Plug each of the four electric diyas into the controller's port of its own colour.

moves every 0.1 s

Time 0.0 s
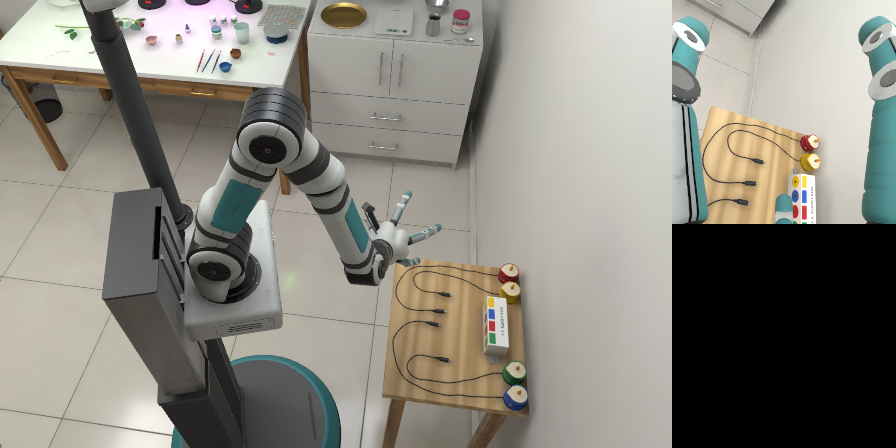C550 R538763465539547579583520447158t500410647i585472647m553573647r447573647l415472647e474640418

R499499499
Ri502499499l498499499
Ri510497495l490497495
Ri519494489l481494489
Ri518494489l482494489
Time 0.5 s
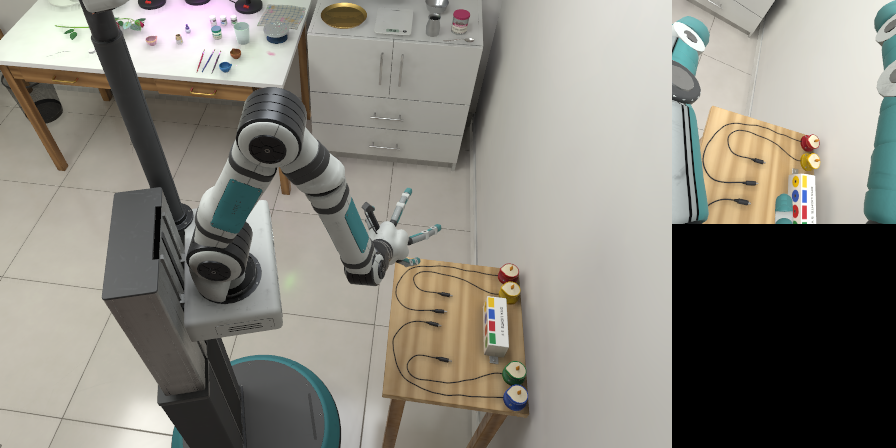C550 R538763465539547579583520447158t500410647i598468640m553573647r447573647l402468640e474640418

Ri516495489l484495489
Ri511496491l489496491
Ri507498494l493498494
hold
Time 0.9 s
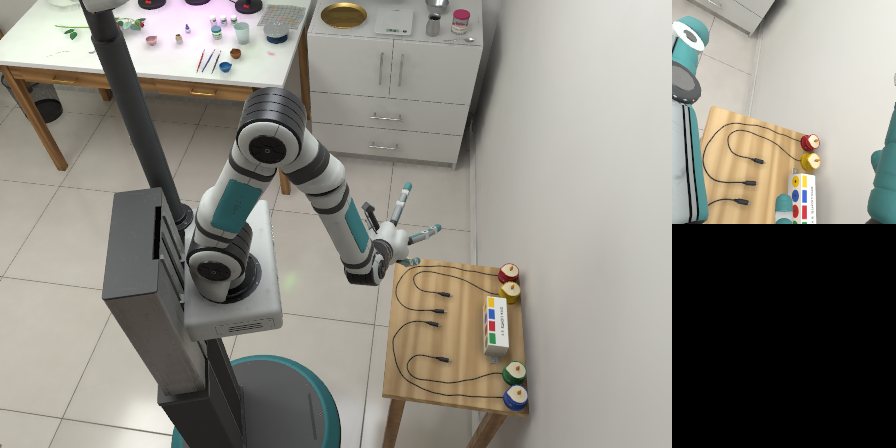C550 R538763465539547579583520447158t500410647i612464630m553573647r447573647l388464630e474640418

hold
B499496500
B495485500
B491472500
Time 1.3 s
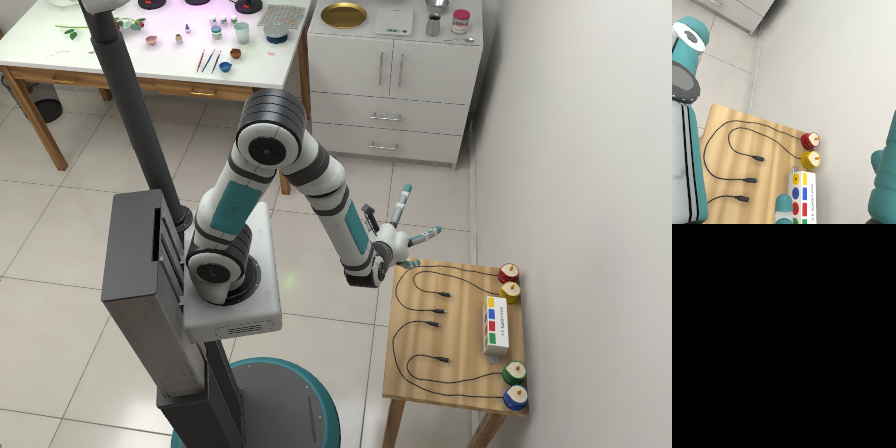C550 R538763462539548579583519447158t500410647i612464629m553573647r447573647l388464629e474640416

B487461500
B485455500
B485455500
B487461500
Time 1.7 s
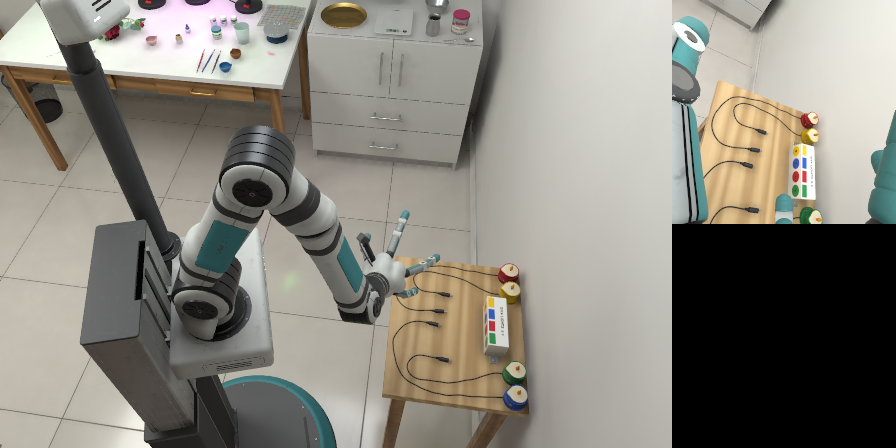C550 R535763441540547579583520447158t500410647i612464629m553573647r447573647l388464629e471640397

B491471500
B495485500
hold
hold
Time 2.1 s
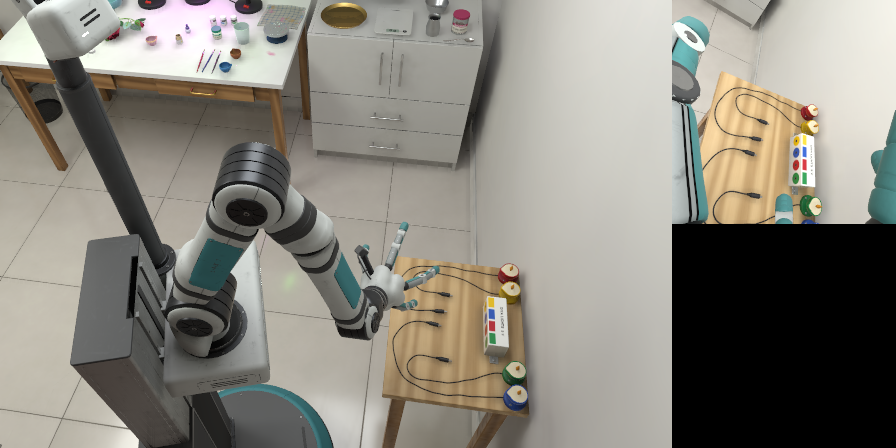C550 R534763435539547579583520447158t500410647i612464629m553573647r447573647l388464629e470640388

hold
hold
hold
hold
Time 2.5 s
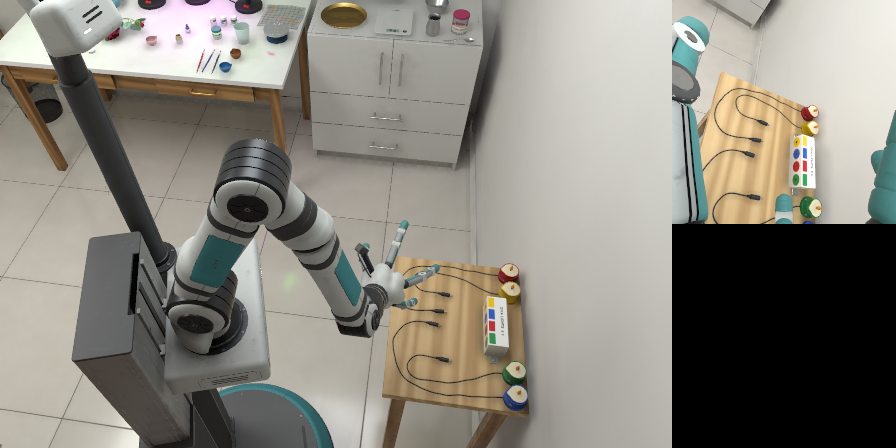C550 R534763436539547579583520447158t500410647i612464629m553573647r447573647l388464629e470640389

hold
hold
R502501498499497500500t500502500m499498500r501498500
R505504497497493499500t500506500m497496500r503496500
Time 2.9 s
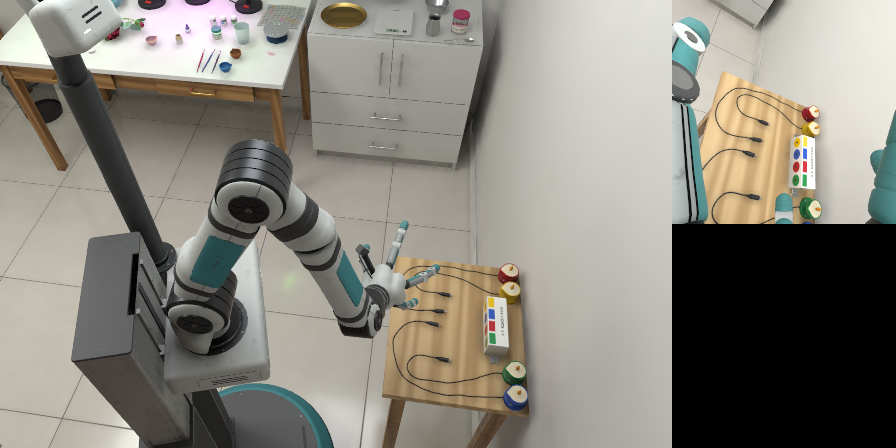C550 R535763435537548579584519449158t500412647i612464629m552571647r448571647l388464629e470640388

R509507495494487498500t500509500m495493500r505493500
R512510493491483498500t500510500m494492500r506492500
R515512492488479497500t500509500m494492500r506492500
R515513493486476496500t500507500m494492500r506492500
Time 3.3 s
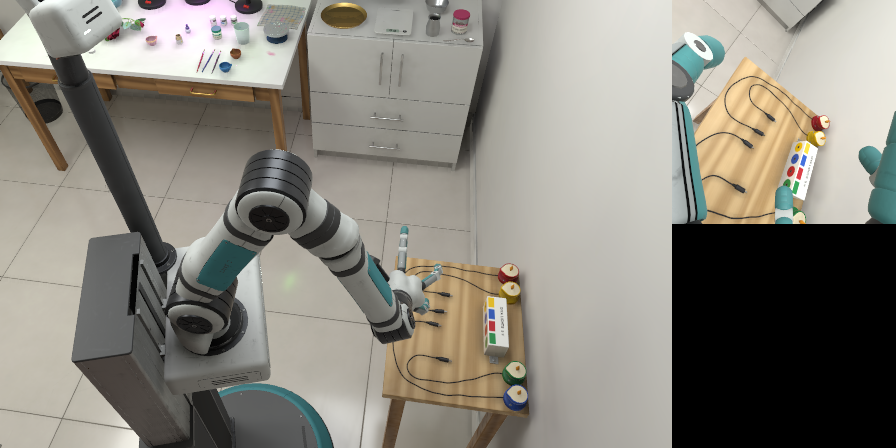C550 R540769433518558579596509472136t500424647i612464629m545561647r455561647l388464629e477643387

R515513494484476496500t500505500m494492500r506492500
R514512494484476495500t500505500m494491500r506491500
R512511494484476495500t500506500m494491500r506491500
R511512495483476495500t500507500m494491500r506491500
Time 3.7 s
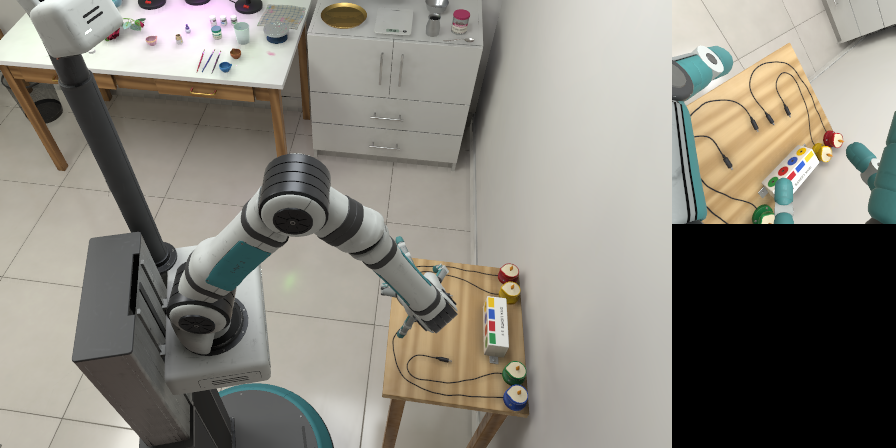C550 R546775430496575566600499508114t500431647i612464629m537551647r463551647l388464629e484647390

R511512496482477494500t500508500m493491500r507491500
R511512496482477494500t500508500m493491500r507491500
R510511496482477494500t500508500m493491500r507491500
R509512496482477494500t500508500m493491500r507491500
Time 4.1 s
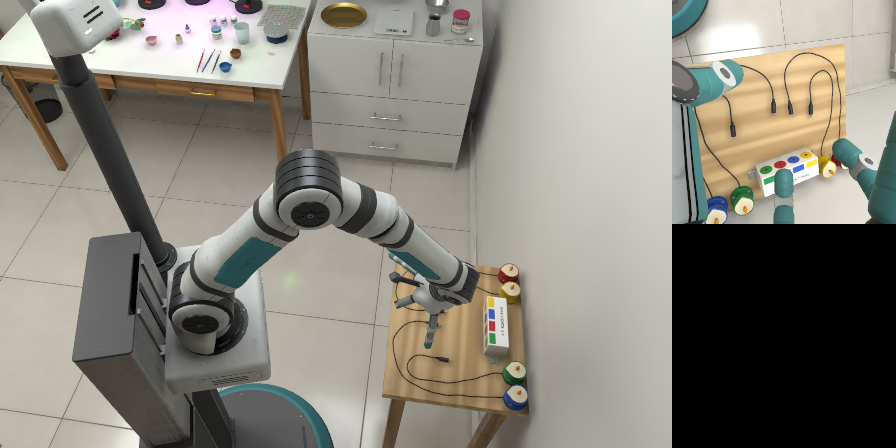C550 R551781428485591540591496542090t500441647i612464629m529540647r471540647l388464629e488651395

R509512497482477494500t500508500m493491500r507491500
R508512497482477495500t500509500m493490500r507490500
R508512497482477495500t500510500m493490500r507490500
R507513497482477494500t500511500m493490500r507490500
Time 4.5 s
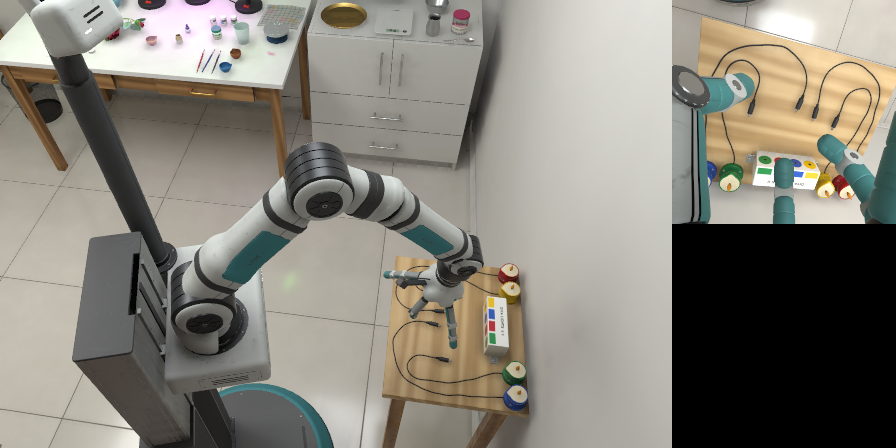C550 R555787427485598509570504571063t500453647i612464629m521529647r479529647l388464629e492654403

R507513497482477494500t500511499m493491499r507491499
R506513497482477494500t500511499m496495499r504495499
R506513497483477495500t500511500m497496500r503496500
R506514497483477495500t500511500m499498500r501498500
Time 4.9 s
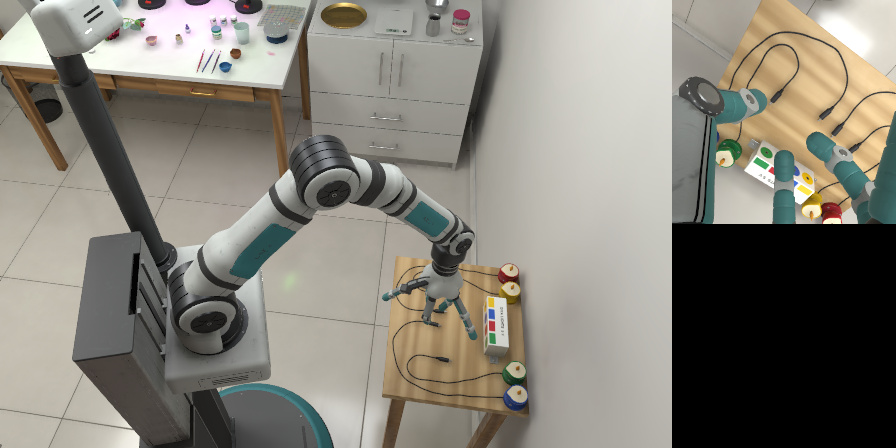C550 R558793425495598480543520588042t500467647i612464629m516522647r484522647l388464629e494658412

R506514496483476495500t500503499m498496499r502496499
R505514497483475495500t500514494i496501503m492488494r508488494l504501503
R504515497484475496500t500502500i501500500m500501500r500501500l499500500
R504515497485475496500t500503499i501500500m499499499r501499499l499500500
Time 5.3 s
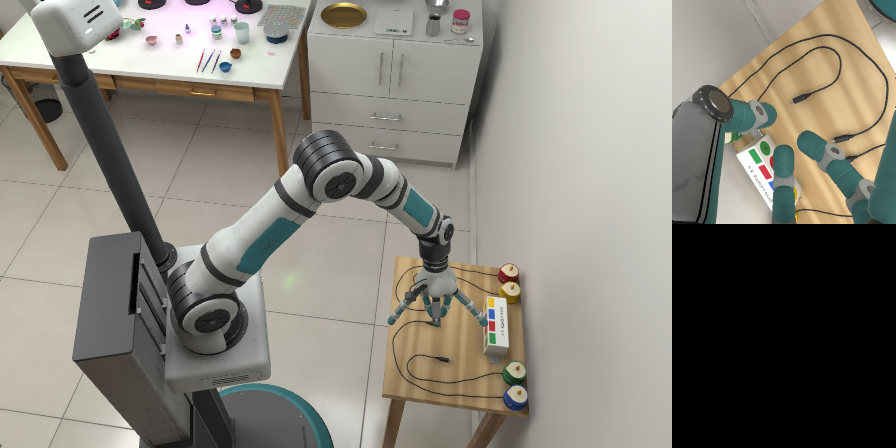C550 R561800424513590459512540591028t500476644i612464630m512517645r488517645l388464630e495663420

R504516496485475497500t500509496i497501503m496494496r504494496l503501503
R504516496486474497500t500499502i500499500m503503502r497503502l500499500
R503517496487473498500r496505503l499499499
R503517496488473499500i504499496
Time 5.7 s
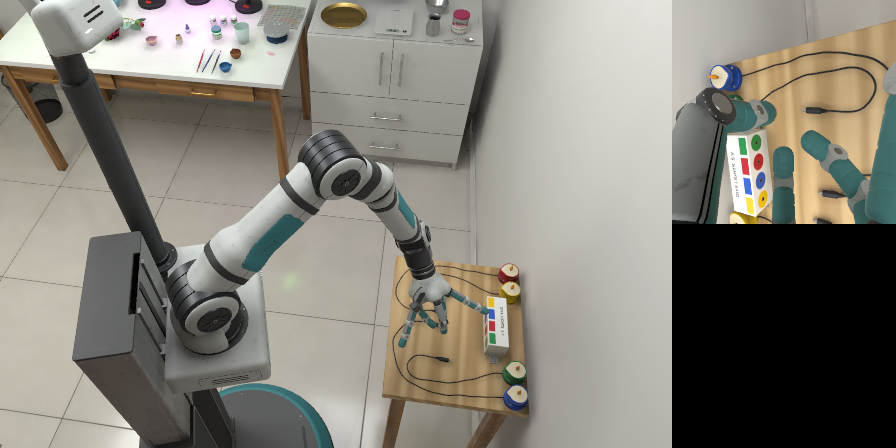C550 R564807422535580451479558579032t500475646i611463631m514519646r486519646l389463630e497668426

R503517496489473499500i502500498m502503501l498500498
R503518496490472499500
R503519496491472500500i503499497r500501500
R503520496492472502500
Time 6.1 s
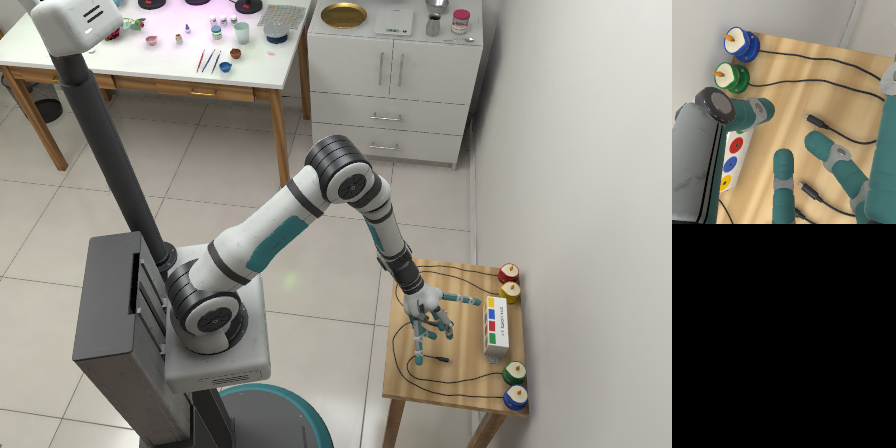C550 R566815421554573458451568555036t500474647i611464631m515521647r485521647l388464629e499674429

R503521496494471503500
R502522496496471503500
R501521496497473503500
R501518497499477503500
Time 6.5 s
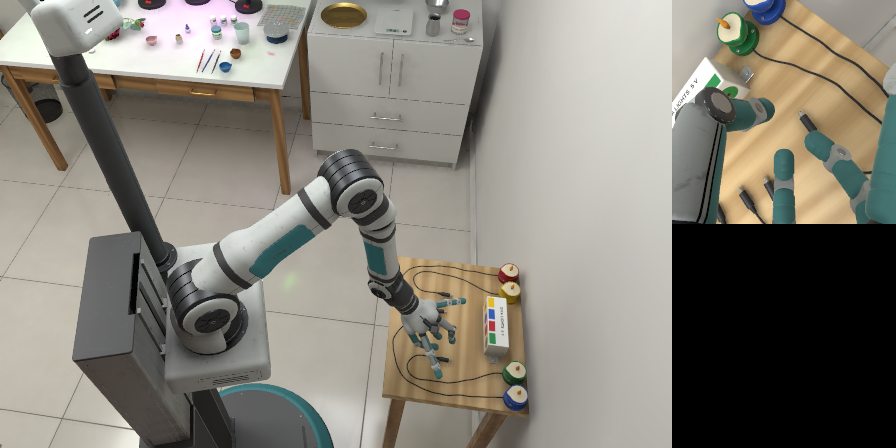C550 R568825421563574477431567526036t500474647i612464630m516521647r485521647l387464629e505679425

R499515498500481503500
R499512498500485503500
R500509498500490502500
R500506499501493501500
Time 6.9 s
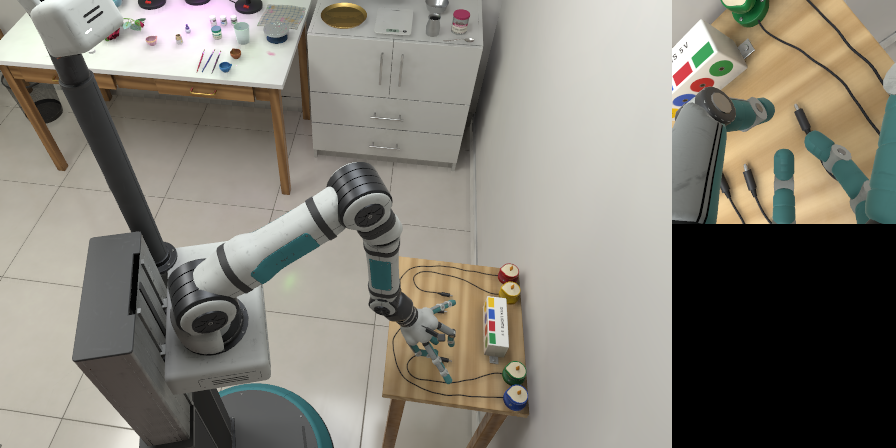C550 R568830421564576489425565512036t500474647i612464630m516521647r485521647l387464629e509682420

hold
hold
R499499499500500500500
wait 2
R501503499500501500500
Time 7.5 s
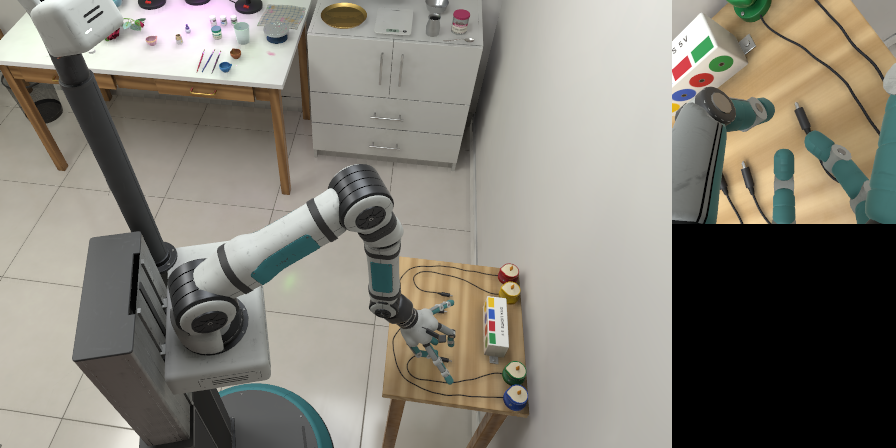C550 R568831421564577491424564510036t500474647i612464630m516521647r485521647l387464629e509682419

R502508499500503500500
R503517499500506500500
R503524499500507500500
R503525499500506500500
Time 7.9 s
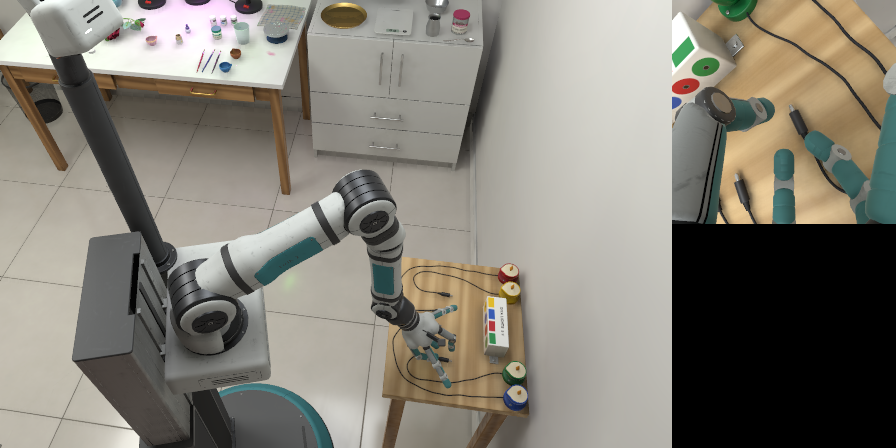C550 R569838421563577486425564516036t500474647i612464630m516521647r485521647l387464629e512690422

R503522498500504500500
R501516498
R500510499t500502500i501500499m499499500r501499500
R499506500t500506500m497496500r503496500
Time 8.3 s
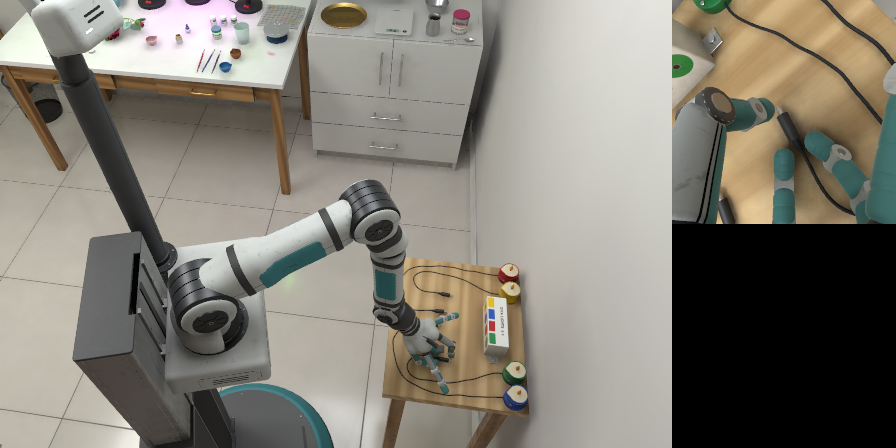C550 R570845420562577484425564519035t500475647i612464630m515521647r485521647l387464629e514697423

R499505500t500509500m495493500r505493500
R499504499t500510500m493492500r506492500
Rt500505499m497497500r503497500
R500502499t500505499i502499498m497497500r503497500
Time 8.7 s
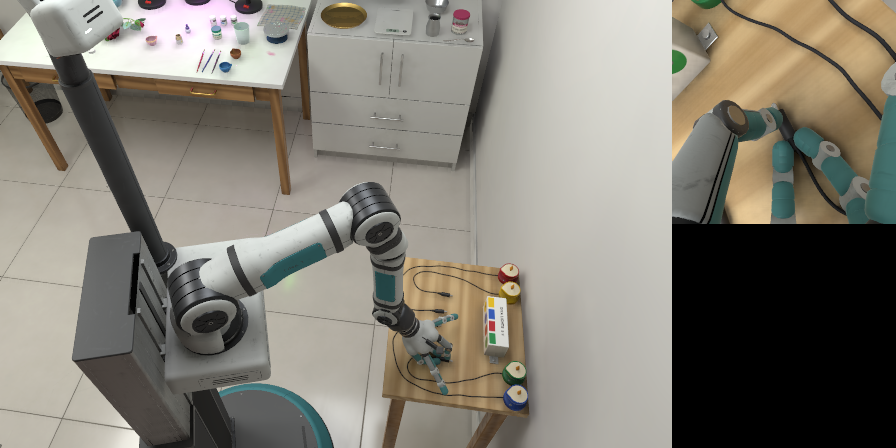C550 R570847421562577484425564518015t500485647i611464631m510512646r490512646l387464629e514699423

Rt500502499m499500499r501500499
R499501499t500504498i499500500m497498498r503498498l504501504
Rt500504498i496501504l506502505
Ri494502505m496499499l506502505
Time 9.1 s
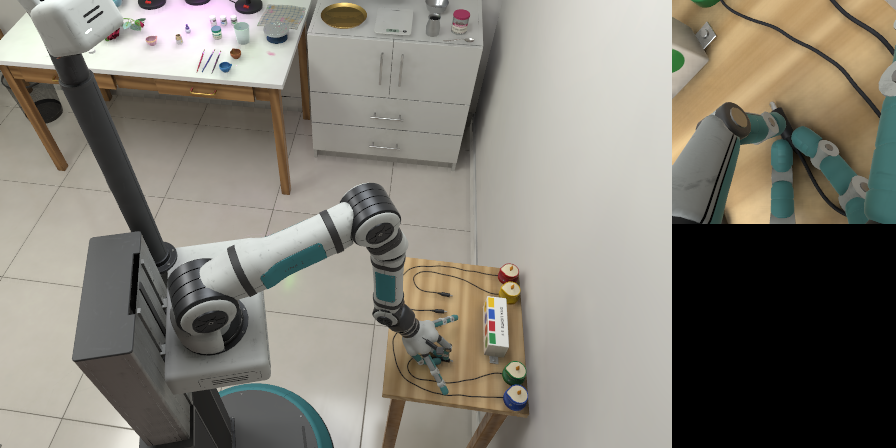C550 R570848421562577484425564518010t500489645i608465633m510510645r491510645l390464632e514699423

Ri495502504m497499499l506502505
R499500499i496501503l506502505
R500499499i495502503m497499499l506502505
R501496499i495501503l506502504
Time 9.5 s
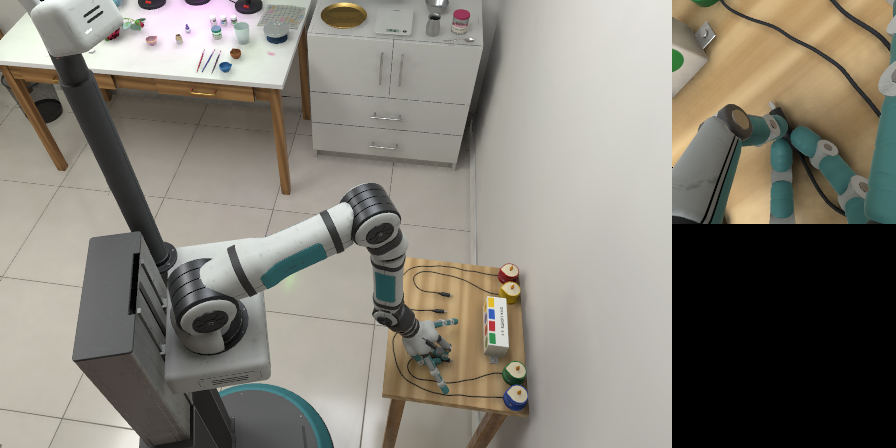C550 R570848421562577484425564518008t500491644i602467638m509509645r490510645l397467638e514699423

R502491500i495501503l503501502
R505485503500499499500i495502503
R511482506500497499500t500499501m497500500r502500500l502500501
R520485511500495499500t500499500i497501502m497500499r503500499
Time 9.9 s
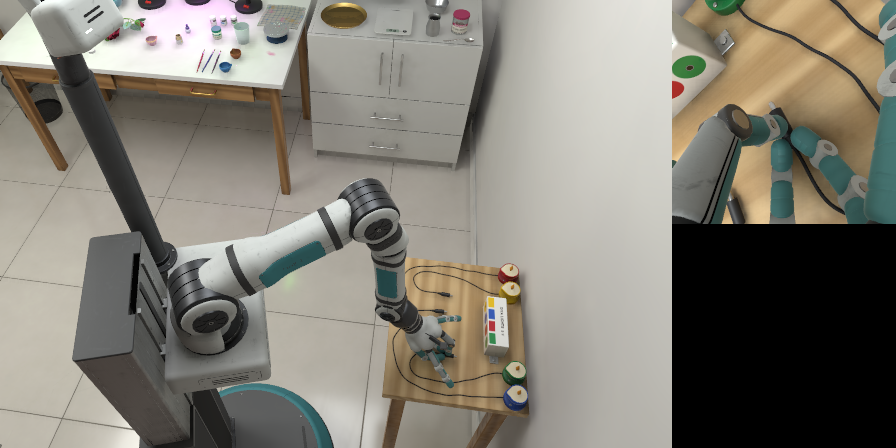C550 R573843422563576485426565517009t500490644i596469641m509509645r490510645l401468640e513695423

R527490515500493498500t500501500i498501501m497499499r503499499
R528494515500494498500l502501501
R526496513500495499500i498500501l502501501
R522497509m497499499l502501501
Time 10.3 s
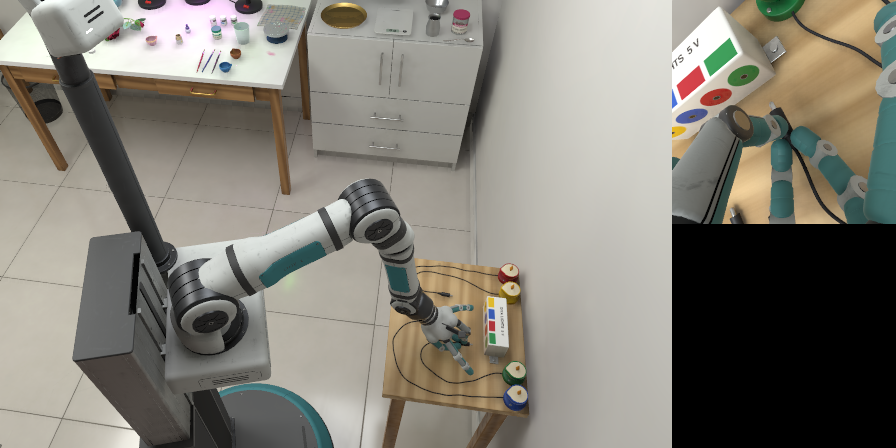C550 R585840429565575491426566510008t500491644i594470643m509509645r490510645l404469642e514696423

R517499504l502501501
R512499500r504499499l502501501
R507499499
R503498498
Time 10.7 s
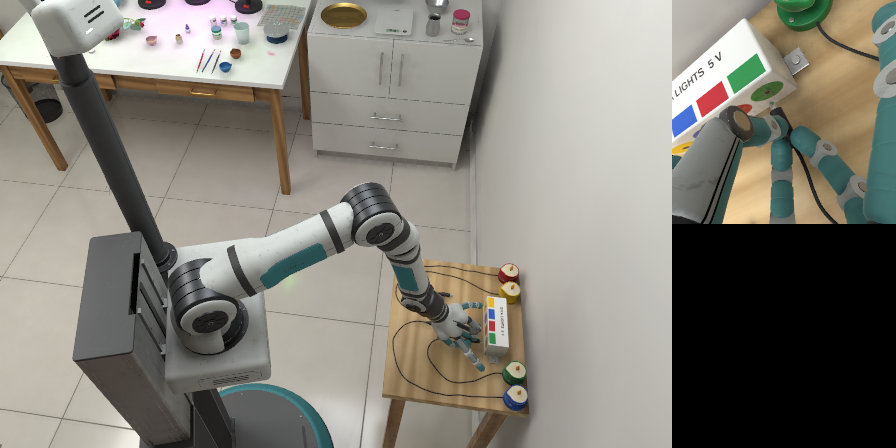C550 R591840431565575491426566510008t500491644i593469643m509509646r491510645l406470643e514698422

hold
Rt500501500m496498499r503499499
hold
hold
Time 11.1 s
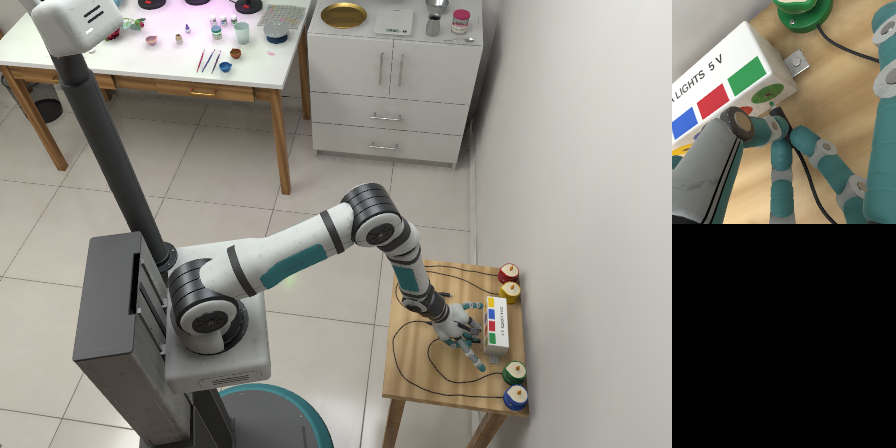C550 R591840430565575491426566510007t500492644i593469643m509509646r491509645l406470643e514698422

Rm496498498r504498498
hold
R499498499
Rt500501500
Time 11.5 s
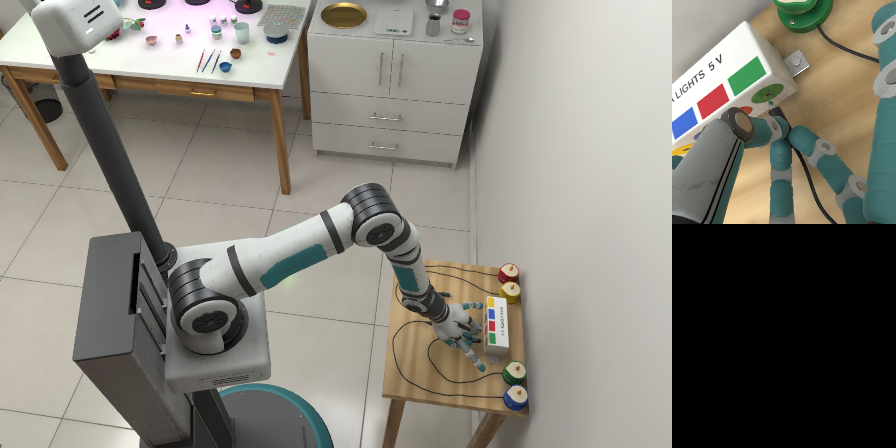C550 R591840430566575491426566510006t500492644i593469643m509508646r491509645l406470643e514698422

Rr504499499
hold
Rr504498499
hold
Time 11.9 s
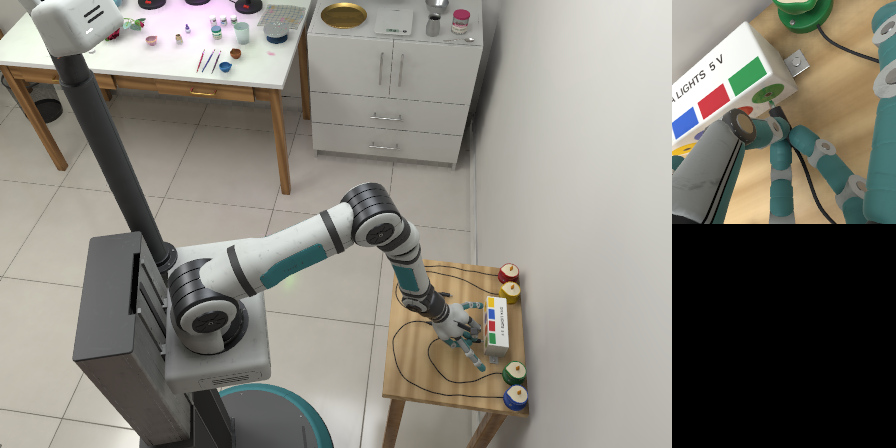C550 R591840430566575491426566510005t500493644i593469643m509508646r491508646l406470643e514698422

hold
hold
Rr504499498
R500499498
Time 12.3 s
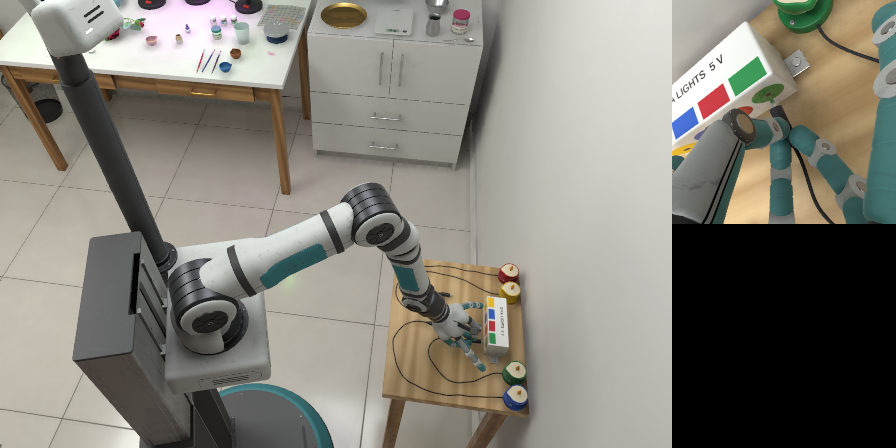C550 R591840430566575491426566510005t500493644i593469643m509508646r491508646l406470643e514698422

R501499498500498500500t500501499
R502500498r504499499
R503500498
R504499499
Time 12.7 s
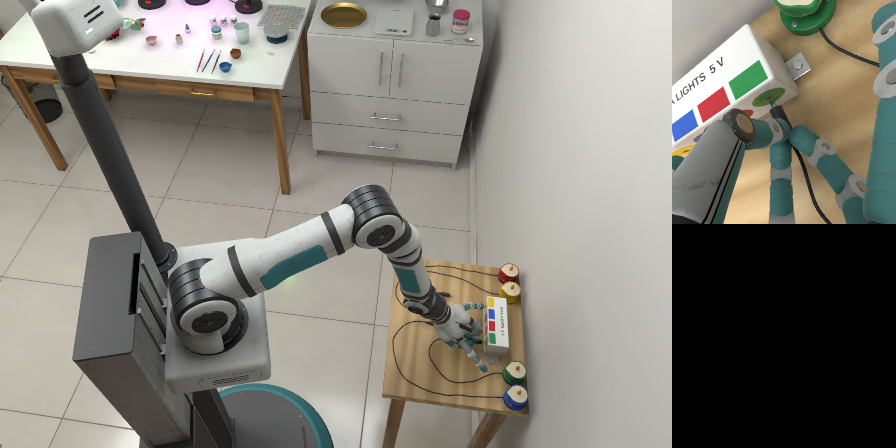C550 R592840430566575492425566508004t500494643i593469643m509508646r491508646l406470643e515698421

R504498499
R503499498500500496500
R502499498499500489500
R502499499498500485500m496498498
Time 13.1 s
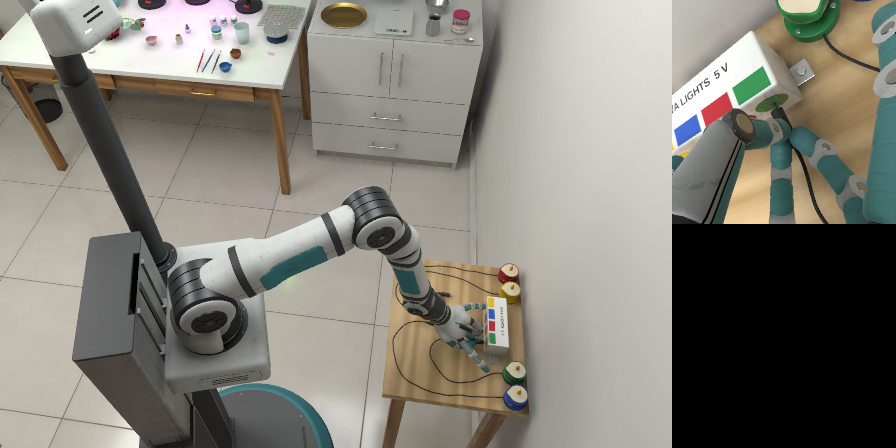C550 R593840430570571492430571508005t500494643i593469643m509509646r491509646l406470643e515700422

R503499500497500484500
R503498499497500484500
R503498499498500486500
R503498499499500490500
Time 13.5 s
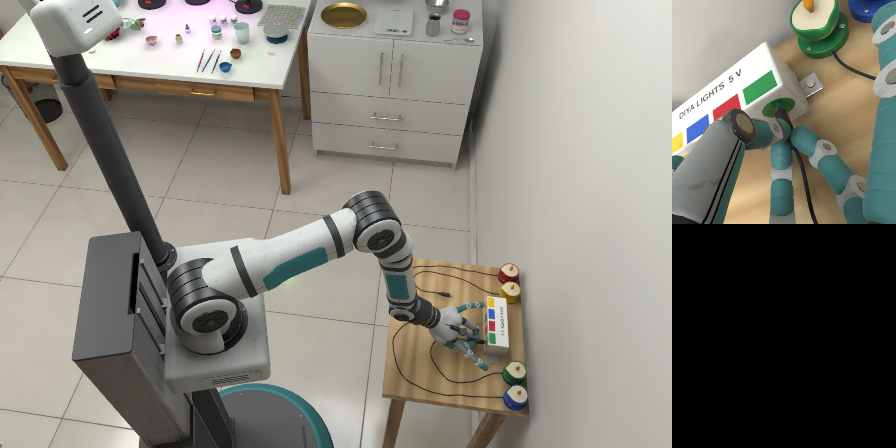C550 R593839430583555490446584505006t500494643i593469643m509509646r491509646l406470643e515707425

R504498499500500494500
hold
hold
R504497499500502498500t500499501
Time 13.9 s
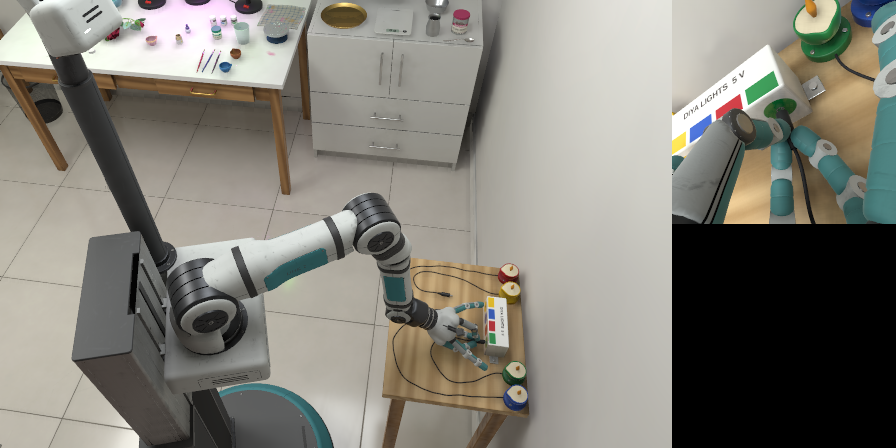C550 R593840430585551490449586505006t500494643i593469643m509510646r491509646l406470643e515709426

R503498499501503498500t500496502i505499497m497499499r503500499l495498497
R501499499t500491503i513496492m500503500r500504500l488496492
R499500500t500488502i518495487m502506500r498506500l485495489
R496502500t500490501i512496491m502506500r498506500l486495489
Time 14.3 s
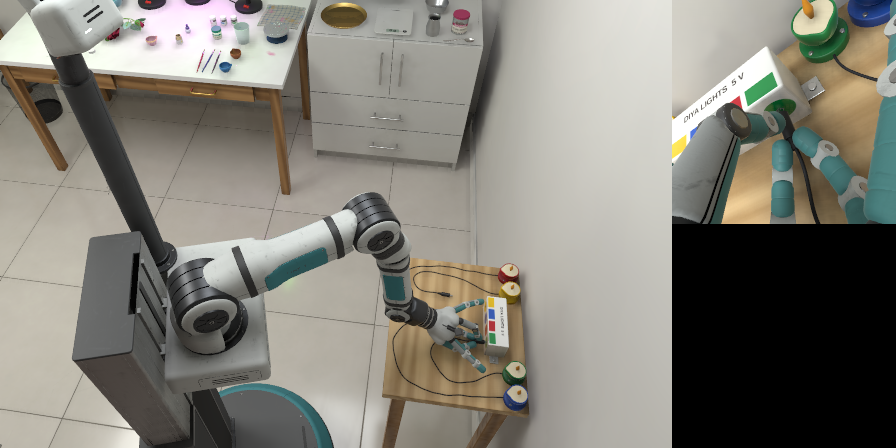C550 R593840430586550488450587507015t500486646i606466636m510512646r490512646l396466636e515710427

R492504500500500498500m502506500r498505500l492497493
R491506500500500497500i504499496m501503500r499503500l495498496
R493507501499500497500t500502500m499499500r501499500
R496505500499500498500t500505500m497495500r503495500
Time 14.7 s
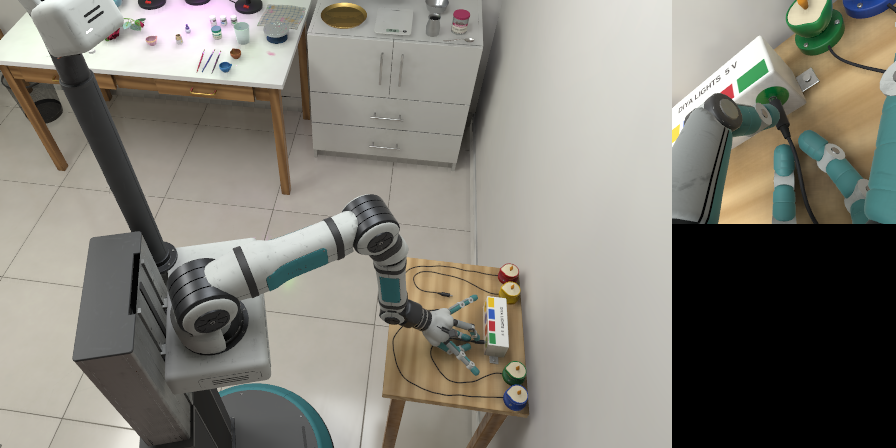C550 R590842431587547488453588507024t500481646i610464632m512517646r488516646l387463629e515713428

R497503499500500498500i503499497m495492500r505492500
R498501499500500497500t500504500m498496500r503496500
R499499499t500504500m497496500r503496500
R499497499500500498500t500504500
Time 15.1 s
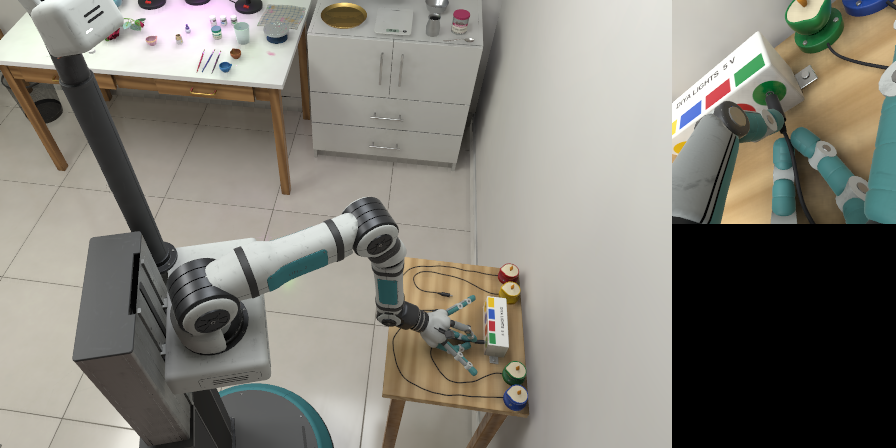C550 R590843431589544488456590506011t500486646i610465632m508511647r492510647l387463629e515716429

R499496499500500497500t500502499m498498499r502497499
R499496499t500508495i501500499m494492495r506492495l503501503
R500496499499500498500t500501500i503499497m499499499r501499499l500501500
Rt500504499i502499498m497497498r503497498l501501501
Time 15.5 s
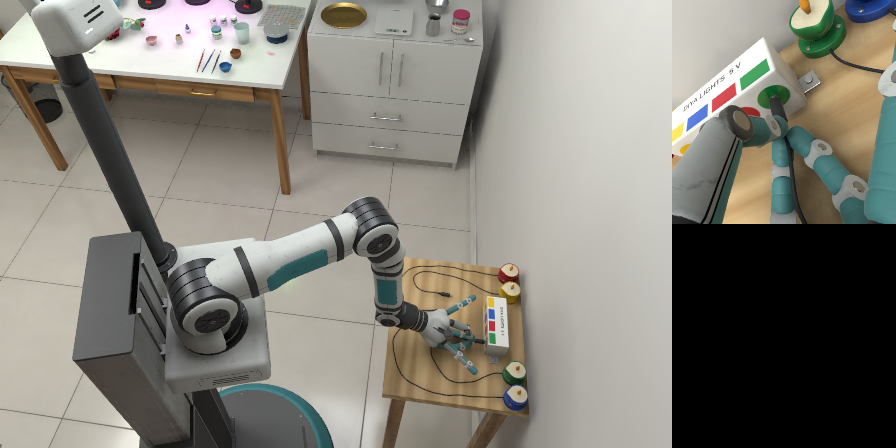C550 R590842431590541487459591506003t500491644i609465633m506507645r494507646l389464630e515716429

R500499499500500499500t500502499i501499499l502501501
Ri499500500l501500501
Rl501500500
Ri499500500l499500499
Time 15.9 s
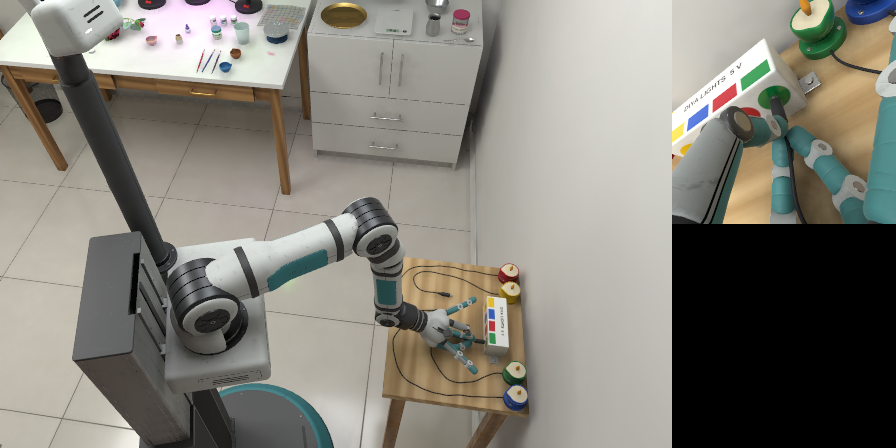C550 R590842431590541487460591505002t500491644i606465635m506507645r494507646l392465634e514716429

hold
R501498499i503499498l504501503
R504498499
R507497498
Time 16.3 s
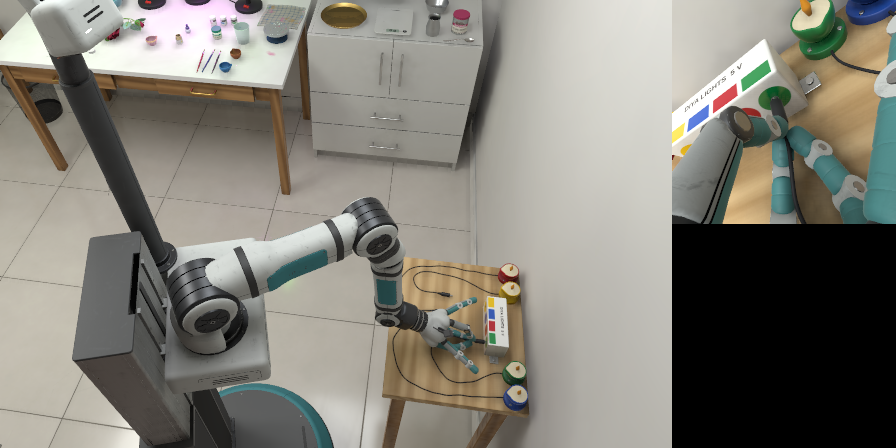C550 R590842431590541487459591505002t500492644i606465635m506507645r494507645l395466635e515716429

R509497498
R511497498t500502499
R511497498t500502499i499501501m497497498r504496498l502501501
R510498497t500502500m496495497r505495497l503501502
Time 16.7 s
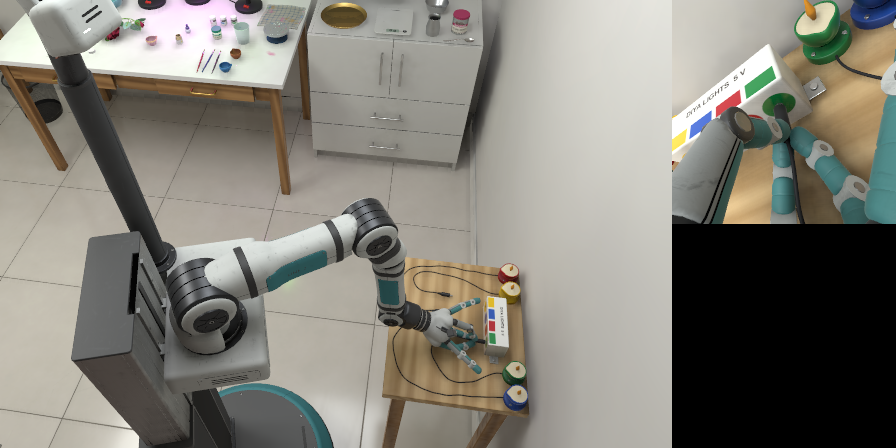C550 R592841431590541488459591505003t500494642i607465634m507509646r493509647l397466637e515716429

R512498497t500502500i498501502m495494496r505493496l503501502
R512498497t500502500m494492495r506492494l503501502
R510498498
R510497498t500502499i498501502m493490494r507490493l504501503
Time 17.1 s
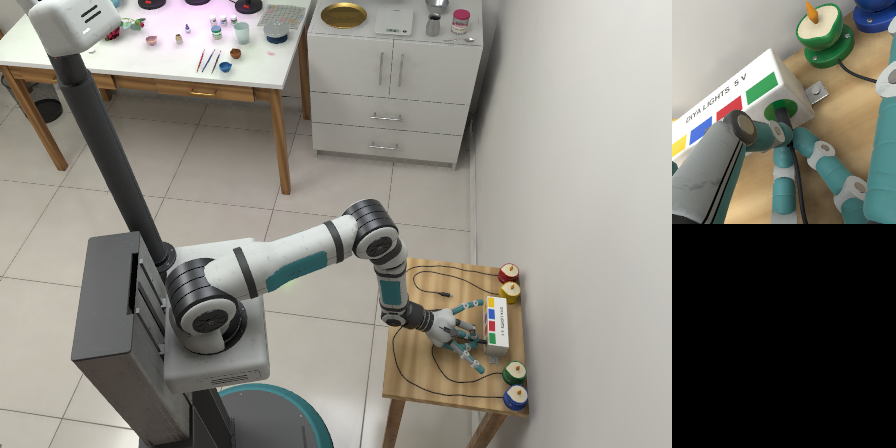C550 R594841430590541487459591505003t500497641i606466636m508511647r493511647l400468639e515716428

R510498498t500502499i497501502m492489493r508489493l505502503
Ri496501503r508488492l506502504
Rt500503499i496501503m492488492l505502503
Ri495501503l505501502
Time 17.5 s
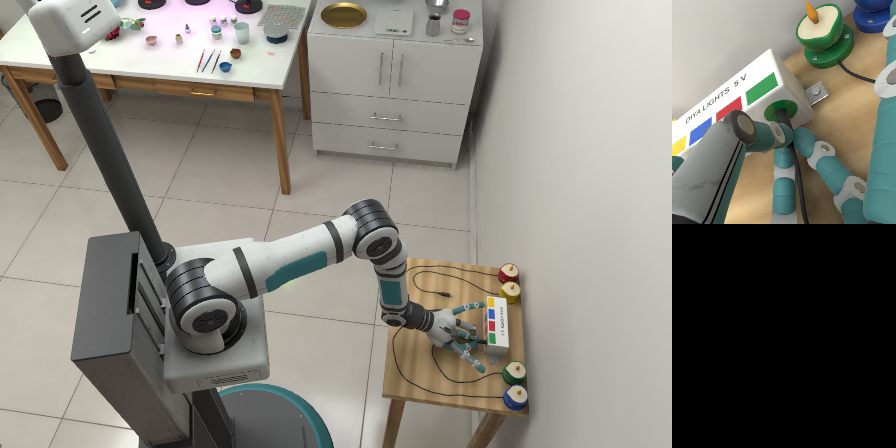C550 R594841430590541487459591505003t500498641i602467638m508511647r493511647l406470643e515716428

R506498499t500501500i498501501m493490493r507490493l501500500
R500500499t500491503i505498496m499498496r501498496l491497495
R497501499t500480505i510497492m505507499r494507499l487496492
R496501499501500501500t500478505i510497492m507510500r492511500l484495489
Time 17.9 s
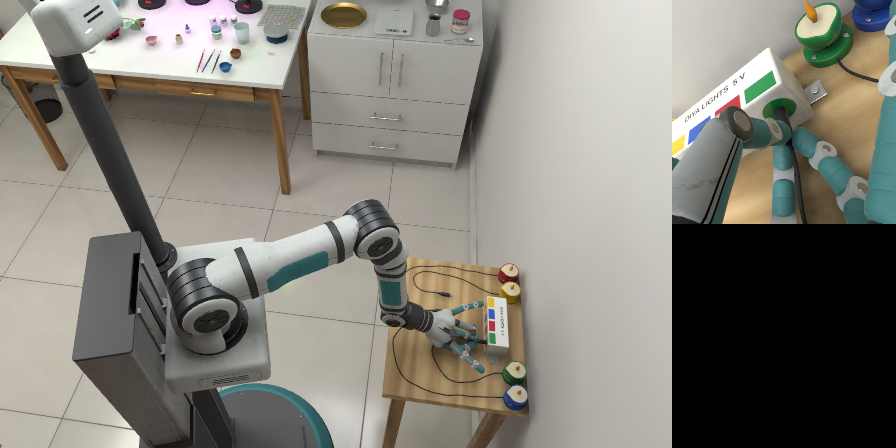C550 R593841430590541487460591506010t500490643i604466637m509511645r492511645l400468640e515716428

R494500499501500502500t500482504i509497492m507511501r492511501l488496491
R494498499500500502500t500493501m504506501r496506501l491497492
R494496500500500503500l496499496
R496493500501500505500l498499498
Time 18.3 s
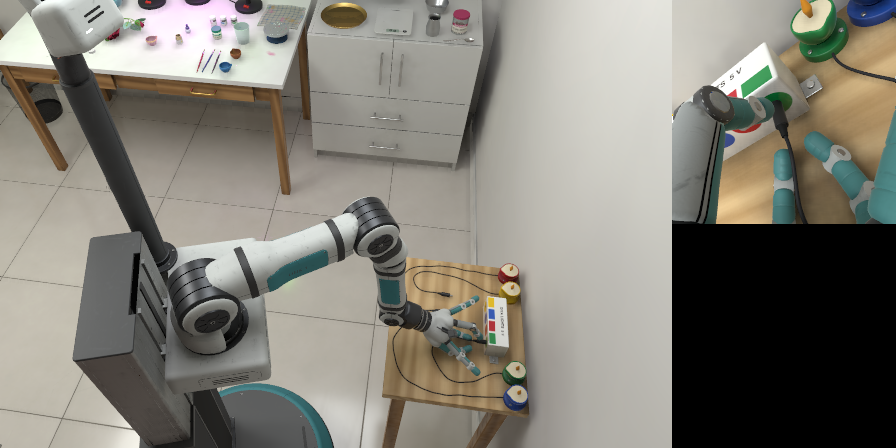C550 R591841430589544488456590506036t500474646i612464629m515521646r485521647l390464632e515714428

R496490500502500507500l496499496
R496487499502500509500l496499496
R493485501501501509500l498499498
R487484505501503508500l497499497
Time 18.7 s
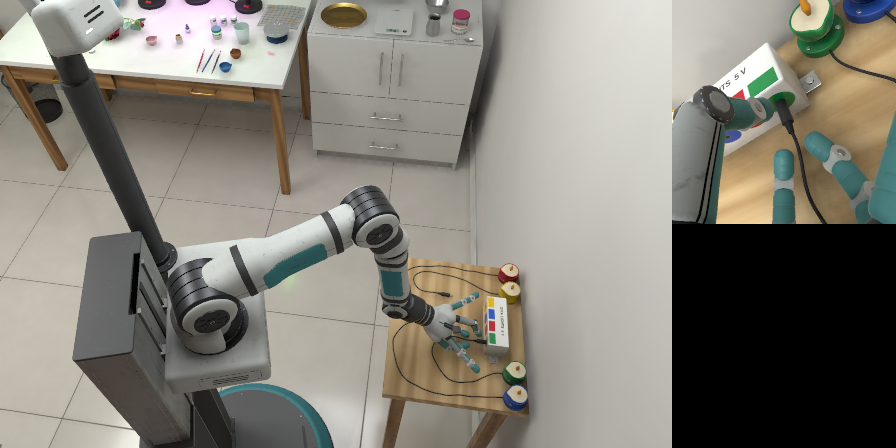C550 R589837431583555488446584508036t500474646i613463629m515521647r485521647l389464631e514704427

R479488513502504509500l498499498
R471492522503505511500
R466497527503506513500
R466501528503507513500
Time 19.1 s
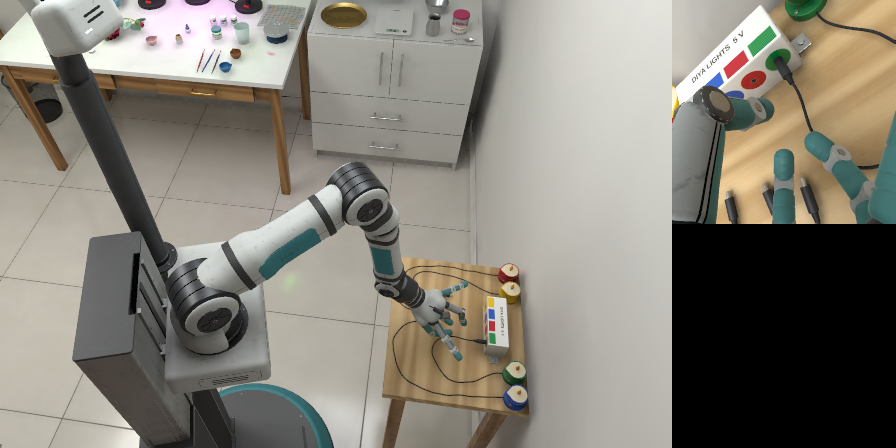C550 R577834439572567485434574515036t500474646i613463629m515521647r485521647l387463629e507694434

R471505524503506511500
R478509518502504508500
R485511511501502505500
R491510506501501503500
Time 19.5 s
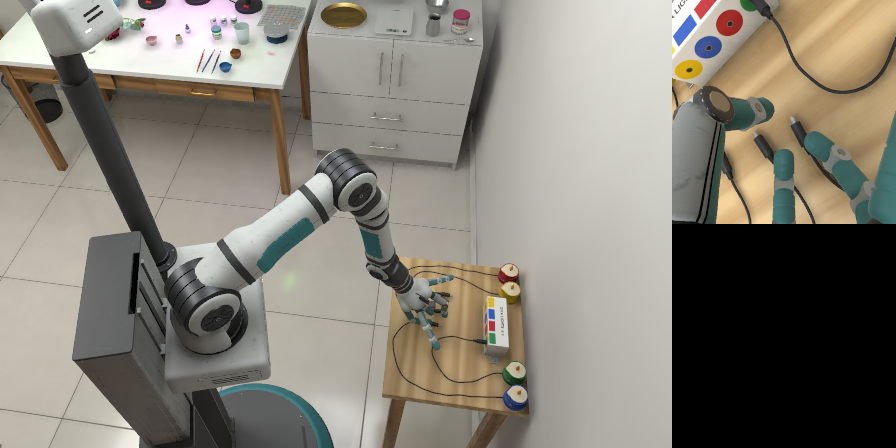C550 R567838447562576482427565521036t500474646i613463629m515521647r485521647l387463629e503693440

R496505502
R498501500
hold
hold
hold
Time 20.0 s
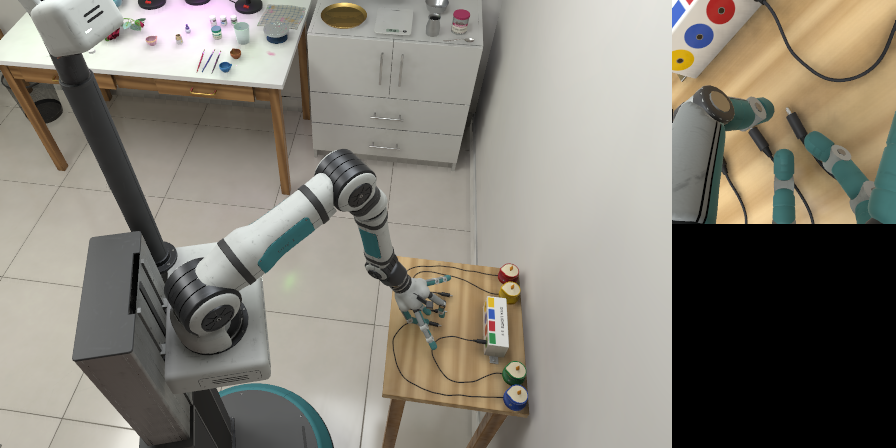C550 R566839448561577482426564522036t500474646i613463629m515521647r485521647l387463629e503694441

R499503498
R499506498
R499510499
R500512500
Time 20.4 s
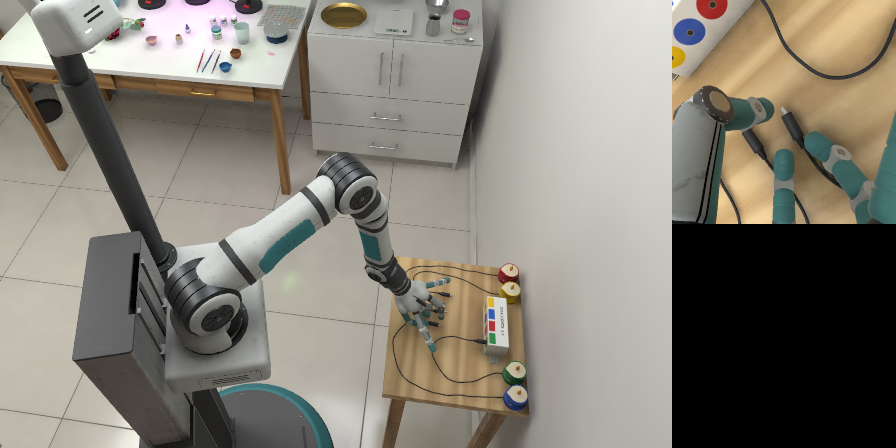C550 R566843448561577482426564522036t500474646i613463629m515521647r485521647l387463629e503696441

R499511499
R499507499t500501500m499499500r501499500
R500505499t500505500m497496500r503496500
R499505499t500508500m495493500r505493500
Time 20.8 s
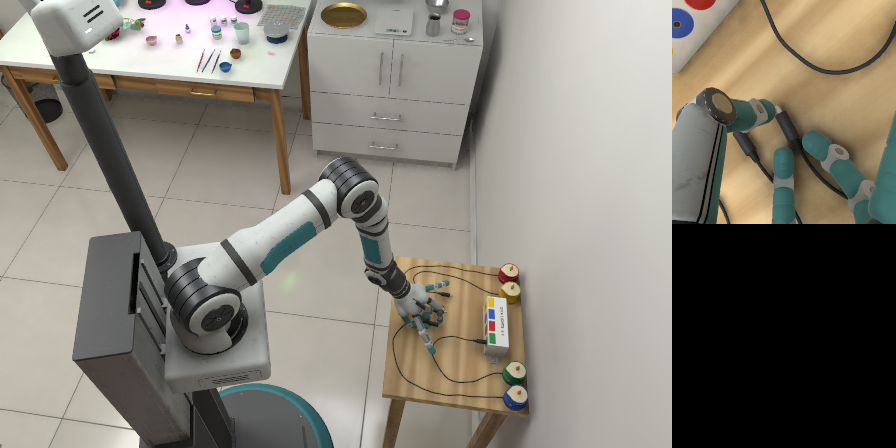C550 R566846448561577482426564522029t500477646i613463629m513518646r486518646l387463629e504700442

R499504498t500510500m494492500r506492500
Rt500506500m497497500r502499500
R500501499t500503499i498501502m498499499r502499499l501501501
R500501499t500503497i495502504m498499498r502499498l505502504
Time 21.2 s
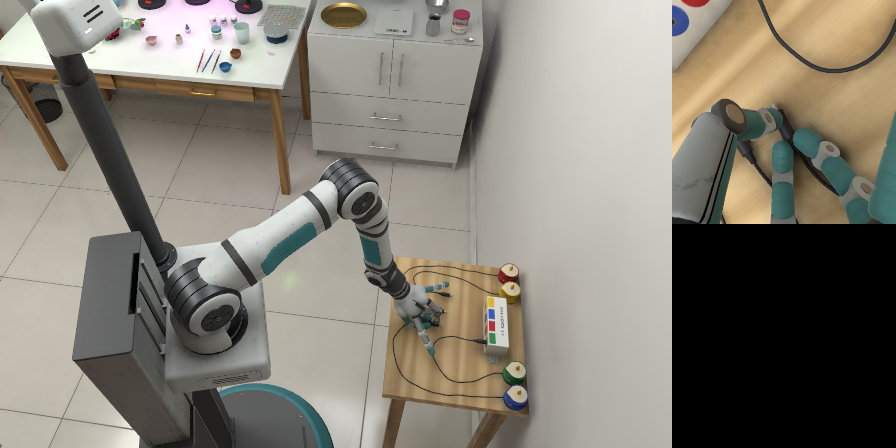C550 R566847448561577482426564522015t500485646i612464630m510512645r490512645l388464630e504701442

R500501499t500504498i494502505m497498499r503497499l507502506
R499501499i494502505m497498499r503498499l506502505
Ri494502505l503501502
Ri494502505l501500501
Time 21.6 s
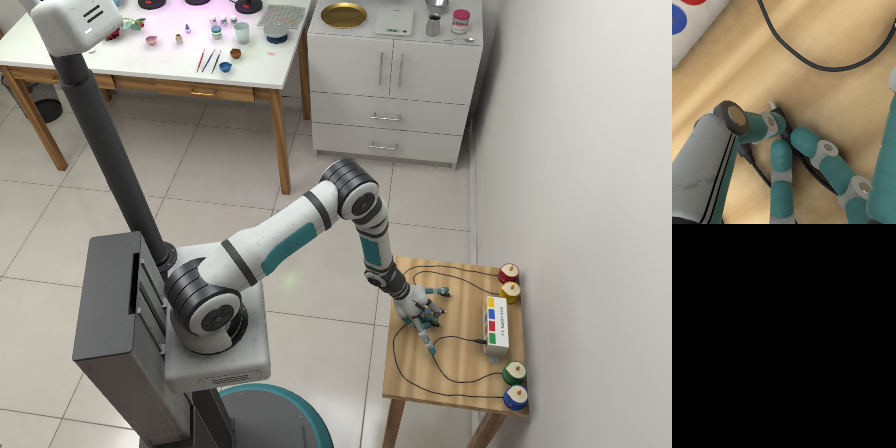C550 R566848448561577482426564522010t500488644i604466636m509509645r490509645l399467639e504702442

Ri494502504
R500499499i494502504
R501496499i493502504l499500499
R503493499500499499500i494502504
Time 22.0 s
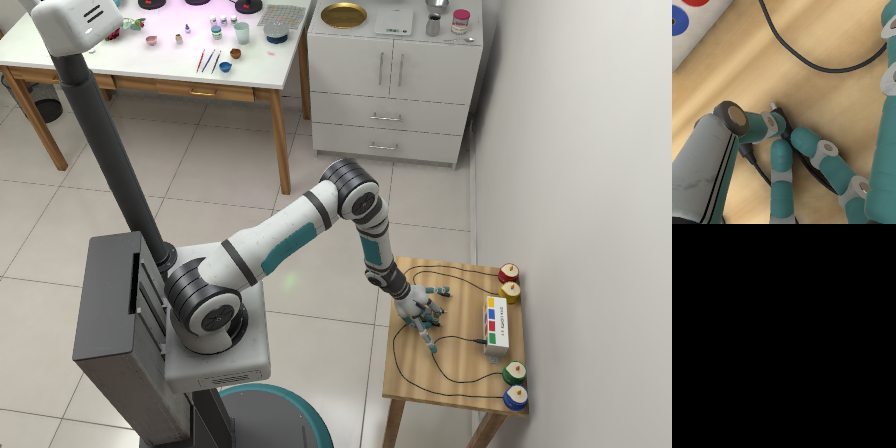C550 R566847448561577482426564521010t500488644i597469641m509510645r490510645l399467639e504701442

R506487499
R510483499500498500500t500499500m498500500r502500500
R519484499500495499500t500501500r503500500l496499497
R527489499500493499500t500501500m497499499r503499499
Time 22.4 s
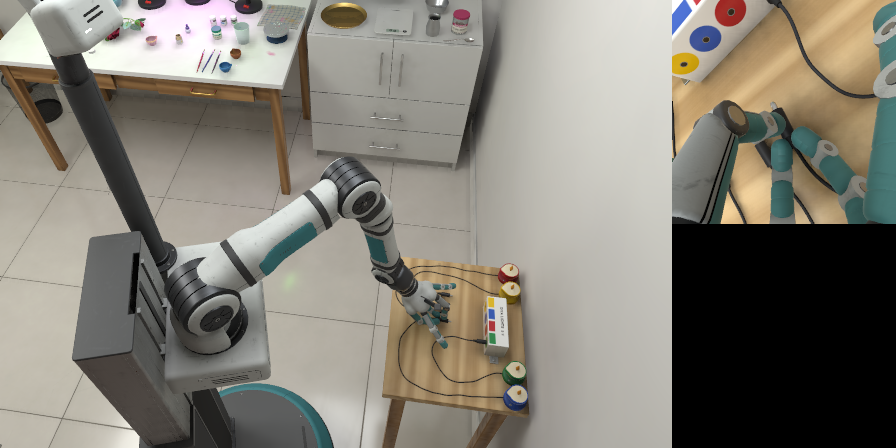C550 R573841448563576485426565517011t500488644i594470643m510510646r491510645l402468641e505697439

R532493501500493499500
R533495501500493498500r503498499
R529497500500494498500l497499498
R525498499
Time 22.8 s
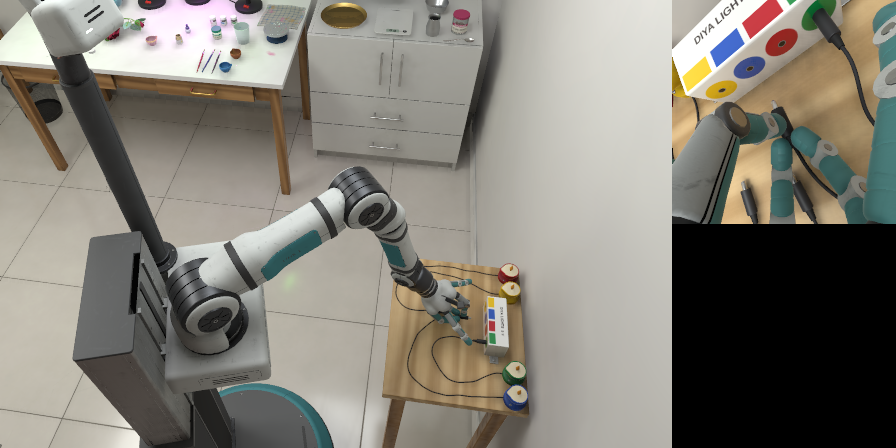C550 R587840449566575491426566510009t500489644i594470643m509510645r491509645l400468640e509699434

R520498499500499500500t500501500
R516498499
R510498498m496498499r503499499
R506499498
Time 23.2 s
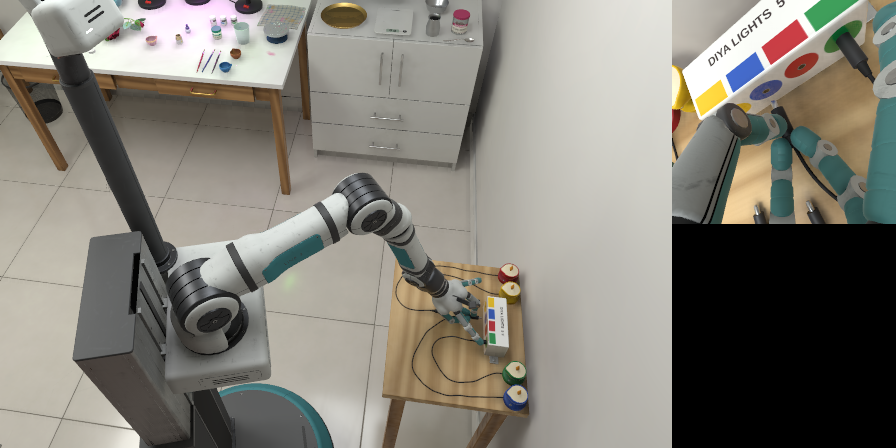C550 R593840449565575491426566510008t500490644i594470643m509509645r491509646l399467639e511702432

Rr504498499
Rt500501500
R499499498r504498498
Rm496498498
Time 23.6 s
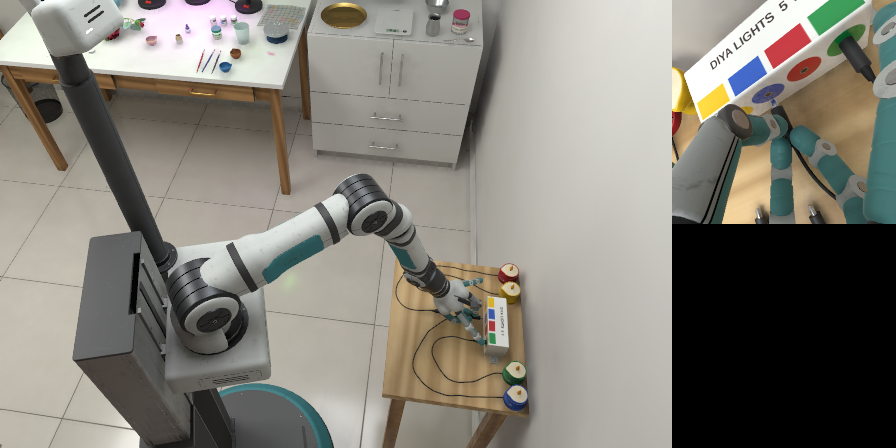C550 R593840449566575491426566510007t500491644i594470643m509509646r491508646l398467639e511702432

hold
hold
Rr504499499
hold
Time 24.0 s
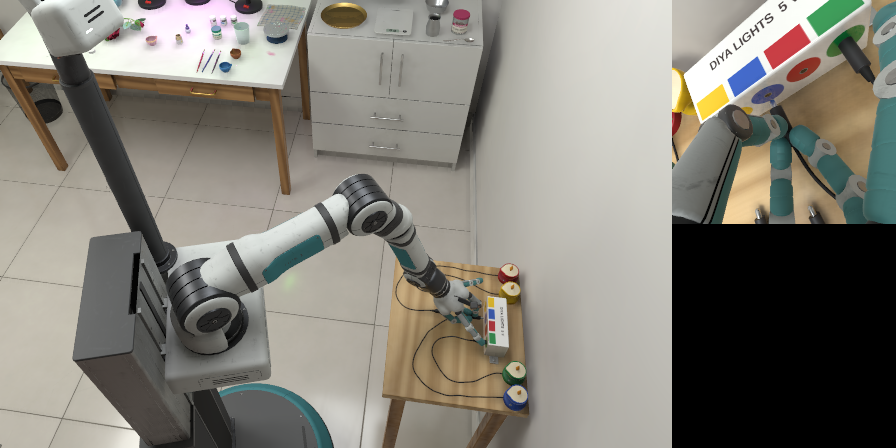C550 R593840449566575491426566510006t500491644i594470643m509508645r491508646l398467639e511702432

hold
Rt500501500
R499499499
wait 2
R500499499
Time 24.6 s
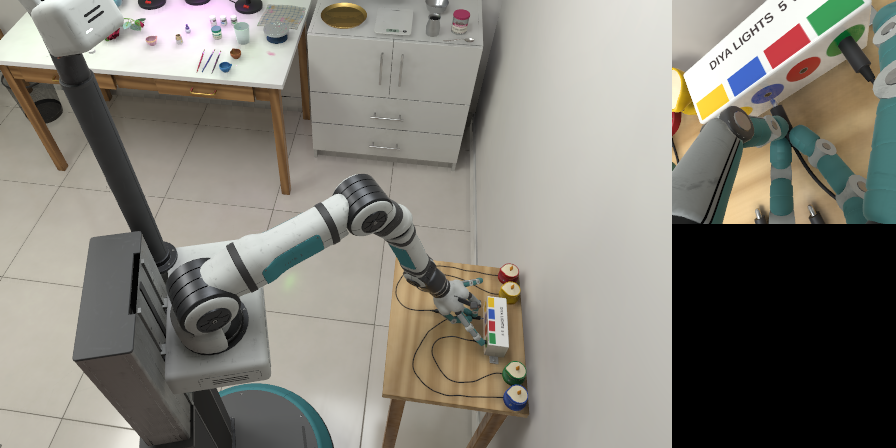C550 R593840449566575491426566510006t500492644i594470643m509508645r491508646l398467639e511702432

R501499499500499500500
R502499499
R503498498
R504498498
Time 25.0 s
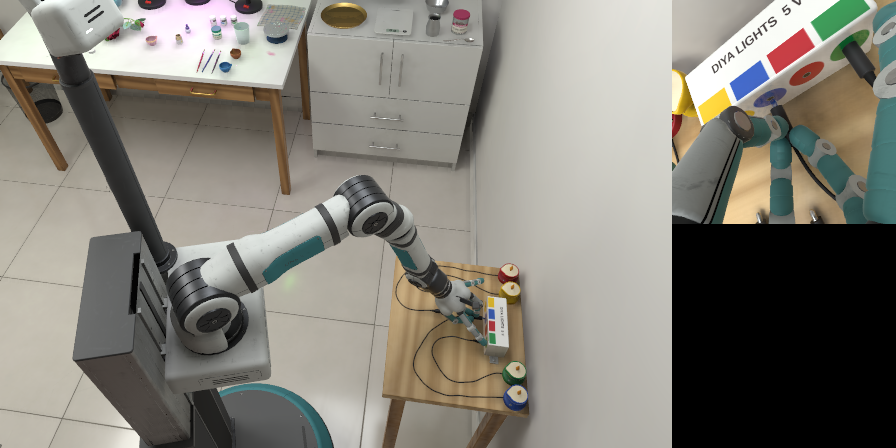C550 R595840449566575492426566509006t500492644i594470643m509508645r491508646l398467639e511703432

R504499498500500499500
R502499499499500494500r504498498
R502498499498500488500
R502499499498500485500
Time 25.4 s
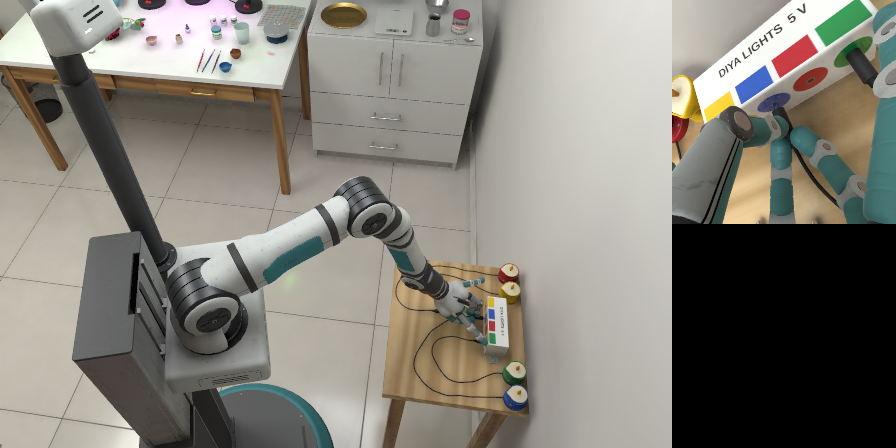C550 R596840449573567490433574508007t500492644i594470643m509509646r491508646l398467639e511705433

R503499499498500484500m495497498
R503498499498500484500
R503498499498500486500
R504498499499500491500r505497498
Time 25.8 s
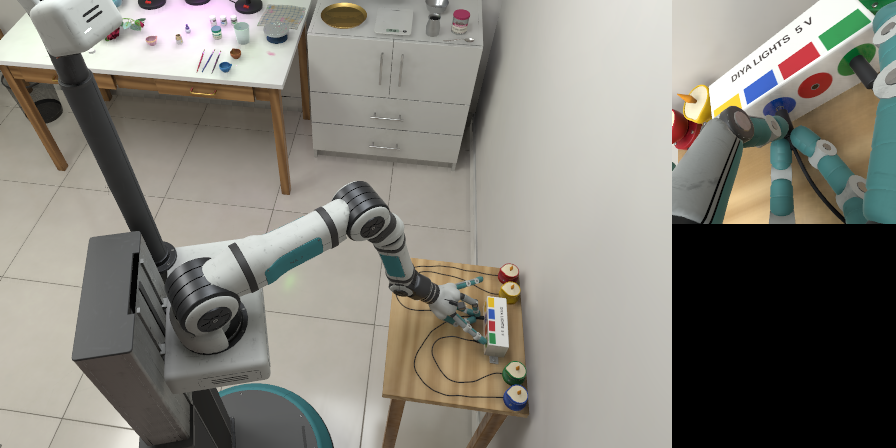C550 R596840449585552489448585506007t500492644i594470643m509509646r490509646l398467639e510712436

hold
R504497499
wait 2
R502498499t500498500i503499498m497498498r504499498l498499498
R500499499501502498500t500493501i511496492m500502499r501503499l493498494
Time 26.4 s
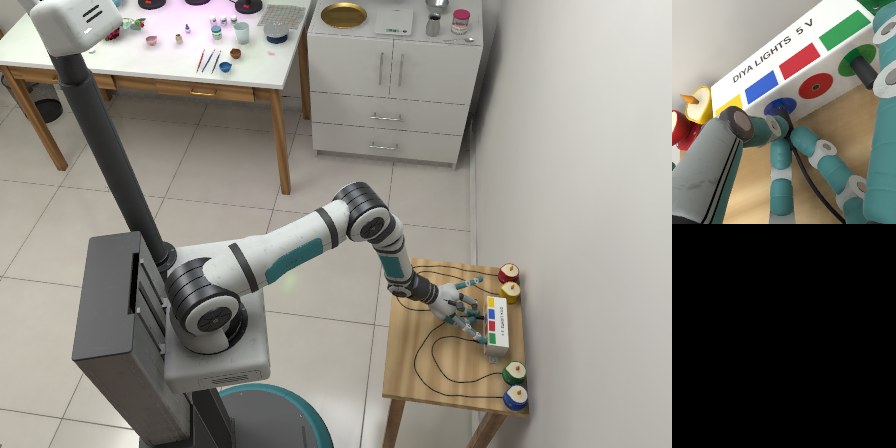C550 R596840449585551489449586506008t500491644i594470643m509510646r490509646l398467639e510713437

R496501500t500490502i516495489m502506500r498506500
R493504500500501498500t500491502m502506500r498507500l492497494
R491506500499500497500i509497492m502506501r498506501l494498495
R493506500499500497500t500500501m500501501r501501501l492497493
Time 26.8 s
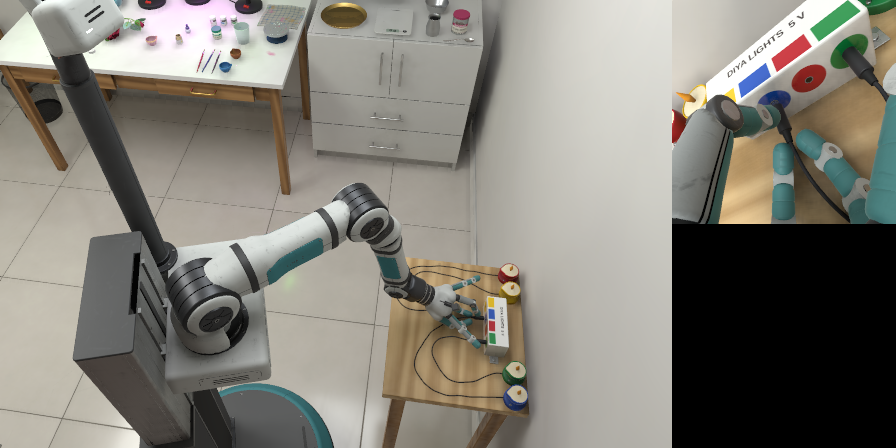C550 R594842449587548488452587507023t500481646i611464631m511515646r489515646l393465634e510715438

R496505500500500497500t500505500m498497500r503497500
R497504499500500498500t500505500m497496500r503496500
R498501499500500498500t500505500m497496500r503495500
R498499499500500498500t500505500m497496500r503496500
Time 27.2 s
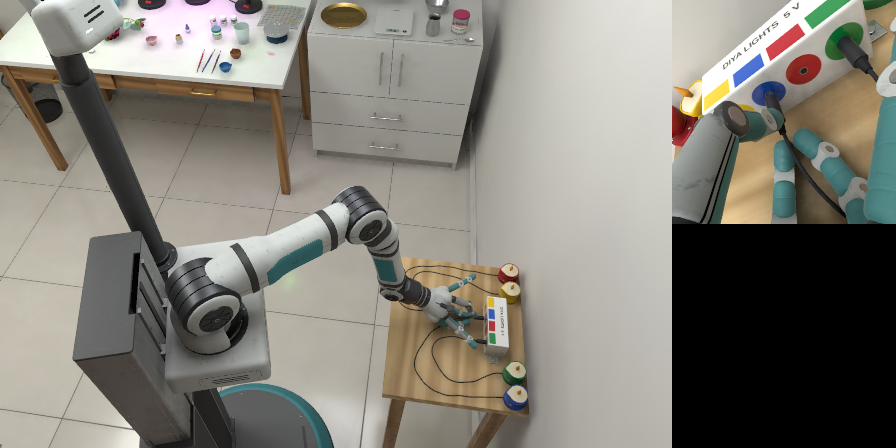C550 R593843449588545487455589507014t500486647i609465633m509513647r491513647l388464630e509718439

R499498499500500497500m497496500r503496500
R499496499499500497500t500505497i504499497m497496497r503496497
R499496500499500498500t500511494i501500499m494491494r506491494l503501502
R500496500500500498500t500500501i504499496m499499500r501499500l499500499
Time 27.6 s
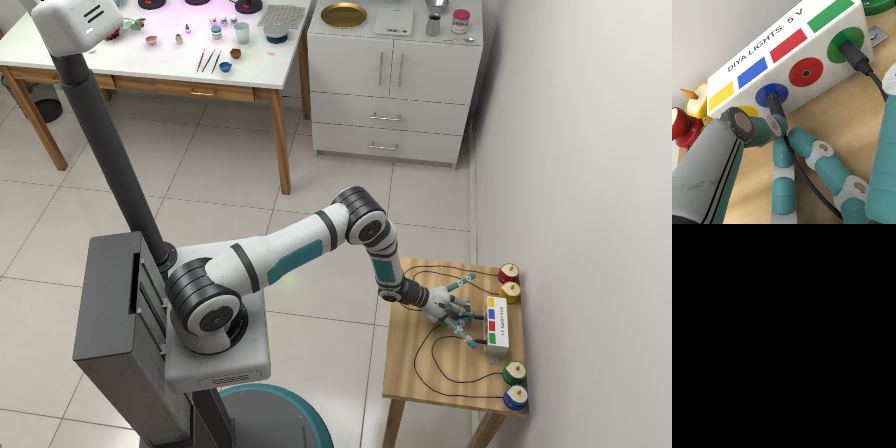C550 R592842450590542487458591506003t500492645i610464632m506508645r494508645l389464631e509719440

R500497499t500496502m501502502r499501501
R500498499500500499500t500502499i501500499m498498499r503497498l499500500
Rt500505497i496501503l505501504
Ri494502505r503496498l505501504
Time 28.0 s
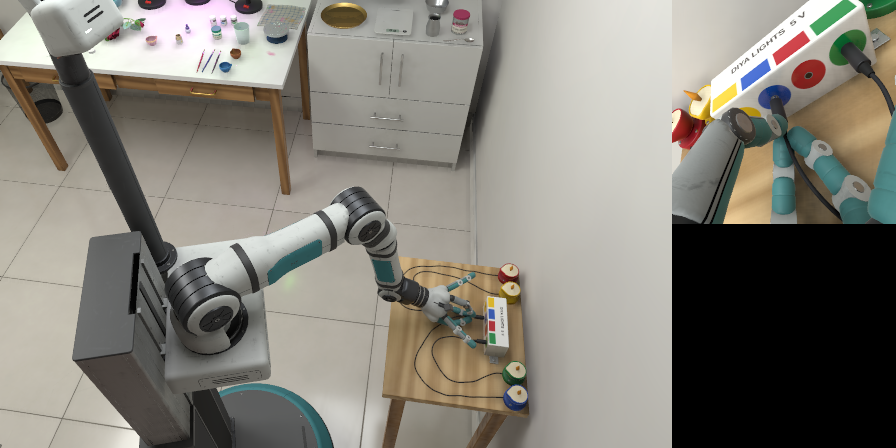C550 R593842450590541487460591506003t500491646i611464631m506508646r494508646l389464631e509720440

Rt500504498i494501505l504501503
R501498498i495501504l500501500
R504497497i494502504l499500499
R507497497i494502504l499500499
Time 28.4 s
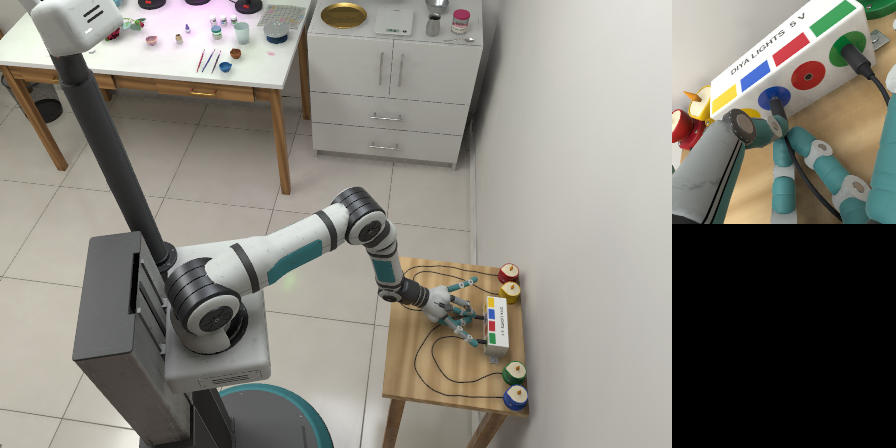C550 R593842449590541487459591506003t500492645i604466636m506508646r494508646l397467638e509719439

R509497498i494502504l499499499
R510497498t500502499i495502503l499499499
R510497498i496502503
R511497498i497501502
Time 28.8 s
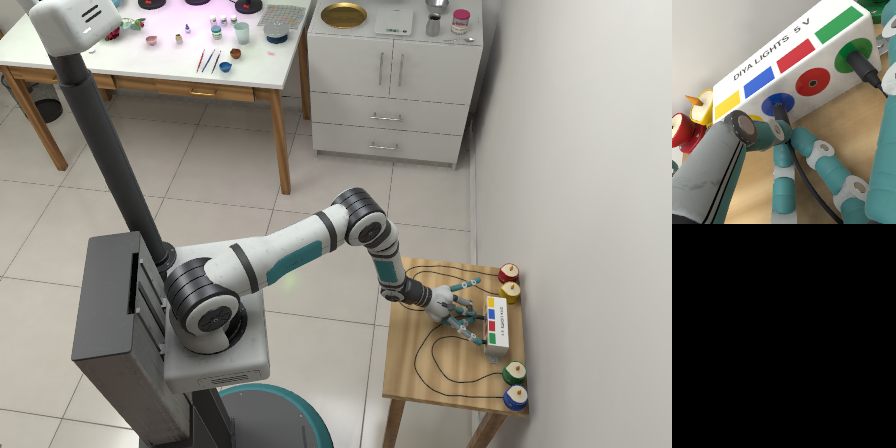C550 R595841449590541487459591506004t500496643i597469640m508510647r493510648l400467640e509719439

R512497497
R511498497i498500501
R509498497
R510498498t500497502i498501501m495494496l498500499
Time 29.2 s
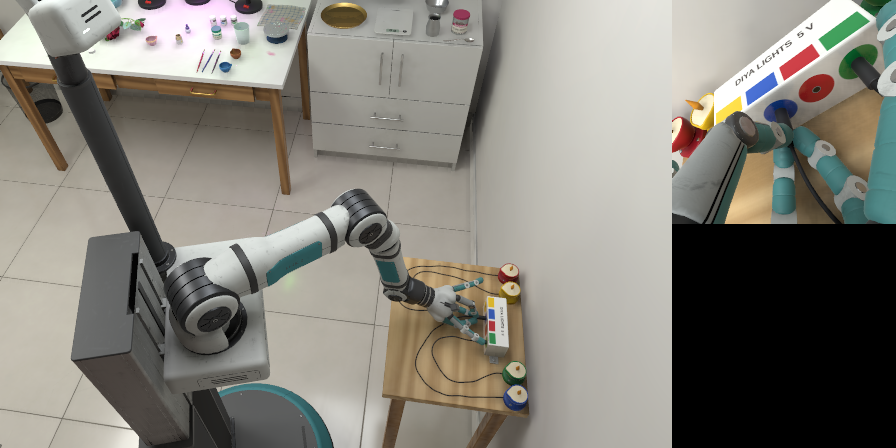C550 R596841449590541487459591505004t500498641i595469642m508511647r492511648l400467640e510720438

Ri497501502r505493495
Rt500497502i497501502r505492495l499500499
Rt500499502i496501502m494492496r506491495
R508498498t500500501i498501501m494492495
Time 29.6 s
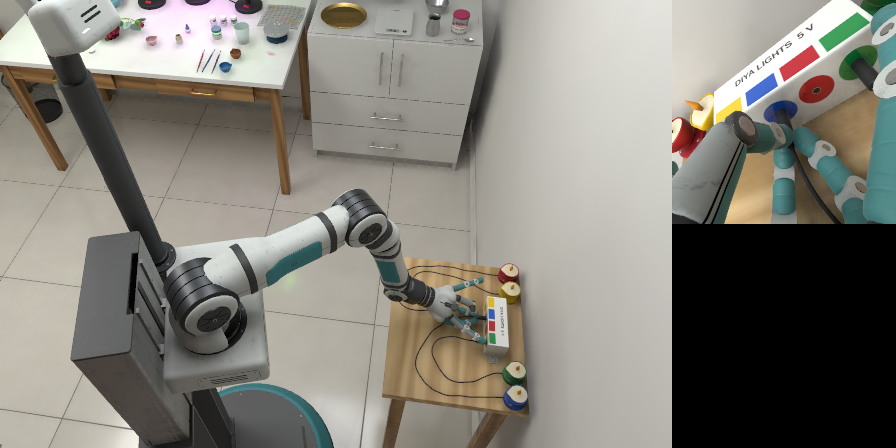C550 R596841449590541487459591505004t500499641i592470644m508511647r492511648l400468640e510719438

R504499498i500500499m497497498r503496498
R499501499t500499500i502499499m500500499r500500499
R496501499500500500500m500501500r500501500
R495501499500500501500t500499500m500501500r499501500
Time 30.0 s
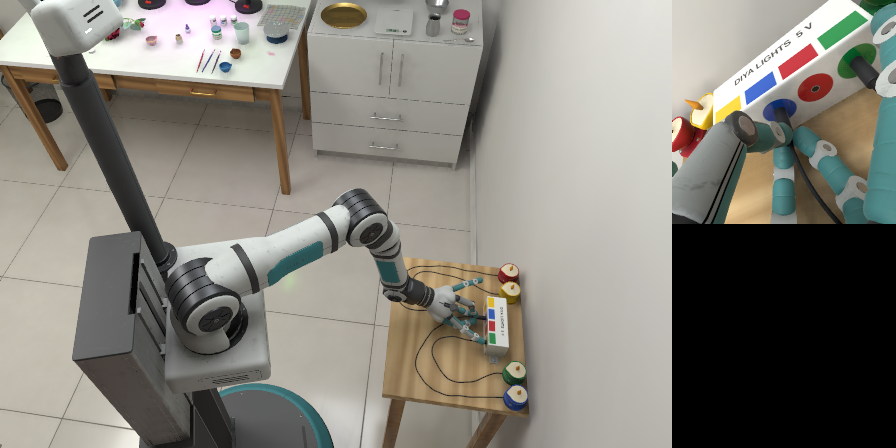C550 R596841449590541487459591506006t500497642i593470643m509511647r491512648l399467639e510719438

R494500499501500502500t500499499m501501500l500500501
R494499499501500503500t500498499m502502500r499502500
R495496500501500504500t500493500i505499497m503505499r497505499l498499498
R496493500501500506500t500485503i511497493m504507499r495506499l495498496
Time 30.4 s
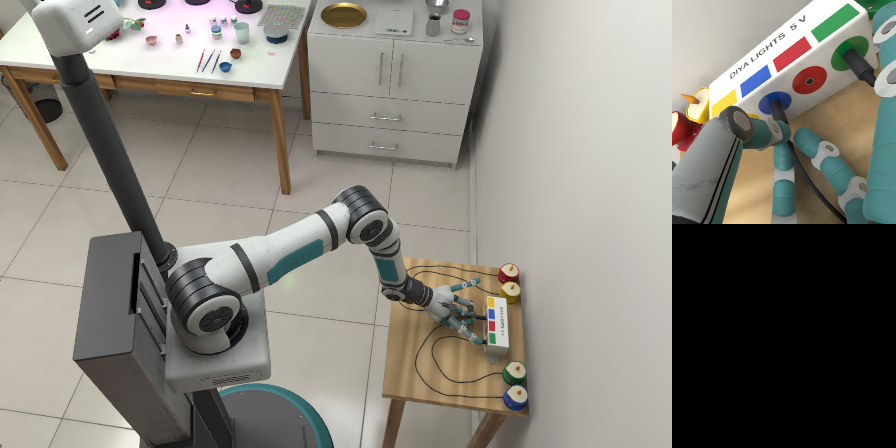C550 R594841449588545488455589506011t500493641i594469643m510513647r490514648l400467640e510717438

R496488500501500507500t500483504i513496491m505508499r494508499l495498496
R495486499501500508500t500487504i511496492l489497491
R492485500502500509500t500493503i509497493m502503501r498503500l492498493
R487485503502499509500t500496501i506498495l493498494
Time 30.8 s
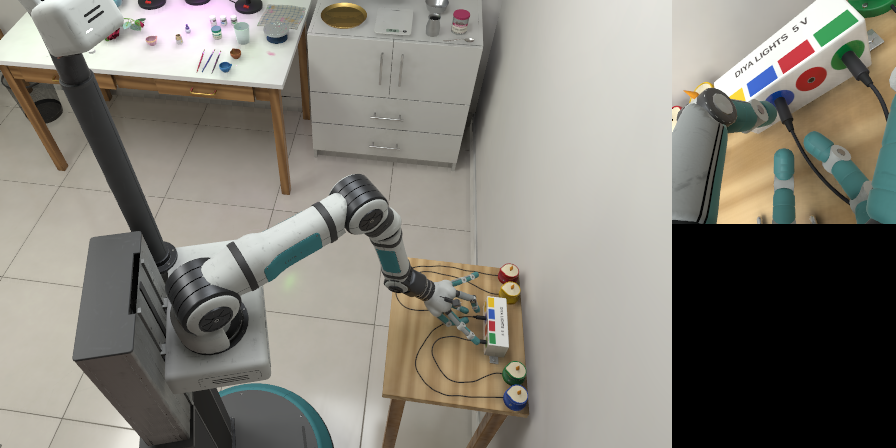C550 R591836450582555489445583508034t500476646i608465633m515521646r485521647l393465634e509706437

R478488508501499510500i504499496
R469494512501499512500t500499500
R467499514502499513500l497499497
R469502514502498512500
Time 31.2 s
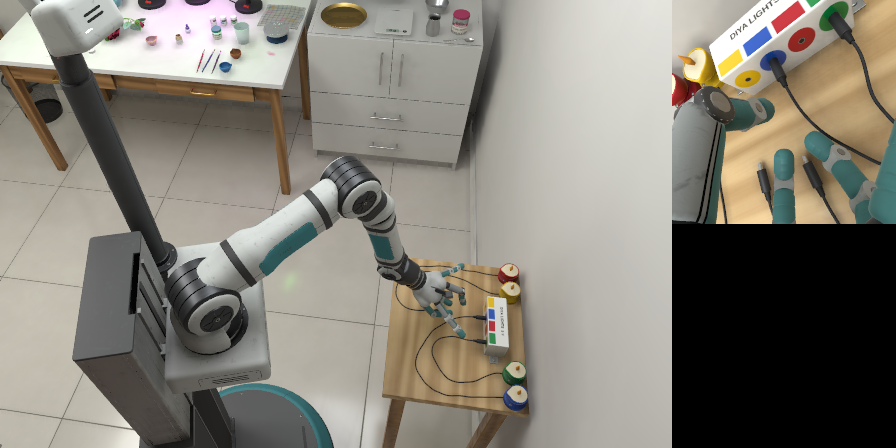C550 R580834454572569491432573508036t500474646i612464629m515521647r485521647l389464631e505695439

R475507510502499510500l498499498
R482511507501499508500
R489511504i500500501
R494507502
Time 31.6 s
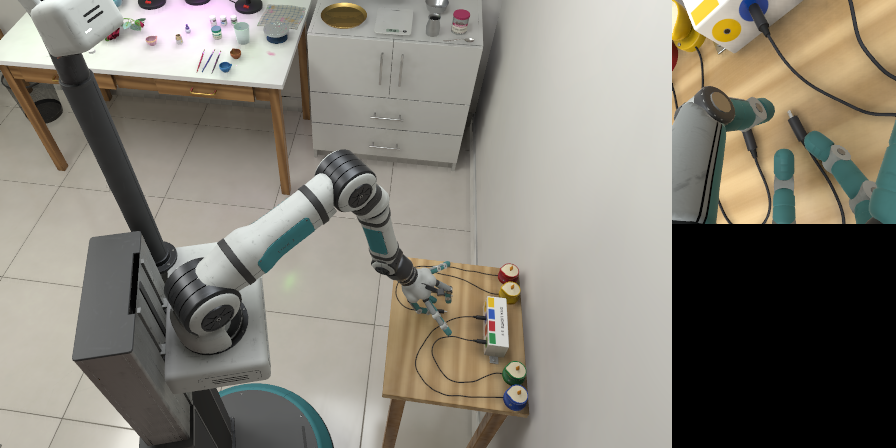C550 R571838458564576493424565508036t500474646i613464629m515521647r485521647l387463629e503695441

R497503500i500500501
R499500499501500500500
R499499499
Ri501499499
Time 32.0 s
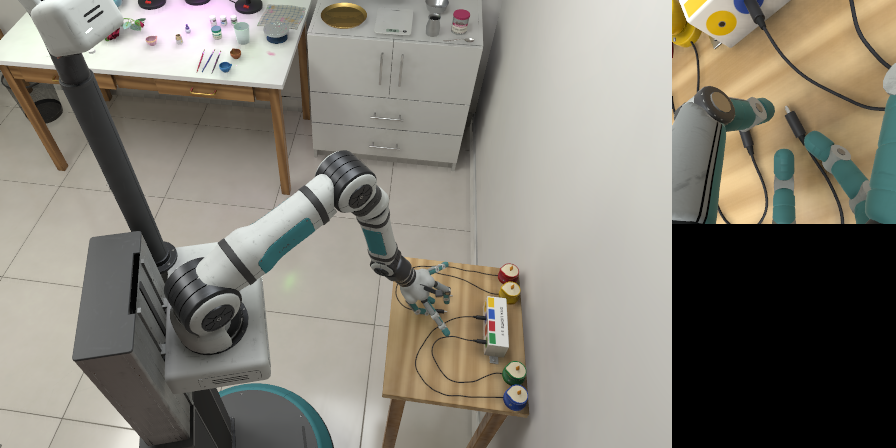C550 R571839458564577494424564508036t500474646i611464631m515521647r485521647l387463629e503695442

R499499499i502499498
R500501499
R501505499i501500499
R501509499
R500513499500501500500
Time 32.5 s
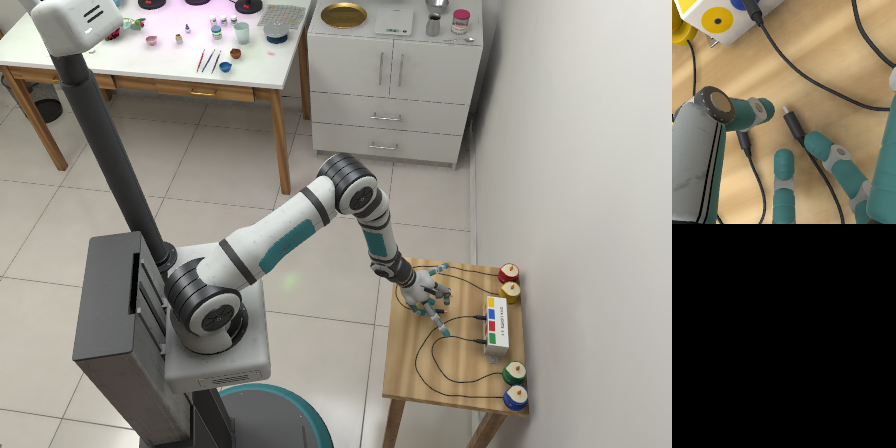C550 R571842458564577493424564508036t500474646i613463629m515521647r485521647l387463629e503698442

R500511499
R499508499m499498499r501499500
R499505499t500504500m497495499r503496500
R499504499t500508500m495493500r505494500
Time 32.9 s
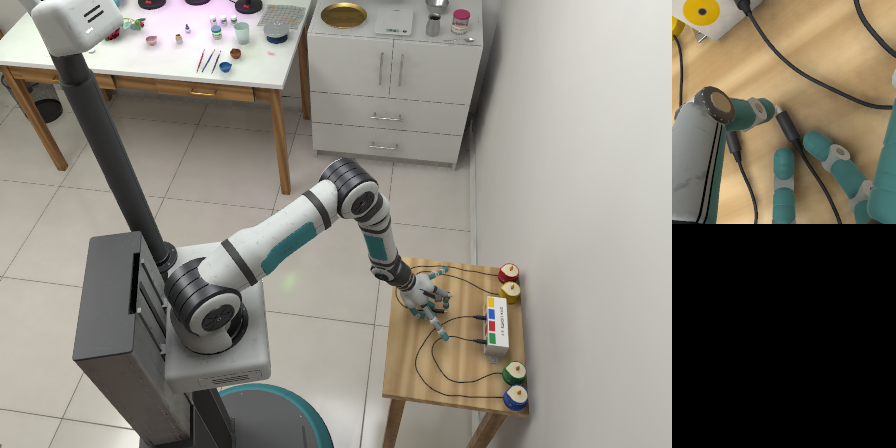C550 R571846458564577493424564509032t500475646i613463629m514519646r486519646l387463629e504702443

R499504499t500510500m494492500r506492500
Rm498499500r502499500
R500502499t500504498i498501502m498498498r502498498l501500501
R500501499t500503497i494502505m497498498r503498498l505501504
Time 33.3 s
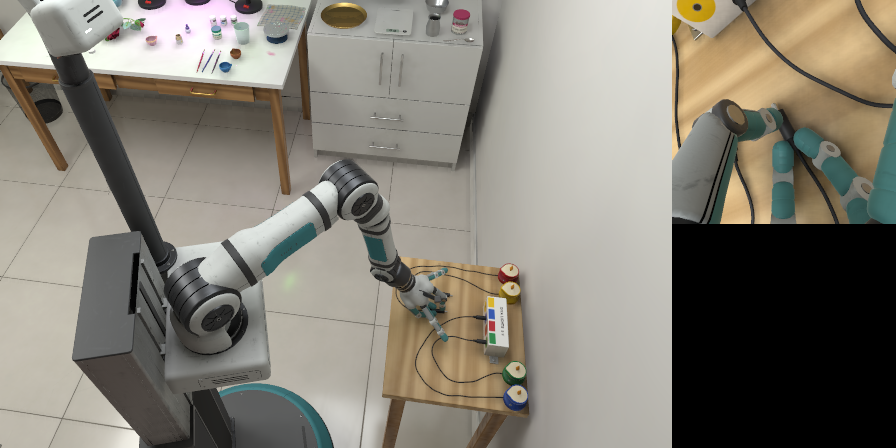C550 R571847458564577493424564509015t500485646i613463629m510512645r490512645l387463629e504703443

R500501499t500504498i494502505m496497499r504497499l507502506
Ri494502505l506502505
R500500499i494502505l506502505
Ri494502505l506502505
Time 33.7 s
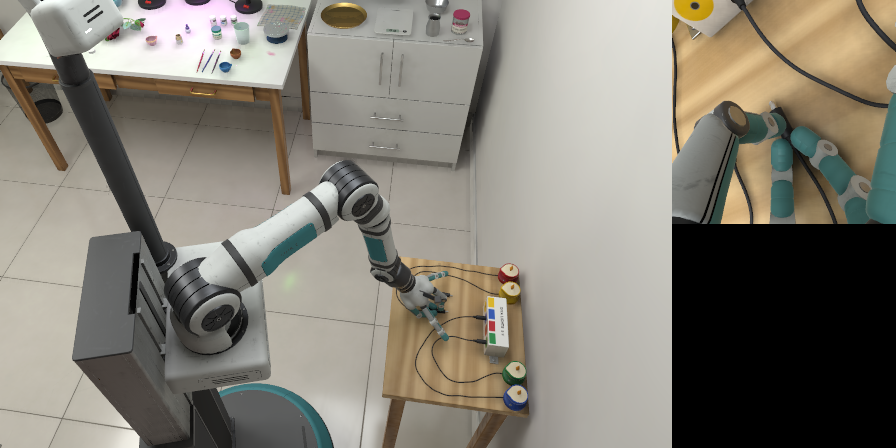C550 R571848458564577493424564509009t500489644i605466636m509509645r491509645l394465635e504703443

Ri494502504r503499499l506502505
Ri495502504l504501503
R500496498i496501503m497500499l500501500
R500491497i497501502l499500499
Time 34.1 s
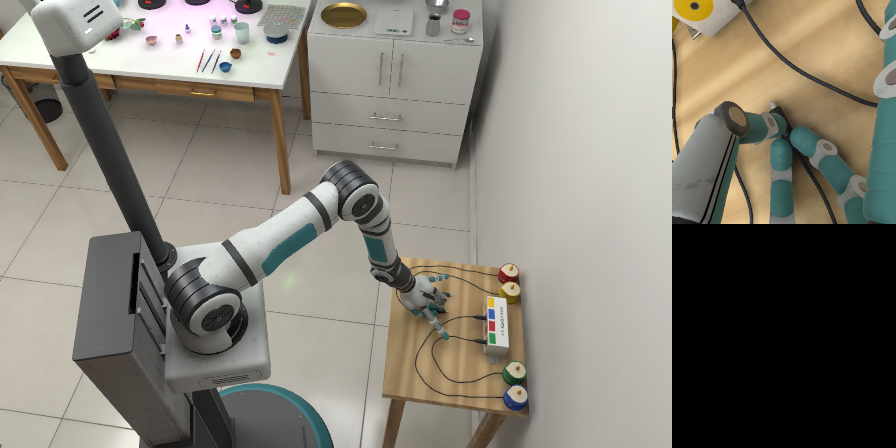C550 R571848458564577493424564509009t500489644i599468640m509509645r491509645l400467640e504703443

R502484496i501500499m497499499
R504477494t500499501i501499499m497500500r503500500
R510475487500501499500t500501500i500500499m497500499r503500499l496499497
R516477478i498500501m496499499r504499499
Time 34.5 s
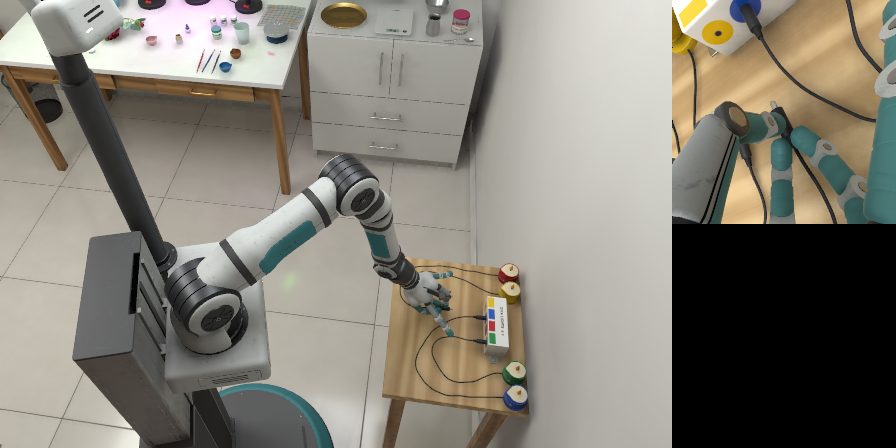C550 R574839456564576493424565509010t500488645i599468640m509509646r491509646l402468641e504696440

R520485472500501499500i497501501
R523492470500501498500i496501502
R523501472r504498499
R521506476i498501501l497499498
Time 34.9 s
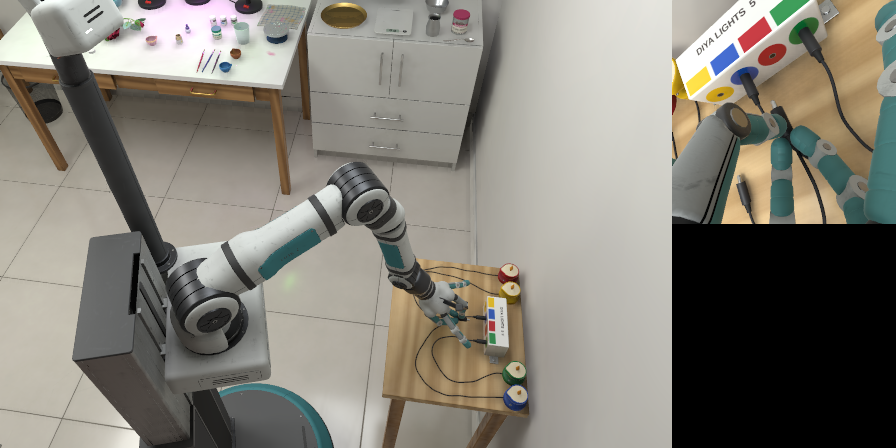C550 R584836444566575492426566510008t500490644i595469642m509509646r491509646l401468641e509694431

R517509484t500501500m496498498r504498498
R514509493
R511506497
R508501498
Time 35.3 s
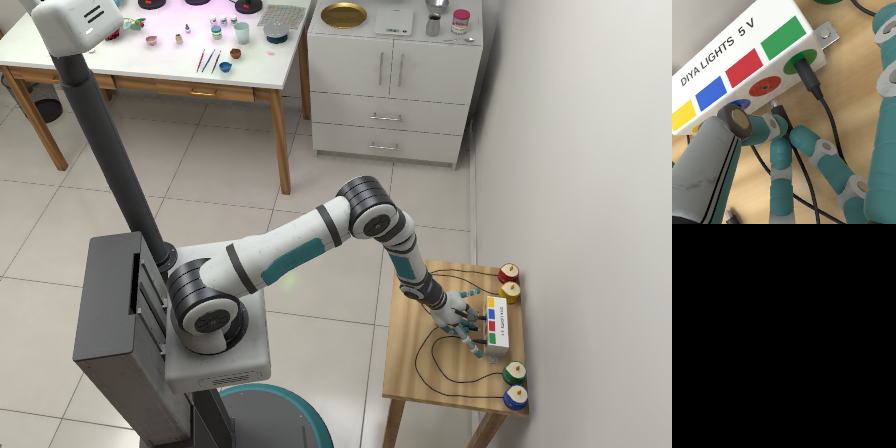C550 R591840440566575492426566510007t500490644i593470643m509508645r491508645l399467639e512699428

R504499498
hold
hold
hold
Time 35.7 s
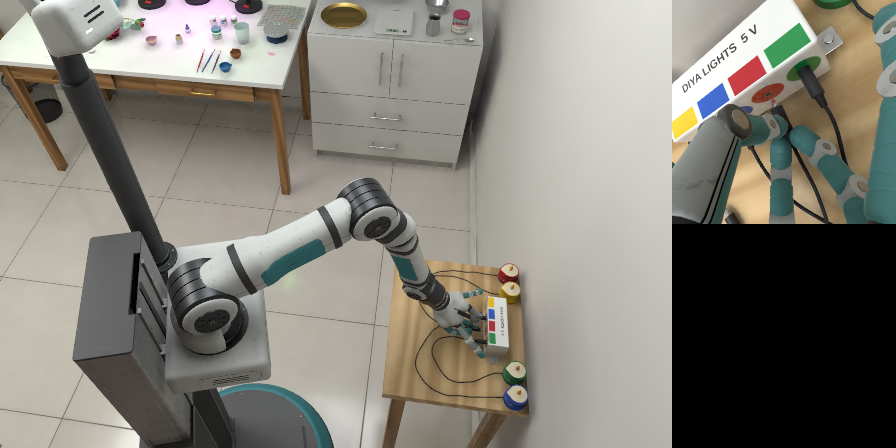C550 R592840440566575492426566510007t500490644i593470643m509508645r491508645l399467639e513700427

hold
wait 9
R501499499500499500500
R502499498500497500500
R503499498
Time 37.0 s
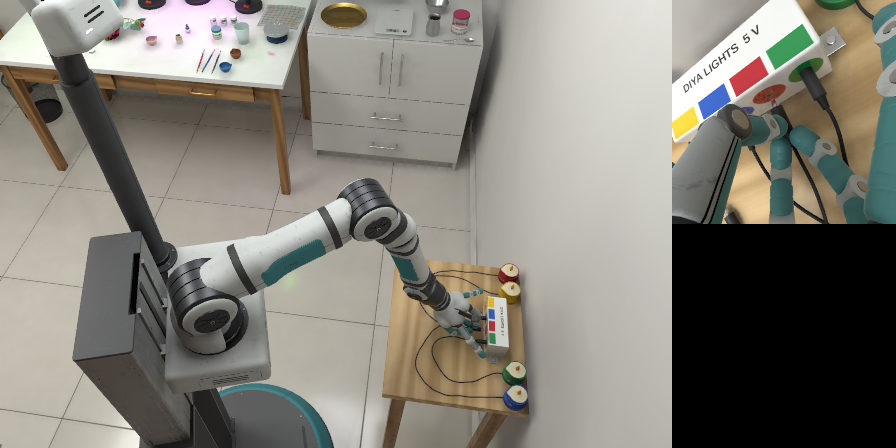C550 R593840440566575493425566508007t500490644i593470643m509508645r491508645l399467639e513700427

R504499498
R504499499
R503499498500500498500
R502498498499500493500
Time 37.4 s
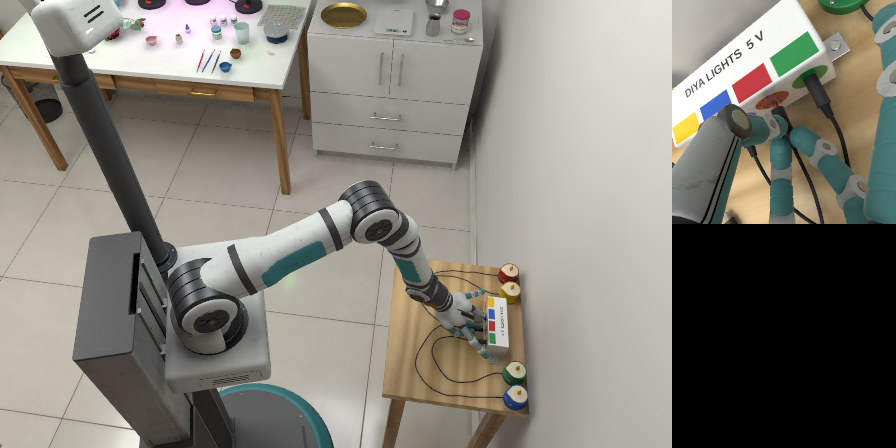C550 R594840440566575493426567508007t500490644i593470643m509509646r491508646l399467639e514701426

R502498499498500487500
R503499500497500484500
R503499499497500484500
R504498499498500485500
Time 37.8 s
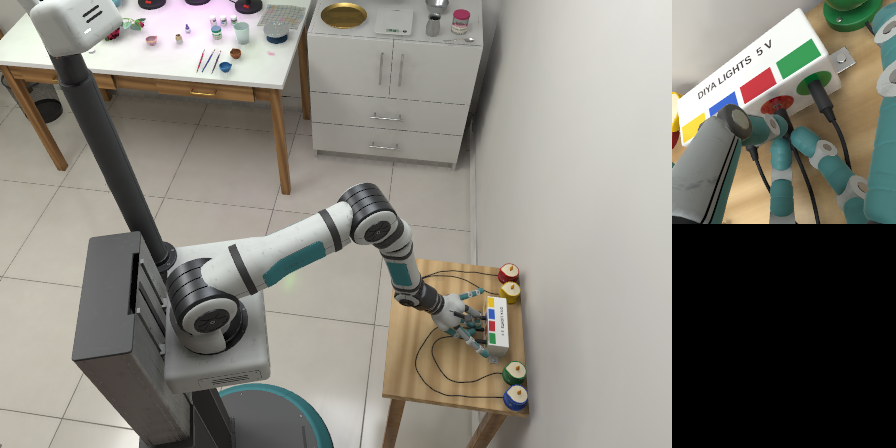C550 R594840439579560491440580505008t500490644i593470643m509510646r491509646l398467639e513706429

R503498500499500487500
R504498499499500492500
hold
R504497499
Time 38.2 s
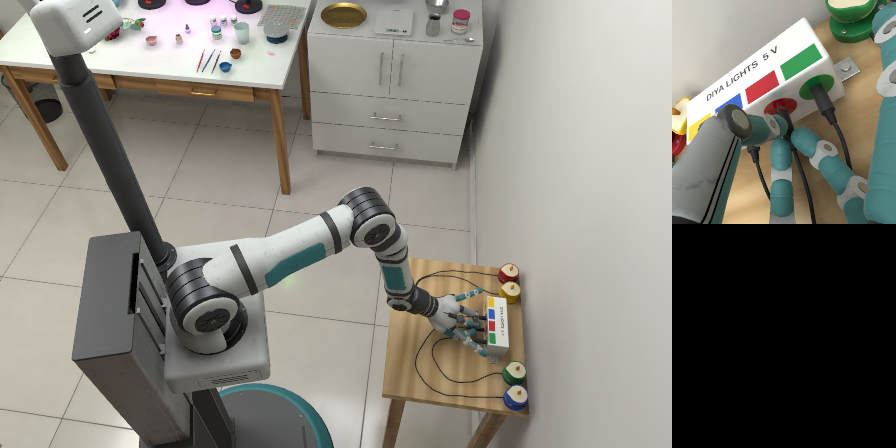C550 R594840440585551490449586504009t500490644i593470643m509510646r490510646l398467639e513711431

hold
hold
hold
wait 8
R502498499501502498500i501499500m496497498r504498498l499499499
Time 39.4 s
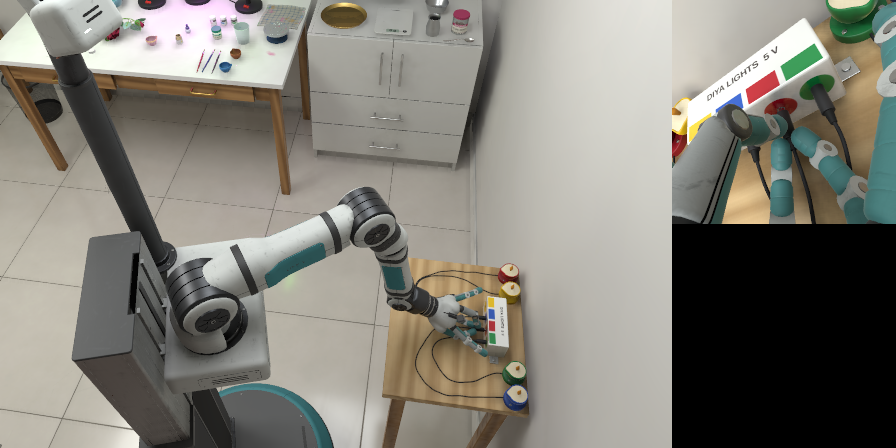C550 R594840440585551490449586504009t500490644i593470643m509510646r490510646l398467639e513711431

R499500500502504498500t500496501i508497495m499500499r502501499l496498497
R496502500501503498500t500492502i515495490m501504500r499505500
R493504501500501497500t500490502i517495487m502506501r498507501l490497491
R491506500m502506501r498507501
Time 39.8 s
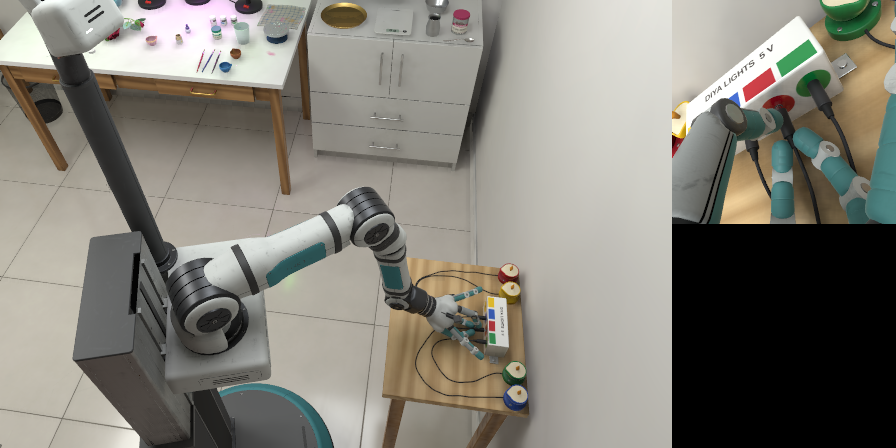C550 R593841440586549488452587507018t500483646i607465634m510513646r489513646l395466636e512713433

R492507500500500498500t500501501m499501501r501501501l492498493
R495505499500500497500t500505500m497497500r503497500
R498503499500500497500t500505500m497496500r503496500
R499501499499500498500t500505500m497495500r503495500
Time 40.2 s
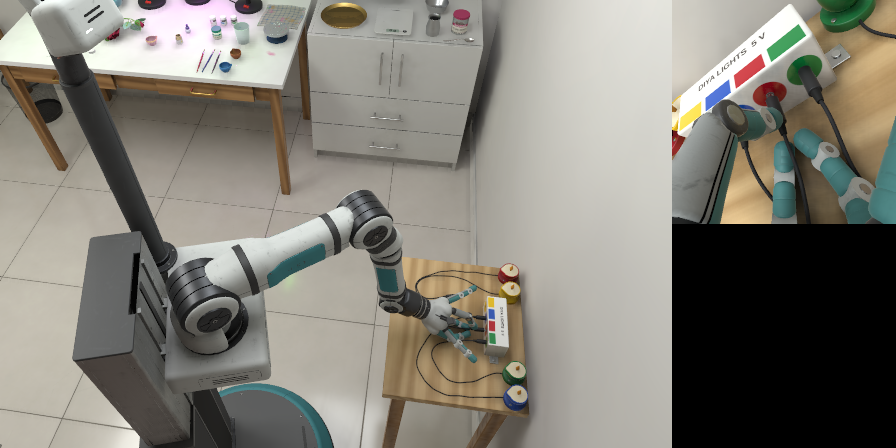C550 R591843440588546488455589507015t500485646i613464629m509513647r491513647l389464631e512716434

R499499500499500498500t500505500m497496500r503496500
R499497500500500497500t500503498i500500501m498497498r502497498
R499496499500500497500t500509495i498500502m494492495r505492495l501500501
R500496499500500498500t500514492i494502505m492488492r508488492l504501503
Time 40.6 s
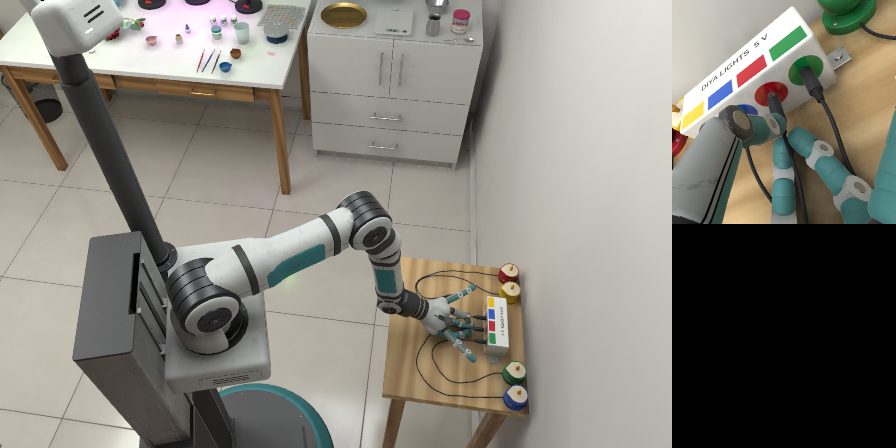C550 R591843440590543487458590506005t500491645i613463629m506508645r493509646l389464631e512718435

R500496499500500498500t500511494i494502505m493491494r507491494l506502505
Rt500505497i494502505m496496497r504495497
Rt500501499i495502504m499499499r502498499l505501504
Ri496501504l503501502
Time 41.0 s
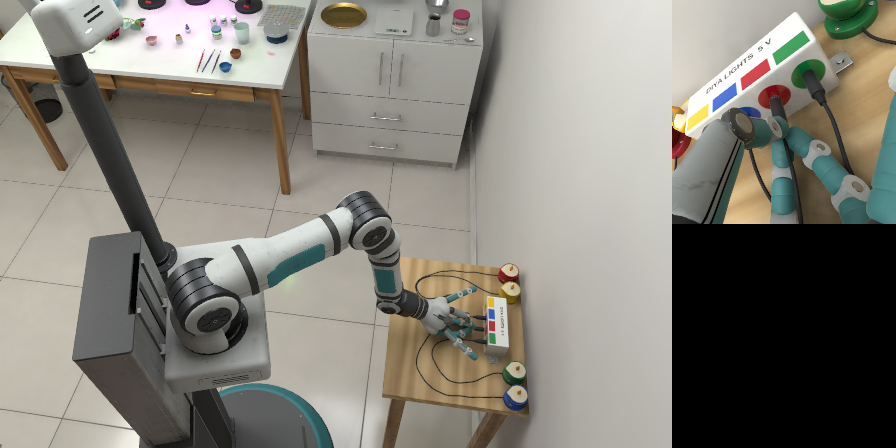C550 R591842440590541487459591506002t500492644i605466635m505506645r494507645l395466636e512718435

Rm498499499l501500500
Rt500502499i499500501
R503498498i503499498l499500500
R505497498
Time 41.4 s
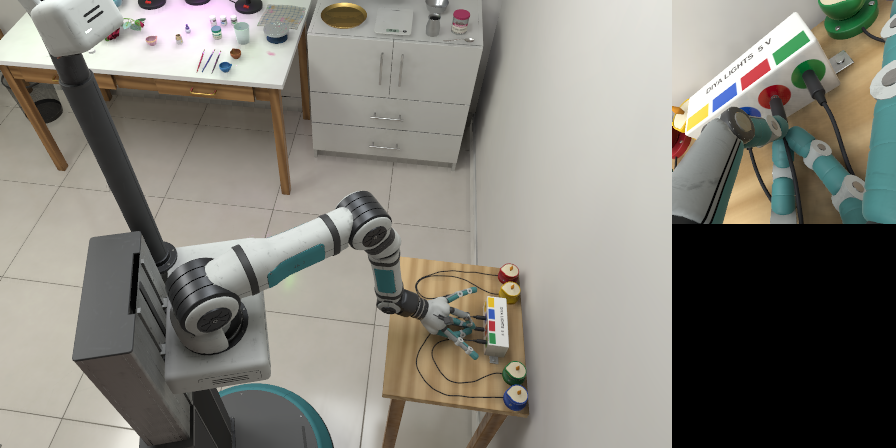C550 R591842440590541487459591506002t500492644i603466638m506507645r494508646l396466636e512718435

R508497498
R510497498l498499498
R511497498t500502499r503497498
R512497497t500502500m497496498r504495497l498499498
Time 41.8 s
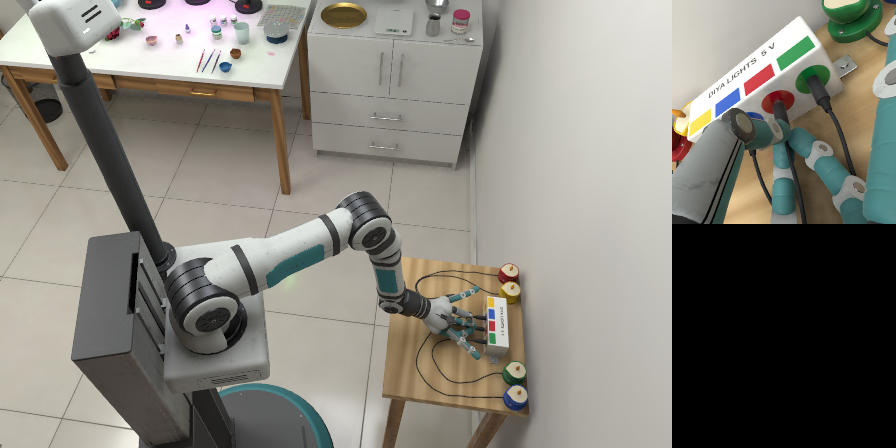C550 R593841440590541488459591506003t500495642i605466636m506509646r492510647l396466637e512717434

R512497497i501500499m496494497
R513498497t500500501m495493495r506492495l498500498
R513498497i500501500m493492494r507491494l498500499
R510498498500500499500t500499501i500500499m493491494r507490493l499500499
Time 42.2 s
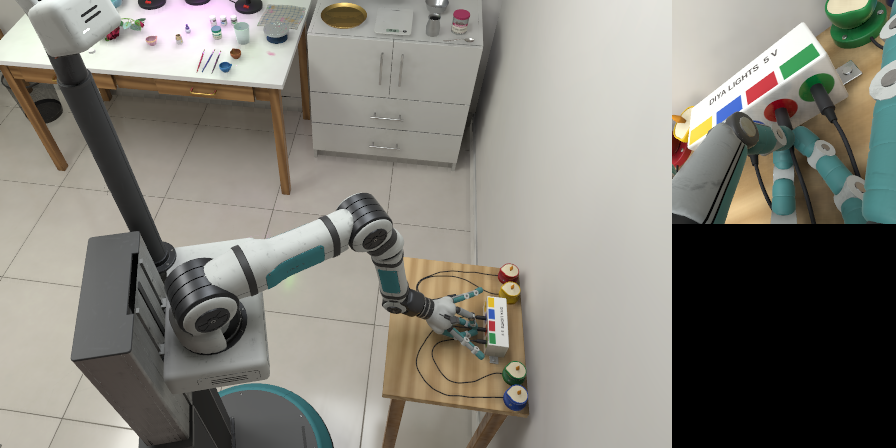C550 R595841440590542487459591506003t500500640i603467638m508510647r491512648l397467638e513717433

Ri500499500m492490494r508489493l500500499
Rt500499501i500499500m492490493l502500501
Rt500500501m491489493r509489493l506502504
Rt500501500i499501500m491488492r510489492l507502504
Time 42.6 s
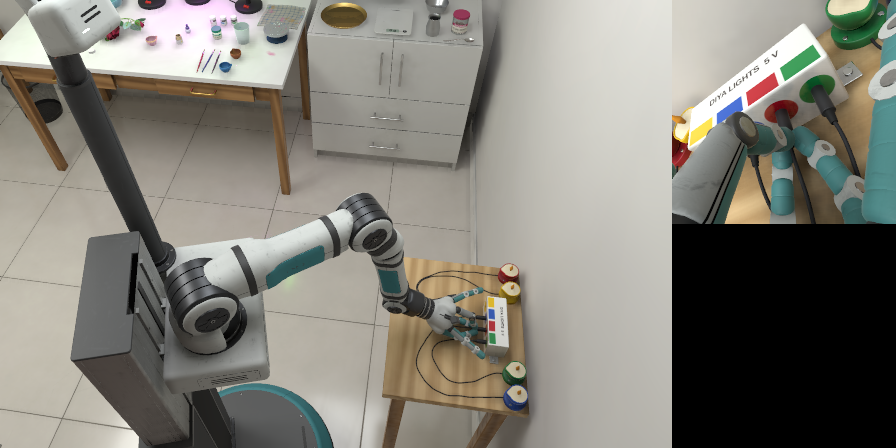C550 R595841440590541487459591505002t500500639i602467639m508510647r491510647l399467639e513717433

Rm491489492l505502503
R504500498t500494503i503499498m495494495r506494495l498499499
R498501499t500482506i509497493m502504498r499503498l489496493
R496502499500500500500t500475507i510497491m506511500r494511499l488496491
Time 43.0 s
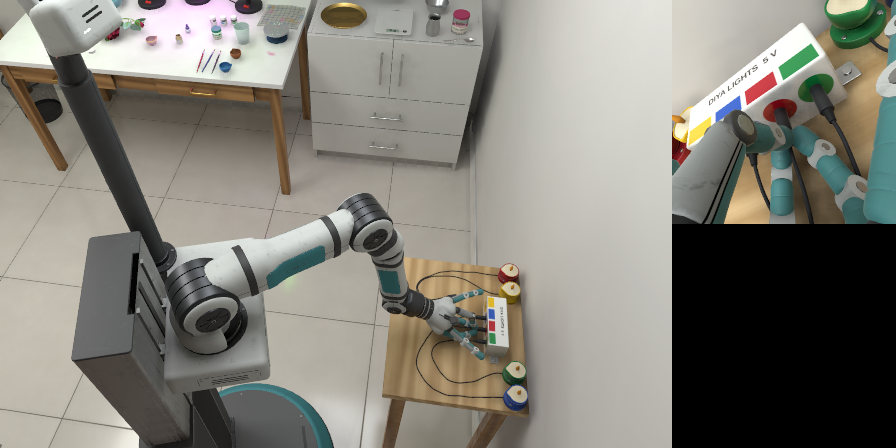C550 R595841440590541487459591505003t500497639i605466636m509509646r491509646l399467639e513718433

R496501499501500501500t500475508i508498493m507513501r494513501l488496490
R494499499501500502500t500488503i508497493
R494497500500500503500m503504501r497504501l494498494
R495495500500500504500i503499497r499501500l497499497
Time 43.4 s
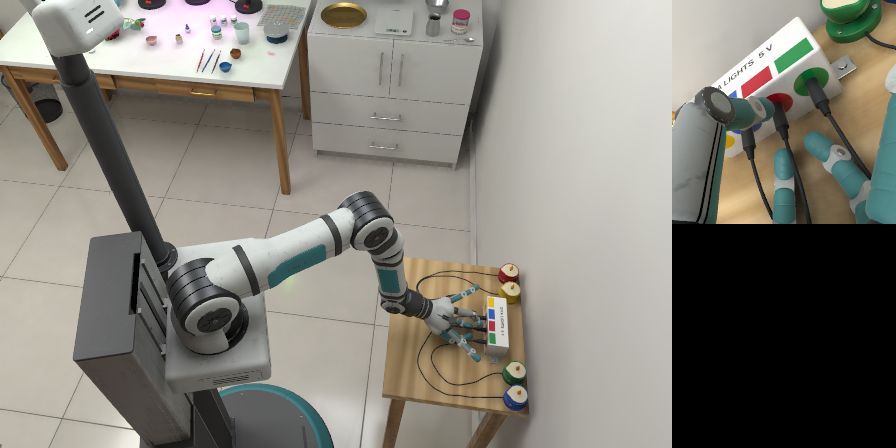C550 R593841440589544488457590506036t500474647i612463630m515521646r485521647l388464630e512716434

R496492500501500506500
R496488499502500508500l497499497
R495485500502500509500
R493485503501498508500l498499498
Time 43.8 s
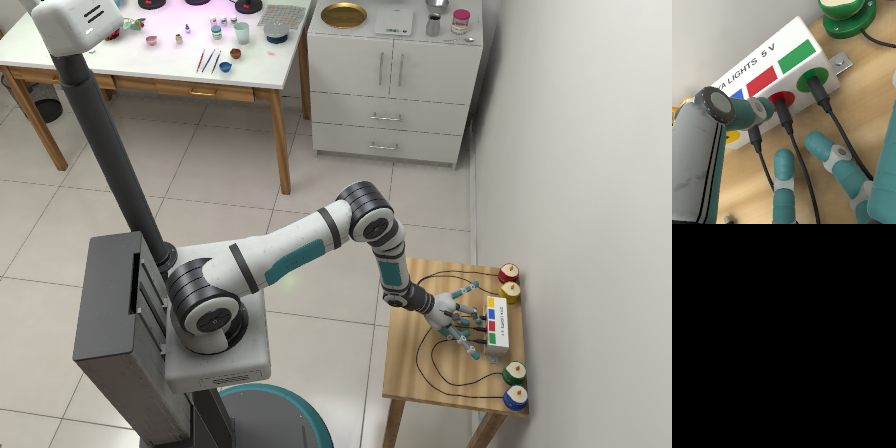C550 R591837440584553489447585507037t500474647i613463629m516521647r485521647l388464630e512707433

R490486509500496507500
R489490520500493508500l499500499
R489494531501491509500
R490498538501490510500
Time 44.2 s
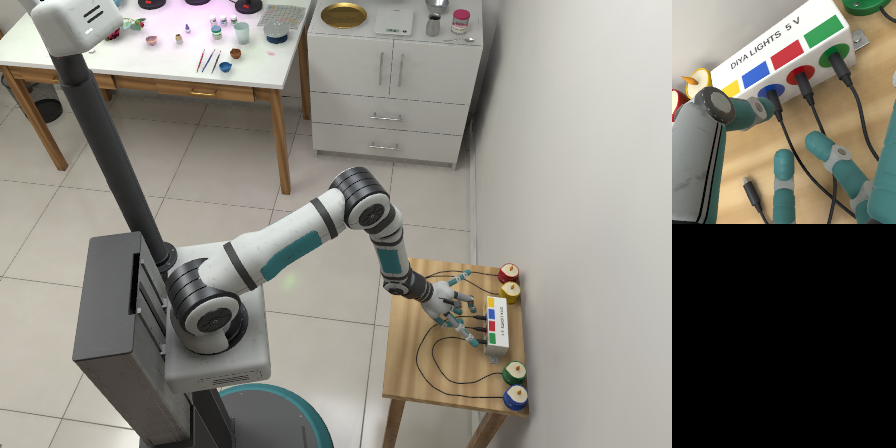C550 R587834449578563496437578502037t500474647i613463629m516521647r485521647l388464630e509698434

R490500540500490511500
R491501536500491511500l498499498
R492504530501492510500
R494507523501494507500
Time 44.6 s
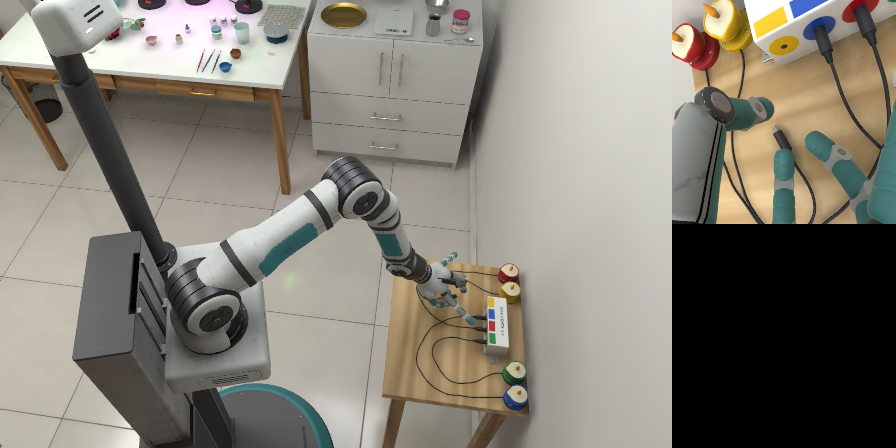C550 R582835465567574506426567492037t500474647i613463629m516521647r485521647l388463630e505696438

R495509516501496504500
R496509510
R498506505
R499502502
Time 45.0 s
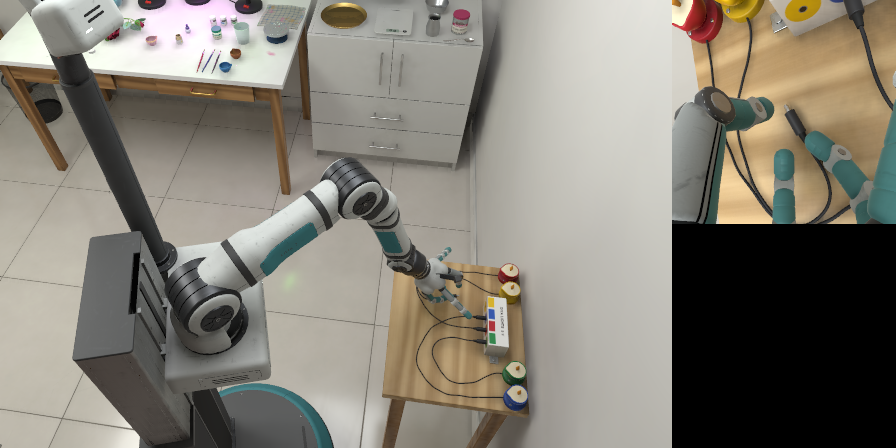C550 R581839470564577508424564490037t500474647i613463629m516521647r485521647l387463629e505699440

hold
R499499499
hold
hold
R500502498500499500500
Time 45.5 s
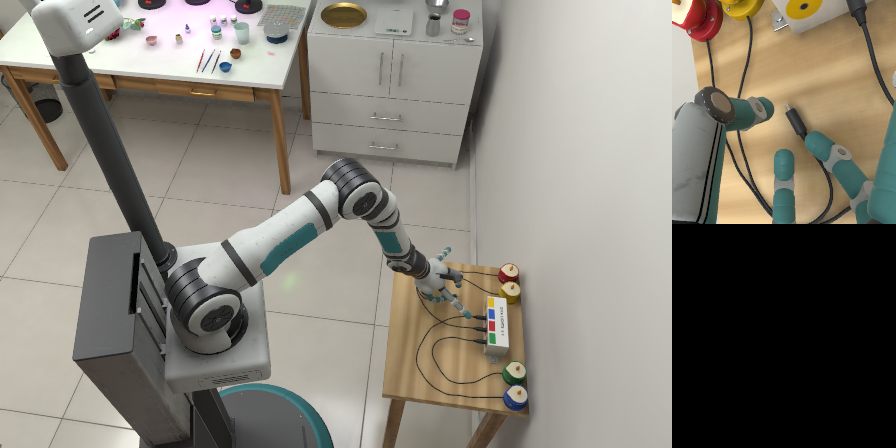C550 R581840471564577509424564490037t500474647i613463629m516521647r485521647l387463629e505699440

R502505498
R502510498500499500500
R501512498500498500500
R500511498
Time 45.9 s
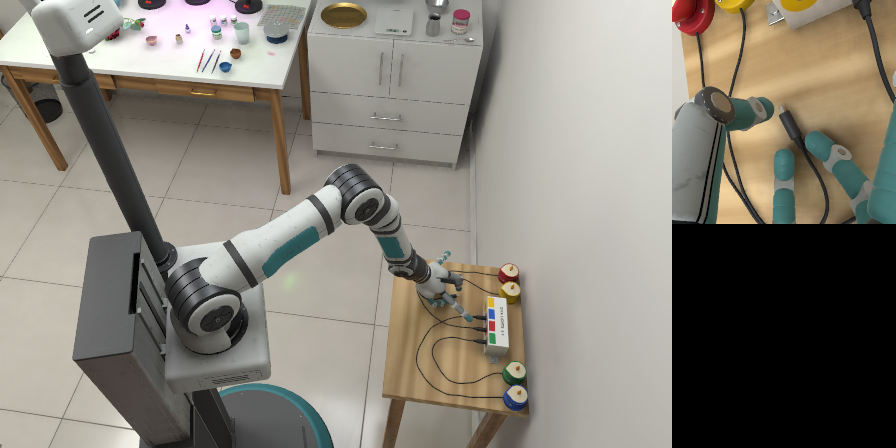C550 R582845470563577510424564488037t500474647i613463629m516521647r485521647l387463629e506703440

R500507498t500502500m499498500r501499500
R499505499t500506500m496496500r503496500
R499504499t500509500m495493500r505493500
R499503499t500511499m494492500r506492500
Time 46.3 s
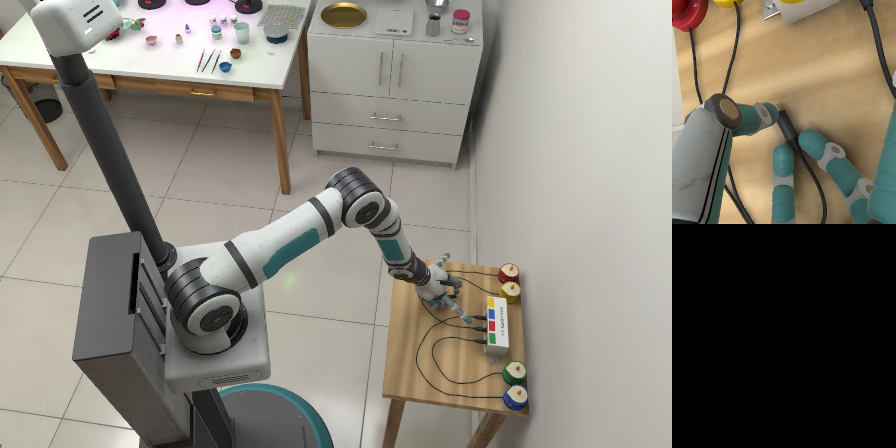C550 R582847470563577510424564488022t500481647i613463629m512515646r488515646l387463629e507706440

R500502499t500506499m497497500r503497500
R500502499t500505500m496497500r503497500
Rt500501499i499500501m498500499r501500499l501500501
R500501499t500504497i496501504m497498498r503499498l503501503
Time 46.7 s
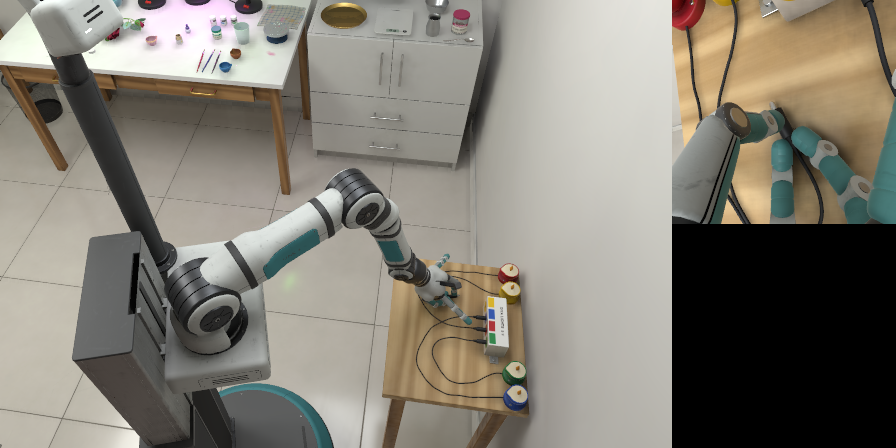C550 R582848470563577510424564488012t500487646i613463629m510510646r490511646l387463629e507706440

R500501499t500505497i494502505m496497498r504498498l506502505
Ri494502506r504498499l507503506
Rt500502500i494502505l506502505
Ri494502505l506502505
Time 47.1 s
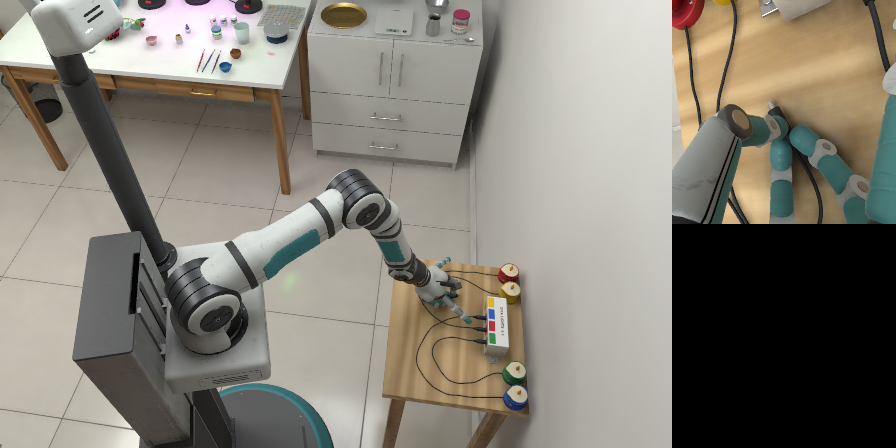C550 R582848470563577510424564488007t500491644i605466636m509508645r491509645l395466636e507707440

Ri494502505l506502505
R500496498
R500492497500501500500i499500501l502501501
R502486496500504499500l499500499
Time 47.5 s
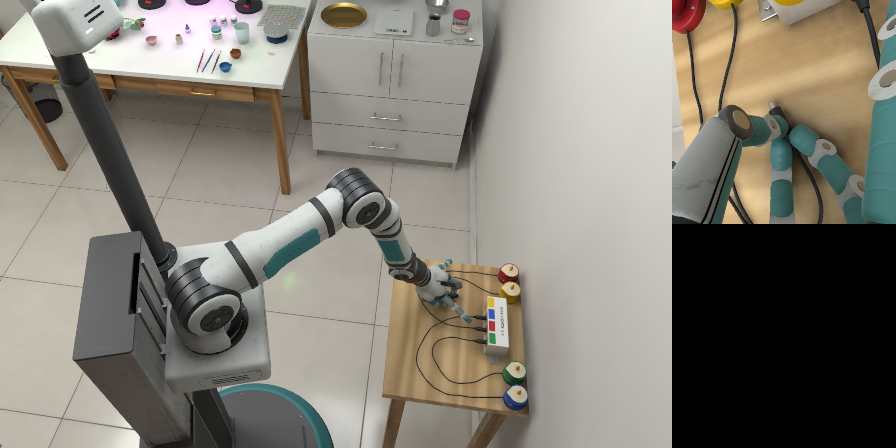C550 R582846469563577509424564489007t500491644i601467639m509508645r491509645l400468640e507706440

R504482494500508499500t500499500i501500499m497500499r503500499
R509484488500513499500t500501500m496499499r503499499
R514488482500516498500t500501500
R516493480500515498500r504499499
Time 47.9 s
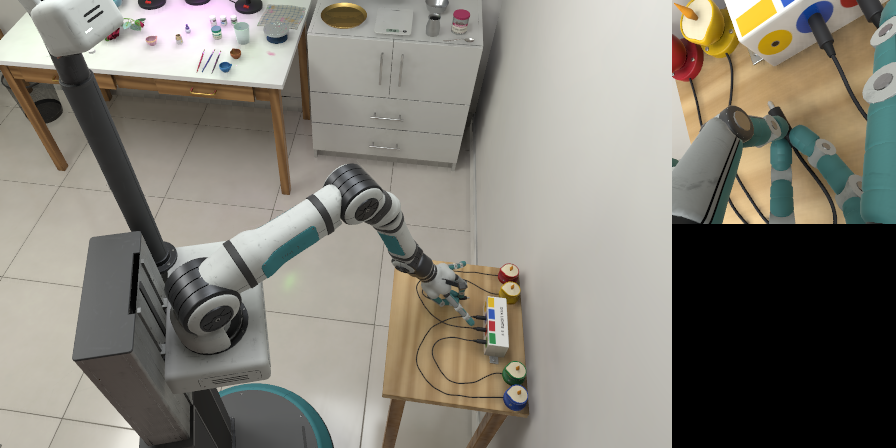C550 R587840464566575497425566504006t500492644i599468641m509508646r490509645l401468641e506702440

R516496481500511499500
R514497486500506499500
R512498491
R509499495
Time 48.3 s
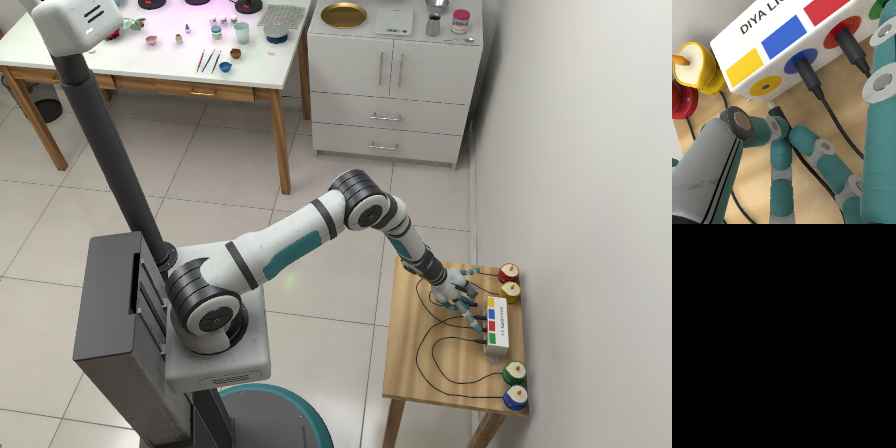C550 R593840459566575492426566510006t500492644i598468641m509508646r491509646l401468641e508704437

R506499497
R502499498500500500500
hold
hold
hold
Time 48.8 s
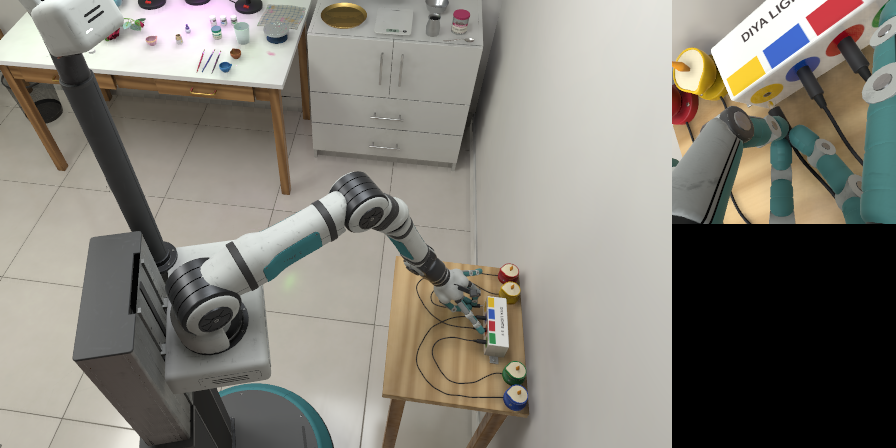C550 R595840459566575491426566510006t500492644i598468641m509508646r491509646l401468641e509705437

R501498500500504500500
R502497500500507500500
R502497499
R503498498
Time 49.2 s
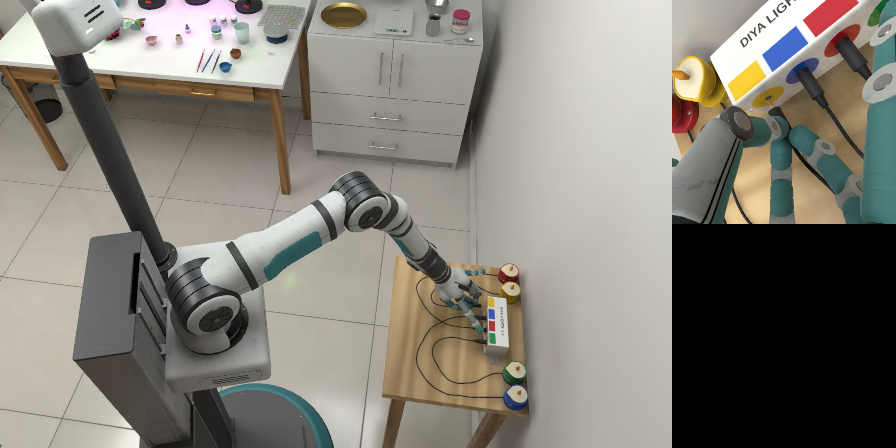C550 R595840459565575487426566514006t500492644i598468641m509508646r491509646l401468641e509706438

R504499498
R503499498500500499500
R502499498499500493500
R502499498498500487500m496499498r504498498
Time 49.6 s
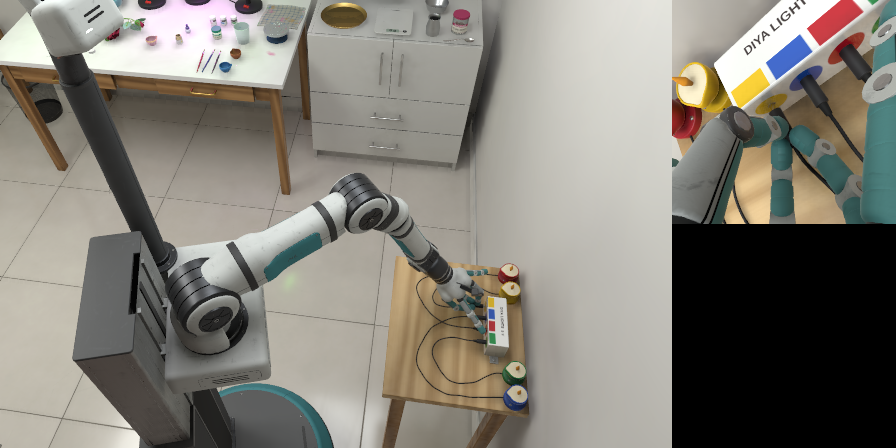C550 R597839458568572487429569514006t500492644i598468641m509508646r491509646l401468641e509707438

R501499499498500484500
R502498499498500484500
R502499500498500485500
R503498499498500488500
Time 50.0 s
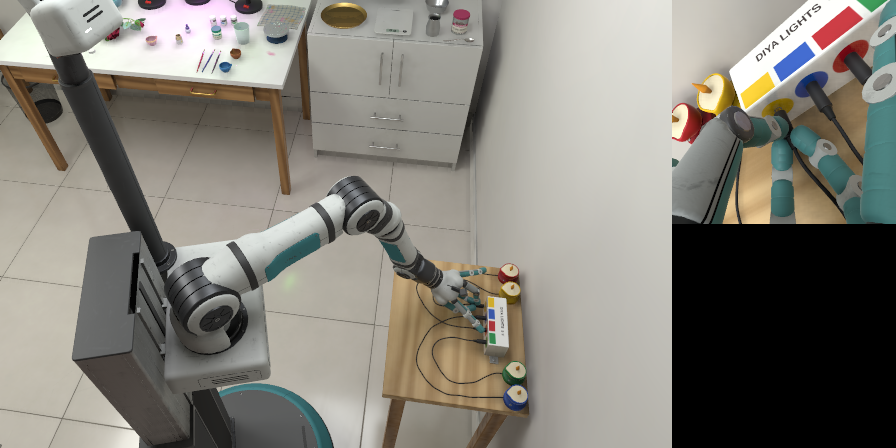C550 R597839459582556485445583512007t500492644i598468641m510509646r491510646l401468641e507713441

R503498499499500492500
hold
hold
hold
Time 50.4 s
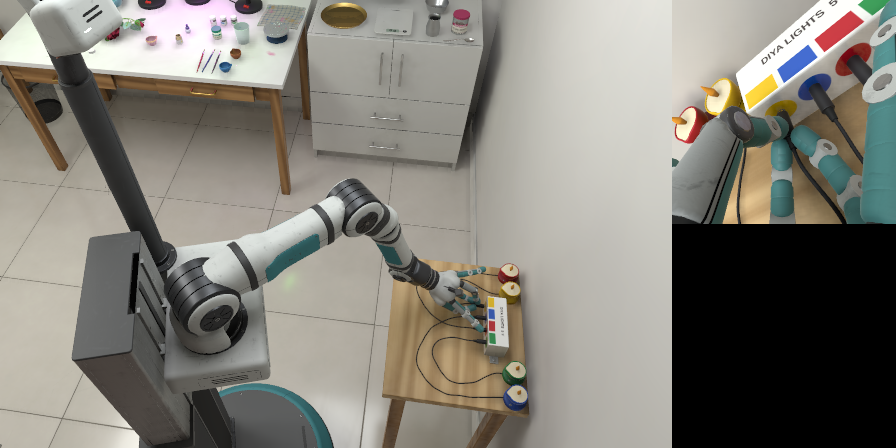C550 R597839459585551485451586511007t500492644i598468641m510509646r491510646l401468641e507716442

hold
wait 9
R501500498499498499500
R499502499498495499500t500498500m496499499r503499499l493498495
R496504499t500493502i510496492m499503500r500503500l494498496
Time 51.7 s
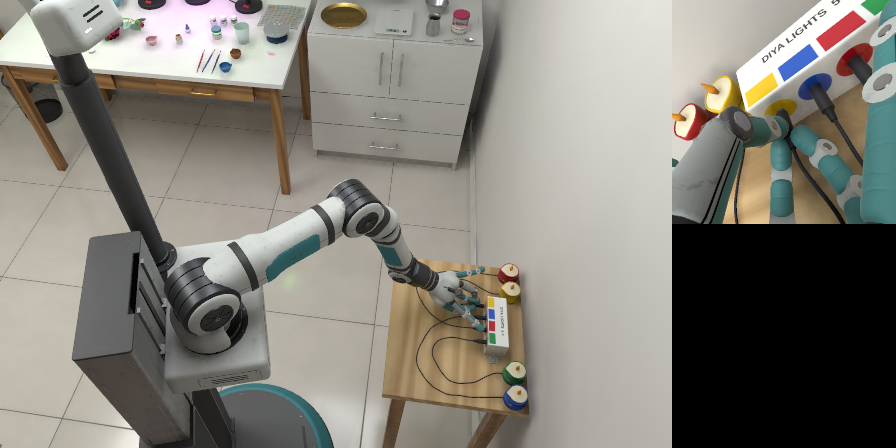C550 R597840459586550487451587508007t500492644i598468641m510509646r490509646l400468640e507716442

R493504500499498498500t500489503i515495487m502507501r498506501l490496492
R492506501t500491502m502507501r498507501l494498495
R493507500500500497500t500501501i509497492m498501501r501502501l492497493
R496505499500500497500t500505500m497497500r500501500
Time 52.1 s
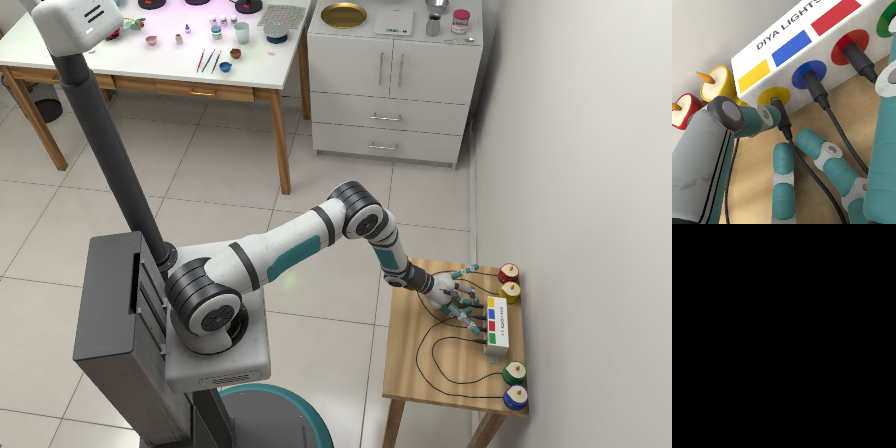C550 R595842459587547488453588507021t500482647i609465633m511515647r489515647l391465633e507719443

R497504499500500498500m497496500
R498500499500500498500t500505500m497495500
R498499499500500497500t500505497i502500498m498496497r503496498
R499497499t500506497i500501500m497496497r504494498l502501501
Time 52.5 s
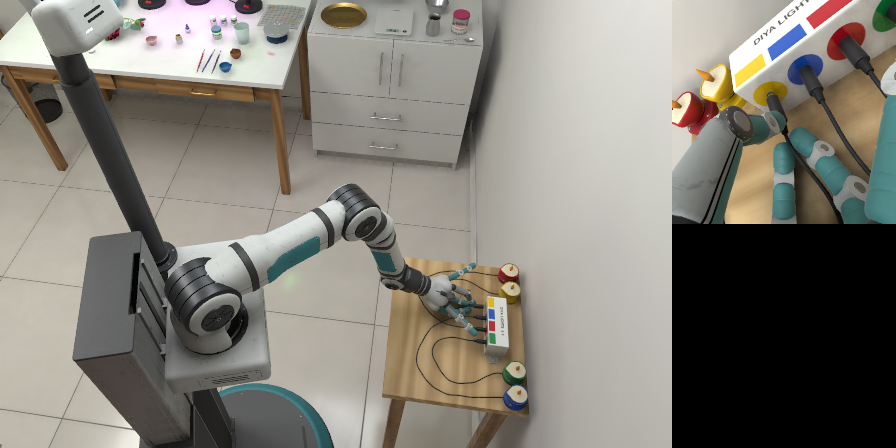C550 R594843459589544488456590506011t500489646i610464631m507509647r490514646l388463630e506721443

R500496499499500498500t500506497i499500501m497496497r505493498l503501503
R500495499499500497500t500503499m498498499r502497499l503501503
Rt500501499l505502504
R500497499t500501499r501498499l502501501
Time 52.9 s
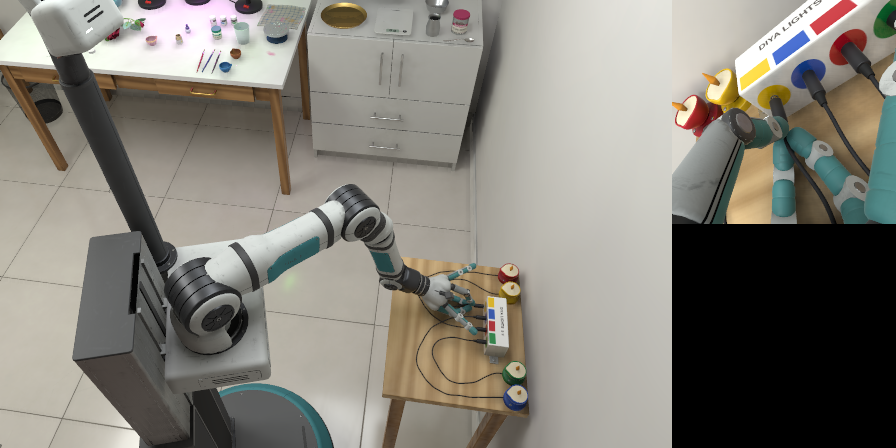C550 R594842459590541487459591506004t500492644i609464633m506508645r493510645l392465633e506722444

R500498499500500499500i499501501l501501501
Ri498501502l504501503
hold
hold
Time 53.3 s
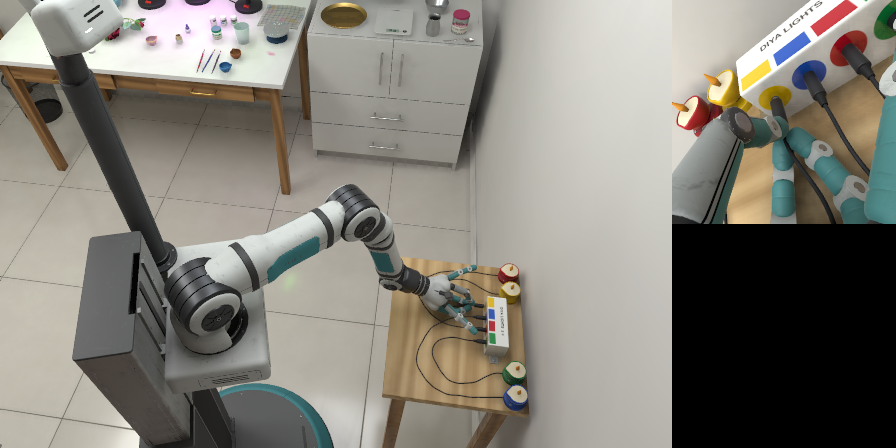C550 R594842459591541487460591505004t500492644i608465634m506508645r492509645l396466636e506722444

Ri499500501l503501502
R502498499
R505497498
R508496497
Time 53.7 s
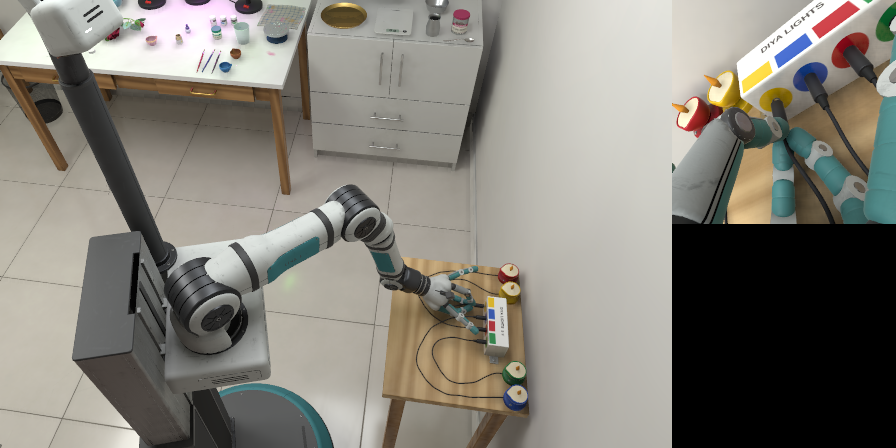C550 R595842459590541487460591505004t500493644i607465635m506508645r492509645l398467638e506722443

R510496497m498498499
R511497497t500502499m498497498r503497498
R512498497m497496497
R511498497t500500501m496495497r504495497
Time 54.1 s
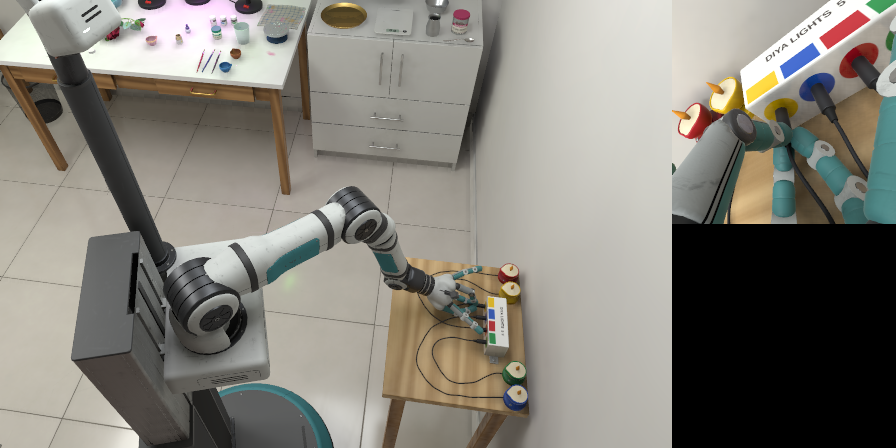C550 R598841459590541487460591505004t500497641i607465635m508510646r491512646l398467638e507722442

R510498497t500500501m495494496r505494496
Rt500500501m494493496r505493496
Rt500500501i499501501m494492495r506492495l501501501
Rt500501500m493491494r506491494l502501501
hold
Rt500502499i498500501m492489493r507490493l503501502
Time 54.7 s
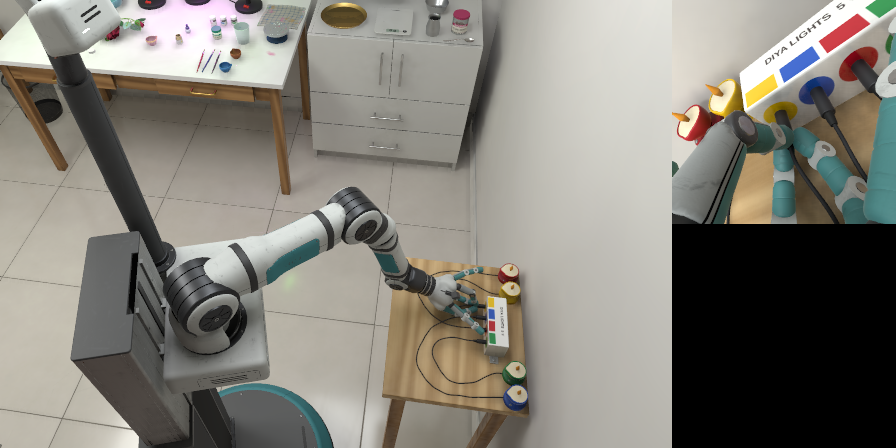C550 R598841458590541487459591505004t500499640i606466636m508511646r491512646l400468639e507722442

R505499499t500499500i499500500m494492494r506492494l500499500
R500500500t500487504i503499497m501502498r499501498l494498496
R497501500501500500500t500474506i508498494m509513500r492511500l489496492
R496501500501500501500t500473506i508497493m511517501r490515501l488496491
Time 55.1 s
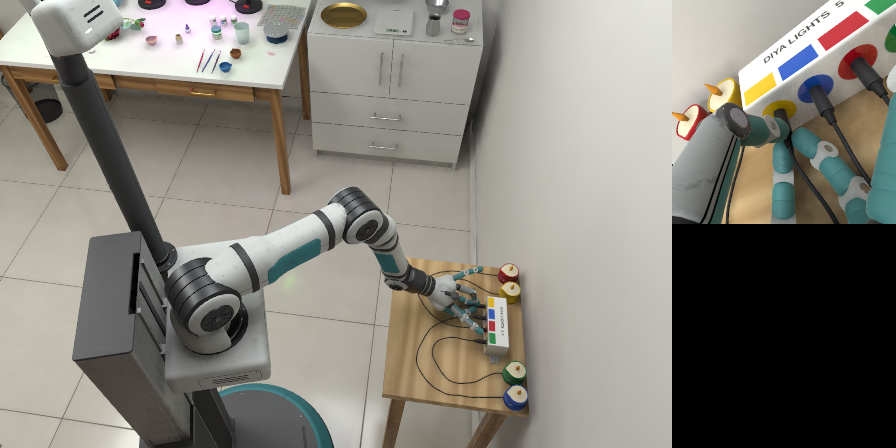C550 R598841458590541487459591506015t500486643i608465634m510513645r490514645l396466636e507722442

R494499500500500502500t500480503m510515502r491514502l492497493
R493498500500500502500t500491501m505508501r495508501l496499496
R493496500501500503500i501500499r498503501
R495494499501500505500
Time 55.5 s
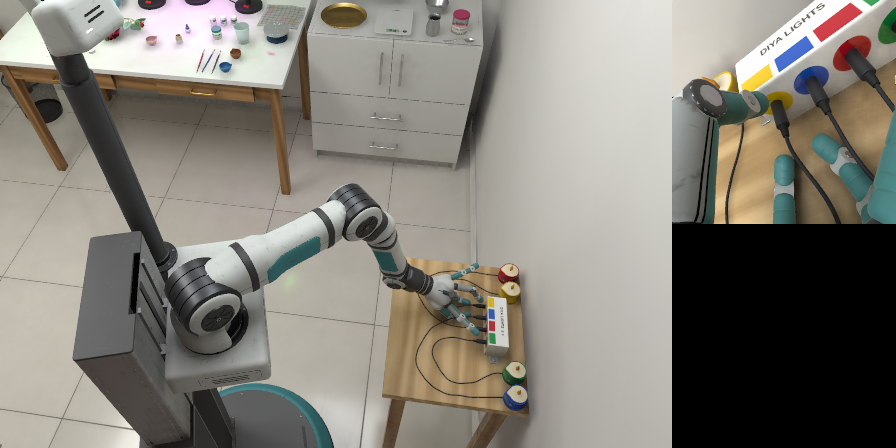C550 R595841459589544488456590506050t500467646i613463629m519527647r481527646l390464632e507720443

R496490499501500507500l498499498
R496487499502500509500
R494482500502500508500
R492478500501500507500l496499496
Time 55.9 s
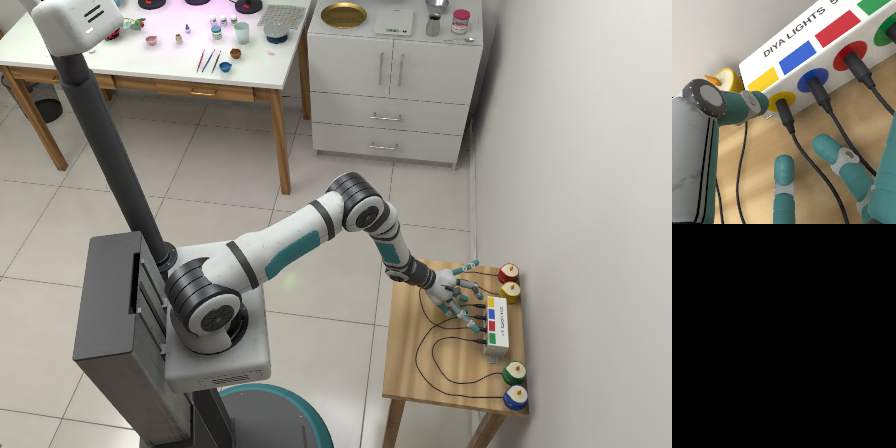C550 R593836459583554489446584508050t500467646i613463629m519527647r481527647l391464633e507709442

R489474498501500506500
R487468495501500507500
R486468492501501506500
R488472491501500505500
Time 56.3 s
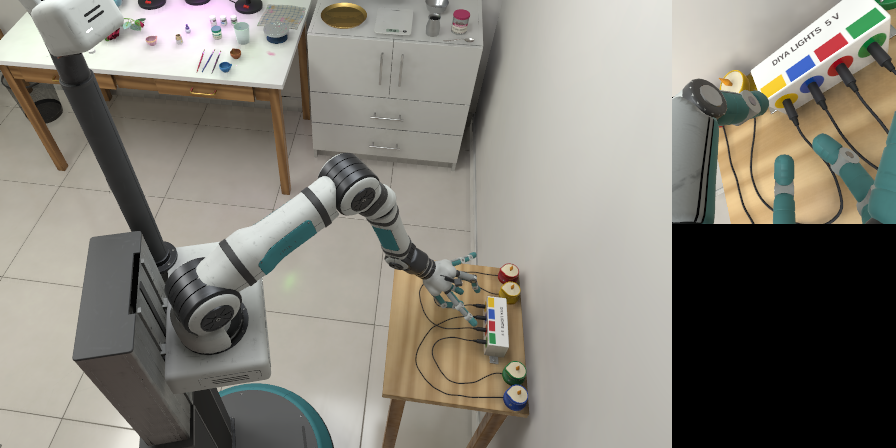C550 R588824457578562489439579509050t500467646i613463629m519527647r481527647l390464632e504693439

R490480493
R494486495500500502500
R496492497
hold
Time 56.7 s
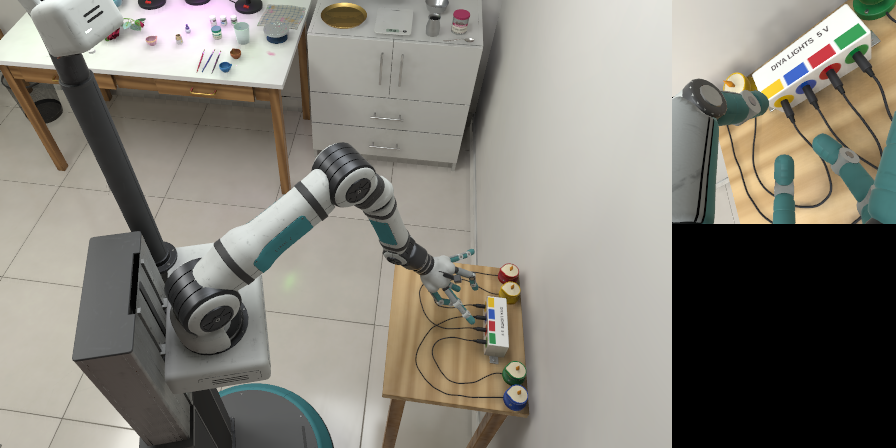C550 R585818455576565490436576509050t500467646i613463629m519527647r481527647l390464632e502685437

hold
hold
hold
hold
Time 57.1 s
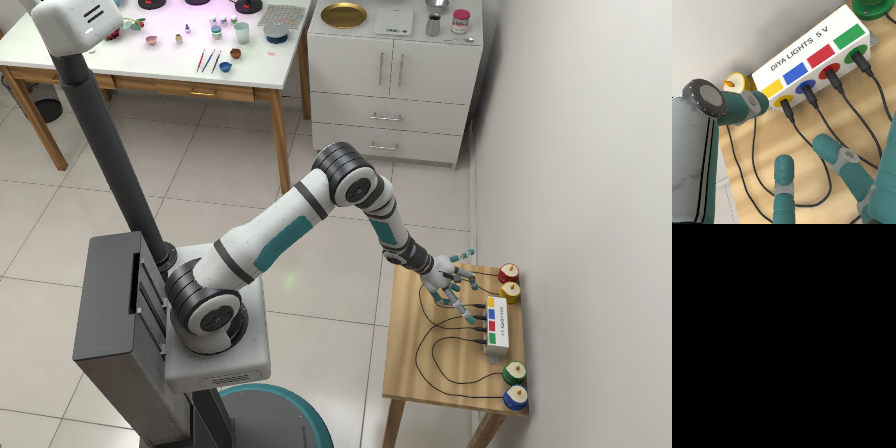C550 R585818455576565490436576509050t500467646i613463629m519527647r481527647l390464632e502685437

hold
hold
hold
hold
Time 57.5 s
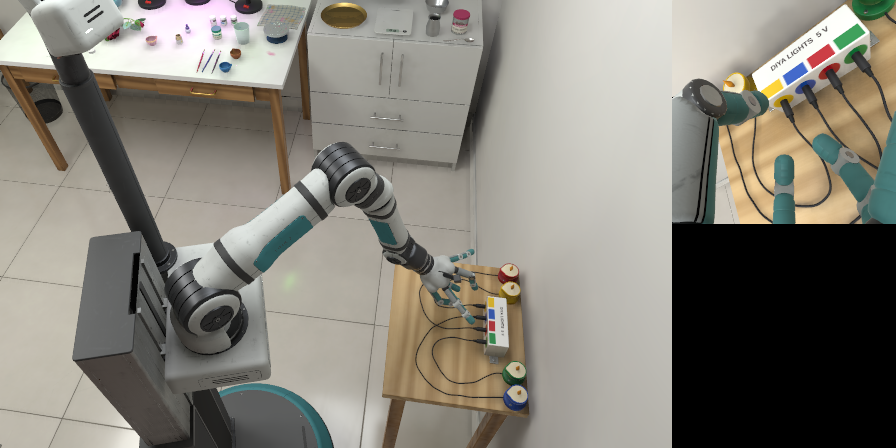C550 R585818455576565490436576509050t500467646i613463629m519527647r481527647l390464632e502685437

done
